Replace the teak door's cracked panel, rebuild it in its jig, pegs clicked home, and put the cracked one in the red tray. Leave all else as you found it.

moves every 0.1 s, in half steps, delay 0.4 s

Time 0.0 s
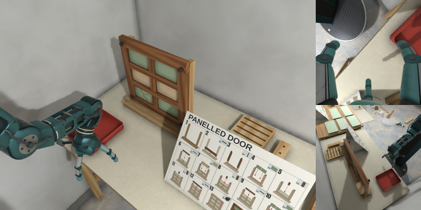C545 R423703385500600500549500587148t500416653i573542653m427542653e401619348

hold
R496492518509504501500t500506500i495497500m505497500
R491478548524512502500t500512500i490494500m510494500
R486462569537518504500t500511500i490494500m510494500
R484452576542522506500t500508500i491495500m509495500
R484438574543524508500t500506500i491495500m509495500
R482424570542526511500t500505500i491495500m509495500
R483412561539528514500t500506500i491495500m509495500
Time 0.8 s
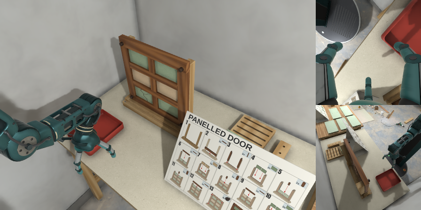C545 R422699394500599515555488583130t500427653i563536653m437536653e400619345

R483406555537530515500t500507500i491495500m509495500
R484404550537530515500t500508500i490494500m510494500
R483404548537530515500t500508500i490494500m510494500
R485402548537530515500t500508500i490494500m510494500
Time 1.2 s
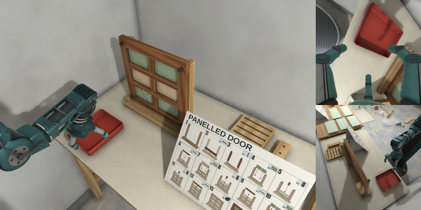C545 R418684409499590543570470565108t500434653i553530653m447530653e397620339

R486402545536530517500t500508500i490494500m510494500
R487402547536528519500t500508500i489494500m511494500
R489402546537526521500t500510500i489494500m511494500
R488406544537524521500t500512500i489493500m511493500
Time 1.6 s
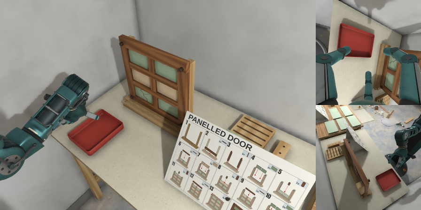C545 R415663420503577564585464539083t500445653i541523653m459523653e394621334

R489412540534520520500t500512500i489493500m511493500
R491438529524514515500t500513499i490494499m510494499
R496470514t500513499i494497499m506497499
Rt500513500i497498500m503498500
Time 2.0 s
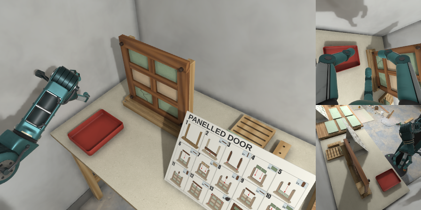C545 R413642430508559581595470513055t500457653i528516653m472516653e392621331

Rt500501500i498499499m502499499
Rt500506497i488493495m512493495
Rt500503500i499500500m501500500
Rt500505499i496498499m504498499
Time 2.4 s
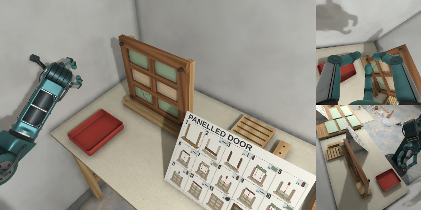C545 R412634434509550586597475504030t500474652i519511652m481511652e392621331

Rt500511496i489494494m511494494 B502500494
Rt500500501i504502502m496502502 B509500479
R502500499t500498502i507504503m493504503 B517499460
R505502502t500496503 B522499447
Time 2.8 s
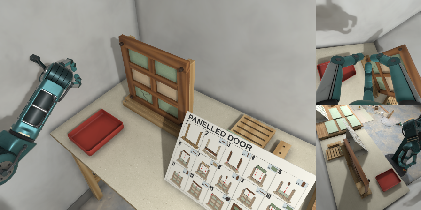C545 R412634434509550586597475504019t500478652i514508651m486508651e392621331

R509504505 B524499443
B522499448
B517499461
B508500481
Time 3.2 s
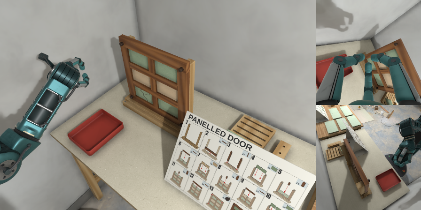C545 R426634434518550585597475495021t500480652i516509652m484509652e396621334

R492496495
hold
R494498499
hold
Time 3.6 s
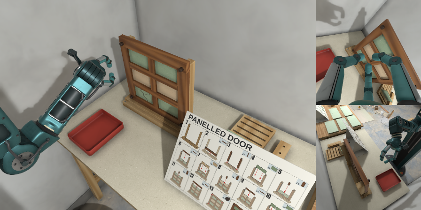C545 R445634435527550582596476484023t500480653i517510652m483510652e403621339

hold
hold
hold
hold
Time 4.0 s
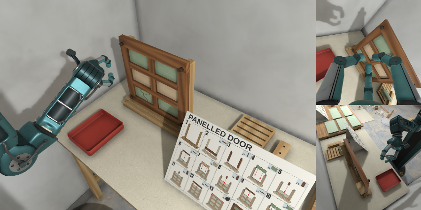C545 R443634435527550582596475484023t500480653i517510652m483510652e402621338

hold
hold
R501504502
R501512502e500510500
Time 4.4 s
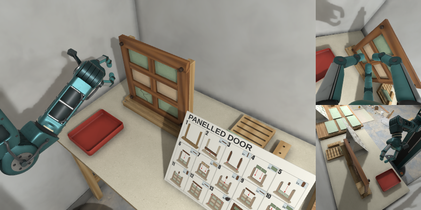C545 R443634435527550582596475484023t500480653i517510652m483510652e402621339

R500524500e500524500
R499536498e500538500
R499546498e499544498
R500554500e499546498
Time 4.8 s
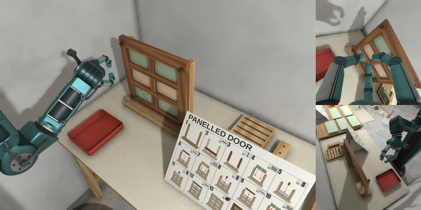C545 R443635435527550582596475484023t500480653i517510652m483510652e402622338

R501552502e499544498
R500546500e500542500
R500540500e500542500
R500540500e500544500
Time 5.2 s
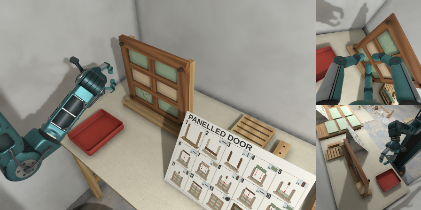C545 R443644435527550582596475484023t500480653i517510652m483510652e402630338

R500542500e501544502
R500546500e500544500
R500544500e500544500
R500544500e500544500
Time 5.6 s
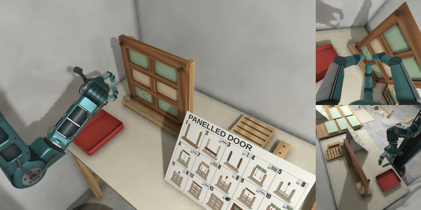C545 R443653435527550582596475484023t500480653i517510652m483510652e402639338

R500542500e500544500
R500542500e500544500
R500540500e501544502
R500534500e501544502
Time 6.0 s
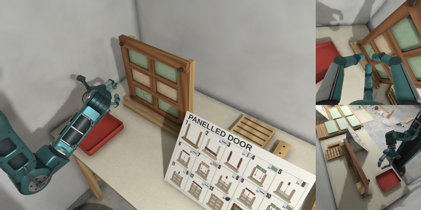C545 R443663435527550582596475484023t500480653i517510652m483510652e402648338

R500524500e502536503
hold
hold
hold
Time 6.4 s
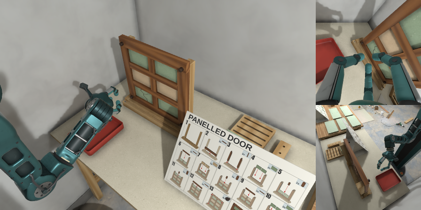C545 R443671435527550582596475484023t500480653i517510652m483510652e402657338

hold
hold
R496472521512512500500
R494440544526524501500
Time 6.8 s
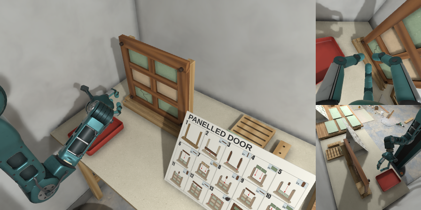C545 R443672435527550582596475484023t500480653i517510652m483510652e402660339

R490418557536530506500
R491412559538530509500
R493410561542530507500
R494410562542530503500
R494412562543530502500
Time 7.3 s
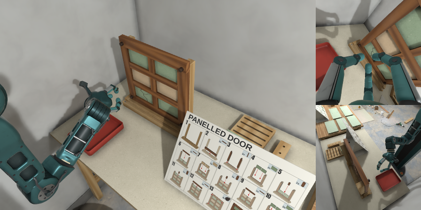C545 R443664441536541584593478471023t500480653i517510652m483510652e402660338

R494414562544528503500
R498430558538522505500
R504446549530516503500
R504470530517508501500
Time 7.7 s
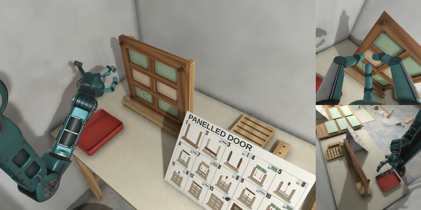C545 R442645453553519583585494447023t500480653i517510652m483510652e403659341

hold
R500498500
hold
hold
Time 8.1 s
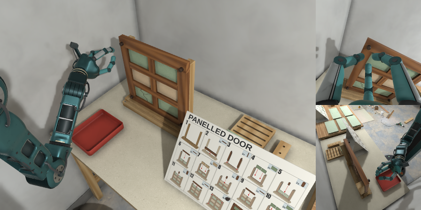C545 R443631464565500576576510436023t500480653i517510652m483510652e405659350

hold
hold
hold
R524504528488502488500
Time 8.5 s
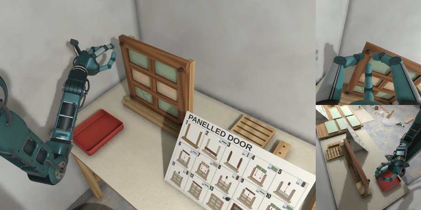C545 R443631465565500576576511436023t500480653i517510652m483510652e405659350

R545506555480502479500
R545502555485502483500
R528502534
R513500518
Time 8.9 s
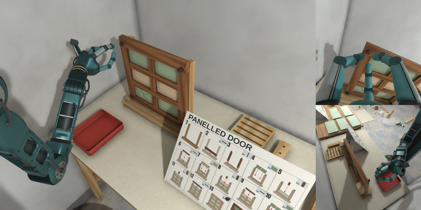C545 R443631465565500576576510436023t500480653i517510652m483510652e406658352

R507498507
hold
hold
R502502503i501501501
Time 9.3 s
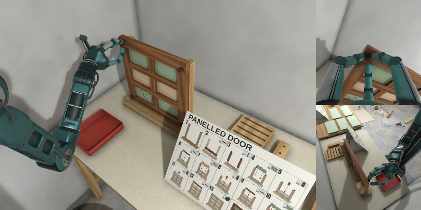C545 R451632475566500575575497434023t500480653i517510652m483510652e409656361

Rt500505500i497498501m503498501
hold
Rt500505500i496498500m504498500
Rt500505500i495497500m505497500
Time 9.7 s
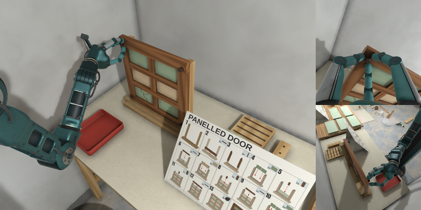C545 R452631475566500575575497434023t500480653i517510652m483510652e409656361

Rt500501500i495497500m505497500
Rt500499500i495497500m501500500
Rt500511494i488493492m513492492
Rt500522488i477486482m525486482
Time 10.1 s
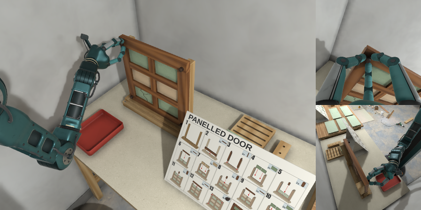C545 R451631475566500576575497434015t500485653i514508653m486508653e409656361

Rt500528482i469482473m533481472
Rt500527483m532481473
Rm532481474
Rt500526484
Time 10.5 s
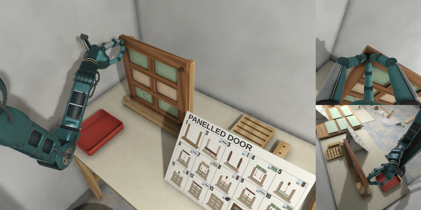C545 R451631475566500576575497434010t500486652i511506652m488507653e409656361

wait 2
R491504489504500495500
R481506476509500492500
R472508466511500491500t500523486i472484478m529482477
R469510465507500484500t500524485i471483476m530482475
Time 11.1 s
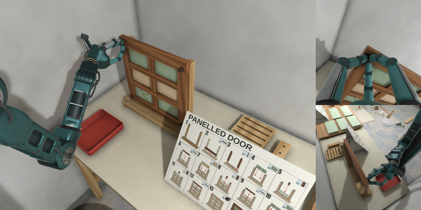C545 R451631475565500576576497435009t500488652i510506652m488507652e409656362

R471510468481504458500t500526484i470482475m532481474
R478510476454510428500m532481474
R489508486435514413500t500524485i472483477m530482476
R496504493427516411500t500519489i477486483m525485482
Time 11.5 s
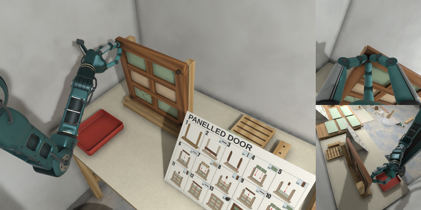C545 R447632469565491575575495434009t500488652i510506652m488507652e406658354

R497502495425518412500t500522487i474485480m528483479
R498502497425520412500t500524485i471483476m530481475
R500502496425520412500t500526484i470482475m532481474
R500500496425518412500m532481474
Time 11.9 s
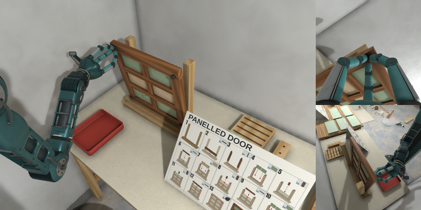C545 R443633466564485575549433445009t500488652i510506652m488507652e405658354

R498500497425518412500m532481474
R498500497425520412500t500525484m532481474
R498500497425520412500
R498500497432518420500
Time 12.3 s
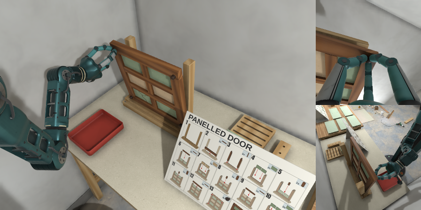C545 R443633465564484575489401489009t500488652i510506652m488507652e403656362

R498500497480506475500
R498500497535492542500m532480474
R498500497568486580500m532480474
R498500497576484590500m532480473
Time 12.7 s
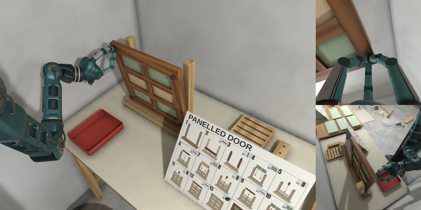C545 R443633465564485575437433540009t500488652i510506652m488507652e400654368

R498500497577482591500m532480473
R498500497577482591500m532480473
R498500497577482591500m532480473
R498500497578482593500m531480473
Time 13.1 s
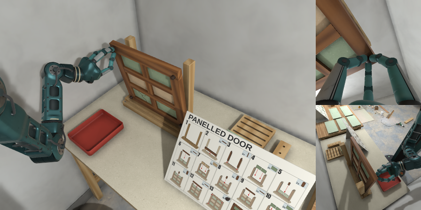C545 R443633465565485574469405508009t500488652i510506652m488507652e402656365

R497500495578480593500m531480473
R496500498577480591500m531480473
R498502497571482586500m531480473
R498502497565484580500m531480473
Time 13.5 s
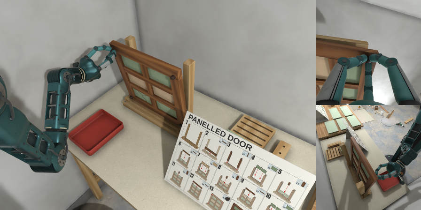C545 R442633465565485574531416456009t500488652i510506652m488507652e404658356

R498502497542490549500m531480473
R501502497497500495500m531480473
R499502498458510451500m531480473
R501500497437516428500m531480473
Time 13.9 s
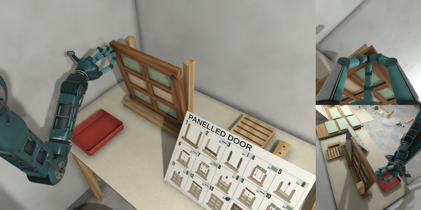C545 R442633465565486575571477434009t500488652i510506652m488507652e404659349

R502500499429518419500m531480473
R502502499426518414500m531480473
R502500499425518412500m531480473
R501500497425518412500m531480473
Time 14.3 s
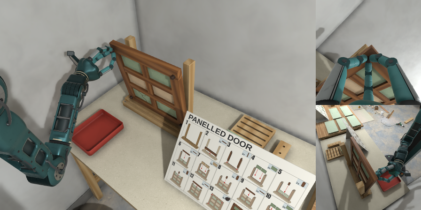C545 R442633464565485575560449438009t500488652i510506652m488507652e404659350

R501500497425518412500m531480473
R502500499426520414500t499525484m531480473
R500500500426520414500t499525484m531480473
R500498500425520412500t499525484m531480473
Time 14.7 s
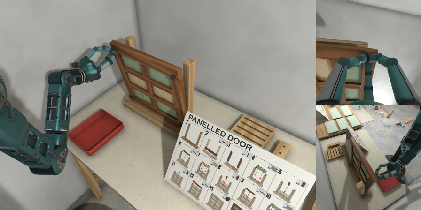C545 R442633464564484575504403476009t500488652i510506652m488507652e403657359

R499498498432518420500t499525484m531479473
R499498498480506475500t499525484m531479473
R500500500535492542500t499525484m531479473
R502500499568486580500t499525484m531479473
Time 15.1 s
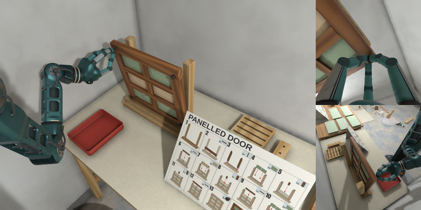C545 R442634464564485575446421530009t500488652i510506652m488507652e400655366

R501500497575484588500t499525484m531479473
R499500498576482590500t499525484m531479473
R500500500576482590500t499525484m531479473
R502500499576482590500t499525484m531479473
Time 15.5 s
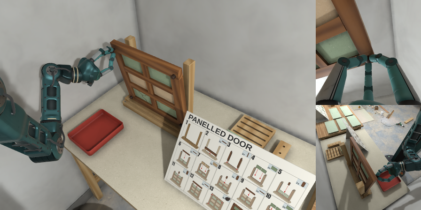C545 R442633464565485575456412520009t500488652i510506652m488507652e401655365

R502500499571482586500t499525484m531479473
R501498497547488558500t499525484m531479473
Rt499525484m531479473
R500500500505498504500t499523486i472484478m529480476
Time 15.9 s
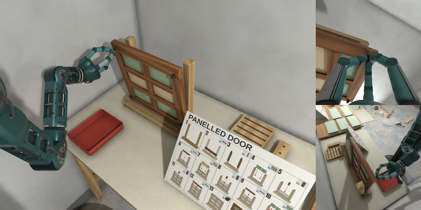C545 R442633464565485574517408466009t500488652i510506652m488507652e404657358

Rt499518491i478488485m523483483
Rm523483483
Rt499518490m523483483
R505498504497500502500t499519490m523483483
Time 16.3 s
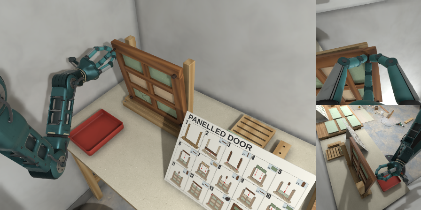C545 R442633464565486575542424449009t500488652i510506652m488507652e404658354

R509496511495500503500t499519490m523483483
R516492518491500505500t499519490m523483483
R521494522491500508500t499519489m523483482
R522494524491500508500t499519489m523483482
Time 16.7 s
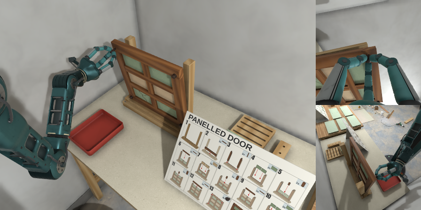C545 R442633464565487575542424450009t500487652i510506652m488507652e404658354

R519494524493500507500t499519489m523483482
R517494520493500504500t499519490m523483483
R512496516493500504500t499518490m523483483
R509498511t499519489m523483482
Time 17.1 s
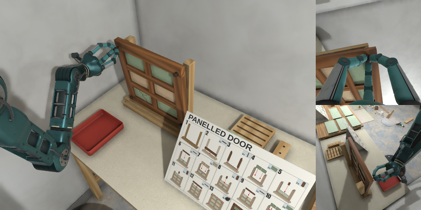C545 R446632469565494576546424454009t500487652i510506652m488507652e406656361

R507498507498500504500t499519489m523483482
Rt499519490m523483483
Rt499519490m523483483
Rt499520488i477487483m524482481
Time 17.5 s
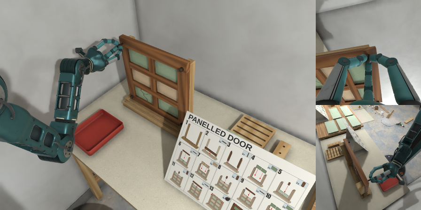C545 R449632472565499576548423458009t500487652i510506652m488507652e408655367

Rt499520488m524482481
Rt499521487i475486482m526481479
Rt499521487m526481479
Rt499517490i480489486m521484484
Rt500507497i492495496m509493495
Rt500499500i501500500m499500500
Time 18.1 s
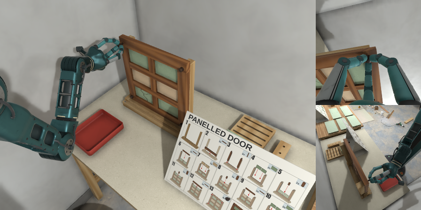C545 R449631472565500576549423458009t500487652i511506652m488507652e409654368

Rt500499500
Rt500499500i501501500m499501500
Rt500498500i501501500m499501500
Rt500495500i504503500m496502500
Rt500495500i505503500
Ri504502500
hold
R499500498
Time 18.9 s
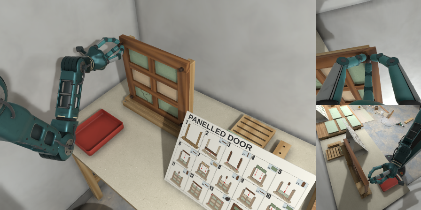C545 R449631473565500576549423458017t500483653i514508652m485509653e409654368

R488500484
R476500465501500502500
R489502443510500513500
R514504431521500527500
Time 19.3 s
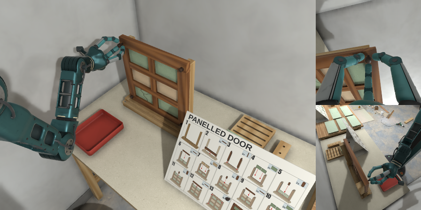C545 R449631472565500576549423458024t500480653i517510652m482510653e409654368

R541504421531500540500
R557504416538500547500
R564506417542500549500
R565504418542500549500
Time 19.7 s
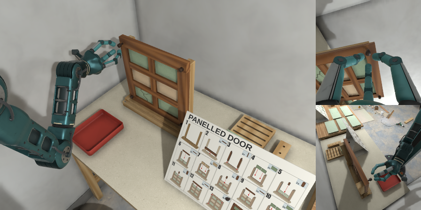C545 R448632462565501576556431453024t500480653i517510652m482510653e407657358

R567504422543502547500
R571504424544502546500
R575502431543502547500
R576498437542502549500
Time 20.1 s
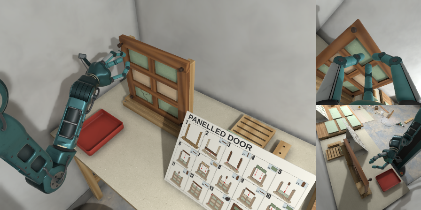C545 R460633445564502576573469439024t500480653i517510652m482510653e404659342

R580494447542500549500
R586494452542500549500
R592492458542500549500
R595492463539502549500
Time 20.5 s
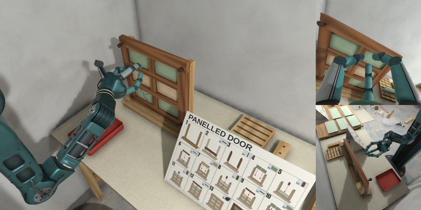C545 R475633430565501576575515436024t500480653i517510652m482510653e401660338

R586494476534502540500
R570496488526502531500
R542496496516502518500
hold
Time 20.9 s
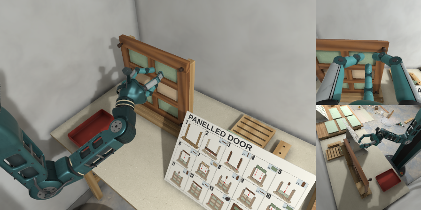C545 R493632420564501577563557447024t500480653i517510652m482510653e409659341

R500500500
hold
hold
hold
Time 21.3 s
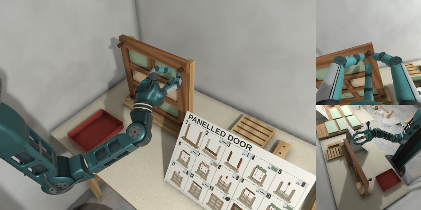C545 R503631418565501576552572455024t500480653i517510652m482510653e415658343

R515500517
R527502533
R528500534
R523500526
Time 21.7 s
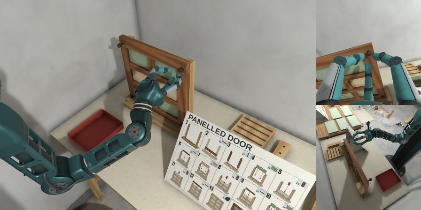C545 R503631418565500576552572455024t500480653i517510652m482510653e415658343

R515500517
R508500509
R502500503
R502500503
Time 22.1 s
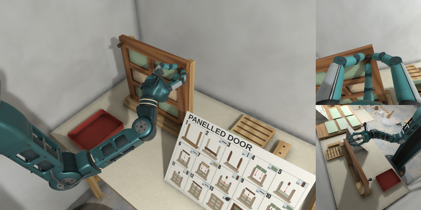C545 R508632424565500576553572455024t500480653i517510652m482510653e421657347

Rt500503500i498499500m503498500
Rt500505500i496498500m504497500
Rt500505500m505497500
Rt500505500i496498500m505497500
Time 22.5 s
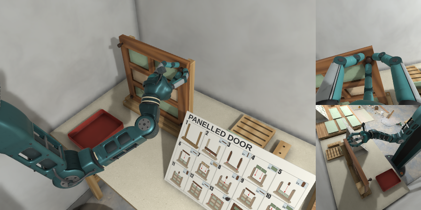C545 R509632425565500576553572455024t500480652i517510652m482510653e422657347

Rt500505500i496498500m500500499
Rt500505500i500500499
Rt500509495i488493493m513492493
Rt500518488i476486483m525486484
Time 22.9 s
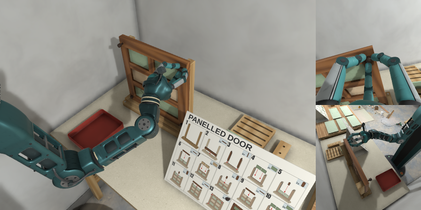C545 R509632425565501576552572455016t500485653i514508653m485508653e422657347

Rt500524483i467481474m532482476
hold
hold
R492504486504500495500t500522485
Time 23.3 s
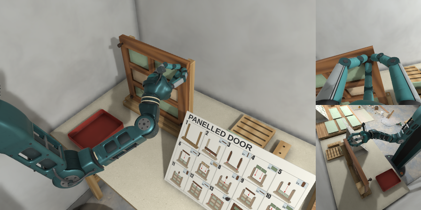C545 R509631426565500576553572455010t500489651i513507652m488507651e422657347

R479506473509500492500
R471506464513502490500i469482476
R471508464510502485500
R476508468482506455500
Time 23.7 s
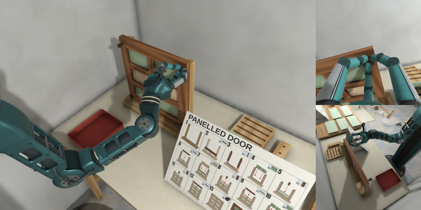C545 R509632425565499576554572455009t500490651i513507651m489506651e421657347

R480508475451510427500
R489506486431514411500
R493502493427516411500
R497500495425516412500
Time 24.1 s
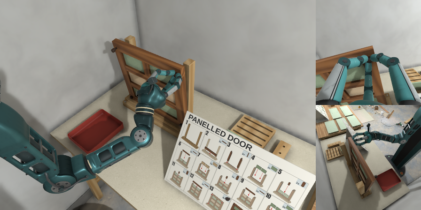C545 R503633418565488575564562455009t500490651i513507651m489507651e415658344

R497500495425516412500t500522486i468482475m531484476
R498500497425516412500m531484476
R498500497425518412500m531484476
R498498497425518412500m531484476
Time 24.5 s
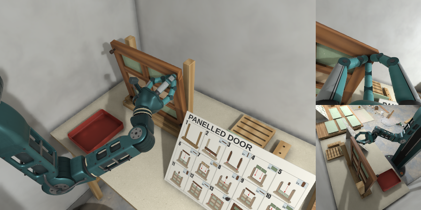C545 R501633416565485575573486434009t500490651i513507651m489507651e416658343

R496498498425518412500m531484476
R496498498424518410500m531484476
R495498496434516423500m531484475
R493498497484504482500m531484475
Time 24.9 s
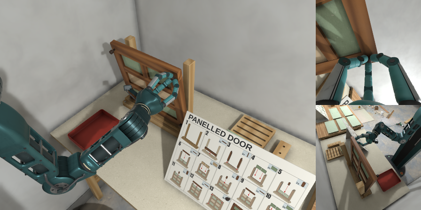C545 R501634416564485575534418454009t500490651i513507651m489507651e415658343

R495498499538492547500m531484475
R496498498569484582500t501521486m532484475
R496498498576482590500t501521486m532484475
R496498498577482591500t501521486m532484475
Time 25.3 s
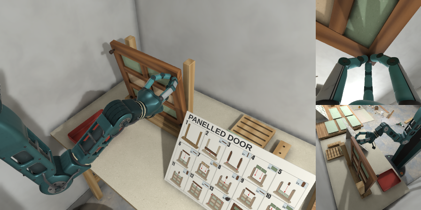C545 R501634415564485575490401489009t500490651i513507651m489507651e412659344

R496498498577482591500t501521486m532484475
R498498497578482590500t501521486m532484475
R498498497578482590500t501521486m532485475
R498498497577482591500t501521487m532485475
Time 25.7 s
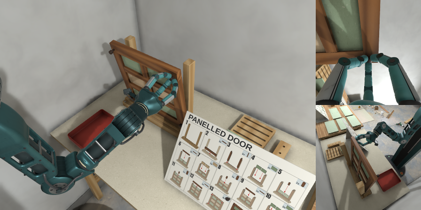C545 R500634415565486575547430446009t500490651i513507651m489506651e415658343

R498498497577482591500t501521487m532485475
R498500497576482590500t501521487m532485475
R498500497567484579500t501521487m532485475
R499500498519496519500t501521487m532485475
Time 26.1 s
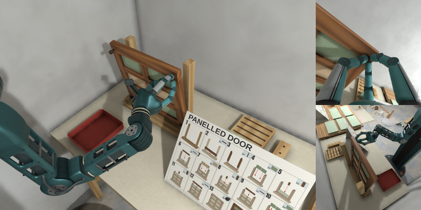C545 R500633415565486575576506435009t500490651i513507651m489506651e415659342

R499500498465510454500t501521487m532485475
R499500498434516418500t501521487m532485475
R499500498426518414500t501521487m533485475
R501500497425518412500t501521487m533485475
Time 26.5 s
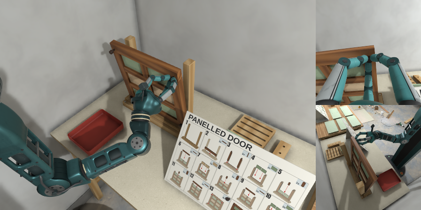C545 R500633415564486575566560455009t500490651i513507651m489506651e412659342

R499500498425516412500t501521487m533485475
R500500500425516412500t501521487m533485475
R500500500425518412500t501521487m533485475
R499500498425518412500t501521487m533485475
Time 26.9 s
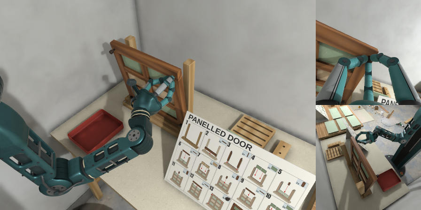C545 R500634415565485575573486433009t500490651i513507651m489506651e415659342

R499500498425518412500t501521487m533485475
R499500498426518414500t501521487i468481474m533485474
R499498498435516425500t501521487m533485474
R499498498485506483500t501521487m533485474
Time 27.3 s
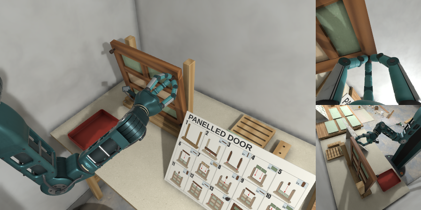C545 R500634415564485575534418454009t500490651i513507651m489506651e414659343

R500500500540492546500t501521487m533485474
R500500500569486582500t501521487m533485474
R500500500575482588500t501521487m533486474
R500500500575482588500t501520487m533486474
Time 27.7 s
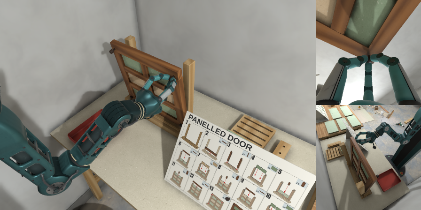C545 R500634415564486575491401489009t500490651i513507651m489506651e411659343

R500500500575482588500t501520487i468481474m533486474
R500498500575482588500t501520487m533486474
R500498500570482584500t501520487m533486474
R499498498547490554500t501520487m533486474
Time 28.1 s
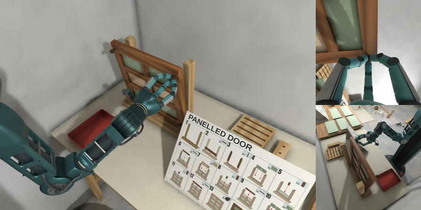C545 R500634415565485575547431445009t500490651i513507651m489506651e415659343

R500500500t501520487m533486474
Rt501520487i468481473m533486474
Rt501520487i468481473m533486474
Rt501520487m533486474
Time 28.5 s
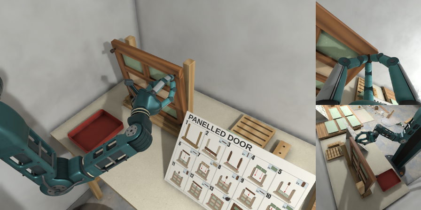C545 R500633414565486575575495434009t500490651i513507651m489506651e415659342

R500500500500498500500t501520488i468481474m533486475
R502498503498498501500t501520488m533486475
R508496509495500503500t501520487i468481473m533486474
R513494518493500504500t501520487i468481473m533486474
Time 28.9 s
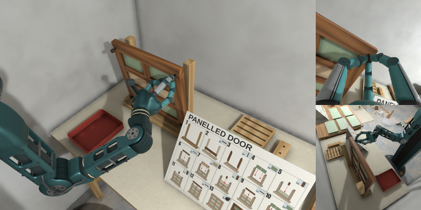C545 R500634415565485575575496434009t500490651i513507651m489506651e415659342

R518492522493500507500t501520487i468481473m533486474
R519492524491500508500t501520488i468481474m533486474
R519494524491500508500t502520488i468481473m533486474
R517494520493500507500t502520488i467481473m533486474
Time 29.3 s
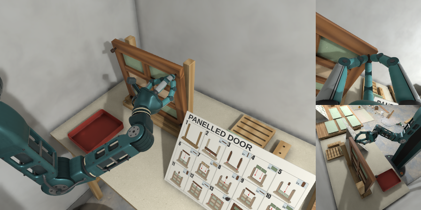C545 R501633416565488575575496435009t500490651i513507651m489506651e417658343

R515496517494500506500t502520488m533486474
R510498513495500503500t502520488i468481473m533486474
R508498509497500502500t502520488i468481474m533486474
Rt502520488i468481474m533486474
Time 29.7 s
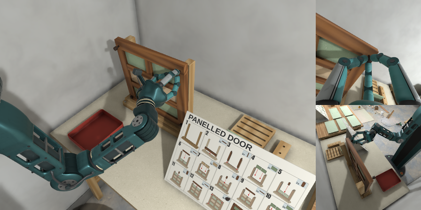C545 R506632421565497576576497435009t500490651i512507651m489506651e423657346

R501500502t502520488i468481473m533486474
R501500502t502520488i468481473m533487474
Rt502520488i468481473m533487474
Rt502520488i468481474m533487474
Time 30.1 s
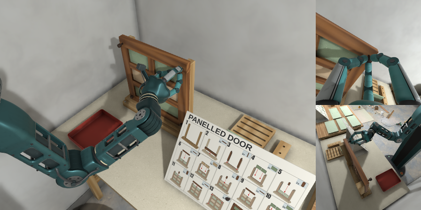C545 R507632423565500576576497435009t500490651i512507651m489506651e425656347

Rt502520488i468481474m533487475
Rt502519488i468481474m533487475
Rt501510495i482489489m518493489
Rt500501500i499500500m501500500
Rt500499500i501500500m499500500
Rt500499500i501501500m499500500
Rt500498499i501500499m499500499
Rt500497499i501501499m499501499
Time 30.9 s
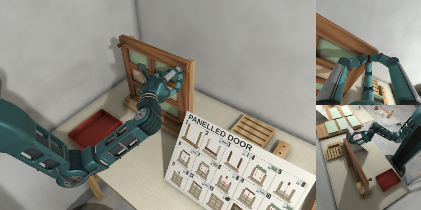C545 R507632423565500576576497435010t500489651i513507652m488507651e425656347

Rt500497499i502501499m498501499
Rt500498500m498501500
R490500487498500501500t500493501i505503500m494503501
R473500467t500487502i510506501m489506502
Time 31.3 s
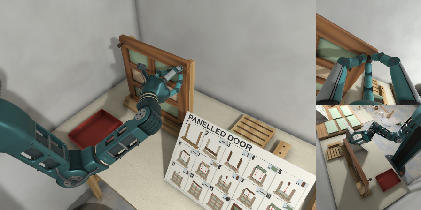C545 R507632423565500576576497435015t500487651i515509652m486508651e426656347

R462494460491498512500t500484501i513507501m486508501
R461484470478498530500t500488501i509505501m490506501
R468476489468498543500t500494500
R475474508465502550500
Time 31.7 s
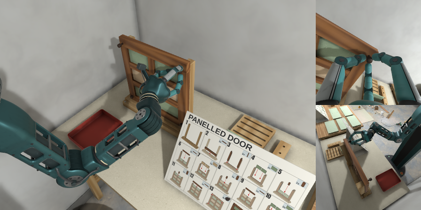C545 R506632422565500576576496435025t500480651i519511651m482510651e423657346

R482468528463504551500t500499500
R483460545463506551500
R484452562465510550500
R484448573465514550500
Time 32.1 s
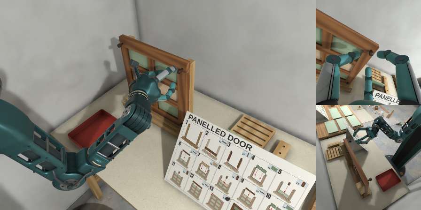C545 R498629417561526574577503436051t500466652i529517652m471517652e429655348

R484448582464516548500
R485452587465520547500
R484460585464522545500
R482472579463522543500
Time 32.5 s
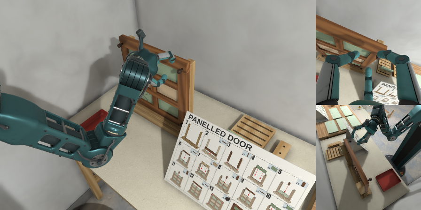C545 R495622427549563560570513429052t500466652i529517652m470517652e449640366

R483488569464522541500
R483504560463522539500
R486520551462522537500
R489534544464520534500
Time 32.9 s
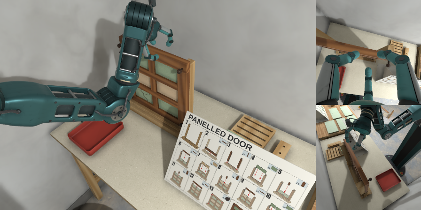C545 R491613443529589534554514417052t500466652i529517652m470517652e457617388

R492534529475514525500
R497522514488506512500
hold
hold
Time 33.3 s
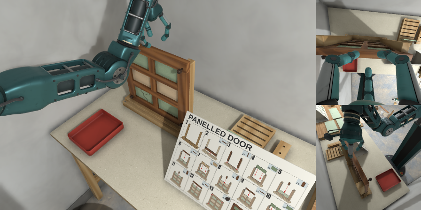C545 R487615454505600505537502407052t500466652i529517652m470517652e457599399

hold
hold
hold
hold
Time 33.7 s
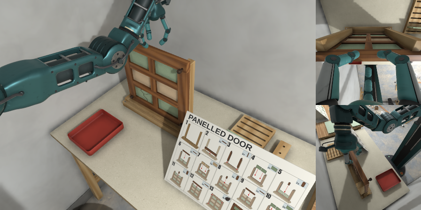C545 R486619457497600496533497406052t500466652i529517652m470517652e457596401

R500522500
R502544499
R500550500
R500536500
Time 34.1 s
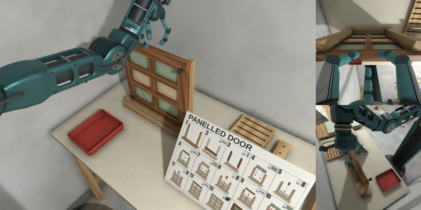C545 R486619457497600496533498406052t500466652i529517652m470517652e457596401

R500520500
hold
R500502500500502500500
Rt500503500i498499500m502499500
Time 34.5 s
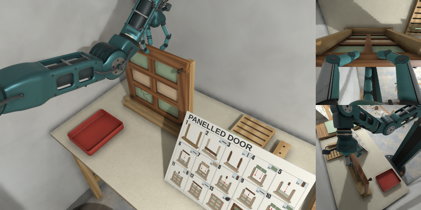C545 R486627457497600496534498406052t500466652i529517652m470517652e456602399

R500500500t500508500i493496500m507496500
Rt500512500i490494500m510494500
Rt500508500i493496500m507496500
Rt500503499i495497498m505497498
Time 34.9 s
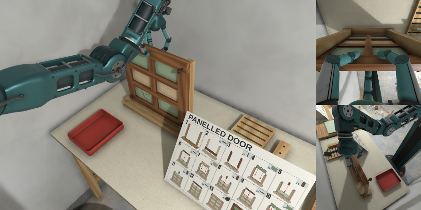C545 R486628457497600496533498406051t500466652i529517652m470517652e456602399

Rt500506496i490494494m512493494
Rt500508495i489493493m514492492
Rt500506497i491495495
Rt500507498i490495496m517490492
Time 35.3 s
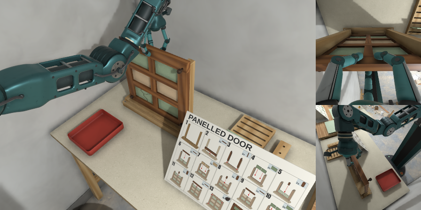C545 R486628457497600496533498406033t500477652i521512653m477514653e456602399

Rt500505499m518490492
Ri492496497
Ri492496497m519489492
Ri492497497
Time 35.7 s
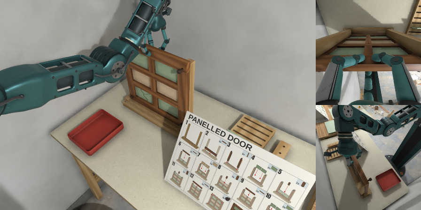C545 R486628457497600496533498406025t500482650i515509649m477513652e456602399

R500494500i492497497m519489491
R500482500i492497497
R500472500i491497496
R499468498i491498496
R499464498t500506498i489497495m521488489
R500462500t500507497i487496494m523487487
R500468500t500509496i485495492m526485485
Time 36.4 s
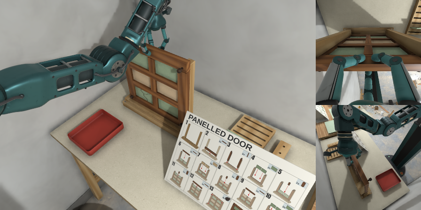C545 R486626457497600496533497406025t500482650i515509650m477513652e456601400

Ri485495493m525486486
Rt500509495i486492491m523487488
Ri486492492
R500498500
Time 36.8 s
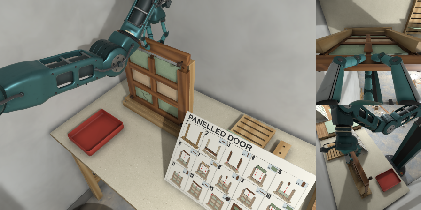C545 R487619457497600496533498406024t500483650i515509650m477513652e457596401

hold
hold
hold
R475488506500502500500
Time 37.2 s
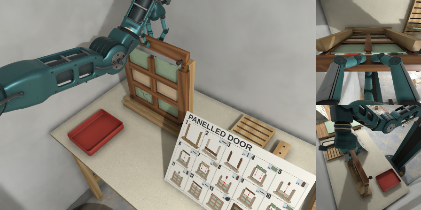C545 R486618457497600496533498406022t500485649i513508649m476514653e457596401

R446482512500506500500
R415498514500510500500
R400524509499512498500
R399548496497514499500
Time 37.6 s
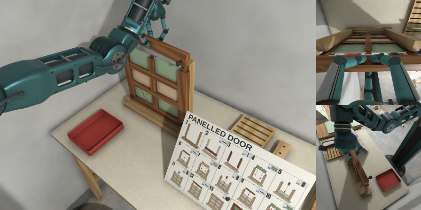C545 R485618457497600496532498405022t500485648i513507649m476514653e457596401

R413564480498514501500
R432578462499514503500
R450586449498514501500
R467588438498512501500
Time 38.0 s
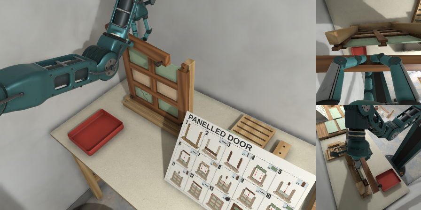C545 R466621459498600497524497403021t500485648i513507649m476514653e446608404

R480588433498510501500
R493586427498508501500
R503584421498506501500
R511582418498504501500
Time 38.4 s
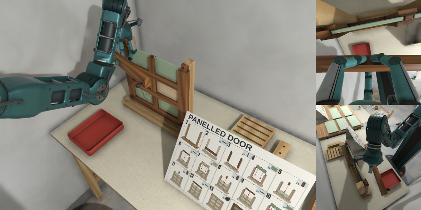C545 R455639450497600497515497401021t500485648i513507649m476514653e436628395

R516580418
R520576418500502500500
R523574415
R523574415498500501500
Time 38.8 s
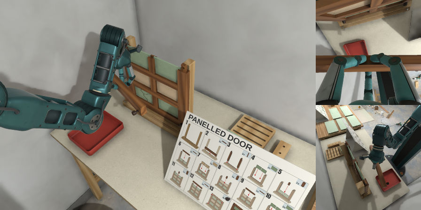C545 R455656434496600496510497401021t500485648i513507649m476514653e431644379

R523574418
R521578419
R521582424497498499500
R521588431
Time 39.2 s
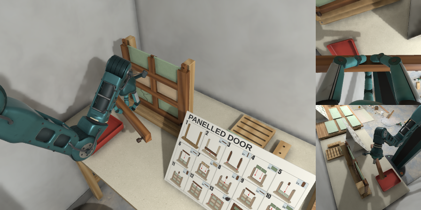C545 R459672417496600497509497400021t500485648i513507649m476514653e426653363

R524592439
R528596446
R530594453500502500500
R524580467
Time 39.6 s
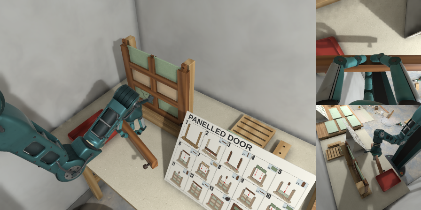C545 R463690401496600495510496401021t500485648i513507649m476514653e418657350

R515564482
R505542492499500498500
R501526497
R500510500
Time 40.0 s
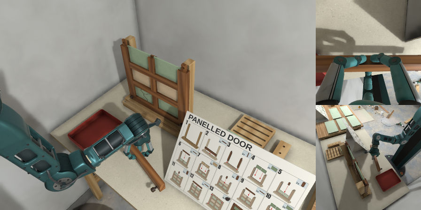C545 R469709391495600495509496401021t500485648i513507649m476514653e415658345

hold
hold
R500500500t500506497i488493493
Rt500501499i494497496m518490491
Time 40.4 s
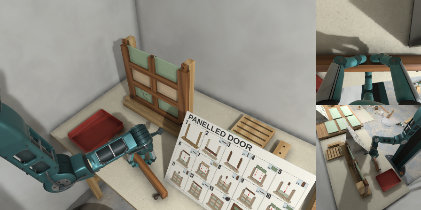C545 R469716390496600495509495401021t500485648i513507649m476514653e415658345

R497500499t500491502i505503501m506496497
Rt500485504i513508503m498501499
Rt500485504i514508504m497502500
Rt500490502i512507503
R500496500i506503501
R500478500t500497500i504502500m497502500
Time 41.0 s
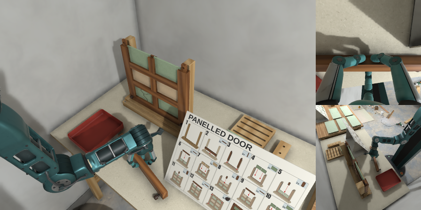C545 R469716390496600495509495401031t500477650i518510650m476514652e415658345

R500456500t500498500m497502500
R501432506502498499500t500495500i504503500m494503500
R502416515502496499500
R504406530503494498500
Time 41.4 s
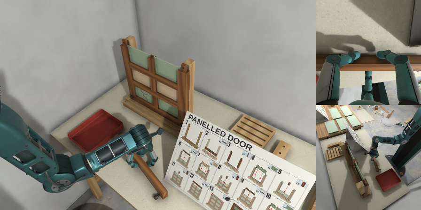C545 R469714390496600495509495401049t500467652i529517653m473516652e415658345

R505406544504492500500
R506406552507490500500
R508408556509490499500
R508410556510492501500
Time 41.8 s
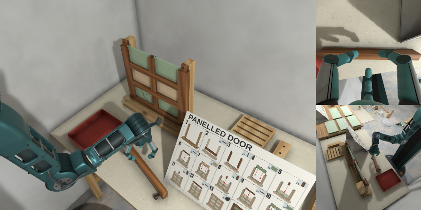C545 R470698393497600497512497401059t500462652i533519653m467519653e418658347

R509410558510494501500
R509408558513496502500
R509408558513498502500
R508408556513500502500
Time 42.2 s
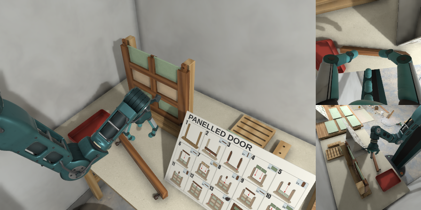C545 R471679404498600502518503402060t500462652i533519653m467519653e427654355

R508408556513502502500
R508410556510502501500
R509410558507502500500
R513410560
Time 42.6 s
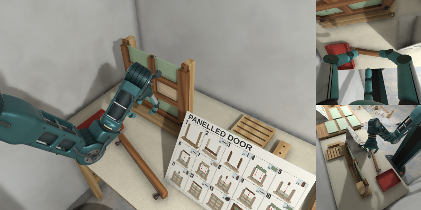C545 R473659417497599511520511403060t500462652i533519653m467519653e438648364

R515414563500500500500
R519420570495496499500
R525430579490492499500
R530450587485488498500
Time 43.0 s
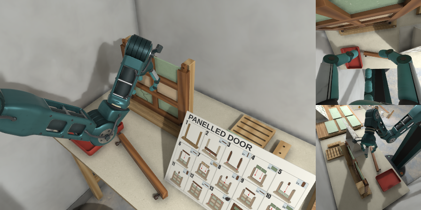C545 R475641429497599516519516403060t500462652i533519653m467519653e447637375

R535472591482484497500
R533502581482484497500
R527524563485486498500
R515524536490492499500
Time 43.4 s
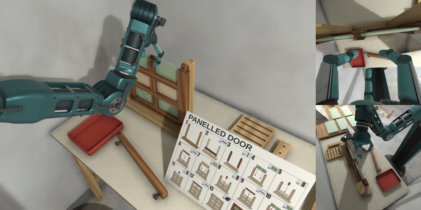C545 R481626444497600509524509403060t500462652i533519653m467519653e454618390

R507510512
hold
hold
hold
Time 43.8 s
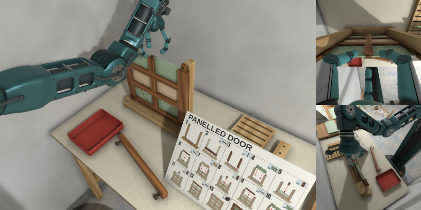C545 R486628457496600496533497406060t500462652i533519653m467519653e456602399

hold
hold
R500530500
R500558500
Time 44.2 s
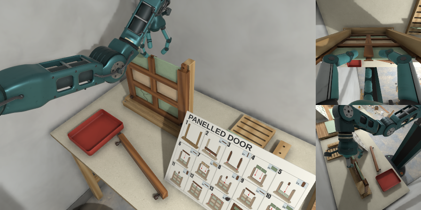C545 R486629457497600496533498406060t500462652i533519653m467519653e456603399

R500576500500498500500
R500576500
R500576500
R500568500
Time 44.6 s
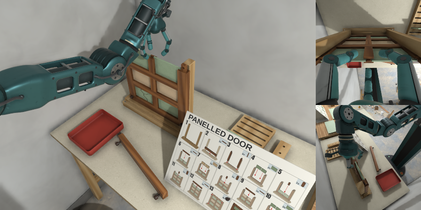C545 R486634457497600496533497406060t500462652i533519653m467519653e455606398

R500554500
R500540500
R500520500
hold
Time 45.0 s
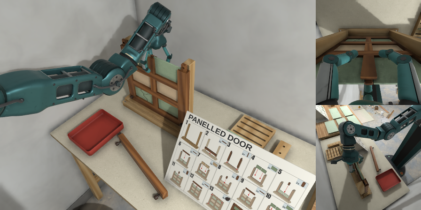C545 R486650457497600496534497406060t500462652i533519653m467519653e453613396

hold
R500500500t500503500i497498500m503499500
Rt500508500i493496500m507496500
Rt500512500i489494500m510494500
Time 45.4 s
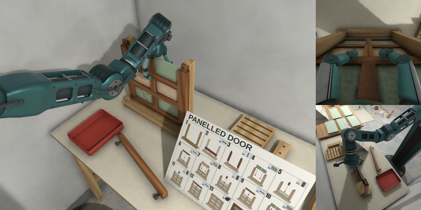C545 R486655457497600496534498406060t500462652i533519653m467519653e452615395

Rt500512500i489494500m511494500
Rt500505500i496498500m505497500
Rt500503498i495497497m506497497
Rt500507496i489494494m512493494
Rt500506497i491495495m511494495
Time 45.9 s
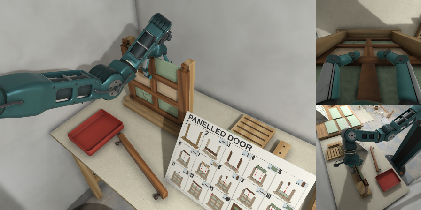C545 R486655457497600496534498406041t500472652i525514653m474515653e452615395

Rt500506497i491495496m512493494
Rt500505498i492495496m513492494
hold
hold
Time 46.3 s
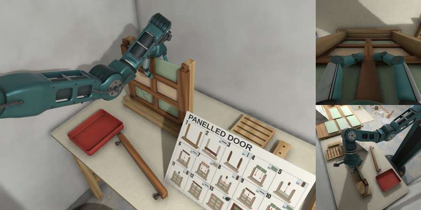C545 R486655457497600496534498406029t500479650i518510650m478513652e452615395

hold
hold
R500496500
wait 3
R500482500
R500464500
R500440500
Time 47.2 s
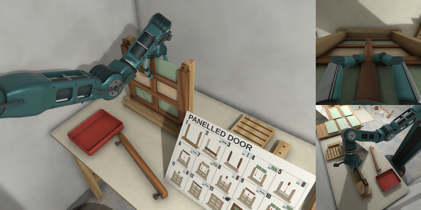C545 R486655457497600496534498406027t500481649i516509649m477513652e452615395

R500424500t500505498i491495496m516491492
R500408500t500507497i489494494m518490491
R499406498t500508496i487493493m520488489
R499410498
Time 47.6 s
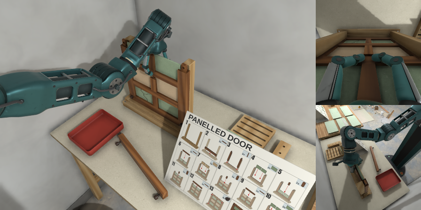C545 R486649457497600497534498406026t500481649i516509649m477513652e453613396

R497424495498502501500
R491456482500506500500
R483494464500512500500
R475538443498520501500
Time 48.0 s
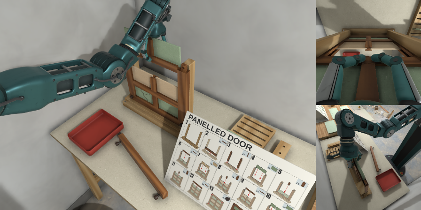C545 R486630457497600497534498406024t500483648i514508649m477513652e455604399

R471564429498524501500
R469582425498524501500
R471586429500524500500
R474590434498524501500
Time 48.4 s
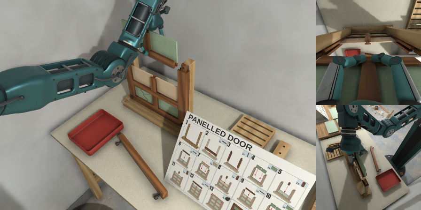C545 R483628451497600497526498403023t500483648i514508649m477513652e454610396

R476592437498522501500
R478594441498520501500
R480598444498520501500
R486600450500518500500
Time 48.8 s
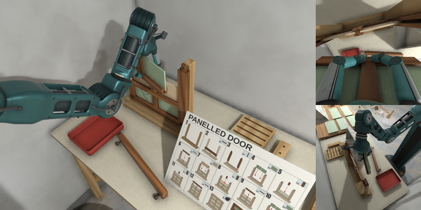C545 R477646436497600498508498400023t500484648i514508649m477514652e446632384

R491604454500516500500
R497606457500512500500
R502606461500510500500
R509608469500510500500
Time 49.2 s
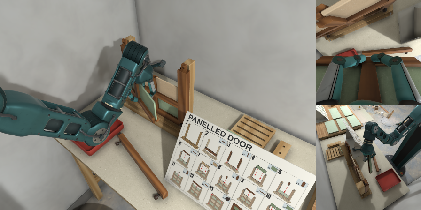C545 R473666425496600498494498400023t500484648i514508648m477514652e435646371

R515610475499508498500
R518610484499506498500
R519606493500504500500
R513590499
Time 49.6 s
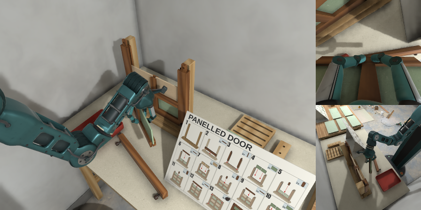C545 R473688417495600498486498401023t500484648i514508648m477514652e426653359

R508570502
R504544502
R503524501
R500508500
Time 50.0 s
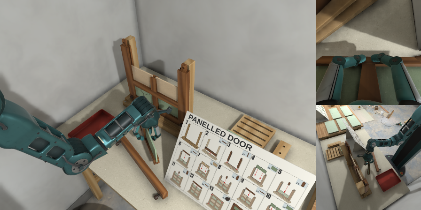C545 R476710414495600498483497402023t500484648i514508648m477514652e425655357

hold
hold
R500498500502502499500
hold
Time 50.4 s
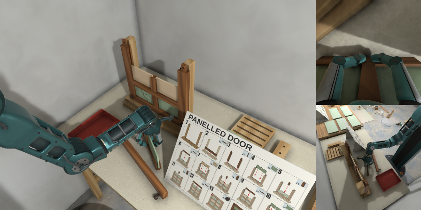C545 R477717414495600498483497402023t500484648i514508648m477514652e425654357

hold
hold
R500500500t500505498i490494494
Rt500501499i494496496m517490492
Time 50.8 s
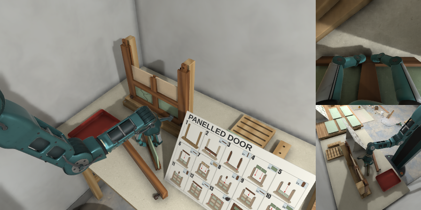C545 R477717414496600499482498402023t500484648i514508648m477514652e425655356

Rt500492502i504502501m506497497
Rt500485504i513508504m497502500
Rt500485504i515509504m495503500
Rt500489503i514508503m494504501
Rt500496501i506503501m496502501
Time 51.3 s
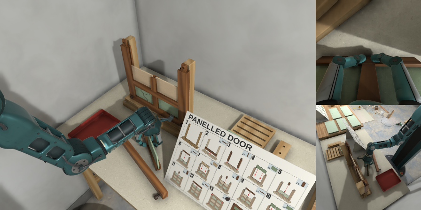C545 R477718414496600499482498402024t500483648i514508648m476514652e425655357

Ri501501500m499501500
Rt500499500i501500500m499501500
R497498499t500494500i505503500m494503500
R497494499t500499500i501500500m499501500
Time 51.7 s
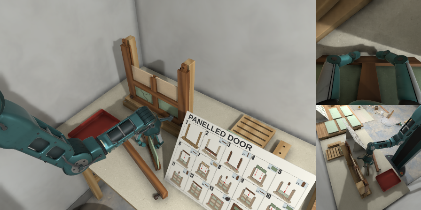C545 R477717414496600499482498402051t500466653i530517653m471517652e425655357

R497480499t500495500i504502500m495503500
R499460498t500491500i508504500m492505500
R500432500t500490500i508505500
R500412500t500503500i498499500m502499500
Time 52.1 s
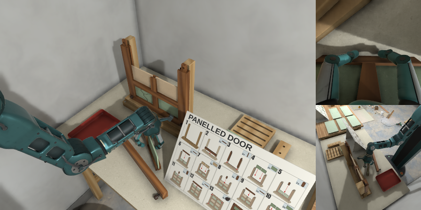C545 R477717414496600499482498402058t500462653i533519653m468519653e424655356

R500396500t500508499i492495499m508496499
R499388503500498500500t500502500i499499500m501499500
R498386513501490495500t500501500i499499500m501499500
R497388525504478488500t500501500
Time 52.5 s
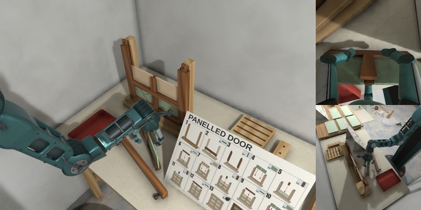C545 R476704414496600499482498402072t500455653i538522653m462522653e424655356

R496390540504468488500
R498394550499464494500
R501398560494464501500
R505402565494464506500
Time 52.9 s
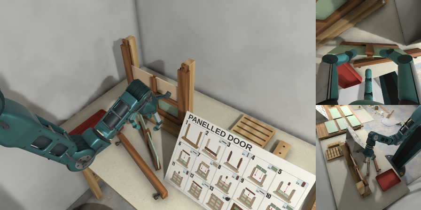C545 R476681417501600501489501401062t500461653i534520653m466520653e428652360

R511414575495468508500
R518426587497472507500
R526454597499478505500
R535480603500482504500
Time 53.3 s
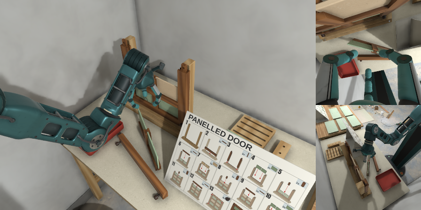C545 R476660428502600500515499401061t500461653i534519653m466519653e440642375

R536510590499490503500
R533530569499496503500
R521530539
R509514515
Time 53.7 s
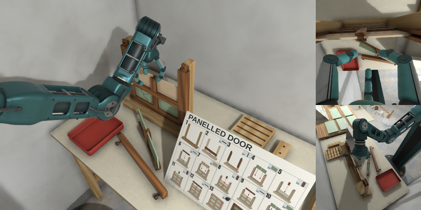C545 R482649448498600497532498405061t500462653i534519653m466519653e450624390

hold
hold
hold
hold
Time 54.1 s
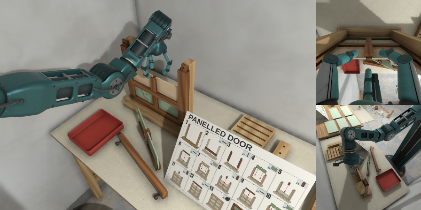C545 R486653457496600496534498406061t500462653i534519653m466519653e452614395

R500502500
hold
R499502498
hold
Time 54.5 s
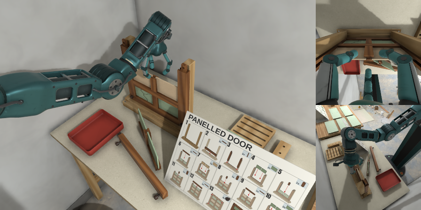C545 R486654457497600497534498406061t500462653i534519653m466519653e452615395

R500502500
hold
hold
R500528500
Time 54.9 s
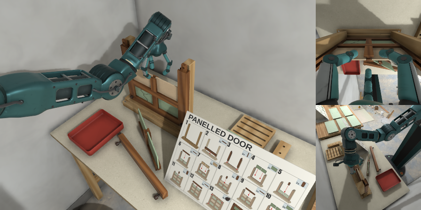C545 R486654457497600497534498406061t500462653i534519653m466519653e452615395

R500556500
R500576500
R503574501499502498500
R502574499
R500566500
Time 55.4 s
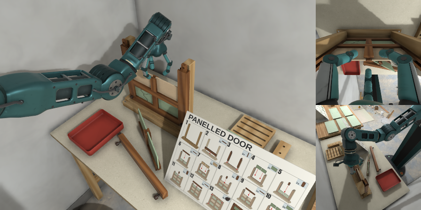C545 R486658457497600497533498406061t500462653i534519653m466519653e451617394

R500554500
R500538500
R500520500
hold
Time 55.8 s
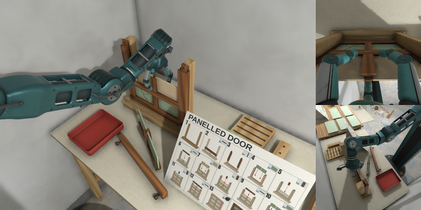C545 R486673457497600496533497406061t500462653i534519653m466519653e450619393

hold
Rt500503500i497499500m502499500
Rt500508500i493496500m507496500
Rt500512500i489494500m510494500
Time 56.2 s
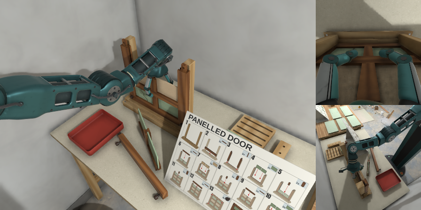C545 R486680457497600496533497406061t500462653i534519653m466519653e450620393

Rt500512500i489494500m511494500
Ri490494500m510494500
Rt500504499i495497498m506497498
Rt500507496i490494494m512493494
R501500502t500509495i488493493m514492492
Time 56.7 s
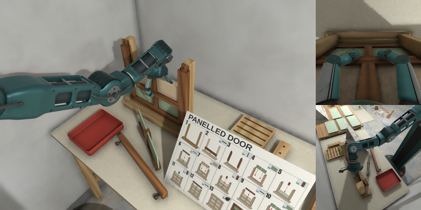C545 R486680457497600496533497406042t500472653i526515653m474515653e450620393

Ri490494495
Rt500507498i490494496m518490492
Ri491495497
Ri491496496m519489491
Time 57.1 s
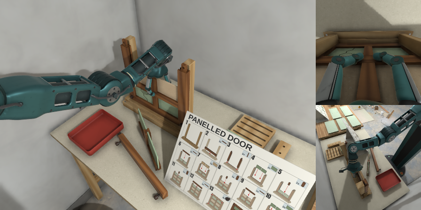C545 R486680457497600496533497406028t500479651i518510650m478513652e450620393

Ri492496496
Ri492497496
Ri492497496
R500498500i491498496m520489490
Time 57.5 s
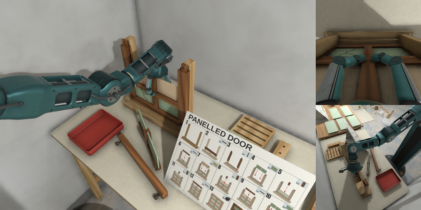C545 R486680457497600496533497406025t500483650i515509650m477513653e450620393

R500496500i491498496
Ri491498496
Ri491499496
Ri491499496
Ri491499496
R500490500t499504499i491500497m520489490
R500474500t499504499i491500497m521489490
R500452500i491500497
R500428500t499505498i489500496m522488489
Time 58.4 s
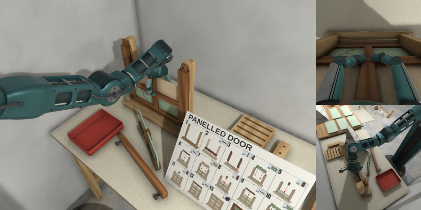C545 R487680457497600496533497406025t500483650i515509650m477513652e450620393

R500412500t499506497i487499495m523487488
R500404500t499508496i486498494m524487487
R500402500t499508496i485498493m524487487
R500402500t499507497i485499494m523487488
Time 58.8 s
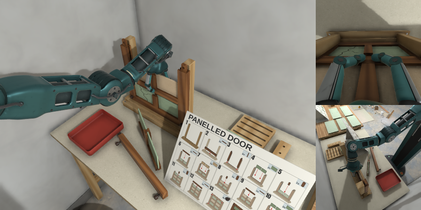C545 R487671457498600496533497406025t500483650i515509650m477513653e450619393

R500402500t499507497i485499494m524487487
R500402500t499507497i485499494m524487487
R500402500t499506497i486500494m524487487
R500402500t499506497i486500494m524487487
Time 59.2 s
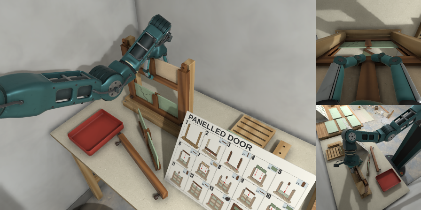C545 R487651457498600497533498406023t500484650i515508650m477513652e452614395

R497416495t499505497i487501494m524487487
R492438486500502500500t499505498i487501495m524487488
R484480470498506501500t499505498i487502495m524487487
R472524449498512501500t499505497i486501494m525487486
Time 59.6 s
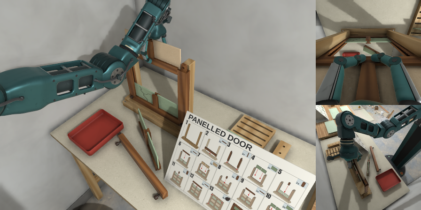C545 R487631457498600497533498406023t500484650i514508650m477513652e455604399

R463562436498514501500t499506497i486502494m525487486
R460580435500516500500t499505498i486502495
R463588436500516500500t499505498i486502495m525486486
R465592435498512501500t499505498i485502495m526486486
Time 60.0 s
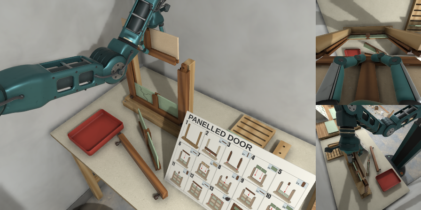C545 R483626452497600496529497404023t500484650i514508650m477513652e455608397

R465588430t499505498i486502495m525486486
R464584426t499505498i486502495m525486486
R462580422t499505498i486502495m525487486
R463578420500498500500t499505498i487502495m525487486
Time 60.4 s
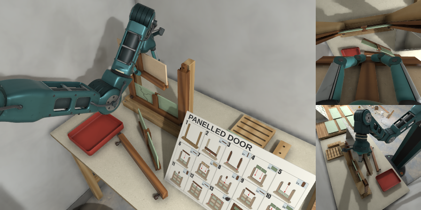C545 R475644438497600497519498402023t500484650i514508650m477513652e447630386

R463578420t499505498i487503495m525487486
R464576421498498501500t499504498i487503495m525487486
R464576421t499504498i488503496m524487487
R464578421499498503500t499504498i488503496m524487487
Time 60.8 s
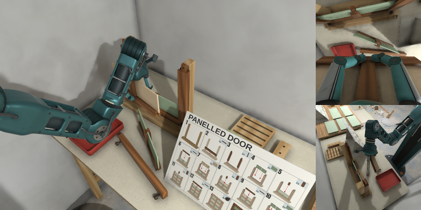C545 R468661423497600497519498402023t500484650i514508650m477513652e436645371

R462578422t499504498i488503496m524487487
R462578422t499504498i488503496m525487486
R462580422t499504498i488503496m525487486
R463582424t499505498i487503496m525487486
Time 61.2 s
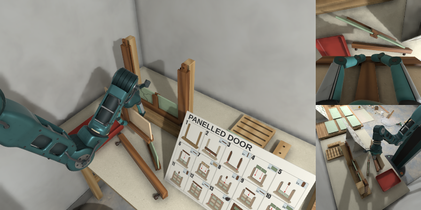C545 R460677406497600497520498402023t500483650i514508650m477513652e423655355

R463582429t499505498i487503496m525487486
R464586433t499505498i487502496m525487486
R469582446t499504498i487503496m525487486
R482574467t499504498i487503496m525487486
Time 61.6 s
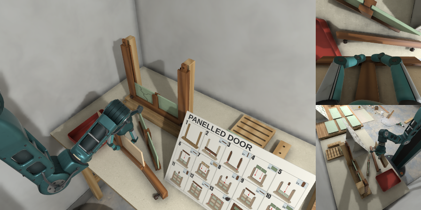C545 R452694390496600497520498402023t500483650i515508650m477513652e406659341

R492556484t499504498i488503496m525487486
R497536495t499504498i488503496m525487486
R500518500t499504498i488503496m524488486
Rt499504498i488503495m524488486
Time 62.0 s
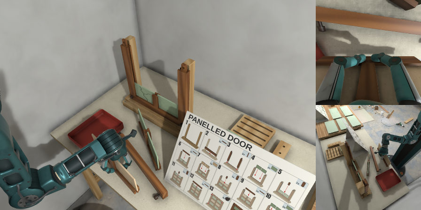C545 R446711379496600497520498402023t500483650i514508650m477513652e393659334

Rt499504498i488503495m525487486
Rt499505498i487502495m525487486
Rt499505498i486502495m526486485
R500500500t499504498i491499497m519490490
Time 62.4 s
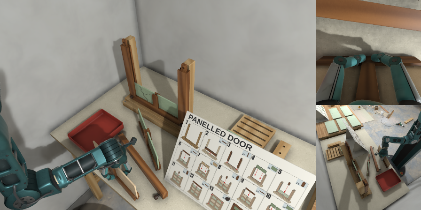C545 R445717379496600497520497402023t500483650i514508650m477513652e392659333

Rt500501499i497500499m506497498
Rt500499500i501500500m499500500
R499498498t500498500i501501500m499500500
Rt500498500i502501500m500500499
Rt500497500i503501500m499500499
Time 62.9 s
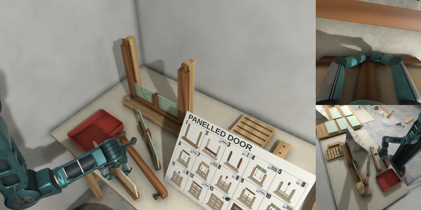C545 R445717379496600497520497402024t500483650i515508650m476514652e392659333

Rt500491501i508504501m496503500
Rt500487502i512507502m493504500
Rm495503500
Rm499500500
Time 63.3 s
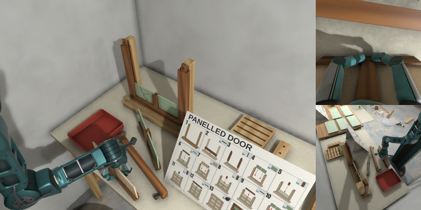C545 R445717378496600497520497402029t500481650i517510650m474515652e392659333

Rt500495501i504503501m499500500
R498498501t500492501i507504501m496502500
R497492499t500495500i504502500m498501500
R499474498t500493500i507504500m495503500
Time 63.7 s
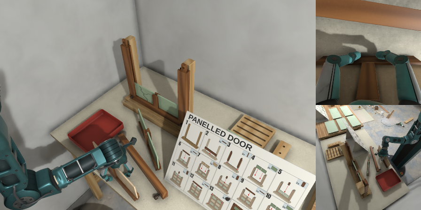C545 R445717378496600497520497402050t500468652i528516652m469518652e392659333

R499452498t500491500i508505500m492504500
R500428500
R500412500
R500404500
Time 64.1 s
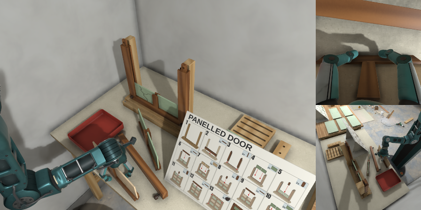C545 R445715378496600497520497402062t500461652i534519652m466520652e392659333

R502410503t500504500i497498500m503498500
R508432516t500510500i492495500m508495500
R513452537498498501500t500512500i490494500m510494500
R524462567t500512500i489494500m510494500
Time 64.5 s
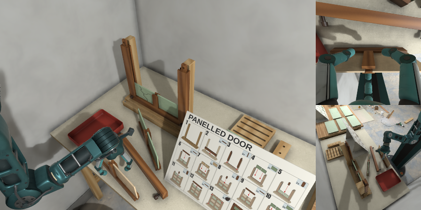C545 R445697378497600497520498402077t500453652i540523653m459523652e394659334

R534466590500496500500t500512500i489494500m510494500
R537470604501496502500t500502499i497498499m503498499
R538472608t500508497i490494496m510494496
R538474608501498502500t500503500i497498500m504498500
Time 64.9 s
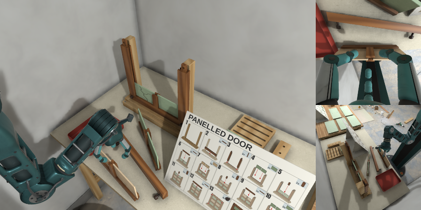C545 R448686386497600496521497402054t500466653i531518653m469518652e404660340

R537476606503496501500m502499501
R537480606501492502500t500499501i500500501m500500501
R535484607501490502500t500507497i490494496m510494496
R534488610500492500500t500500501i500500501m500500501
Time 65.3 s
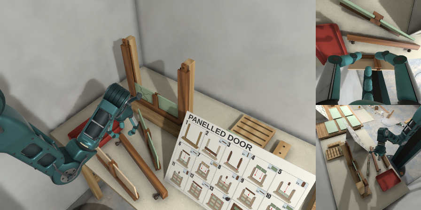C545 R456680407496600496523497403033t500475651i521512651m478513650e420656355

R533490611501494497500t500498501i503502501
R533492611i505503502
R532494610503496498500
R531498608503496498500
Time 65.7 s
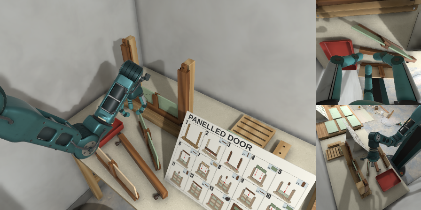C545 R463676430494600495529497404025t500478651i517510650m482510650e432647372

R528504604
R523510587503498498500
R518516564
R512514535
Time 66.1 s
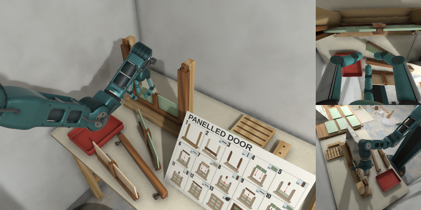C545 R470675452495600495532496405035t500474652i522513652m478513653e440633388

hold
hold
hold
hold
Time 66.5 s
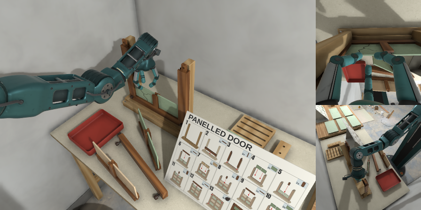C545 R474677467496600495533497406035t500474652i522513652m478513653e444619398

hold
hold
hold
hold
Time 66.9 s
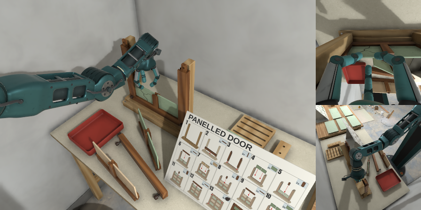C545 R474677467496600496533497405035t500474652i522513652m478513653e444619398

R500502500
hold
R500500500
hold
R500504500
R499524498
R500544500500498500500
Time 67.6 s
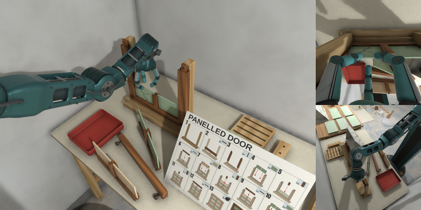C545 R474678467496600496533497405035t500474652i522513652m478513653e444619398

R500548500
R501536502
R500518500
hold
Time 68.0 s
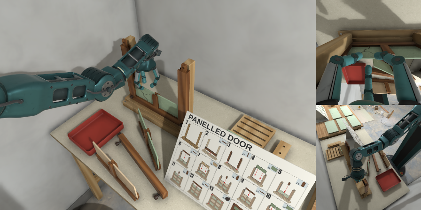C545 R474681466496600496533497406035t500474652i522513652m478513653e444619398

hold
R500500500t500502500i498499500m503498500
Rt500505500i496498500m505497500
hold
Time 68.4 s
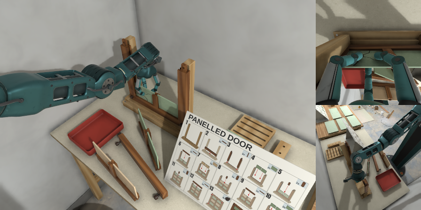C545 R474687467496600496533497406035t500474652i522513652m478513653e445618399

Rt500505500i496498500m505497500
Rt500505500i496498500m505497500
Rt500505500i496498500m505497500
Rt500505500i496497500m505497499
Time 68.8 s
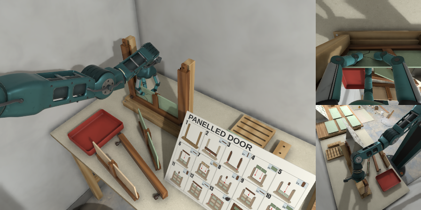C545 R474687466496600496533497406028t500477652i520511652m481511653e445618399

Rt500505500i496497500m505497499
Rt500505500i496497500m505497500
Rt500505500i495497500m501500500
Rt500499500i495497500m500500499
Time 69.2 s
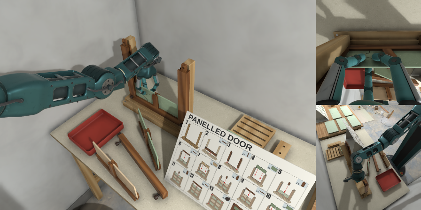C545 R474687466497600496533497406017t500484652i515509653m486508653e445618399

Ri495497500
Ri494497499
Rt500504499i496497498m505497498
Rt500510496i489494493m513493494
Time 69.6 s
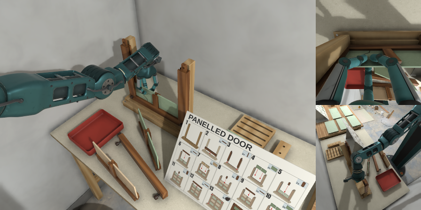C545 R474687466497600496533497406009t500489653i511506653m487507654e445618399

Rt500514493i484491488m519489489
Rt500513493i482490487m521488487
hold
hold
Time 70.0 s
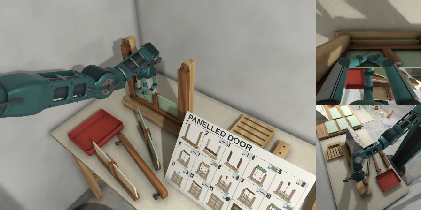C545 R474687467497600496533497406006t500489652i507504653m487507653e445618399

hold
R500484500
R500466500
R500444500
R499430498t500510494
R500424500
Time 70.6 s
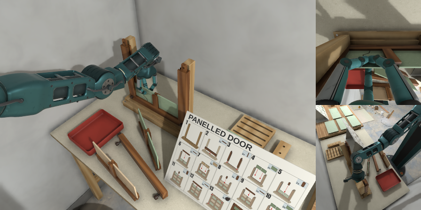C545 R474687466496600496533497406002t500493650i506503652m488507653e444618399

R502426499
R509438492
R514456484
R506474475
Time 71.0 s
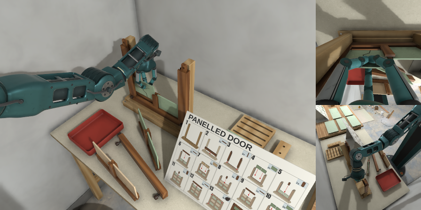C545 R474675466497600496533498406002t500493650i506503652m488507653e444620398

R489486467
R457504449501500497500
R431518437504500495500
R413528431505500492500
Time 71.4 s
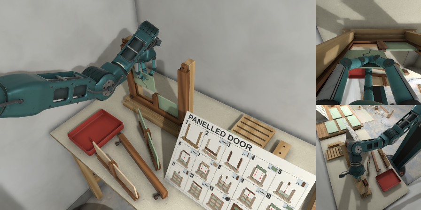C545 R476664464497600496533498406002t500493650i506503652m488507653e445619397

R408532434506500491500
R406538438509500488500
R404542442514498484500
R399544446520498479500
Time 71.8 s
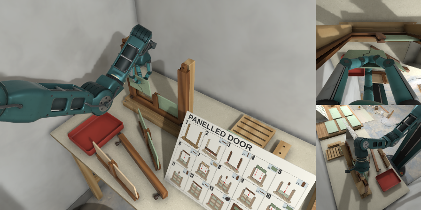C545 R466665454499600499533499406002t500493650i506503652m488507653e436636387

R400548451526500473500
R401550453530498472500
R402552454532496476500
R406556457532496480500
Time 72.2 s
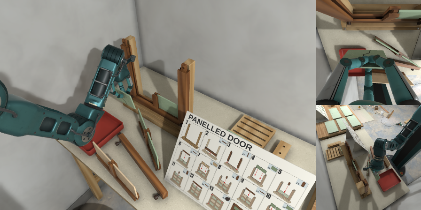C545 R447673442510599508534504406002t500493650i506503652m488507653e418653369

R411560461530498484500
R425564469526500484500
R443562479520500488500
R467540492512498493500
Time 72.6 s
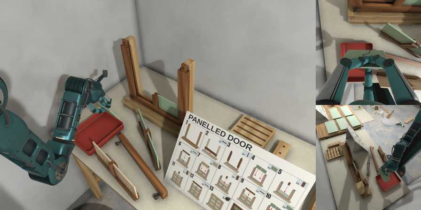C545 R426683433528592528537517409002t500493650i506503652m488507653e402660338

R487514498506498499500
hold
hold
hold
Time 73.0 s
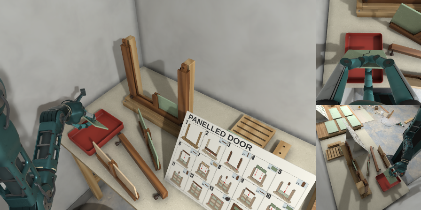C545 R412695428537583543540527412002t500493650i506503652m488507653e404658322

hold
R499522503
R500542504
R500548504498498501500
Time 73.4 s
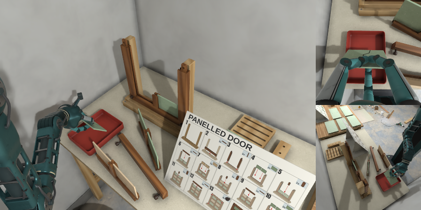C545 R412696428537582544540529413002t500493650i506503652m488507653e404658322

R500538504
R499528503
R500520500i484491488m519489487
Rt500503497i491495493m513493492
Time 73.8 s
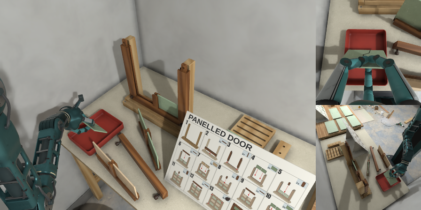C545 R412701429537582544541528413002t500493650i506503652m488507653e404658322

R501504497t500491500i505503498m500500497
Rt500483502i515509501m491505500
R500500500t500482503i517510502m489506500
Ri514508502
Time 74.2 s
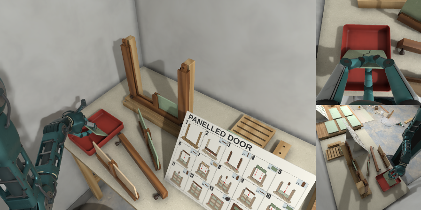C545 R412706429536582544541528413002t500493650i506503651m488507653e404658323

Rt500497501i506503501m496502501
Ri501501500m499500500
Rt500501500
hold
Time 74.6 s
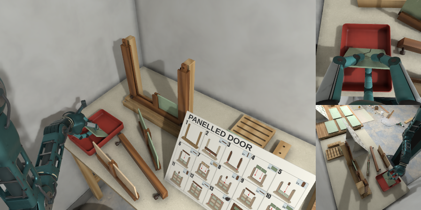C545 R412707429536582544541528413031t500475652i520511652m479512652e404658323

hold
R496486493
R490470487
R489452486
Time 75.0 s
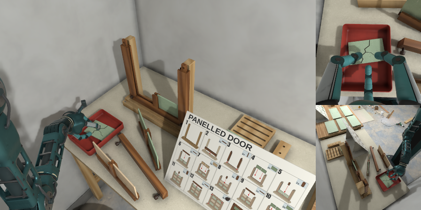C545 R412707429536582544541528413036t500474653i523513652m478513652e404658323

R493440488
R509440488
R528446488
R556446485499500498500
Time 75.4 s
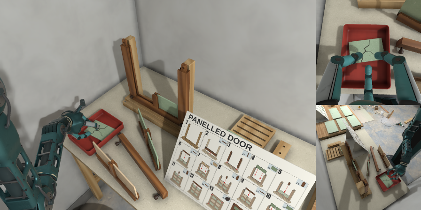C545 R410703427536582544541528413036t500474653i523513652m478513652e404658321

R577440481
R589440476
R591440477500500500500
R594440480
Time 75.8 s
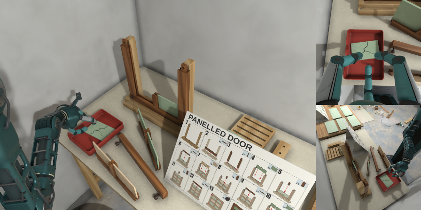C545 R414691425536582544541528413036t500474653i523513652m478513652e402657318

R594442485
R588446486
R577452488500500500500
R549470491
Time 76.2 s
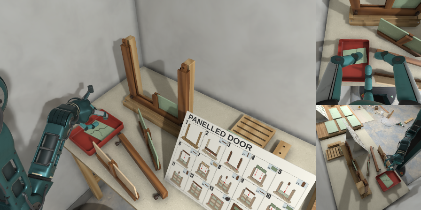C545 R432678420536582544541528413036t500474653i523513652m478513652e395658323

hold
hold
hold
hold
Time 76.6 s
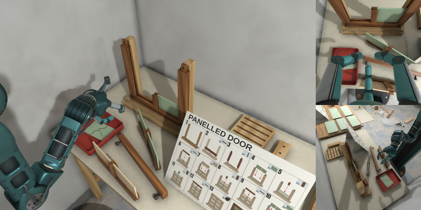C545 R449667417536582545542529414036t500474653i523513652m478513652e398659334

hold
B507500500
B518500500
B531500499
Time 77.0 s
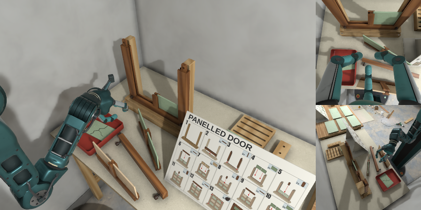C545 R449667416536582544541528414036t500474653i523513652m478513652e398659334

B543500498
B554500497
R505504504500500500500 B561500497
B565499498
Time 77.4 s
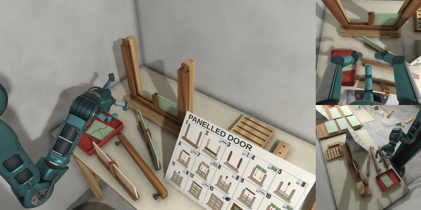C545 R451667419536582545542528414036t500474653i523513652m478513652e402659339

R500500500 B567499499
B566500500
B563500502
B557500500
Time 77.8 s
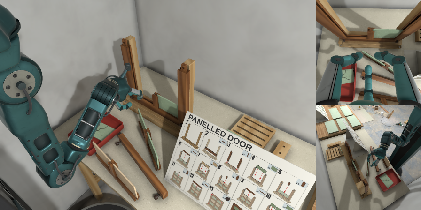C545 R467667437536582544542528414036t500474653i523513652m478513652e418659357

B548500500
B537500500
B524500500
B511500500
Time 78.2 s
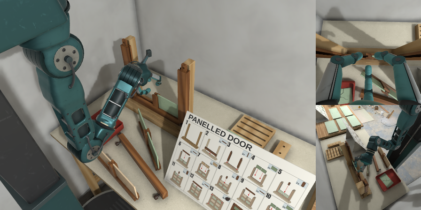C545 R485667457536582544541528414036t500474653i523513652m478513652e435659377

hold
hold
hold
hold
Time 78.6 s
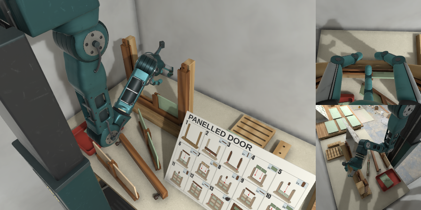C545 R495667468536582544541528413036t500474653i523513652m478513652e443659385

hold
hold
hold
hold
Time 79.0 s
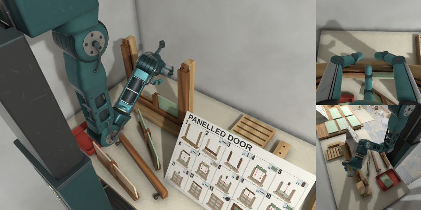C545 R494667467536582544541528414036t500474653i523513652m478513652e443659385

R525476506498502501500
R553452514496506500500
R575436520496512500500
R580434517496518500500
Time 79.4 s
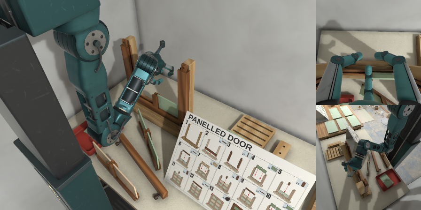C545 R494667467536582544541528414036t500474653i523513652m478513652e443659385

R585432509497522502500
R588434498498524504500
R592442486501522509500
R594452473504520514500
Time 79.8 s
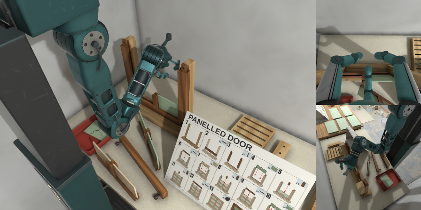C545 R505657470538583540536527411036t500474653i523513652m478513652e457658399

R596470458507516519500
R595484444508510525500
R588504433512504530500
R579520426512500530500
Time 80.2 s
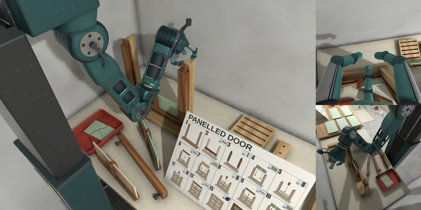C545 R524645468540585534521528406036t500474653i523513652m478513652e475652409

R570538422508496528500
R563548422504494526500
R554556423499492522500
R548562421494492518500
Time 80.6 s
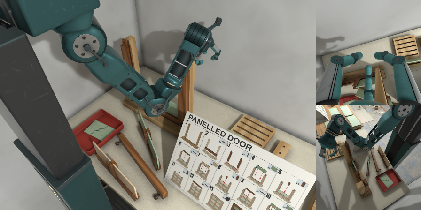C545 R542643456525589538509537407036t500474653i523513652m478513652e489647402

R544564422491490512500
R540566424487490510500
R534568425481488507500
R532570426476486503500
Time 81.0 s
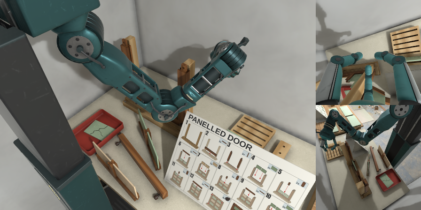C545 R554653440507591541506540409036t500474653i523513652m478513652e496644394

R530572426472486501500
R528572427469486500500
R526572428467484496500
R526572431466484495500
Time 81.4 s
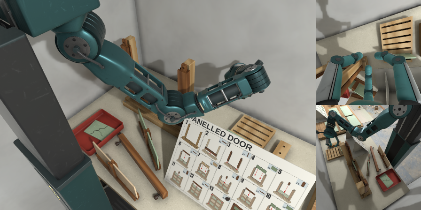C545 R561668423497595531511532406036t500474653i523513652m478513652e503639389

R518570442469486495500
R514562458477490497500
R508536479487494498500
hold
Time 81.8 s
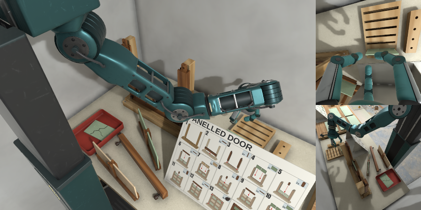C545 R567683408495599510522511403036t500474653i523513652m478513652e508634387

R500500500
hold
hold
hold
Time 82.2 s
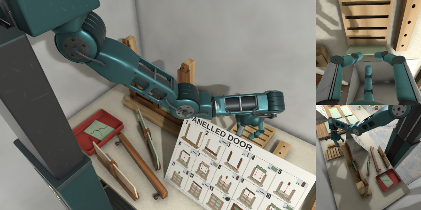C545 R569694399496600496528498404036t500474653i523513652m478513652e510631387

R509510506
R516520511
R513530511499498498500
R505536504
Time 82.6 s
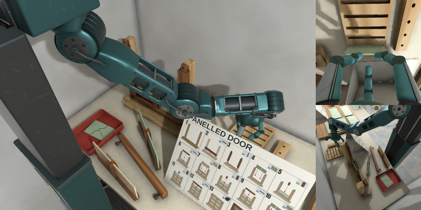C545 R569693400496600496528497404036t500474653i523513652m478513652e510631387

R500536500
R500528500
R500516500
R500506500
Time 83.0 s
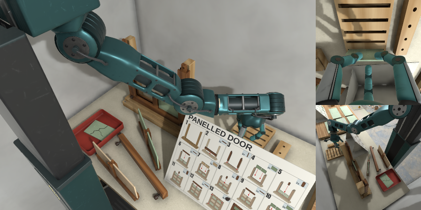C545 R571699401497600496529497404036t500474653i523513652m478513652e514628388

hold
Rt500504499i498499500m502499500
Rt500506499i496498500m504498500
Rt500505500i496498500
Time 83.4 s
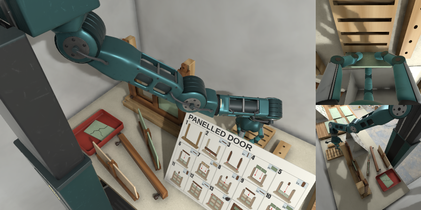C545 R571703401497600496529497404036t500474653i523513652m478513652e515626388

Rt500504500i496498500m504498500
Rt500504500i496498500m504498500
Rt500505500i496498500m504498500
Rt500504500i496498500m504498500
Rt500504500i496498500m504498500
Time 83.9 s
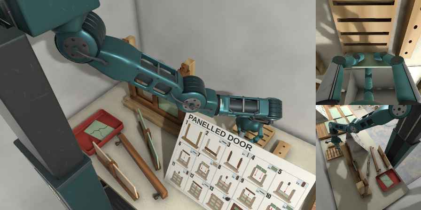C545 R571703401497600496529497404027t500480652i519511652m481511652e515626388

Rt500504500i496498500m504498500
Rt500504500i496498500m504498500
Rt500504500i496497500m504498500
Rt500499500i496497500m500500499
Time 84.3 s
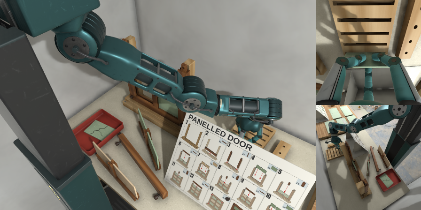C545 R571703401497600496529497404016t500485652i515509652m485509652e515626388

Ri495497500m500500499
Ri495497500
Ri495497499
Rt500506497i493496495m508495496
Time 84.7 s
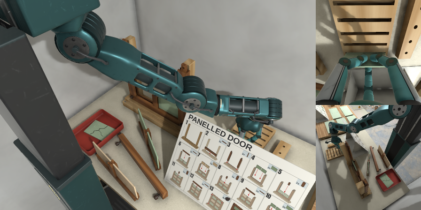C545 R571703401497600496529497404009t500489653i511506653m488507653e515626388

Rt500512494i487492490m515491491
Rt500515492i483490486m520488487
R500500500t500512494i483490488m519489488
hold
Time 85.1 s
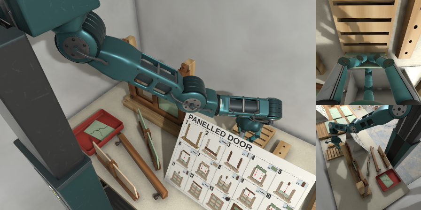C545 R571703401497600496529497404008t500487652i507504653m486508653e515626388

hold
R500482500t500510494
R498464501
R497450507501502497500
R494442520501504495500
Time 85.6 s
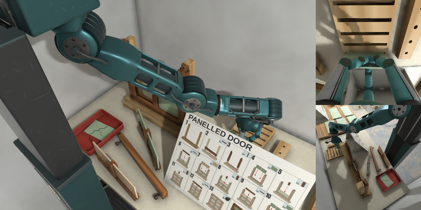C545 R571703401497600496529497404002t500493650i505503651m488507652e515626388

R487444548503510486500
R480450575505514481500
R478450591509518476500
R482444593512522474500
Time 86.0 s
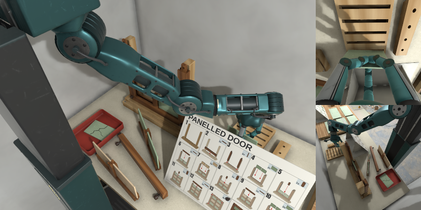C545 R571694403499600496527497404002t500493650i505503651m488507652e510631389

R486436588517522473500
R489428582520520476500
R487420576523520479500
R483416569525518483500
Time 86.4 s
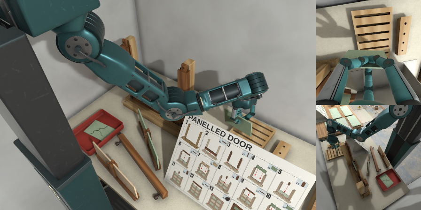C545 R568683420515599501515499401002t500493650i505503651m488507652e498642395

R476414564528514485500
R467414558529510490500
R453418554528508492500
R442426554527504495500
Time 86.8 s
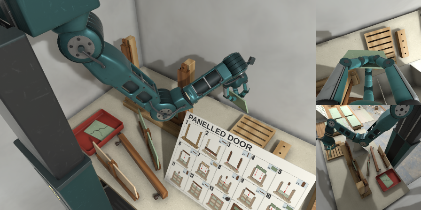C545 R566667436531594512501512401002t500493650i505503651m488507652e491646399

R429440553522500498500
R419450552517496501500
R410464552512492504500
R406476553507490508500
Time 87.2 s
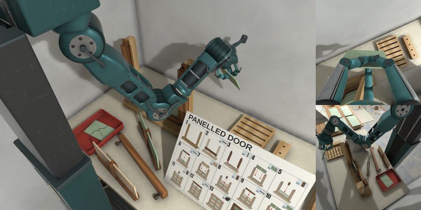C545 R557649449539588528497532405002t500493650i505503651m488507652e487649401

R405490551501486509500
R405502551496484512500
R405514551488480514500
R406520553480478517500
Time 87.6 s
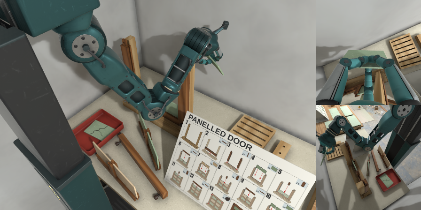C545 R539641460535585538500541409002t500493650i505503651m488507652e481651405

R414528550471476518500
R422536550465474519500
R438542545463474520500
R453546538461476521500
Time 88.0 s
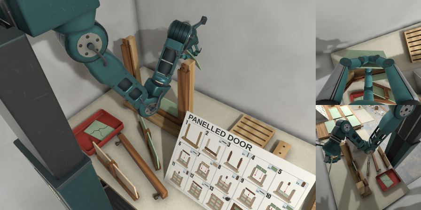C545 R519644471522591535508534406002t500493650i505503651m488507652e477651412

R474552530464478517500
R487554524469480514500
R495538515480488510500
R499516505
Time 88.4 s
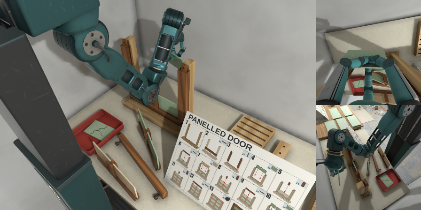C545 R505653480504599512522510403002t500493650i505503651m488507652e477647423

hold
hold
hold
hold
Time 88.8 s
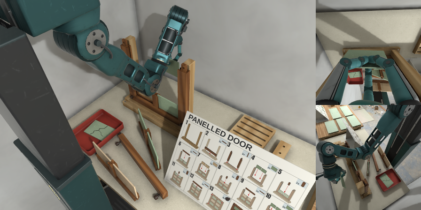C545 R503661483496600496531497405002t500493650i505503651m488507652e478644428

R501500502
R501498502
hold
hold
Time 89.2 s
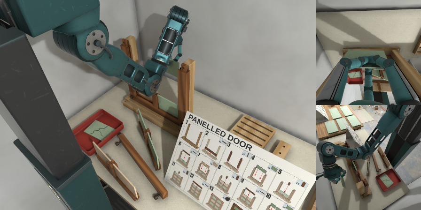C545 R503660483497600496531498405002t500493650i505503651m488507652e478644428

R500500500
hold
B498500500
B490500500
B477500500
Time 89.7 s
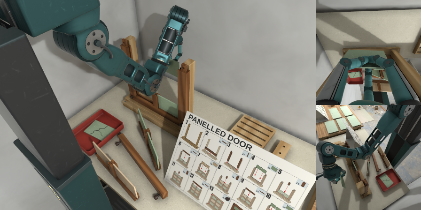C545 R503660483497600496531498405002t500493650i505503651m488507652e478644428

B463500500
B452500500
B444500500
B438500500
B434500500
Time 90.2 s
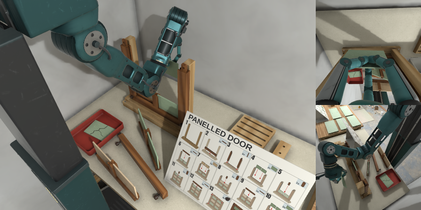C545 R500661479496600496531497405002t500493650i505503651m488507652e473644422

B433500500
B435500501
B439500501
B446500500
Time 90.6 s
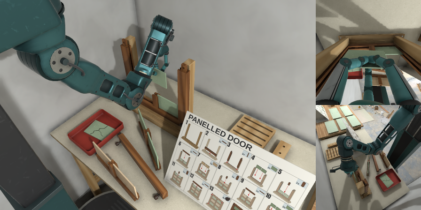C545 R484660461497600496531498405002t500493650i505503651m488507652e456644403

B457500500
B468500500
B481500500
hold
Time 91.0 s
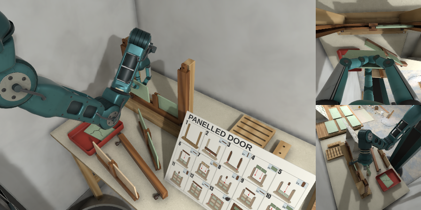C545 R466660440497600497531498405002t500493650i505503651m488507652e440644384

hold
hold
hold
hold
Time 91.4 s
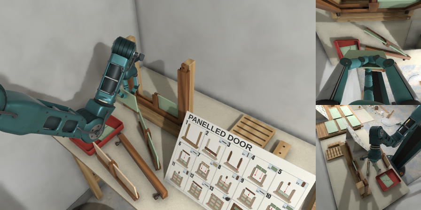C545 R458660432497600497531498405002t500493650i505503651m488507652e433644377

hold
hold
hold
R520498532
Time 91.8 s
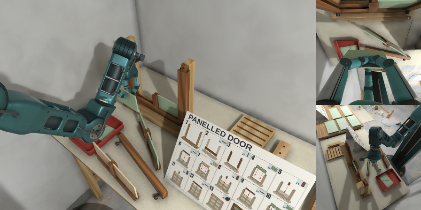C545 R459661432496600496531498405002t500493650i505503651m488507652e434644377

R538494563498498501500
R551496584
R553502592500498500500
R552508597502498499500
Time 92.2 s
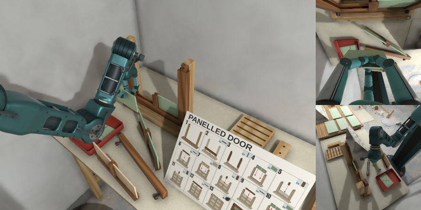C545 R459660433496600496531498405002t500493650i505503651m488507652e435643379

R547510593
R535514577
R525514557
R513510532
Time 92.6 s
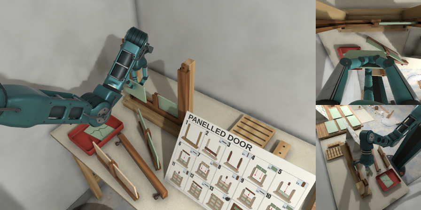C545 R469660450496600495532496405002t500493650i505503651m488507652e442629391

hold
hold
hold
R500500500502498499500
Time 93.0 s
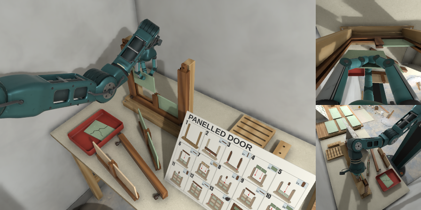C545 R477663464496600495533496406002t500493650i505503651m488507652e446617398

hold
hold
hold
hold
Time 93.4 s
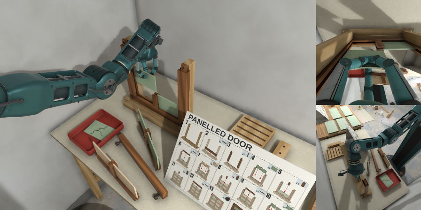C545 R477663465497600496533497406002t500493650i505503651m488507652e446618398

hold
R499498498
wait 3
R497502502498498497500
R493504504497496495500
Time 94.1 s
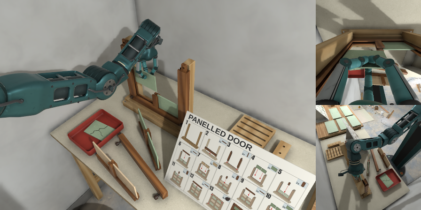C545 R477663465497600496534497406002t500493650i505503651m488507652e446618398

R491506505497496495500
R493504504
R493502504
R492500507
R492500507
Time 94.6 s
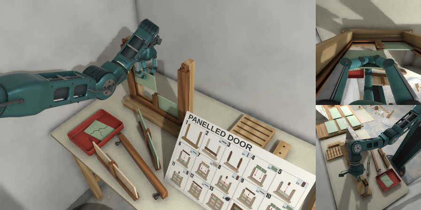C545 R476664465499600495535495406002t500493650i505503651m488507652e445618399

R492500507501500502500
R495502503503500505500
R497504502507500508500
R500510500
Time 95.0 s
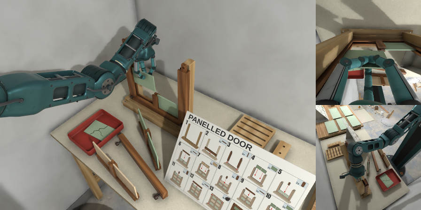C545 R474664466500600494535495407002t500493650i505503651m488507652e444618400

R500514500
R500516500
R500516500
R500516500
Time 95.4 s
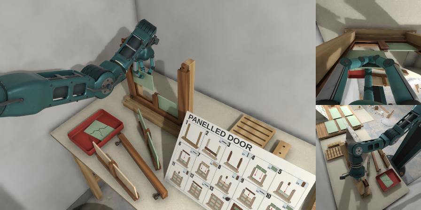C545 R473665467497600497536498407002t500493650i505503651m488507652e444618399

R502516499
R501520497
R501528497
R501540497
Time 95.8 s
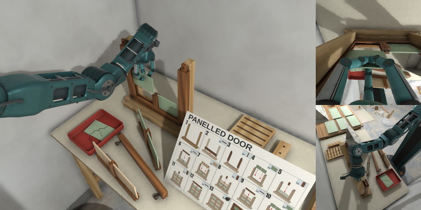C545 R473668467496600497536499407002t500493650i505503651m488507652e444619398

R502548499499500498500
R502552499
R501548502
R500536500
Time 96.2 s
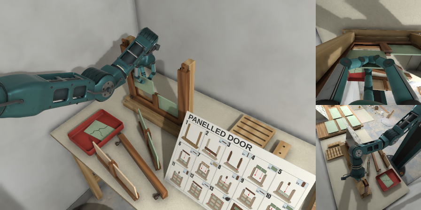C545 R474673467496600497536499407002t500493650i505503651m488507652e444620398

R500524500
R500518500
R500514500
R500510500
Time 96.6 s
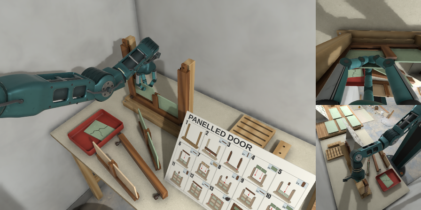C545 R474684467497600496535498407002t500493650i505503651m488507652e444619398

hold
hold
hold
hold
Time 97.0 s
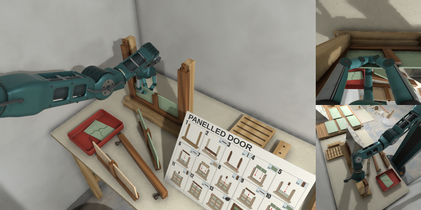C545 R474688467497600497536498407002t500493650i505503651m488507652e444618399

Rt500508495i487492490m516491490
Rt500497499i498499496m506497496
Rt500486502i512507500m494503500
Rt500482503i517510502m490506501
Rt500485503i517510503m489506502
Rt500494501i509505502m494504501
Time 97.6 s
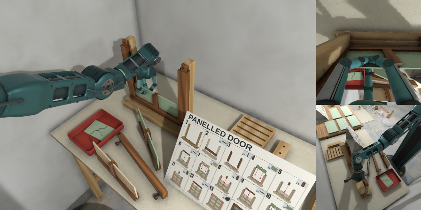C545 R474688467497600497536498407003t500492650i506503651m488507652e444618399

hold
Ri499500500
R500482500
R501454502
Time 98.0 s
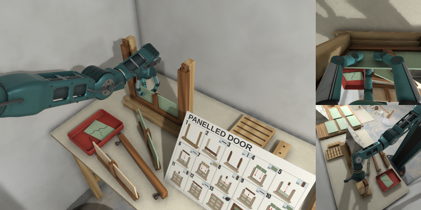C545 R474688467497600497536498407036t500474653i523513653m478513653e444618399

R500442496t500495500i504502500m496502500
R495452484t500489500i509505500m491505500
R488470461498502501500t500485500i514508500m487508500
R480482433t500484500i515509500m485508500
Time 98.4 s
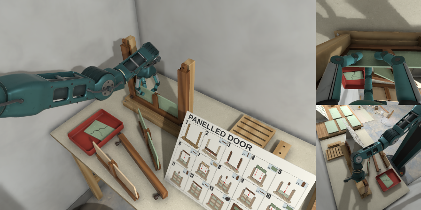C545 R474684467497600497536498407035t500474653i522513653m477513653e444619398

R473492409497504502500
R468496398
R466500394497504502500
R466504394497506502500
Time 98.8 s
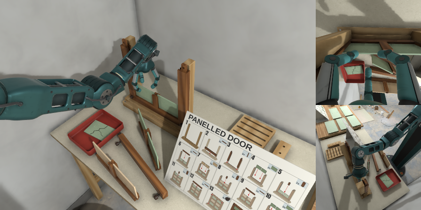C545 R472676459497600497535498406066t500458653i535520653m465520653e441629392

R465508397498506504500
R465508397498506504500
R464510395497508502500
R464512398499512498500
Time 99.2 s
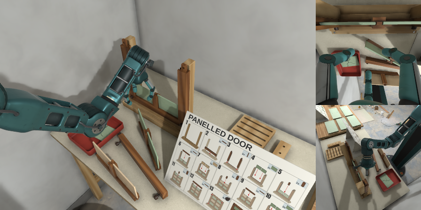C545 R465676438496600496531498405077t500453653i541523653m459523653e434644377

R462516399499512498500
R464520398499508498500
R465524400
R466528401
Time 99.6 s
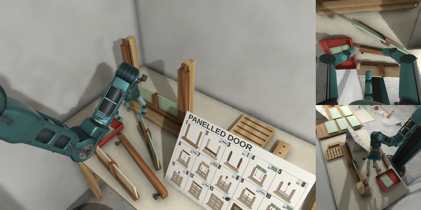C545 R457677417496600497525498403078t500453653i541524653m459524653e424653361

R467530400498502501500
R467532400
R470532413500502500500
R477534435
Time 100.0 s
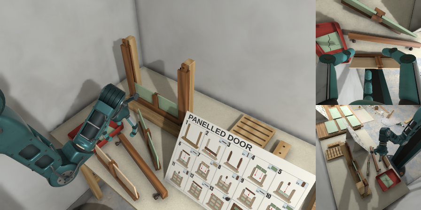C545 R449682396497600497522498402078t500453653i541524653m459524653e411659346

R484528458498502501500
R494516483
hold
hold
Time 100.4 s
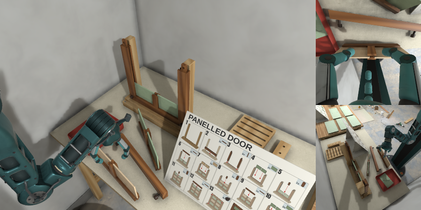C545 R443689378496600498520499402078t500453653i541524653m459524653e396659335

hold
hold
R508524505
R514550512
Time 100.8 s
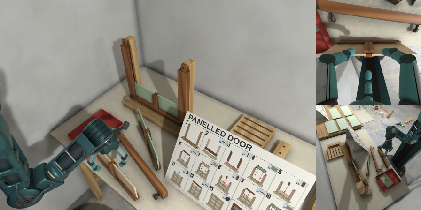C545 R442691376496600497520498402078t500453653i541524653m459524653e394659335

R516558514499500498500
R511550510501498497500t500503500i497499500m502499500
R505552504t500505500i496497500m504497500
R501558502t500506500
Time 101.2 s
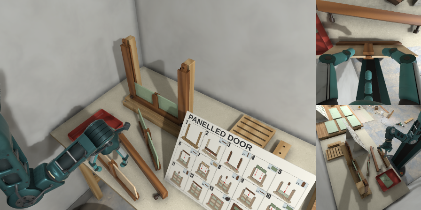C545 R444696377496600497520497402078t500453653i541524653m459524653e394659334

R500556500t500506500i495497500m504497500
R500548500t500505500i495497500m505497500
R500540500t500502500i499499500m501499500
R500534500t500506498i493496498m507496498
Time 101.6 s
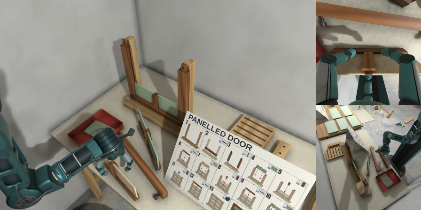C545 R445707379497600496521497402070t500457653i538522653m462522653e393659334

R500520500t500501500i498499500m502499500
hold
R500500500
Rt500503500i497499500m502499500
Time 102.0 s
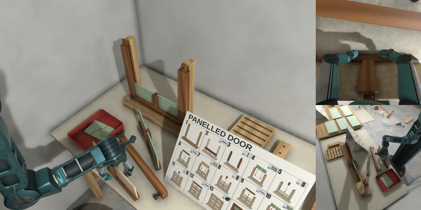C545 R445716379497600497521497402059t500463652i533519652m467519652e392659333

Rt500509500i492496500m507496500
Rt500513500i489494500m511494500
Rt500513500i489494500m511494500
Rt500506500i495497500m506497500
Rt500501499i498499499m502499499
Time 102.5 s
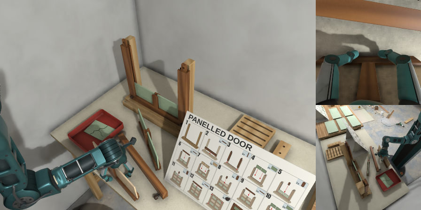C545 R445717378497600497521497402051t500467653i529517653m470517653e392659333

Rt500505497i494496496m508496496
Rt500510496i489493494m513493494
Rt500512495i486492493m517490492
Rm516491493
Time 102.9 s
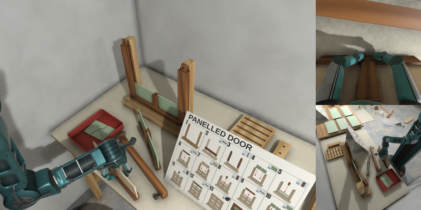C545 R445717378497600497521497402033t500477653i520512653m477513653e392659333

hold
Rt500506497
Ri492495496
R500496500
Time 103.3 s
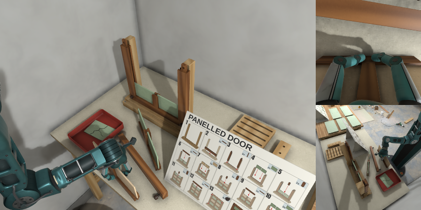C545 R445717379497600497521497402024t500483650i515508650m477513653e392659333

R500482500
R501464502
R507442515
R514426531
R525418553t500507497i490494495m519489491
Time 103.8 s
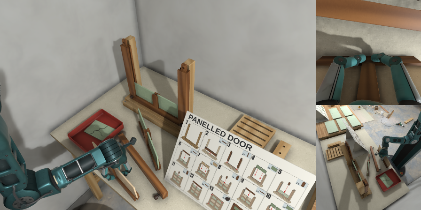C545 R445717378497600497521497402023t500484650i514508650m476514653e392659333

R532420567t500508496i488493493m521488489
R534424575t500509496m522487489
R533426578t500508496m521488489
R534428580501502502500t500506497
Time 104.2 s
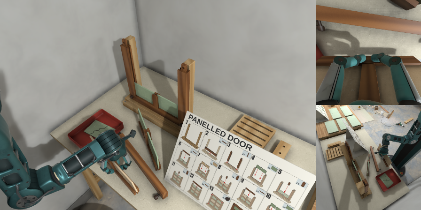C545 R447704383497600497521497402023t500484650i514508650m476514653e398659336

R534430582501504502500i490494494m521488490
R534434582500504500500i491495495m520488490
R535434584500504500500
R537430580500500500500
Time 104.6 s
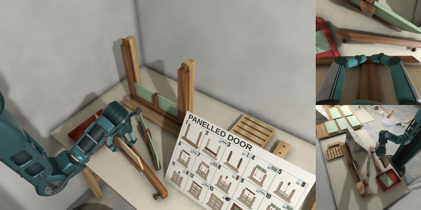C545 R454688398497600497521497402021t500486649i513507649m476514653e414658348

R538424573t500505498
R537416569502496499500i492495495m519489491
R535414565502494499500
R537412564502492499500t500504498
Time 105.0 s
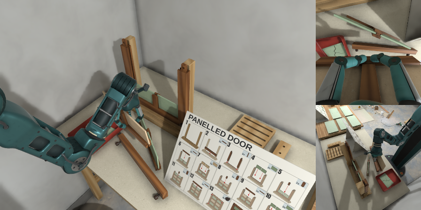C545 R462675416496600497518497402021t500486649i513507649m476514653e429651364

R537412562500492500500
R537412562500492500500i493496496m518489491
R535412561502492499500
R535412561502492499500
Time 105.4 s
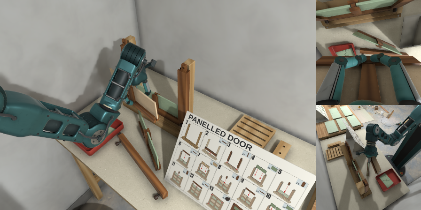C545 R470658430497600497521497402022t500486649i513507649m476514653e441639379

R537412562502492499500
R536418560500492500500
R534430556502494499500
R527458544502496499500
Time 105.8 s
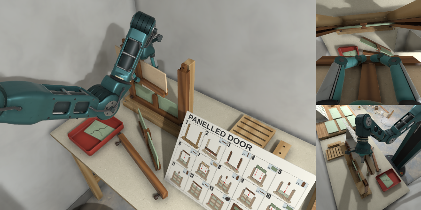C545 R477640443497600496527497404022t500485649i513507649m476514653e450621391

R518488529502496499500
R507504512
hold
hold
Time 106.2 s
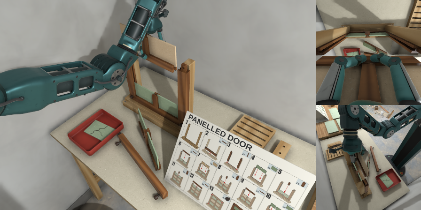C545 R485625455497600496532497405022t500485649i513507649m476514653e456602399

R500498500
hold
hold
hold
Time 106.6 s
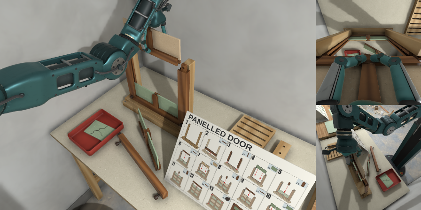C545 R487625457498600497533498406022t500485649i513507649m476514653e456600400

R496504498501500506500
R495510499502498511500
R495514499
R498510501
R500510500
R500508500
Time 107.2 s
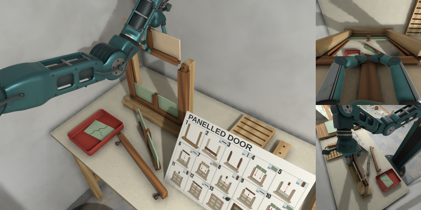C545 R486626457495600497533499406022t500485649i513507649m476514653e457601399

R501506497
R501502497
R504500495
R504498495
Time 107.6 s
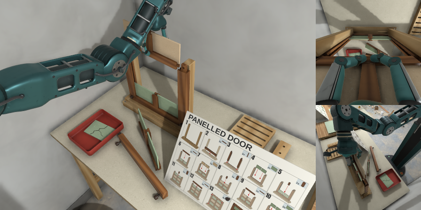C545 R486628457493600498534500406022t500485649i513507649m476514653e457602399

R502500496
R501500497498500497500
R499504498494500494500
R498506501494500494500
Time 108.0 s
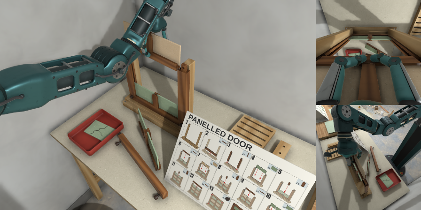C545 R486629457493600498534500406022t500485649i513507649m476514653e457602398

R497506502497500495500
R497508502
R498508501
R498506501
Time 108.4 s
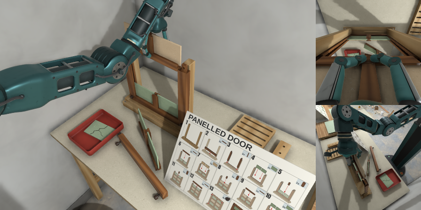C545 R487630456495600495534497406022t500485649i513507649m476514653e456602399

R499504503
R503506505
R504506507
R504504507t500505498i492495496m520489491
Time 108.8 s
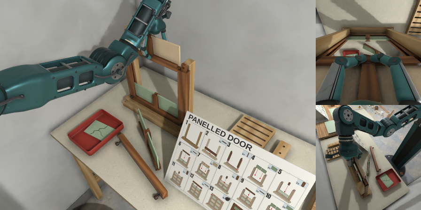C545 R486632457497600494534496406022t500485649i513507649m476514653e455604399

R502498503t500505497i491495495
R499498498
R499500498t500504498i493496496
R499502498
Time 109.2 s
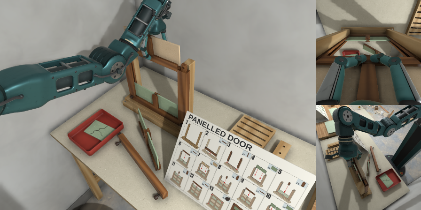C545 R487633458497600494534495406021t500486649i512507649m475514653e455603400

hold
hold
hold
R499514498
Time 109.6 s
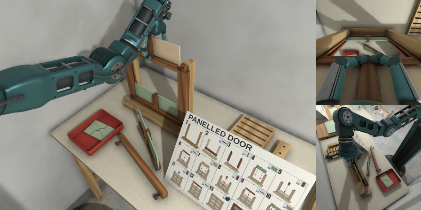C545 R487633458497600494534496406021t500487649i512507649m475514653e455604399

R499534498501500502500
R499560498t500503498m519489491
R500574500
R500582500
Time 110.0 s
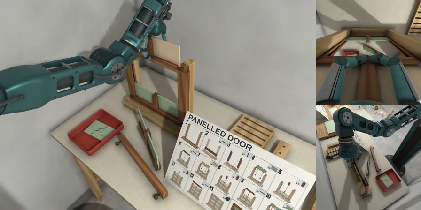C545 R487633457497600495534496406021t500486649i512507649m475514653e455604399

R500582500t500504498m520488490
R499582498t500505498i492495495m521488490
R499582498i491495495m522488490
R500582500
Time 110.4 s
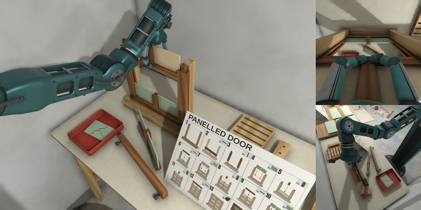C545 R487646457496600495534496406021t500486649i512507649m475514653e453611397

R500578500m521488490
R500562500t500504498i492496495
R497544499i493496496m520488491
R500526500t500503498
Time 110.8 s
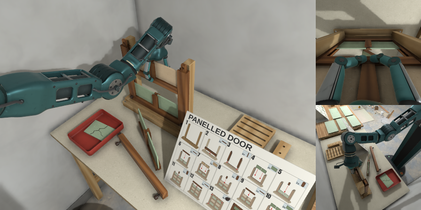C545 R487664457496600495534496406020t500487649i512507649m475514653e451616395

R499520498
R500514500
R500514500
Rt500504498i492495495m521488490
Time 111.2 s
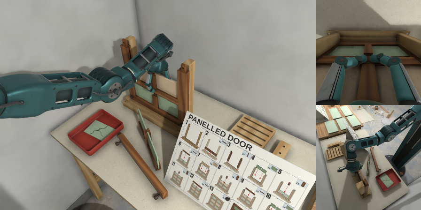C545 R486676457496600495534496406020t500487649i512507649m475514653e451618394

R500502500t500505498
hold
hold
hold
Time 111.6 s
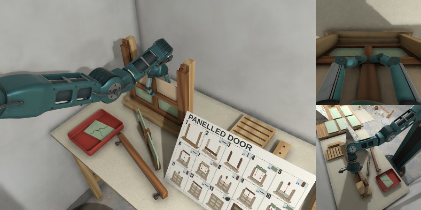C545 R487680457497600495534496406021t500486648i512507649m475514653e451617394

Rt500504498m520488490
R499502498t500498501i499499499m514492494
Rt500488503i509505503m504498498
Rt500482504i516509504m497502500
Rt500483503i516509504m496502500
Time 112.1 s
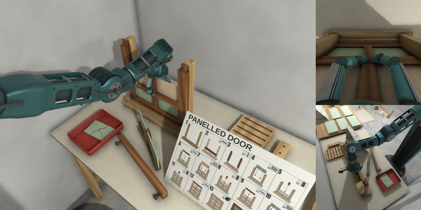C545 R487680457497600495534496406020t500487649i512507648m475514653e451617394

Ri511507502m496503500
Rt500497500i504502500m498501500
Rt500501500
R500496500t500498500i502501500m497502500
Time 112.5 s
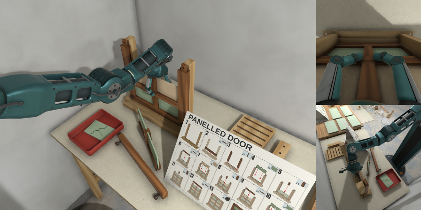C545 R486680457497600495534496406043t500470652i525514652m474515653e451618394

R500482500t500495500i504503500m495503500
R500464500
R500438500
R499418498
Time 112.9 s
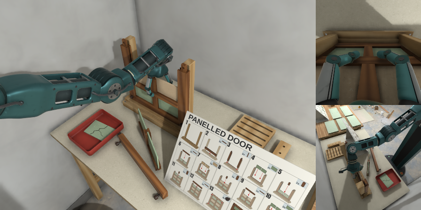C545 R486680457497600495534496406050t500467653i529517652m471517653e451618394

R500404500
R499402498t500497500i503502500m498501500
R495416489t500491500i507504500m493504500
R489438474500502500500i507504500m493504500
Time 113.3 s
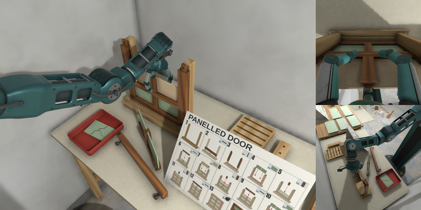C545 R486668457497600495534497406060t500462653i533519652m467519653e451618394

R477458446503506501500i505503500
R468474421504510500500
R464504407506514499500
R465536404505520497500
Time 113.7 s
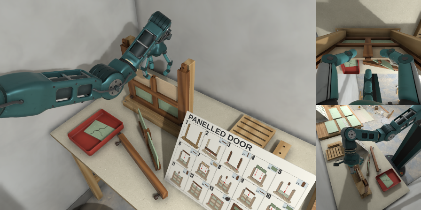C545 R485651455497600496533497406073t500455653i538522652m462522653e452616394

R471568414502524499500
R480586425499526498500
R486594434496532500500
R487596436494536501500
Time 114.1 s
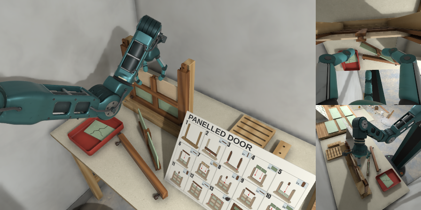C545 R478650438499600501524501403077t500453653i540523652m460523653e446633383

R488598437493536504500
R491598442496534505500
R495592456498528504500
R496582470499520503500
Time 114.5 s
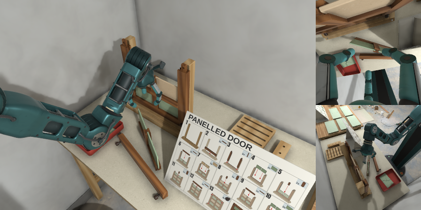C545 R475669423499600500502500400077t500453653i540523652m460523653e435647368

R500552484
R501520495500504500500
hold
R498500501500500500500
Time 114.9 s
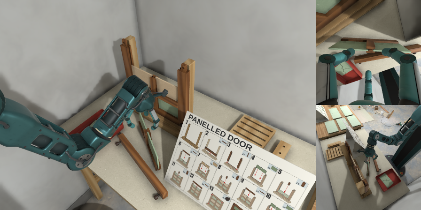C545 R473688413495600498482497402077t500453653i540523652m460523653e425654358

hold
hold
hold
R512524504
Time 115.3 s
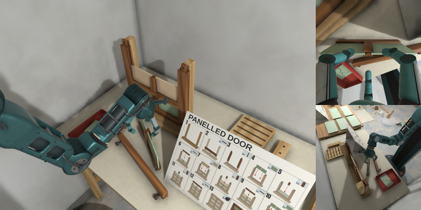C545 R473691413495600498480497402077t500453653i540523652m460523653e424655357

R521550508
R521558508
R516550507502500499500t500503500i498499500m502499500
R509552504t500505500i496498500m504497500
R503558501t500505500i496498500
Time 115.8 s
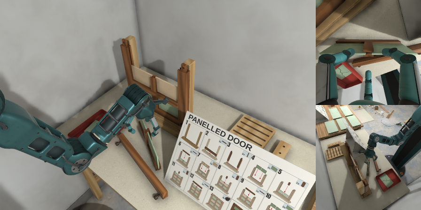C545 R474694413495600498480497402077t500453653i540523652m460523653e425654357

R499556498t500505500i496497500m504497500
R499550498t500505500i496497500m504497500
R500542500t500501500i499499500m501500500
R500536500t500506499i493496499m507496499
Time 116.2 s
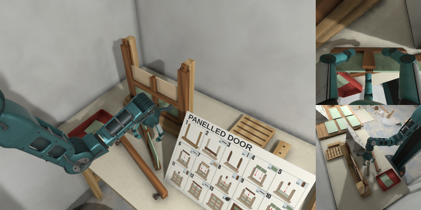C545 R477705415495600498480497402071t500457653i538522652m462522653e425654357

R500520500t500501500i498499500m502499500
R500506500t500504499i495497499m505497499
Rt500499500i501500500m499501500
Rt500502500i498499500m502499500
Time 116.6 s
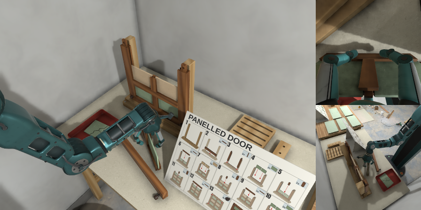C545 R477715414495600498480498402062t500461653i535520653m466520653e425655357

Rt500507501i494497501m506497501
Rt500511500i490494500m510494500
Rt500512500i490494500m510494500
Rt500503499i497498499m503498499
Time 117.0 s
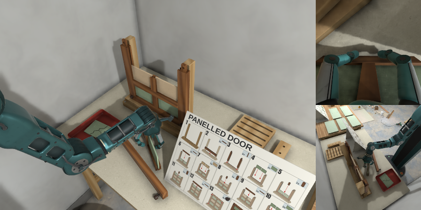C545 R477717414496600499480498402055t500464652i531518652m469518652e425655357

Rt500505497i493496496m508495496
Rt500509495i488493493m514492492
Rm514492493
Rt500508497i490494495m515491493
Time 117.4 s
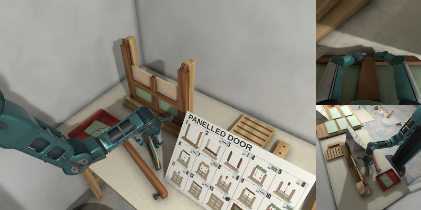C545 R477717414496600499480498402034t500476652i521512652m477513653e425655357

Ri491495496
Rt500506498
Ri492495497
hold
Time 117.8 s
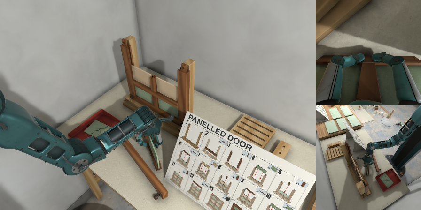C545 R477717414496600499480498402027t500480650i517510649m478513652e425655357

R500496500
R500482500
R498462501
R496436500
R493412500i491495495m517490492
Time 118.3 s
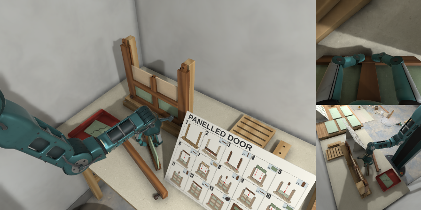C545 R477717414496600499480498402026t500481650i516509649m477513652e425655357

R487396501t500507497i489494494m519489491
R483390506500496500500t500509496i487493493m521488489
R482390516498494501500t500509496i487492493m522487489
R485390525498494501500
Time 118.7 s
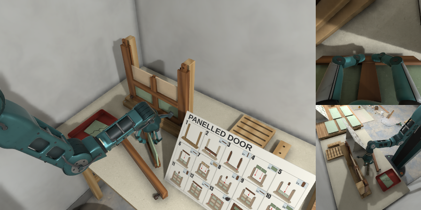C545 R476708414496600499480498402025t500481650i516509649m477513652e424655356

R492390533499492503500i488493493
R497392537499490503500m523487488
R503394540498488501500
R508396544500484500500
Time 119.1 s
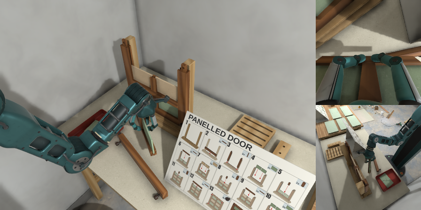C545 R473685416496600499483498402023t500484649i514508649m477513652e427653361

R515398552500480500500
R518402557500478500500
R523406561500476500500
R525410564501476502500
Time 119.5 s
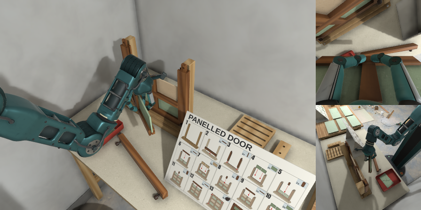C545 R473664424496600498490498401023t500484649i514508649m476514653e437644373

R527412568501476502500
R528416569500474500500
R529422571500472500500
R530434568502474499500
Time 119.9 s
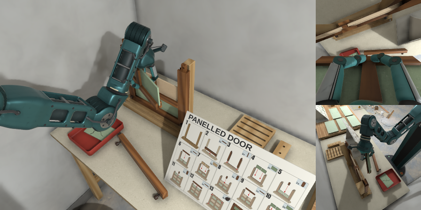C545 R477644436496600497506498400023t500484649i513508649m476514653e448628387

R524462555502480499500
R517488536502486499500
R509500518
hold
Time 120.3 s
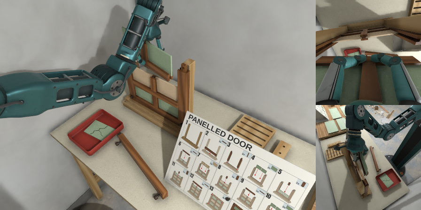C545 R483627451496600496525497403023t500484649i513508649m476514653e455606398

hold
hold
hold
R496506500502498503500
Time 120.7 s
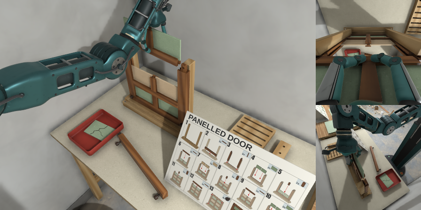C545 R487625457497600496533497406023t500484649i513508649m476514653e457599400

R493512500503496505500
R495514499
R499510498501500502500
R500510500
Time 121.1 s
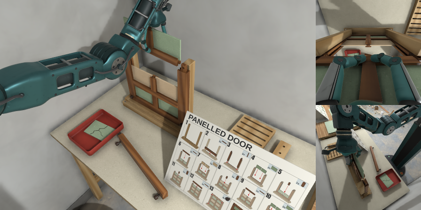C545 R487625457497600497533498406023t500484649i513508649m476514653e457600400

R500510500
hold
R501502497
R504500495
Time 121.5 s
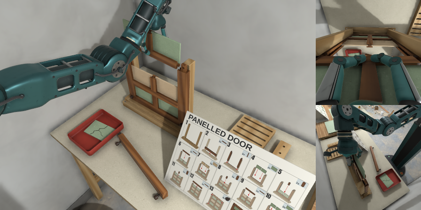C545 R486628457494600498535500406023t500484649i513508649m476514653e456602399

R506498494
R504498495497500499500
R501500497496500498500
R498504501495500496500
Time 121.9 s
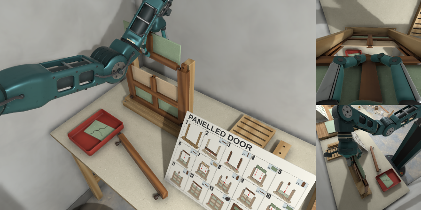C545 R486629457494600498535500406023t500484649i513508649m476514653e456603398

R497506502496500493500
R497506502497500495500
R497508502
R498508501
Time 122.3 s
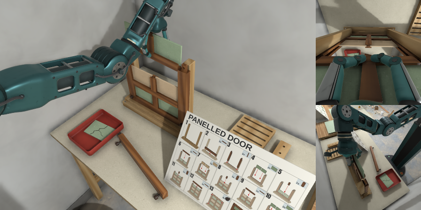C545 R487629457495600496535498406023t500484649i513508649m476514653e456603399

R498506501
R501504502
R502502503
R503500505
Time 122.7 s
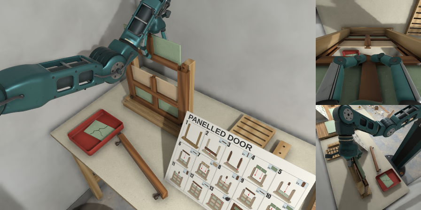C545 R486631457498600494534495406023t500484649i513508649m476514653e455604399

R503498505
R502498503
R500500500
hold
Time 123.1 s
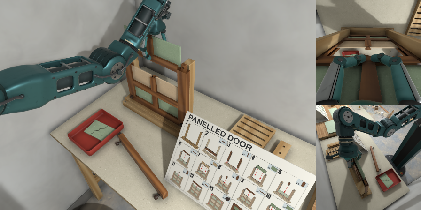C545 R486633458498600494535495406022t500484649i513508649m476514653e455603400

R499502498
hold
hold
hold
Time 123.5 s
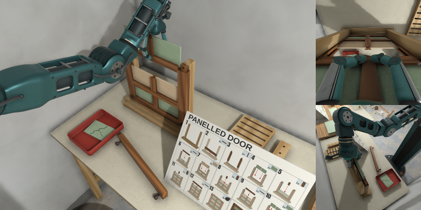C545 R486633458498600494535495406022t500485648i513507649m476514653e455604399

R500520500499500498500
R500542500
R500566500
R500572500
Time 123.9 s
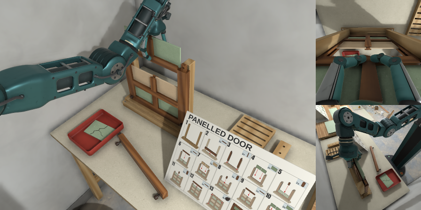C545 R486633458498600494535496406022t500485648i513507649m476514653e455604399

R499564498
R499546498
R500528500
R500520500
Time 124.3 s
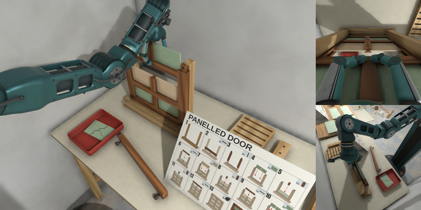C545 R486643458499600494535495406022t500485648i513507649m476514653e453610398

R500516500
R500514500
R500508500
hold
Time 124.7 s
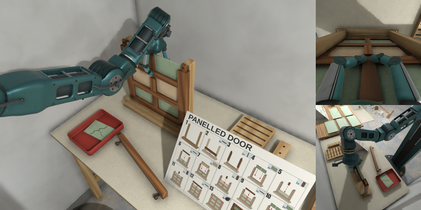C545 R486652458499600494535495406021t500485648i513507649m476514653e452613396

hold
hold
hold
R500500500
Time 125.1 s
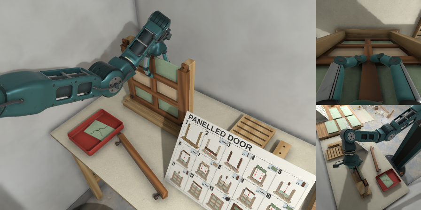C545 R486655458499600494535495406021t500485648i513507648m476514653e452614396

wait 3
Rt500504498i491495495m522487489
R500502500t500497501i499499499m514492494
R499504498t500487503i510506502m502499498
Rt500483504i515509504m496502500
R500502500t500485503i515509504m495503500
Rt500493501
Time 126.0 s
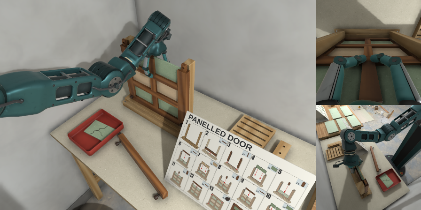C545 R486655458499600494535495406022t500485648i513507648m476514653e452614396

Rt500499500i503502500m498501500
hold
R500494500t500495500i504502500m496502500
R500480500m495503500
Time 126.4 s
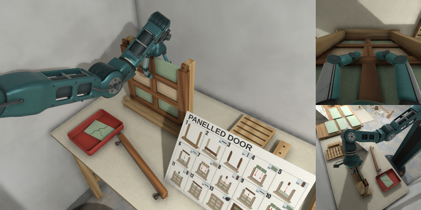C545 R486655457499600494535495406049t500467652i528516653m472516652e452614396

R500460500
R499436498
R500416500
R500402500
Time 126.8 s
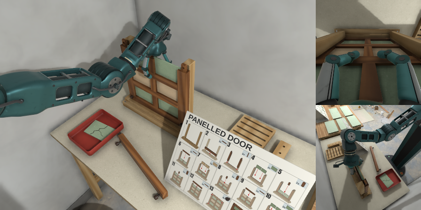C545 R486653457499600494534495406056t500463652i531518652m469518652e452614396

R500400496t500504500i497498500m504498500
R499416482504504500500t500504499i495497499m505497499
R497438464510508501500t500501500i499500500m501500500
R493462439518516503500t500502500i497498500m503499500
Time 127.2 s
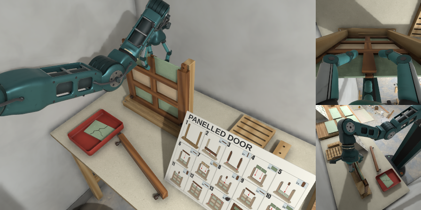C545 R486637457499600494535495406060t500462652i533519652m467519652e454607399

R489480420524520504500t500507498i491495497m509495497
R483512410524522504500t500500501i499500500m501500500
R479544408519522507500t500498501i503502501
R477572416509518506500
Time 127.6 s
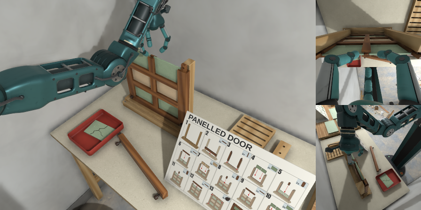C545 R485623451499600502529502404053t500465652i530517652m470517652e456608396

R478586429499512503500
R479594438491506501500
R481598441488502500500
R482596443487500498500
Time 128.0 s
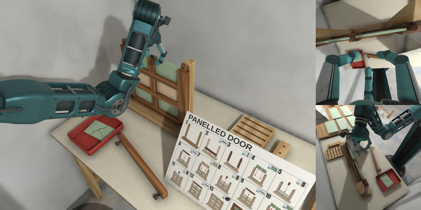C545 R481630433497599516514517402050t500466652i529517652m471517652e454628381

R481594441486500497500
R482594440485500498500
R484594442487500498500
R484596442488500500500
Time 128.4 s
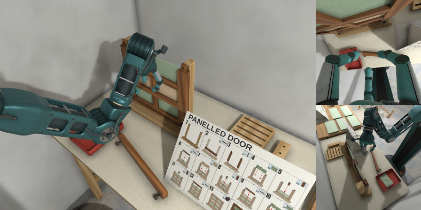C545 R477650421498599510512510401051t500466652i530517653m471517652e444642370

R484596442491500501500
R485596444494502501500
R485596444496502500500
R485596444497502502500
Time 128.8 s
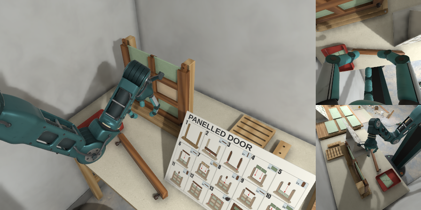C545 R473669408499600501512501401051t500466652i530517653m471517652e432651360

R487596447498504504500
R490590457499504503500
R492580467501502502500
R494550483
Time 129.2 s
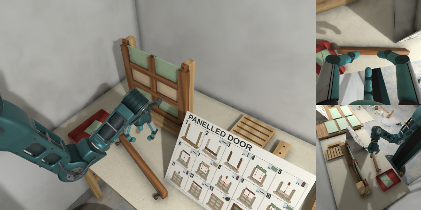C545 R470689396498600497511497401051t500466652i530517653m471517652e421657349

R499522494500502500500
hold
hold
R500498500
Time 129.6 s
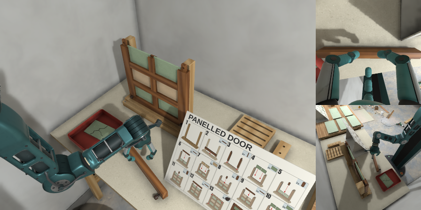C545 R468705389496600497509498400051t500466652i530517653m471517652e414659344

hold
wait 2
R504522502
R508544505
R507550503
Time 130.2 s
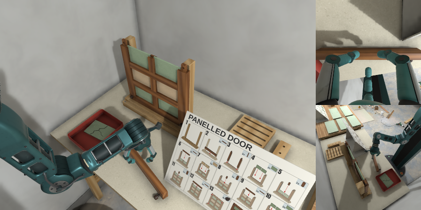C545 R468706389496600497508498400051t500466652i530517653m471517652e413659344

R503538501
R500522500
hold
R500500500
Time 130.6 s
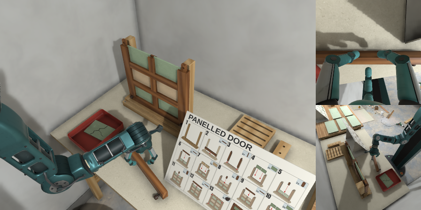C545 R469713390496600497508497400051t500466652i530517653m471517652e414659344

Rt500503500i497499500m502499500
Rt500508500i493496500m506496500
Rt500512500i489494500m510495500
Rt500510500i491495500m509495500
Rt500503498i495497497m504497498
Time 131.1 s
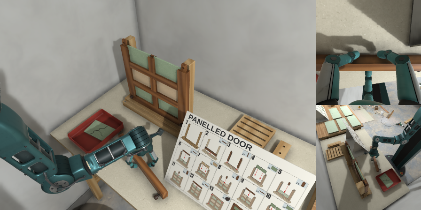C545 R469715390496600497508498400051t500466652i530517653m471517652e414659344

Rt500506496i491495494m510494494
Rt500508496i489494494m513492493
Rt500507497i490494495
Rt500508498i490494496m515491494
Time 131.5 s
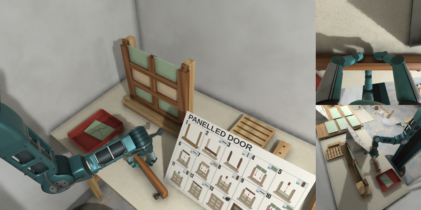C545 R469715390496600497508498400032t500477653i520512653m477513653e414659344

hold
hold
Rt500505497m516491493
R500498500
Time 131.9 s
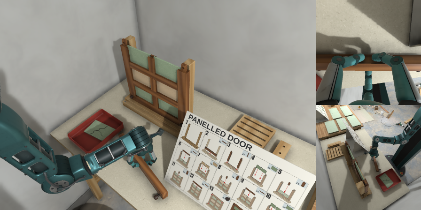C545 R469715390496600497508498400026t500481650i516509649m477513652e414659344

R500482500
R498464501t500504498
R493446511
R484432524t500505498i492495496m517490492
R477418542t500506497i490494494m519489491
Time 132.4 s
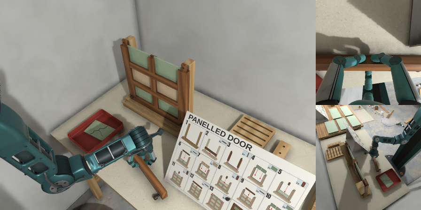C545 R469714390496600497508498400024t500483649i514508649m476514652e414659344

R469412554t500508496i488493493m521488489
R467412562t500508496i487492492m522487488
R470412565
R473414568
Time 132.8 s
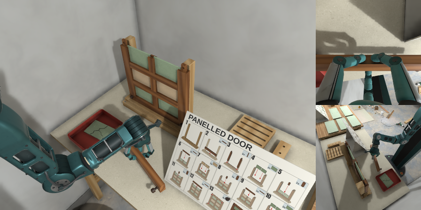C545 R467701394496600497508498400024t500483649i514508649m476514652e415658346

R479414569
R484414573
R486416577
R486420581501498502500
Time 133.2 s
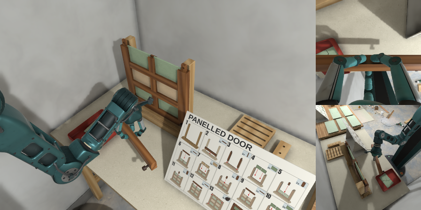C545 R461683408497600497508498400022t500485649i513508649m476514652e420656354

R486422581500496500500
R486422581500496500500
R488420580500496500500
R494418579501494502500
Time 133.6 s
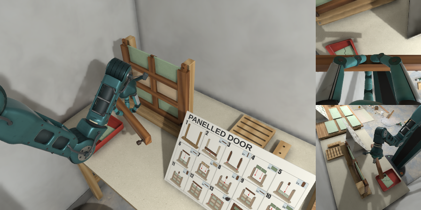C545 R457666424496600497508498400022t500485649i513508649m476514652e428650369

R499416575503492501500
R506412571502490499500
R516410568502490499500
R529410562500490500500
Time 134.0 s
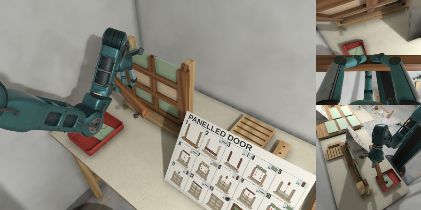C545 R455649440496600497512497401022t500485648i513508649m476514652e434638386

R544410553500488500500
R562416537503486501500
R579426522503486501500
R592446505502486499500
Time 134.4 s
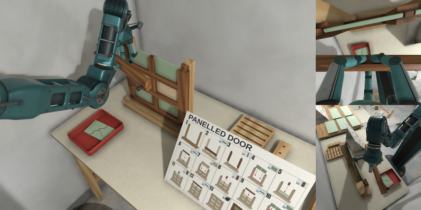C545 R458631455496600497519497402022t500485648i513507649m476514652e440621400

R596466493502488499500
R581494486502490499500
R554512486
R525516492
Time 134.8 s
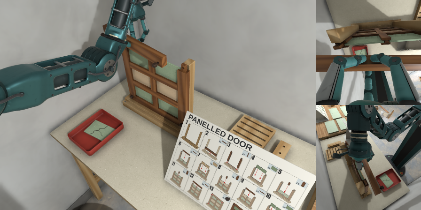C545 R474617460496600496529498404022t500485648i513507649m476514652e451601404

R508506498500500500500
hold
hold
hold
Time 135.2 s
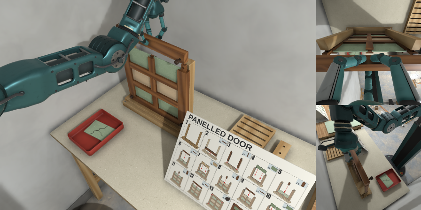C545 R487617457497600497533498406022t500485648i513507649m476514652e457595401

hold
R499504498499498498500
R499508498500496496500
R496512498501496495500
R498512497503498493500
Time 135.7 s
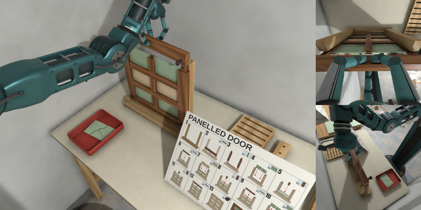C545 R486618457497600497533498406022t500485648i513507649m476514652e457595401

R498512497
R499508498
R497506499
R496504500
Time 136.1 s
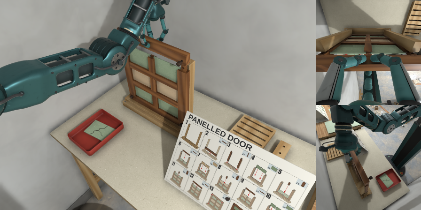C545 R486620457500600497535497406022t500485648i513507649m476514652e456599401

R494502501
R495500503
R500502500
R505502497
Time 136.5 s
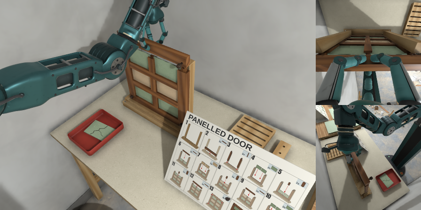C545 R486622457501600498535498406022t500485648i513507649m476514652e456601400

R509502492
R509500492
R502498496
R495498503
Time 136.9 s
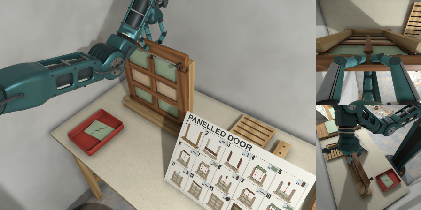C545 R485622457501600498535497406022t500485648i513507649m476514652e456601400

R496498509
R501500509
R504500507498500504500
R505500504494500506500
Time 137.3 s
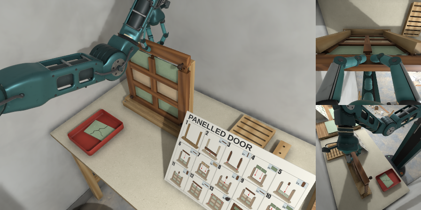C545 R487622456501600498535497406022t500485648i513507649m476514652e456601400

R503500501494500506500
R499500498495500503500
R498502497
R497502495
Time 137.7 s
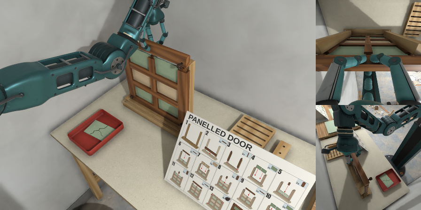C545 R486622458499600496535497406021t500486648i512507648m476514652e456598401

hold
hold
hold
hold
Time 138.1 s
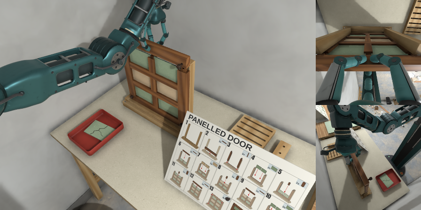C545 R487623457497600493535494407021t500486648i512507648m476514652e456597401

R498502501
R497506499
R499510498
R500512500
R502512503
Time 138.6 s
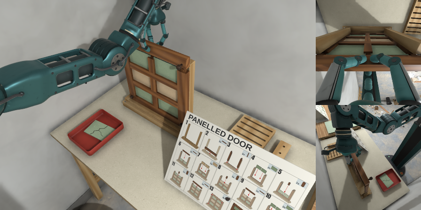C545 R486623457497600493535495406021t500486648i512507648m476514652e456597401

R502512503
R501510502
R500508500
R500506500
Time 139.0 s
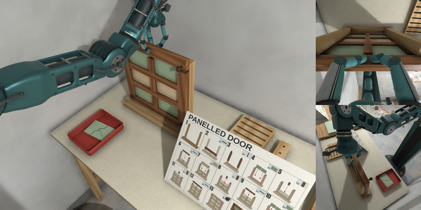C545 R486626457497600493535495406021t500486648i512507648m476514652e456599401

R500504500
hold
hold
hold
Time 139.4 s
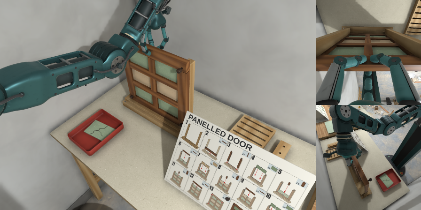C545 R487628458497600493535495406021t500486648i512507648m476514652e456600400

hold
hold
R500500500
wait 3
Rt500504498i491495494m522487489
R499502498t500497501i498499499m514492494
R499504498t500488504i509505503m503498499
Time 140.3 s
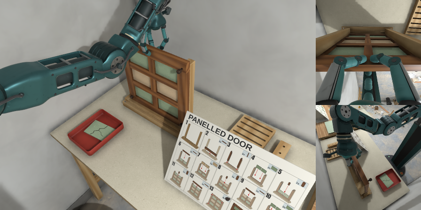C545 R487628458497600493535495406021t500486648i512507648m476514652e456600401

Rt500484504i514508504m498501500
Rt500486503i515509504
Ri510506502m497502500
Rt500498501i503502501
Rm499500500
R499490498t500501500
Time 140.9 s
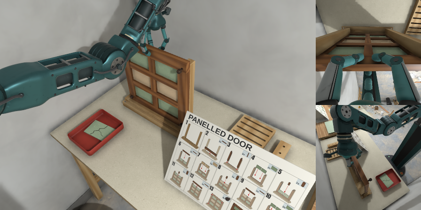C545 R486628457497600493535495407038t500473652i522513651m475514652e456600400

R499464498
R491444501503500498500t500506500i496497500m504498500
R472444503509500492500i495497500
R445454505518500487500t500506500i495497500m504498500
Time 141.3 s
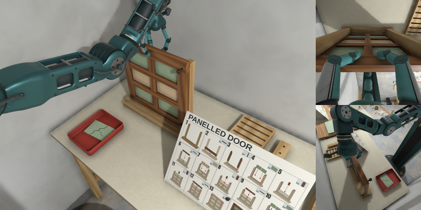C545 R486629457497600493535495406046t500469653i527516653m473516652e456600400

R423462507527498479500t500506500i495497500m504498500
R407472510533498473500t500506500i495497500m504498500
R400492512538500470500t500506500i495497500m504498500
R393516513542504470500t500506500i495497500m504498500
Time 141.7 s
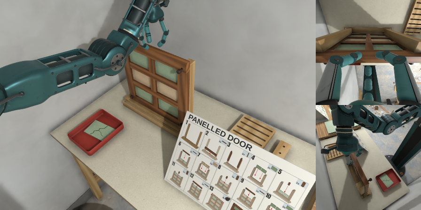C545 R483618458501600498535498406037t500474653i524514653m476514652e454601402

R399542515544504469500t500506500i495497500m504498500
R407560517543502467500t500506500i495497500m504497500
R427572519540500469500t500506500i494497500m504497500
R446572519534500472500t500506499i494497499m504497500
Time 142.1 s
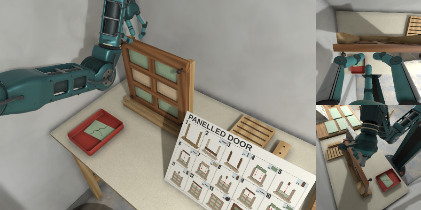C545 R464614461521595523536514408025t500482653i518510653m480511652e438621401

R476552522522500482500t500506499i494497499m505497500
R500526523511500491500t500505500i495497500m505497500
R510510517i496497500m505497500
R504504507502500499500i495497500m505497500
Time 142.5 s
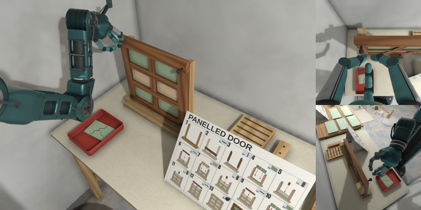C545 R447626466541578548540532414011t500489653i512507653m485509653e417644386

R500500500m505497500
Rt500503499i496498498m502499499
Rt500506497i493496496m505497497
hold
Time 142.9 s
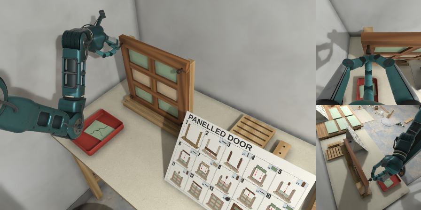C545 R447631469546571553542535417001t500493654i508505654m490506653e415646382

Ri493496496m505497497
Ri492496496
Rm505497497
R501500502i493496496
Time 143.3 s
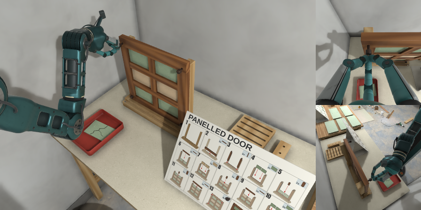C545 R447631469546571554543536417000t500493654i507504654m492505653e415647382

R506500506t500505497
R511500510
R513500513t500506497m506497497
R515500517t500512493i485491489m514492491
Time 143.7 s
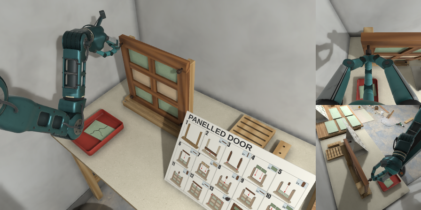C545 R447631469546571554543536417000t500493653i507504654m492504653e415647382

R515502517t500519489i477487483m521488485
R515500517t500520488i476486482m522488484
R518498517t500519489
R520500521
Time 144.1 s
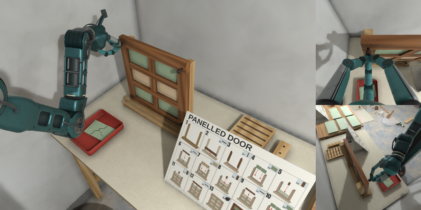C545 R448631471546571554543535417000t500493653i506504653m493504652e416646384

R517500520
R517500520
hold
R519500519
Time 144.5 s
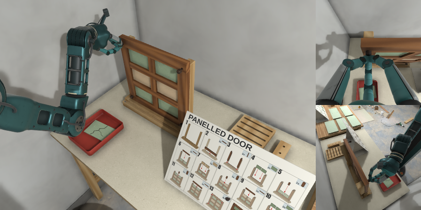C545 R449631473545571553543535417000t500494653i506503653m494504652e417645385

hold
hold
R510500508
R501500497
R490502483
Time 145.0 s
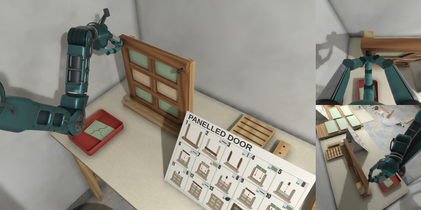C545 R449631473545572553542535416000t500494653i506503653m494504652e417644385

R484500465
R500498442t500517490i478487485m519489487
R526496428t500519489i476486483m521488485
R553500421499502498500
R567502422i476486482
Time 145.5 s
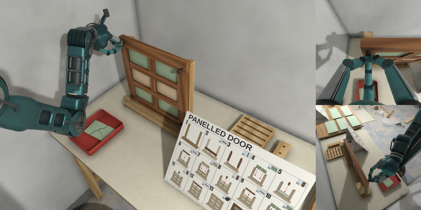C545 R449632471546571554542535417000t500494653i506503653m494504652e416647382

R576502421
R576498421498498501500
R577498423t500514493i483490489m514492491
R580498428t500506497i492495495m505497497
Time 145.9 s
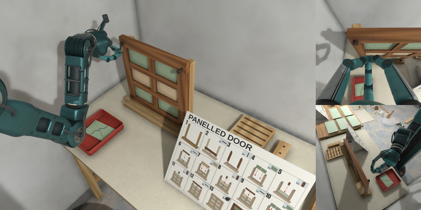C545 R455631456547570554542535417000t500494653i506503653m494504652e420650373

R585500432500502500500t500504497i495497496m503498498
R589500434t500504497i495497496m503498498
R590502436
R589502439
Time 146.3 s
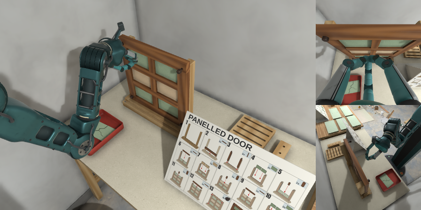C545 R470631440546571554543535417000t500494653i506503654m494504652e428651365

R586500445t500504498
R579500457
R560500482
R538502505i495497497
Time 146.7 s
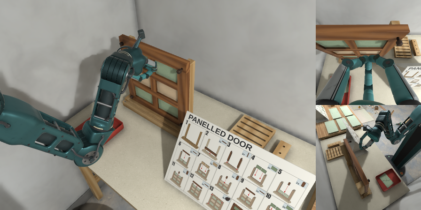C545 R488631426546570554543535417000t500493653i507504653m493504652e437650359

R523500514
R514500515500500500500
R511500514
R511500514
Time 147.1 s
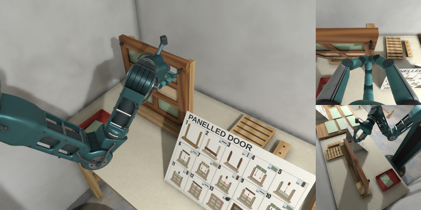C545 R503631419546570554543536417000t500493653i507504653m493504652e444647356

R515498517t500510494i487493492m511494493
R513500518t500516491i479488486m519489487
R513498518t500519489i477487483m521488485
R516498518
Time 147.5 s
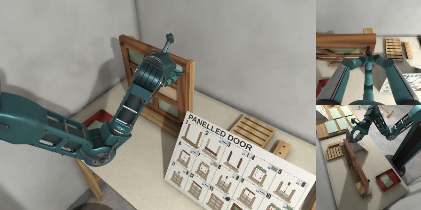C545 R506632421546571554542535417000t500493653i507504653m493504652e446645358

R516498518
R515498517
Rt500519489i477487483
hold
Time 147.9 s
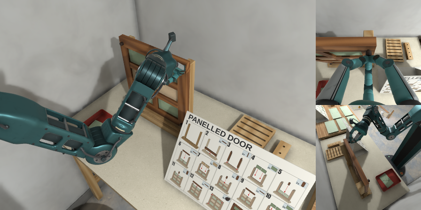C545 R507631423546571553542535417000t500494652i506503652m494503651e447644359

hold
R506498506
R496498493t500519490i477487484
R482500478t500504496i491495493m507496494
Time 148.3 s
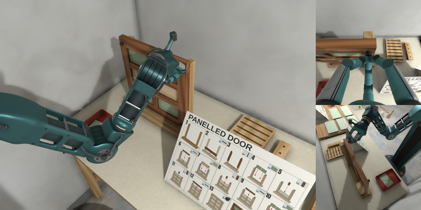C545 R507632423545572553542535416000t500494652i506503652m494503651e447644359

R466498460t500475502i519511501m480511502
R450488441t500456501i535520501m463521502
R441478430t500462501m465520502
R439474427t500477498i526515499m476514499
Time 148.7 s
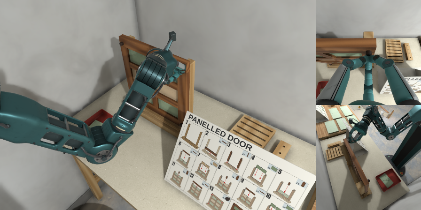C545 R506632422546571554542535417000t500493653i506503653m494504652e446645358

R440474429
R447478436t500496499
R456482447
R474490469
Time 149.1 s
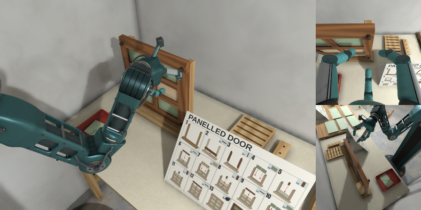C545 R495628409547570554543536417078t500451653i539523654m459524653e442649352

R489496490
hold
hold
hold
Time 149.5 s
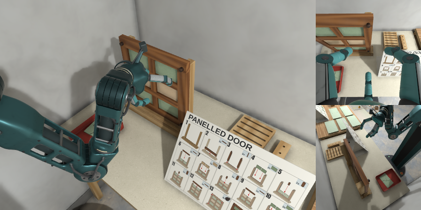C545 R486624398547570554542536417090t500447652i546527652m454527652e440650347

hold
hold
hold
hold
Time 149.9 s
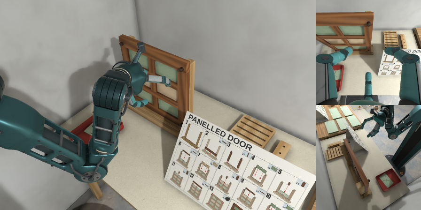C545 R486624398546571554542536417090t500447652i546527652m454527652e441650347

hold
hold
hold
hold
hold
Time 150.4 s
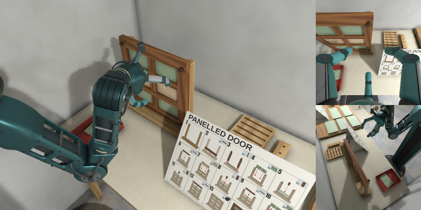C545 R486624398546571554542536417090t500447652i546527652m454527652e441650347

hold
hold
hold
hold
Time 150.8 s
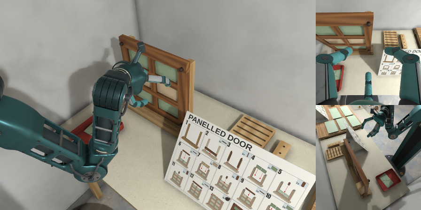C545 R486624398546571554542536417090t500447652i546527652m454527652e441650347

hold
hold
hold
hold
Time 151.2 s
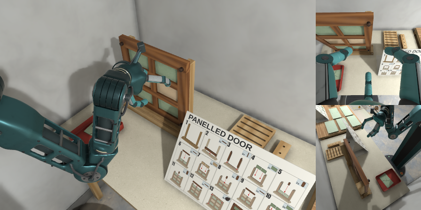C545 R486624398546571554542536417090t500447652i546527652m454527652e441650347

done
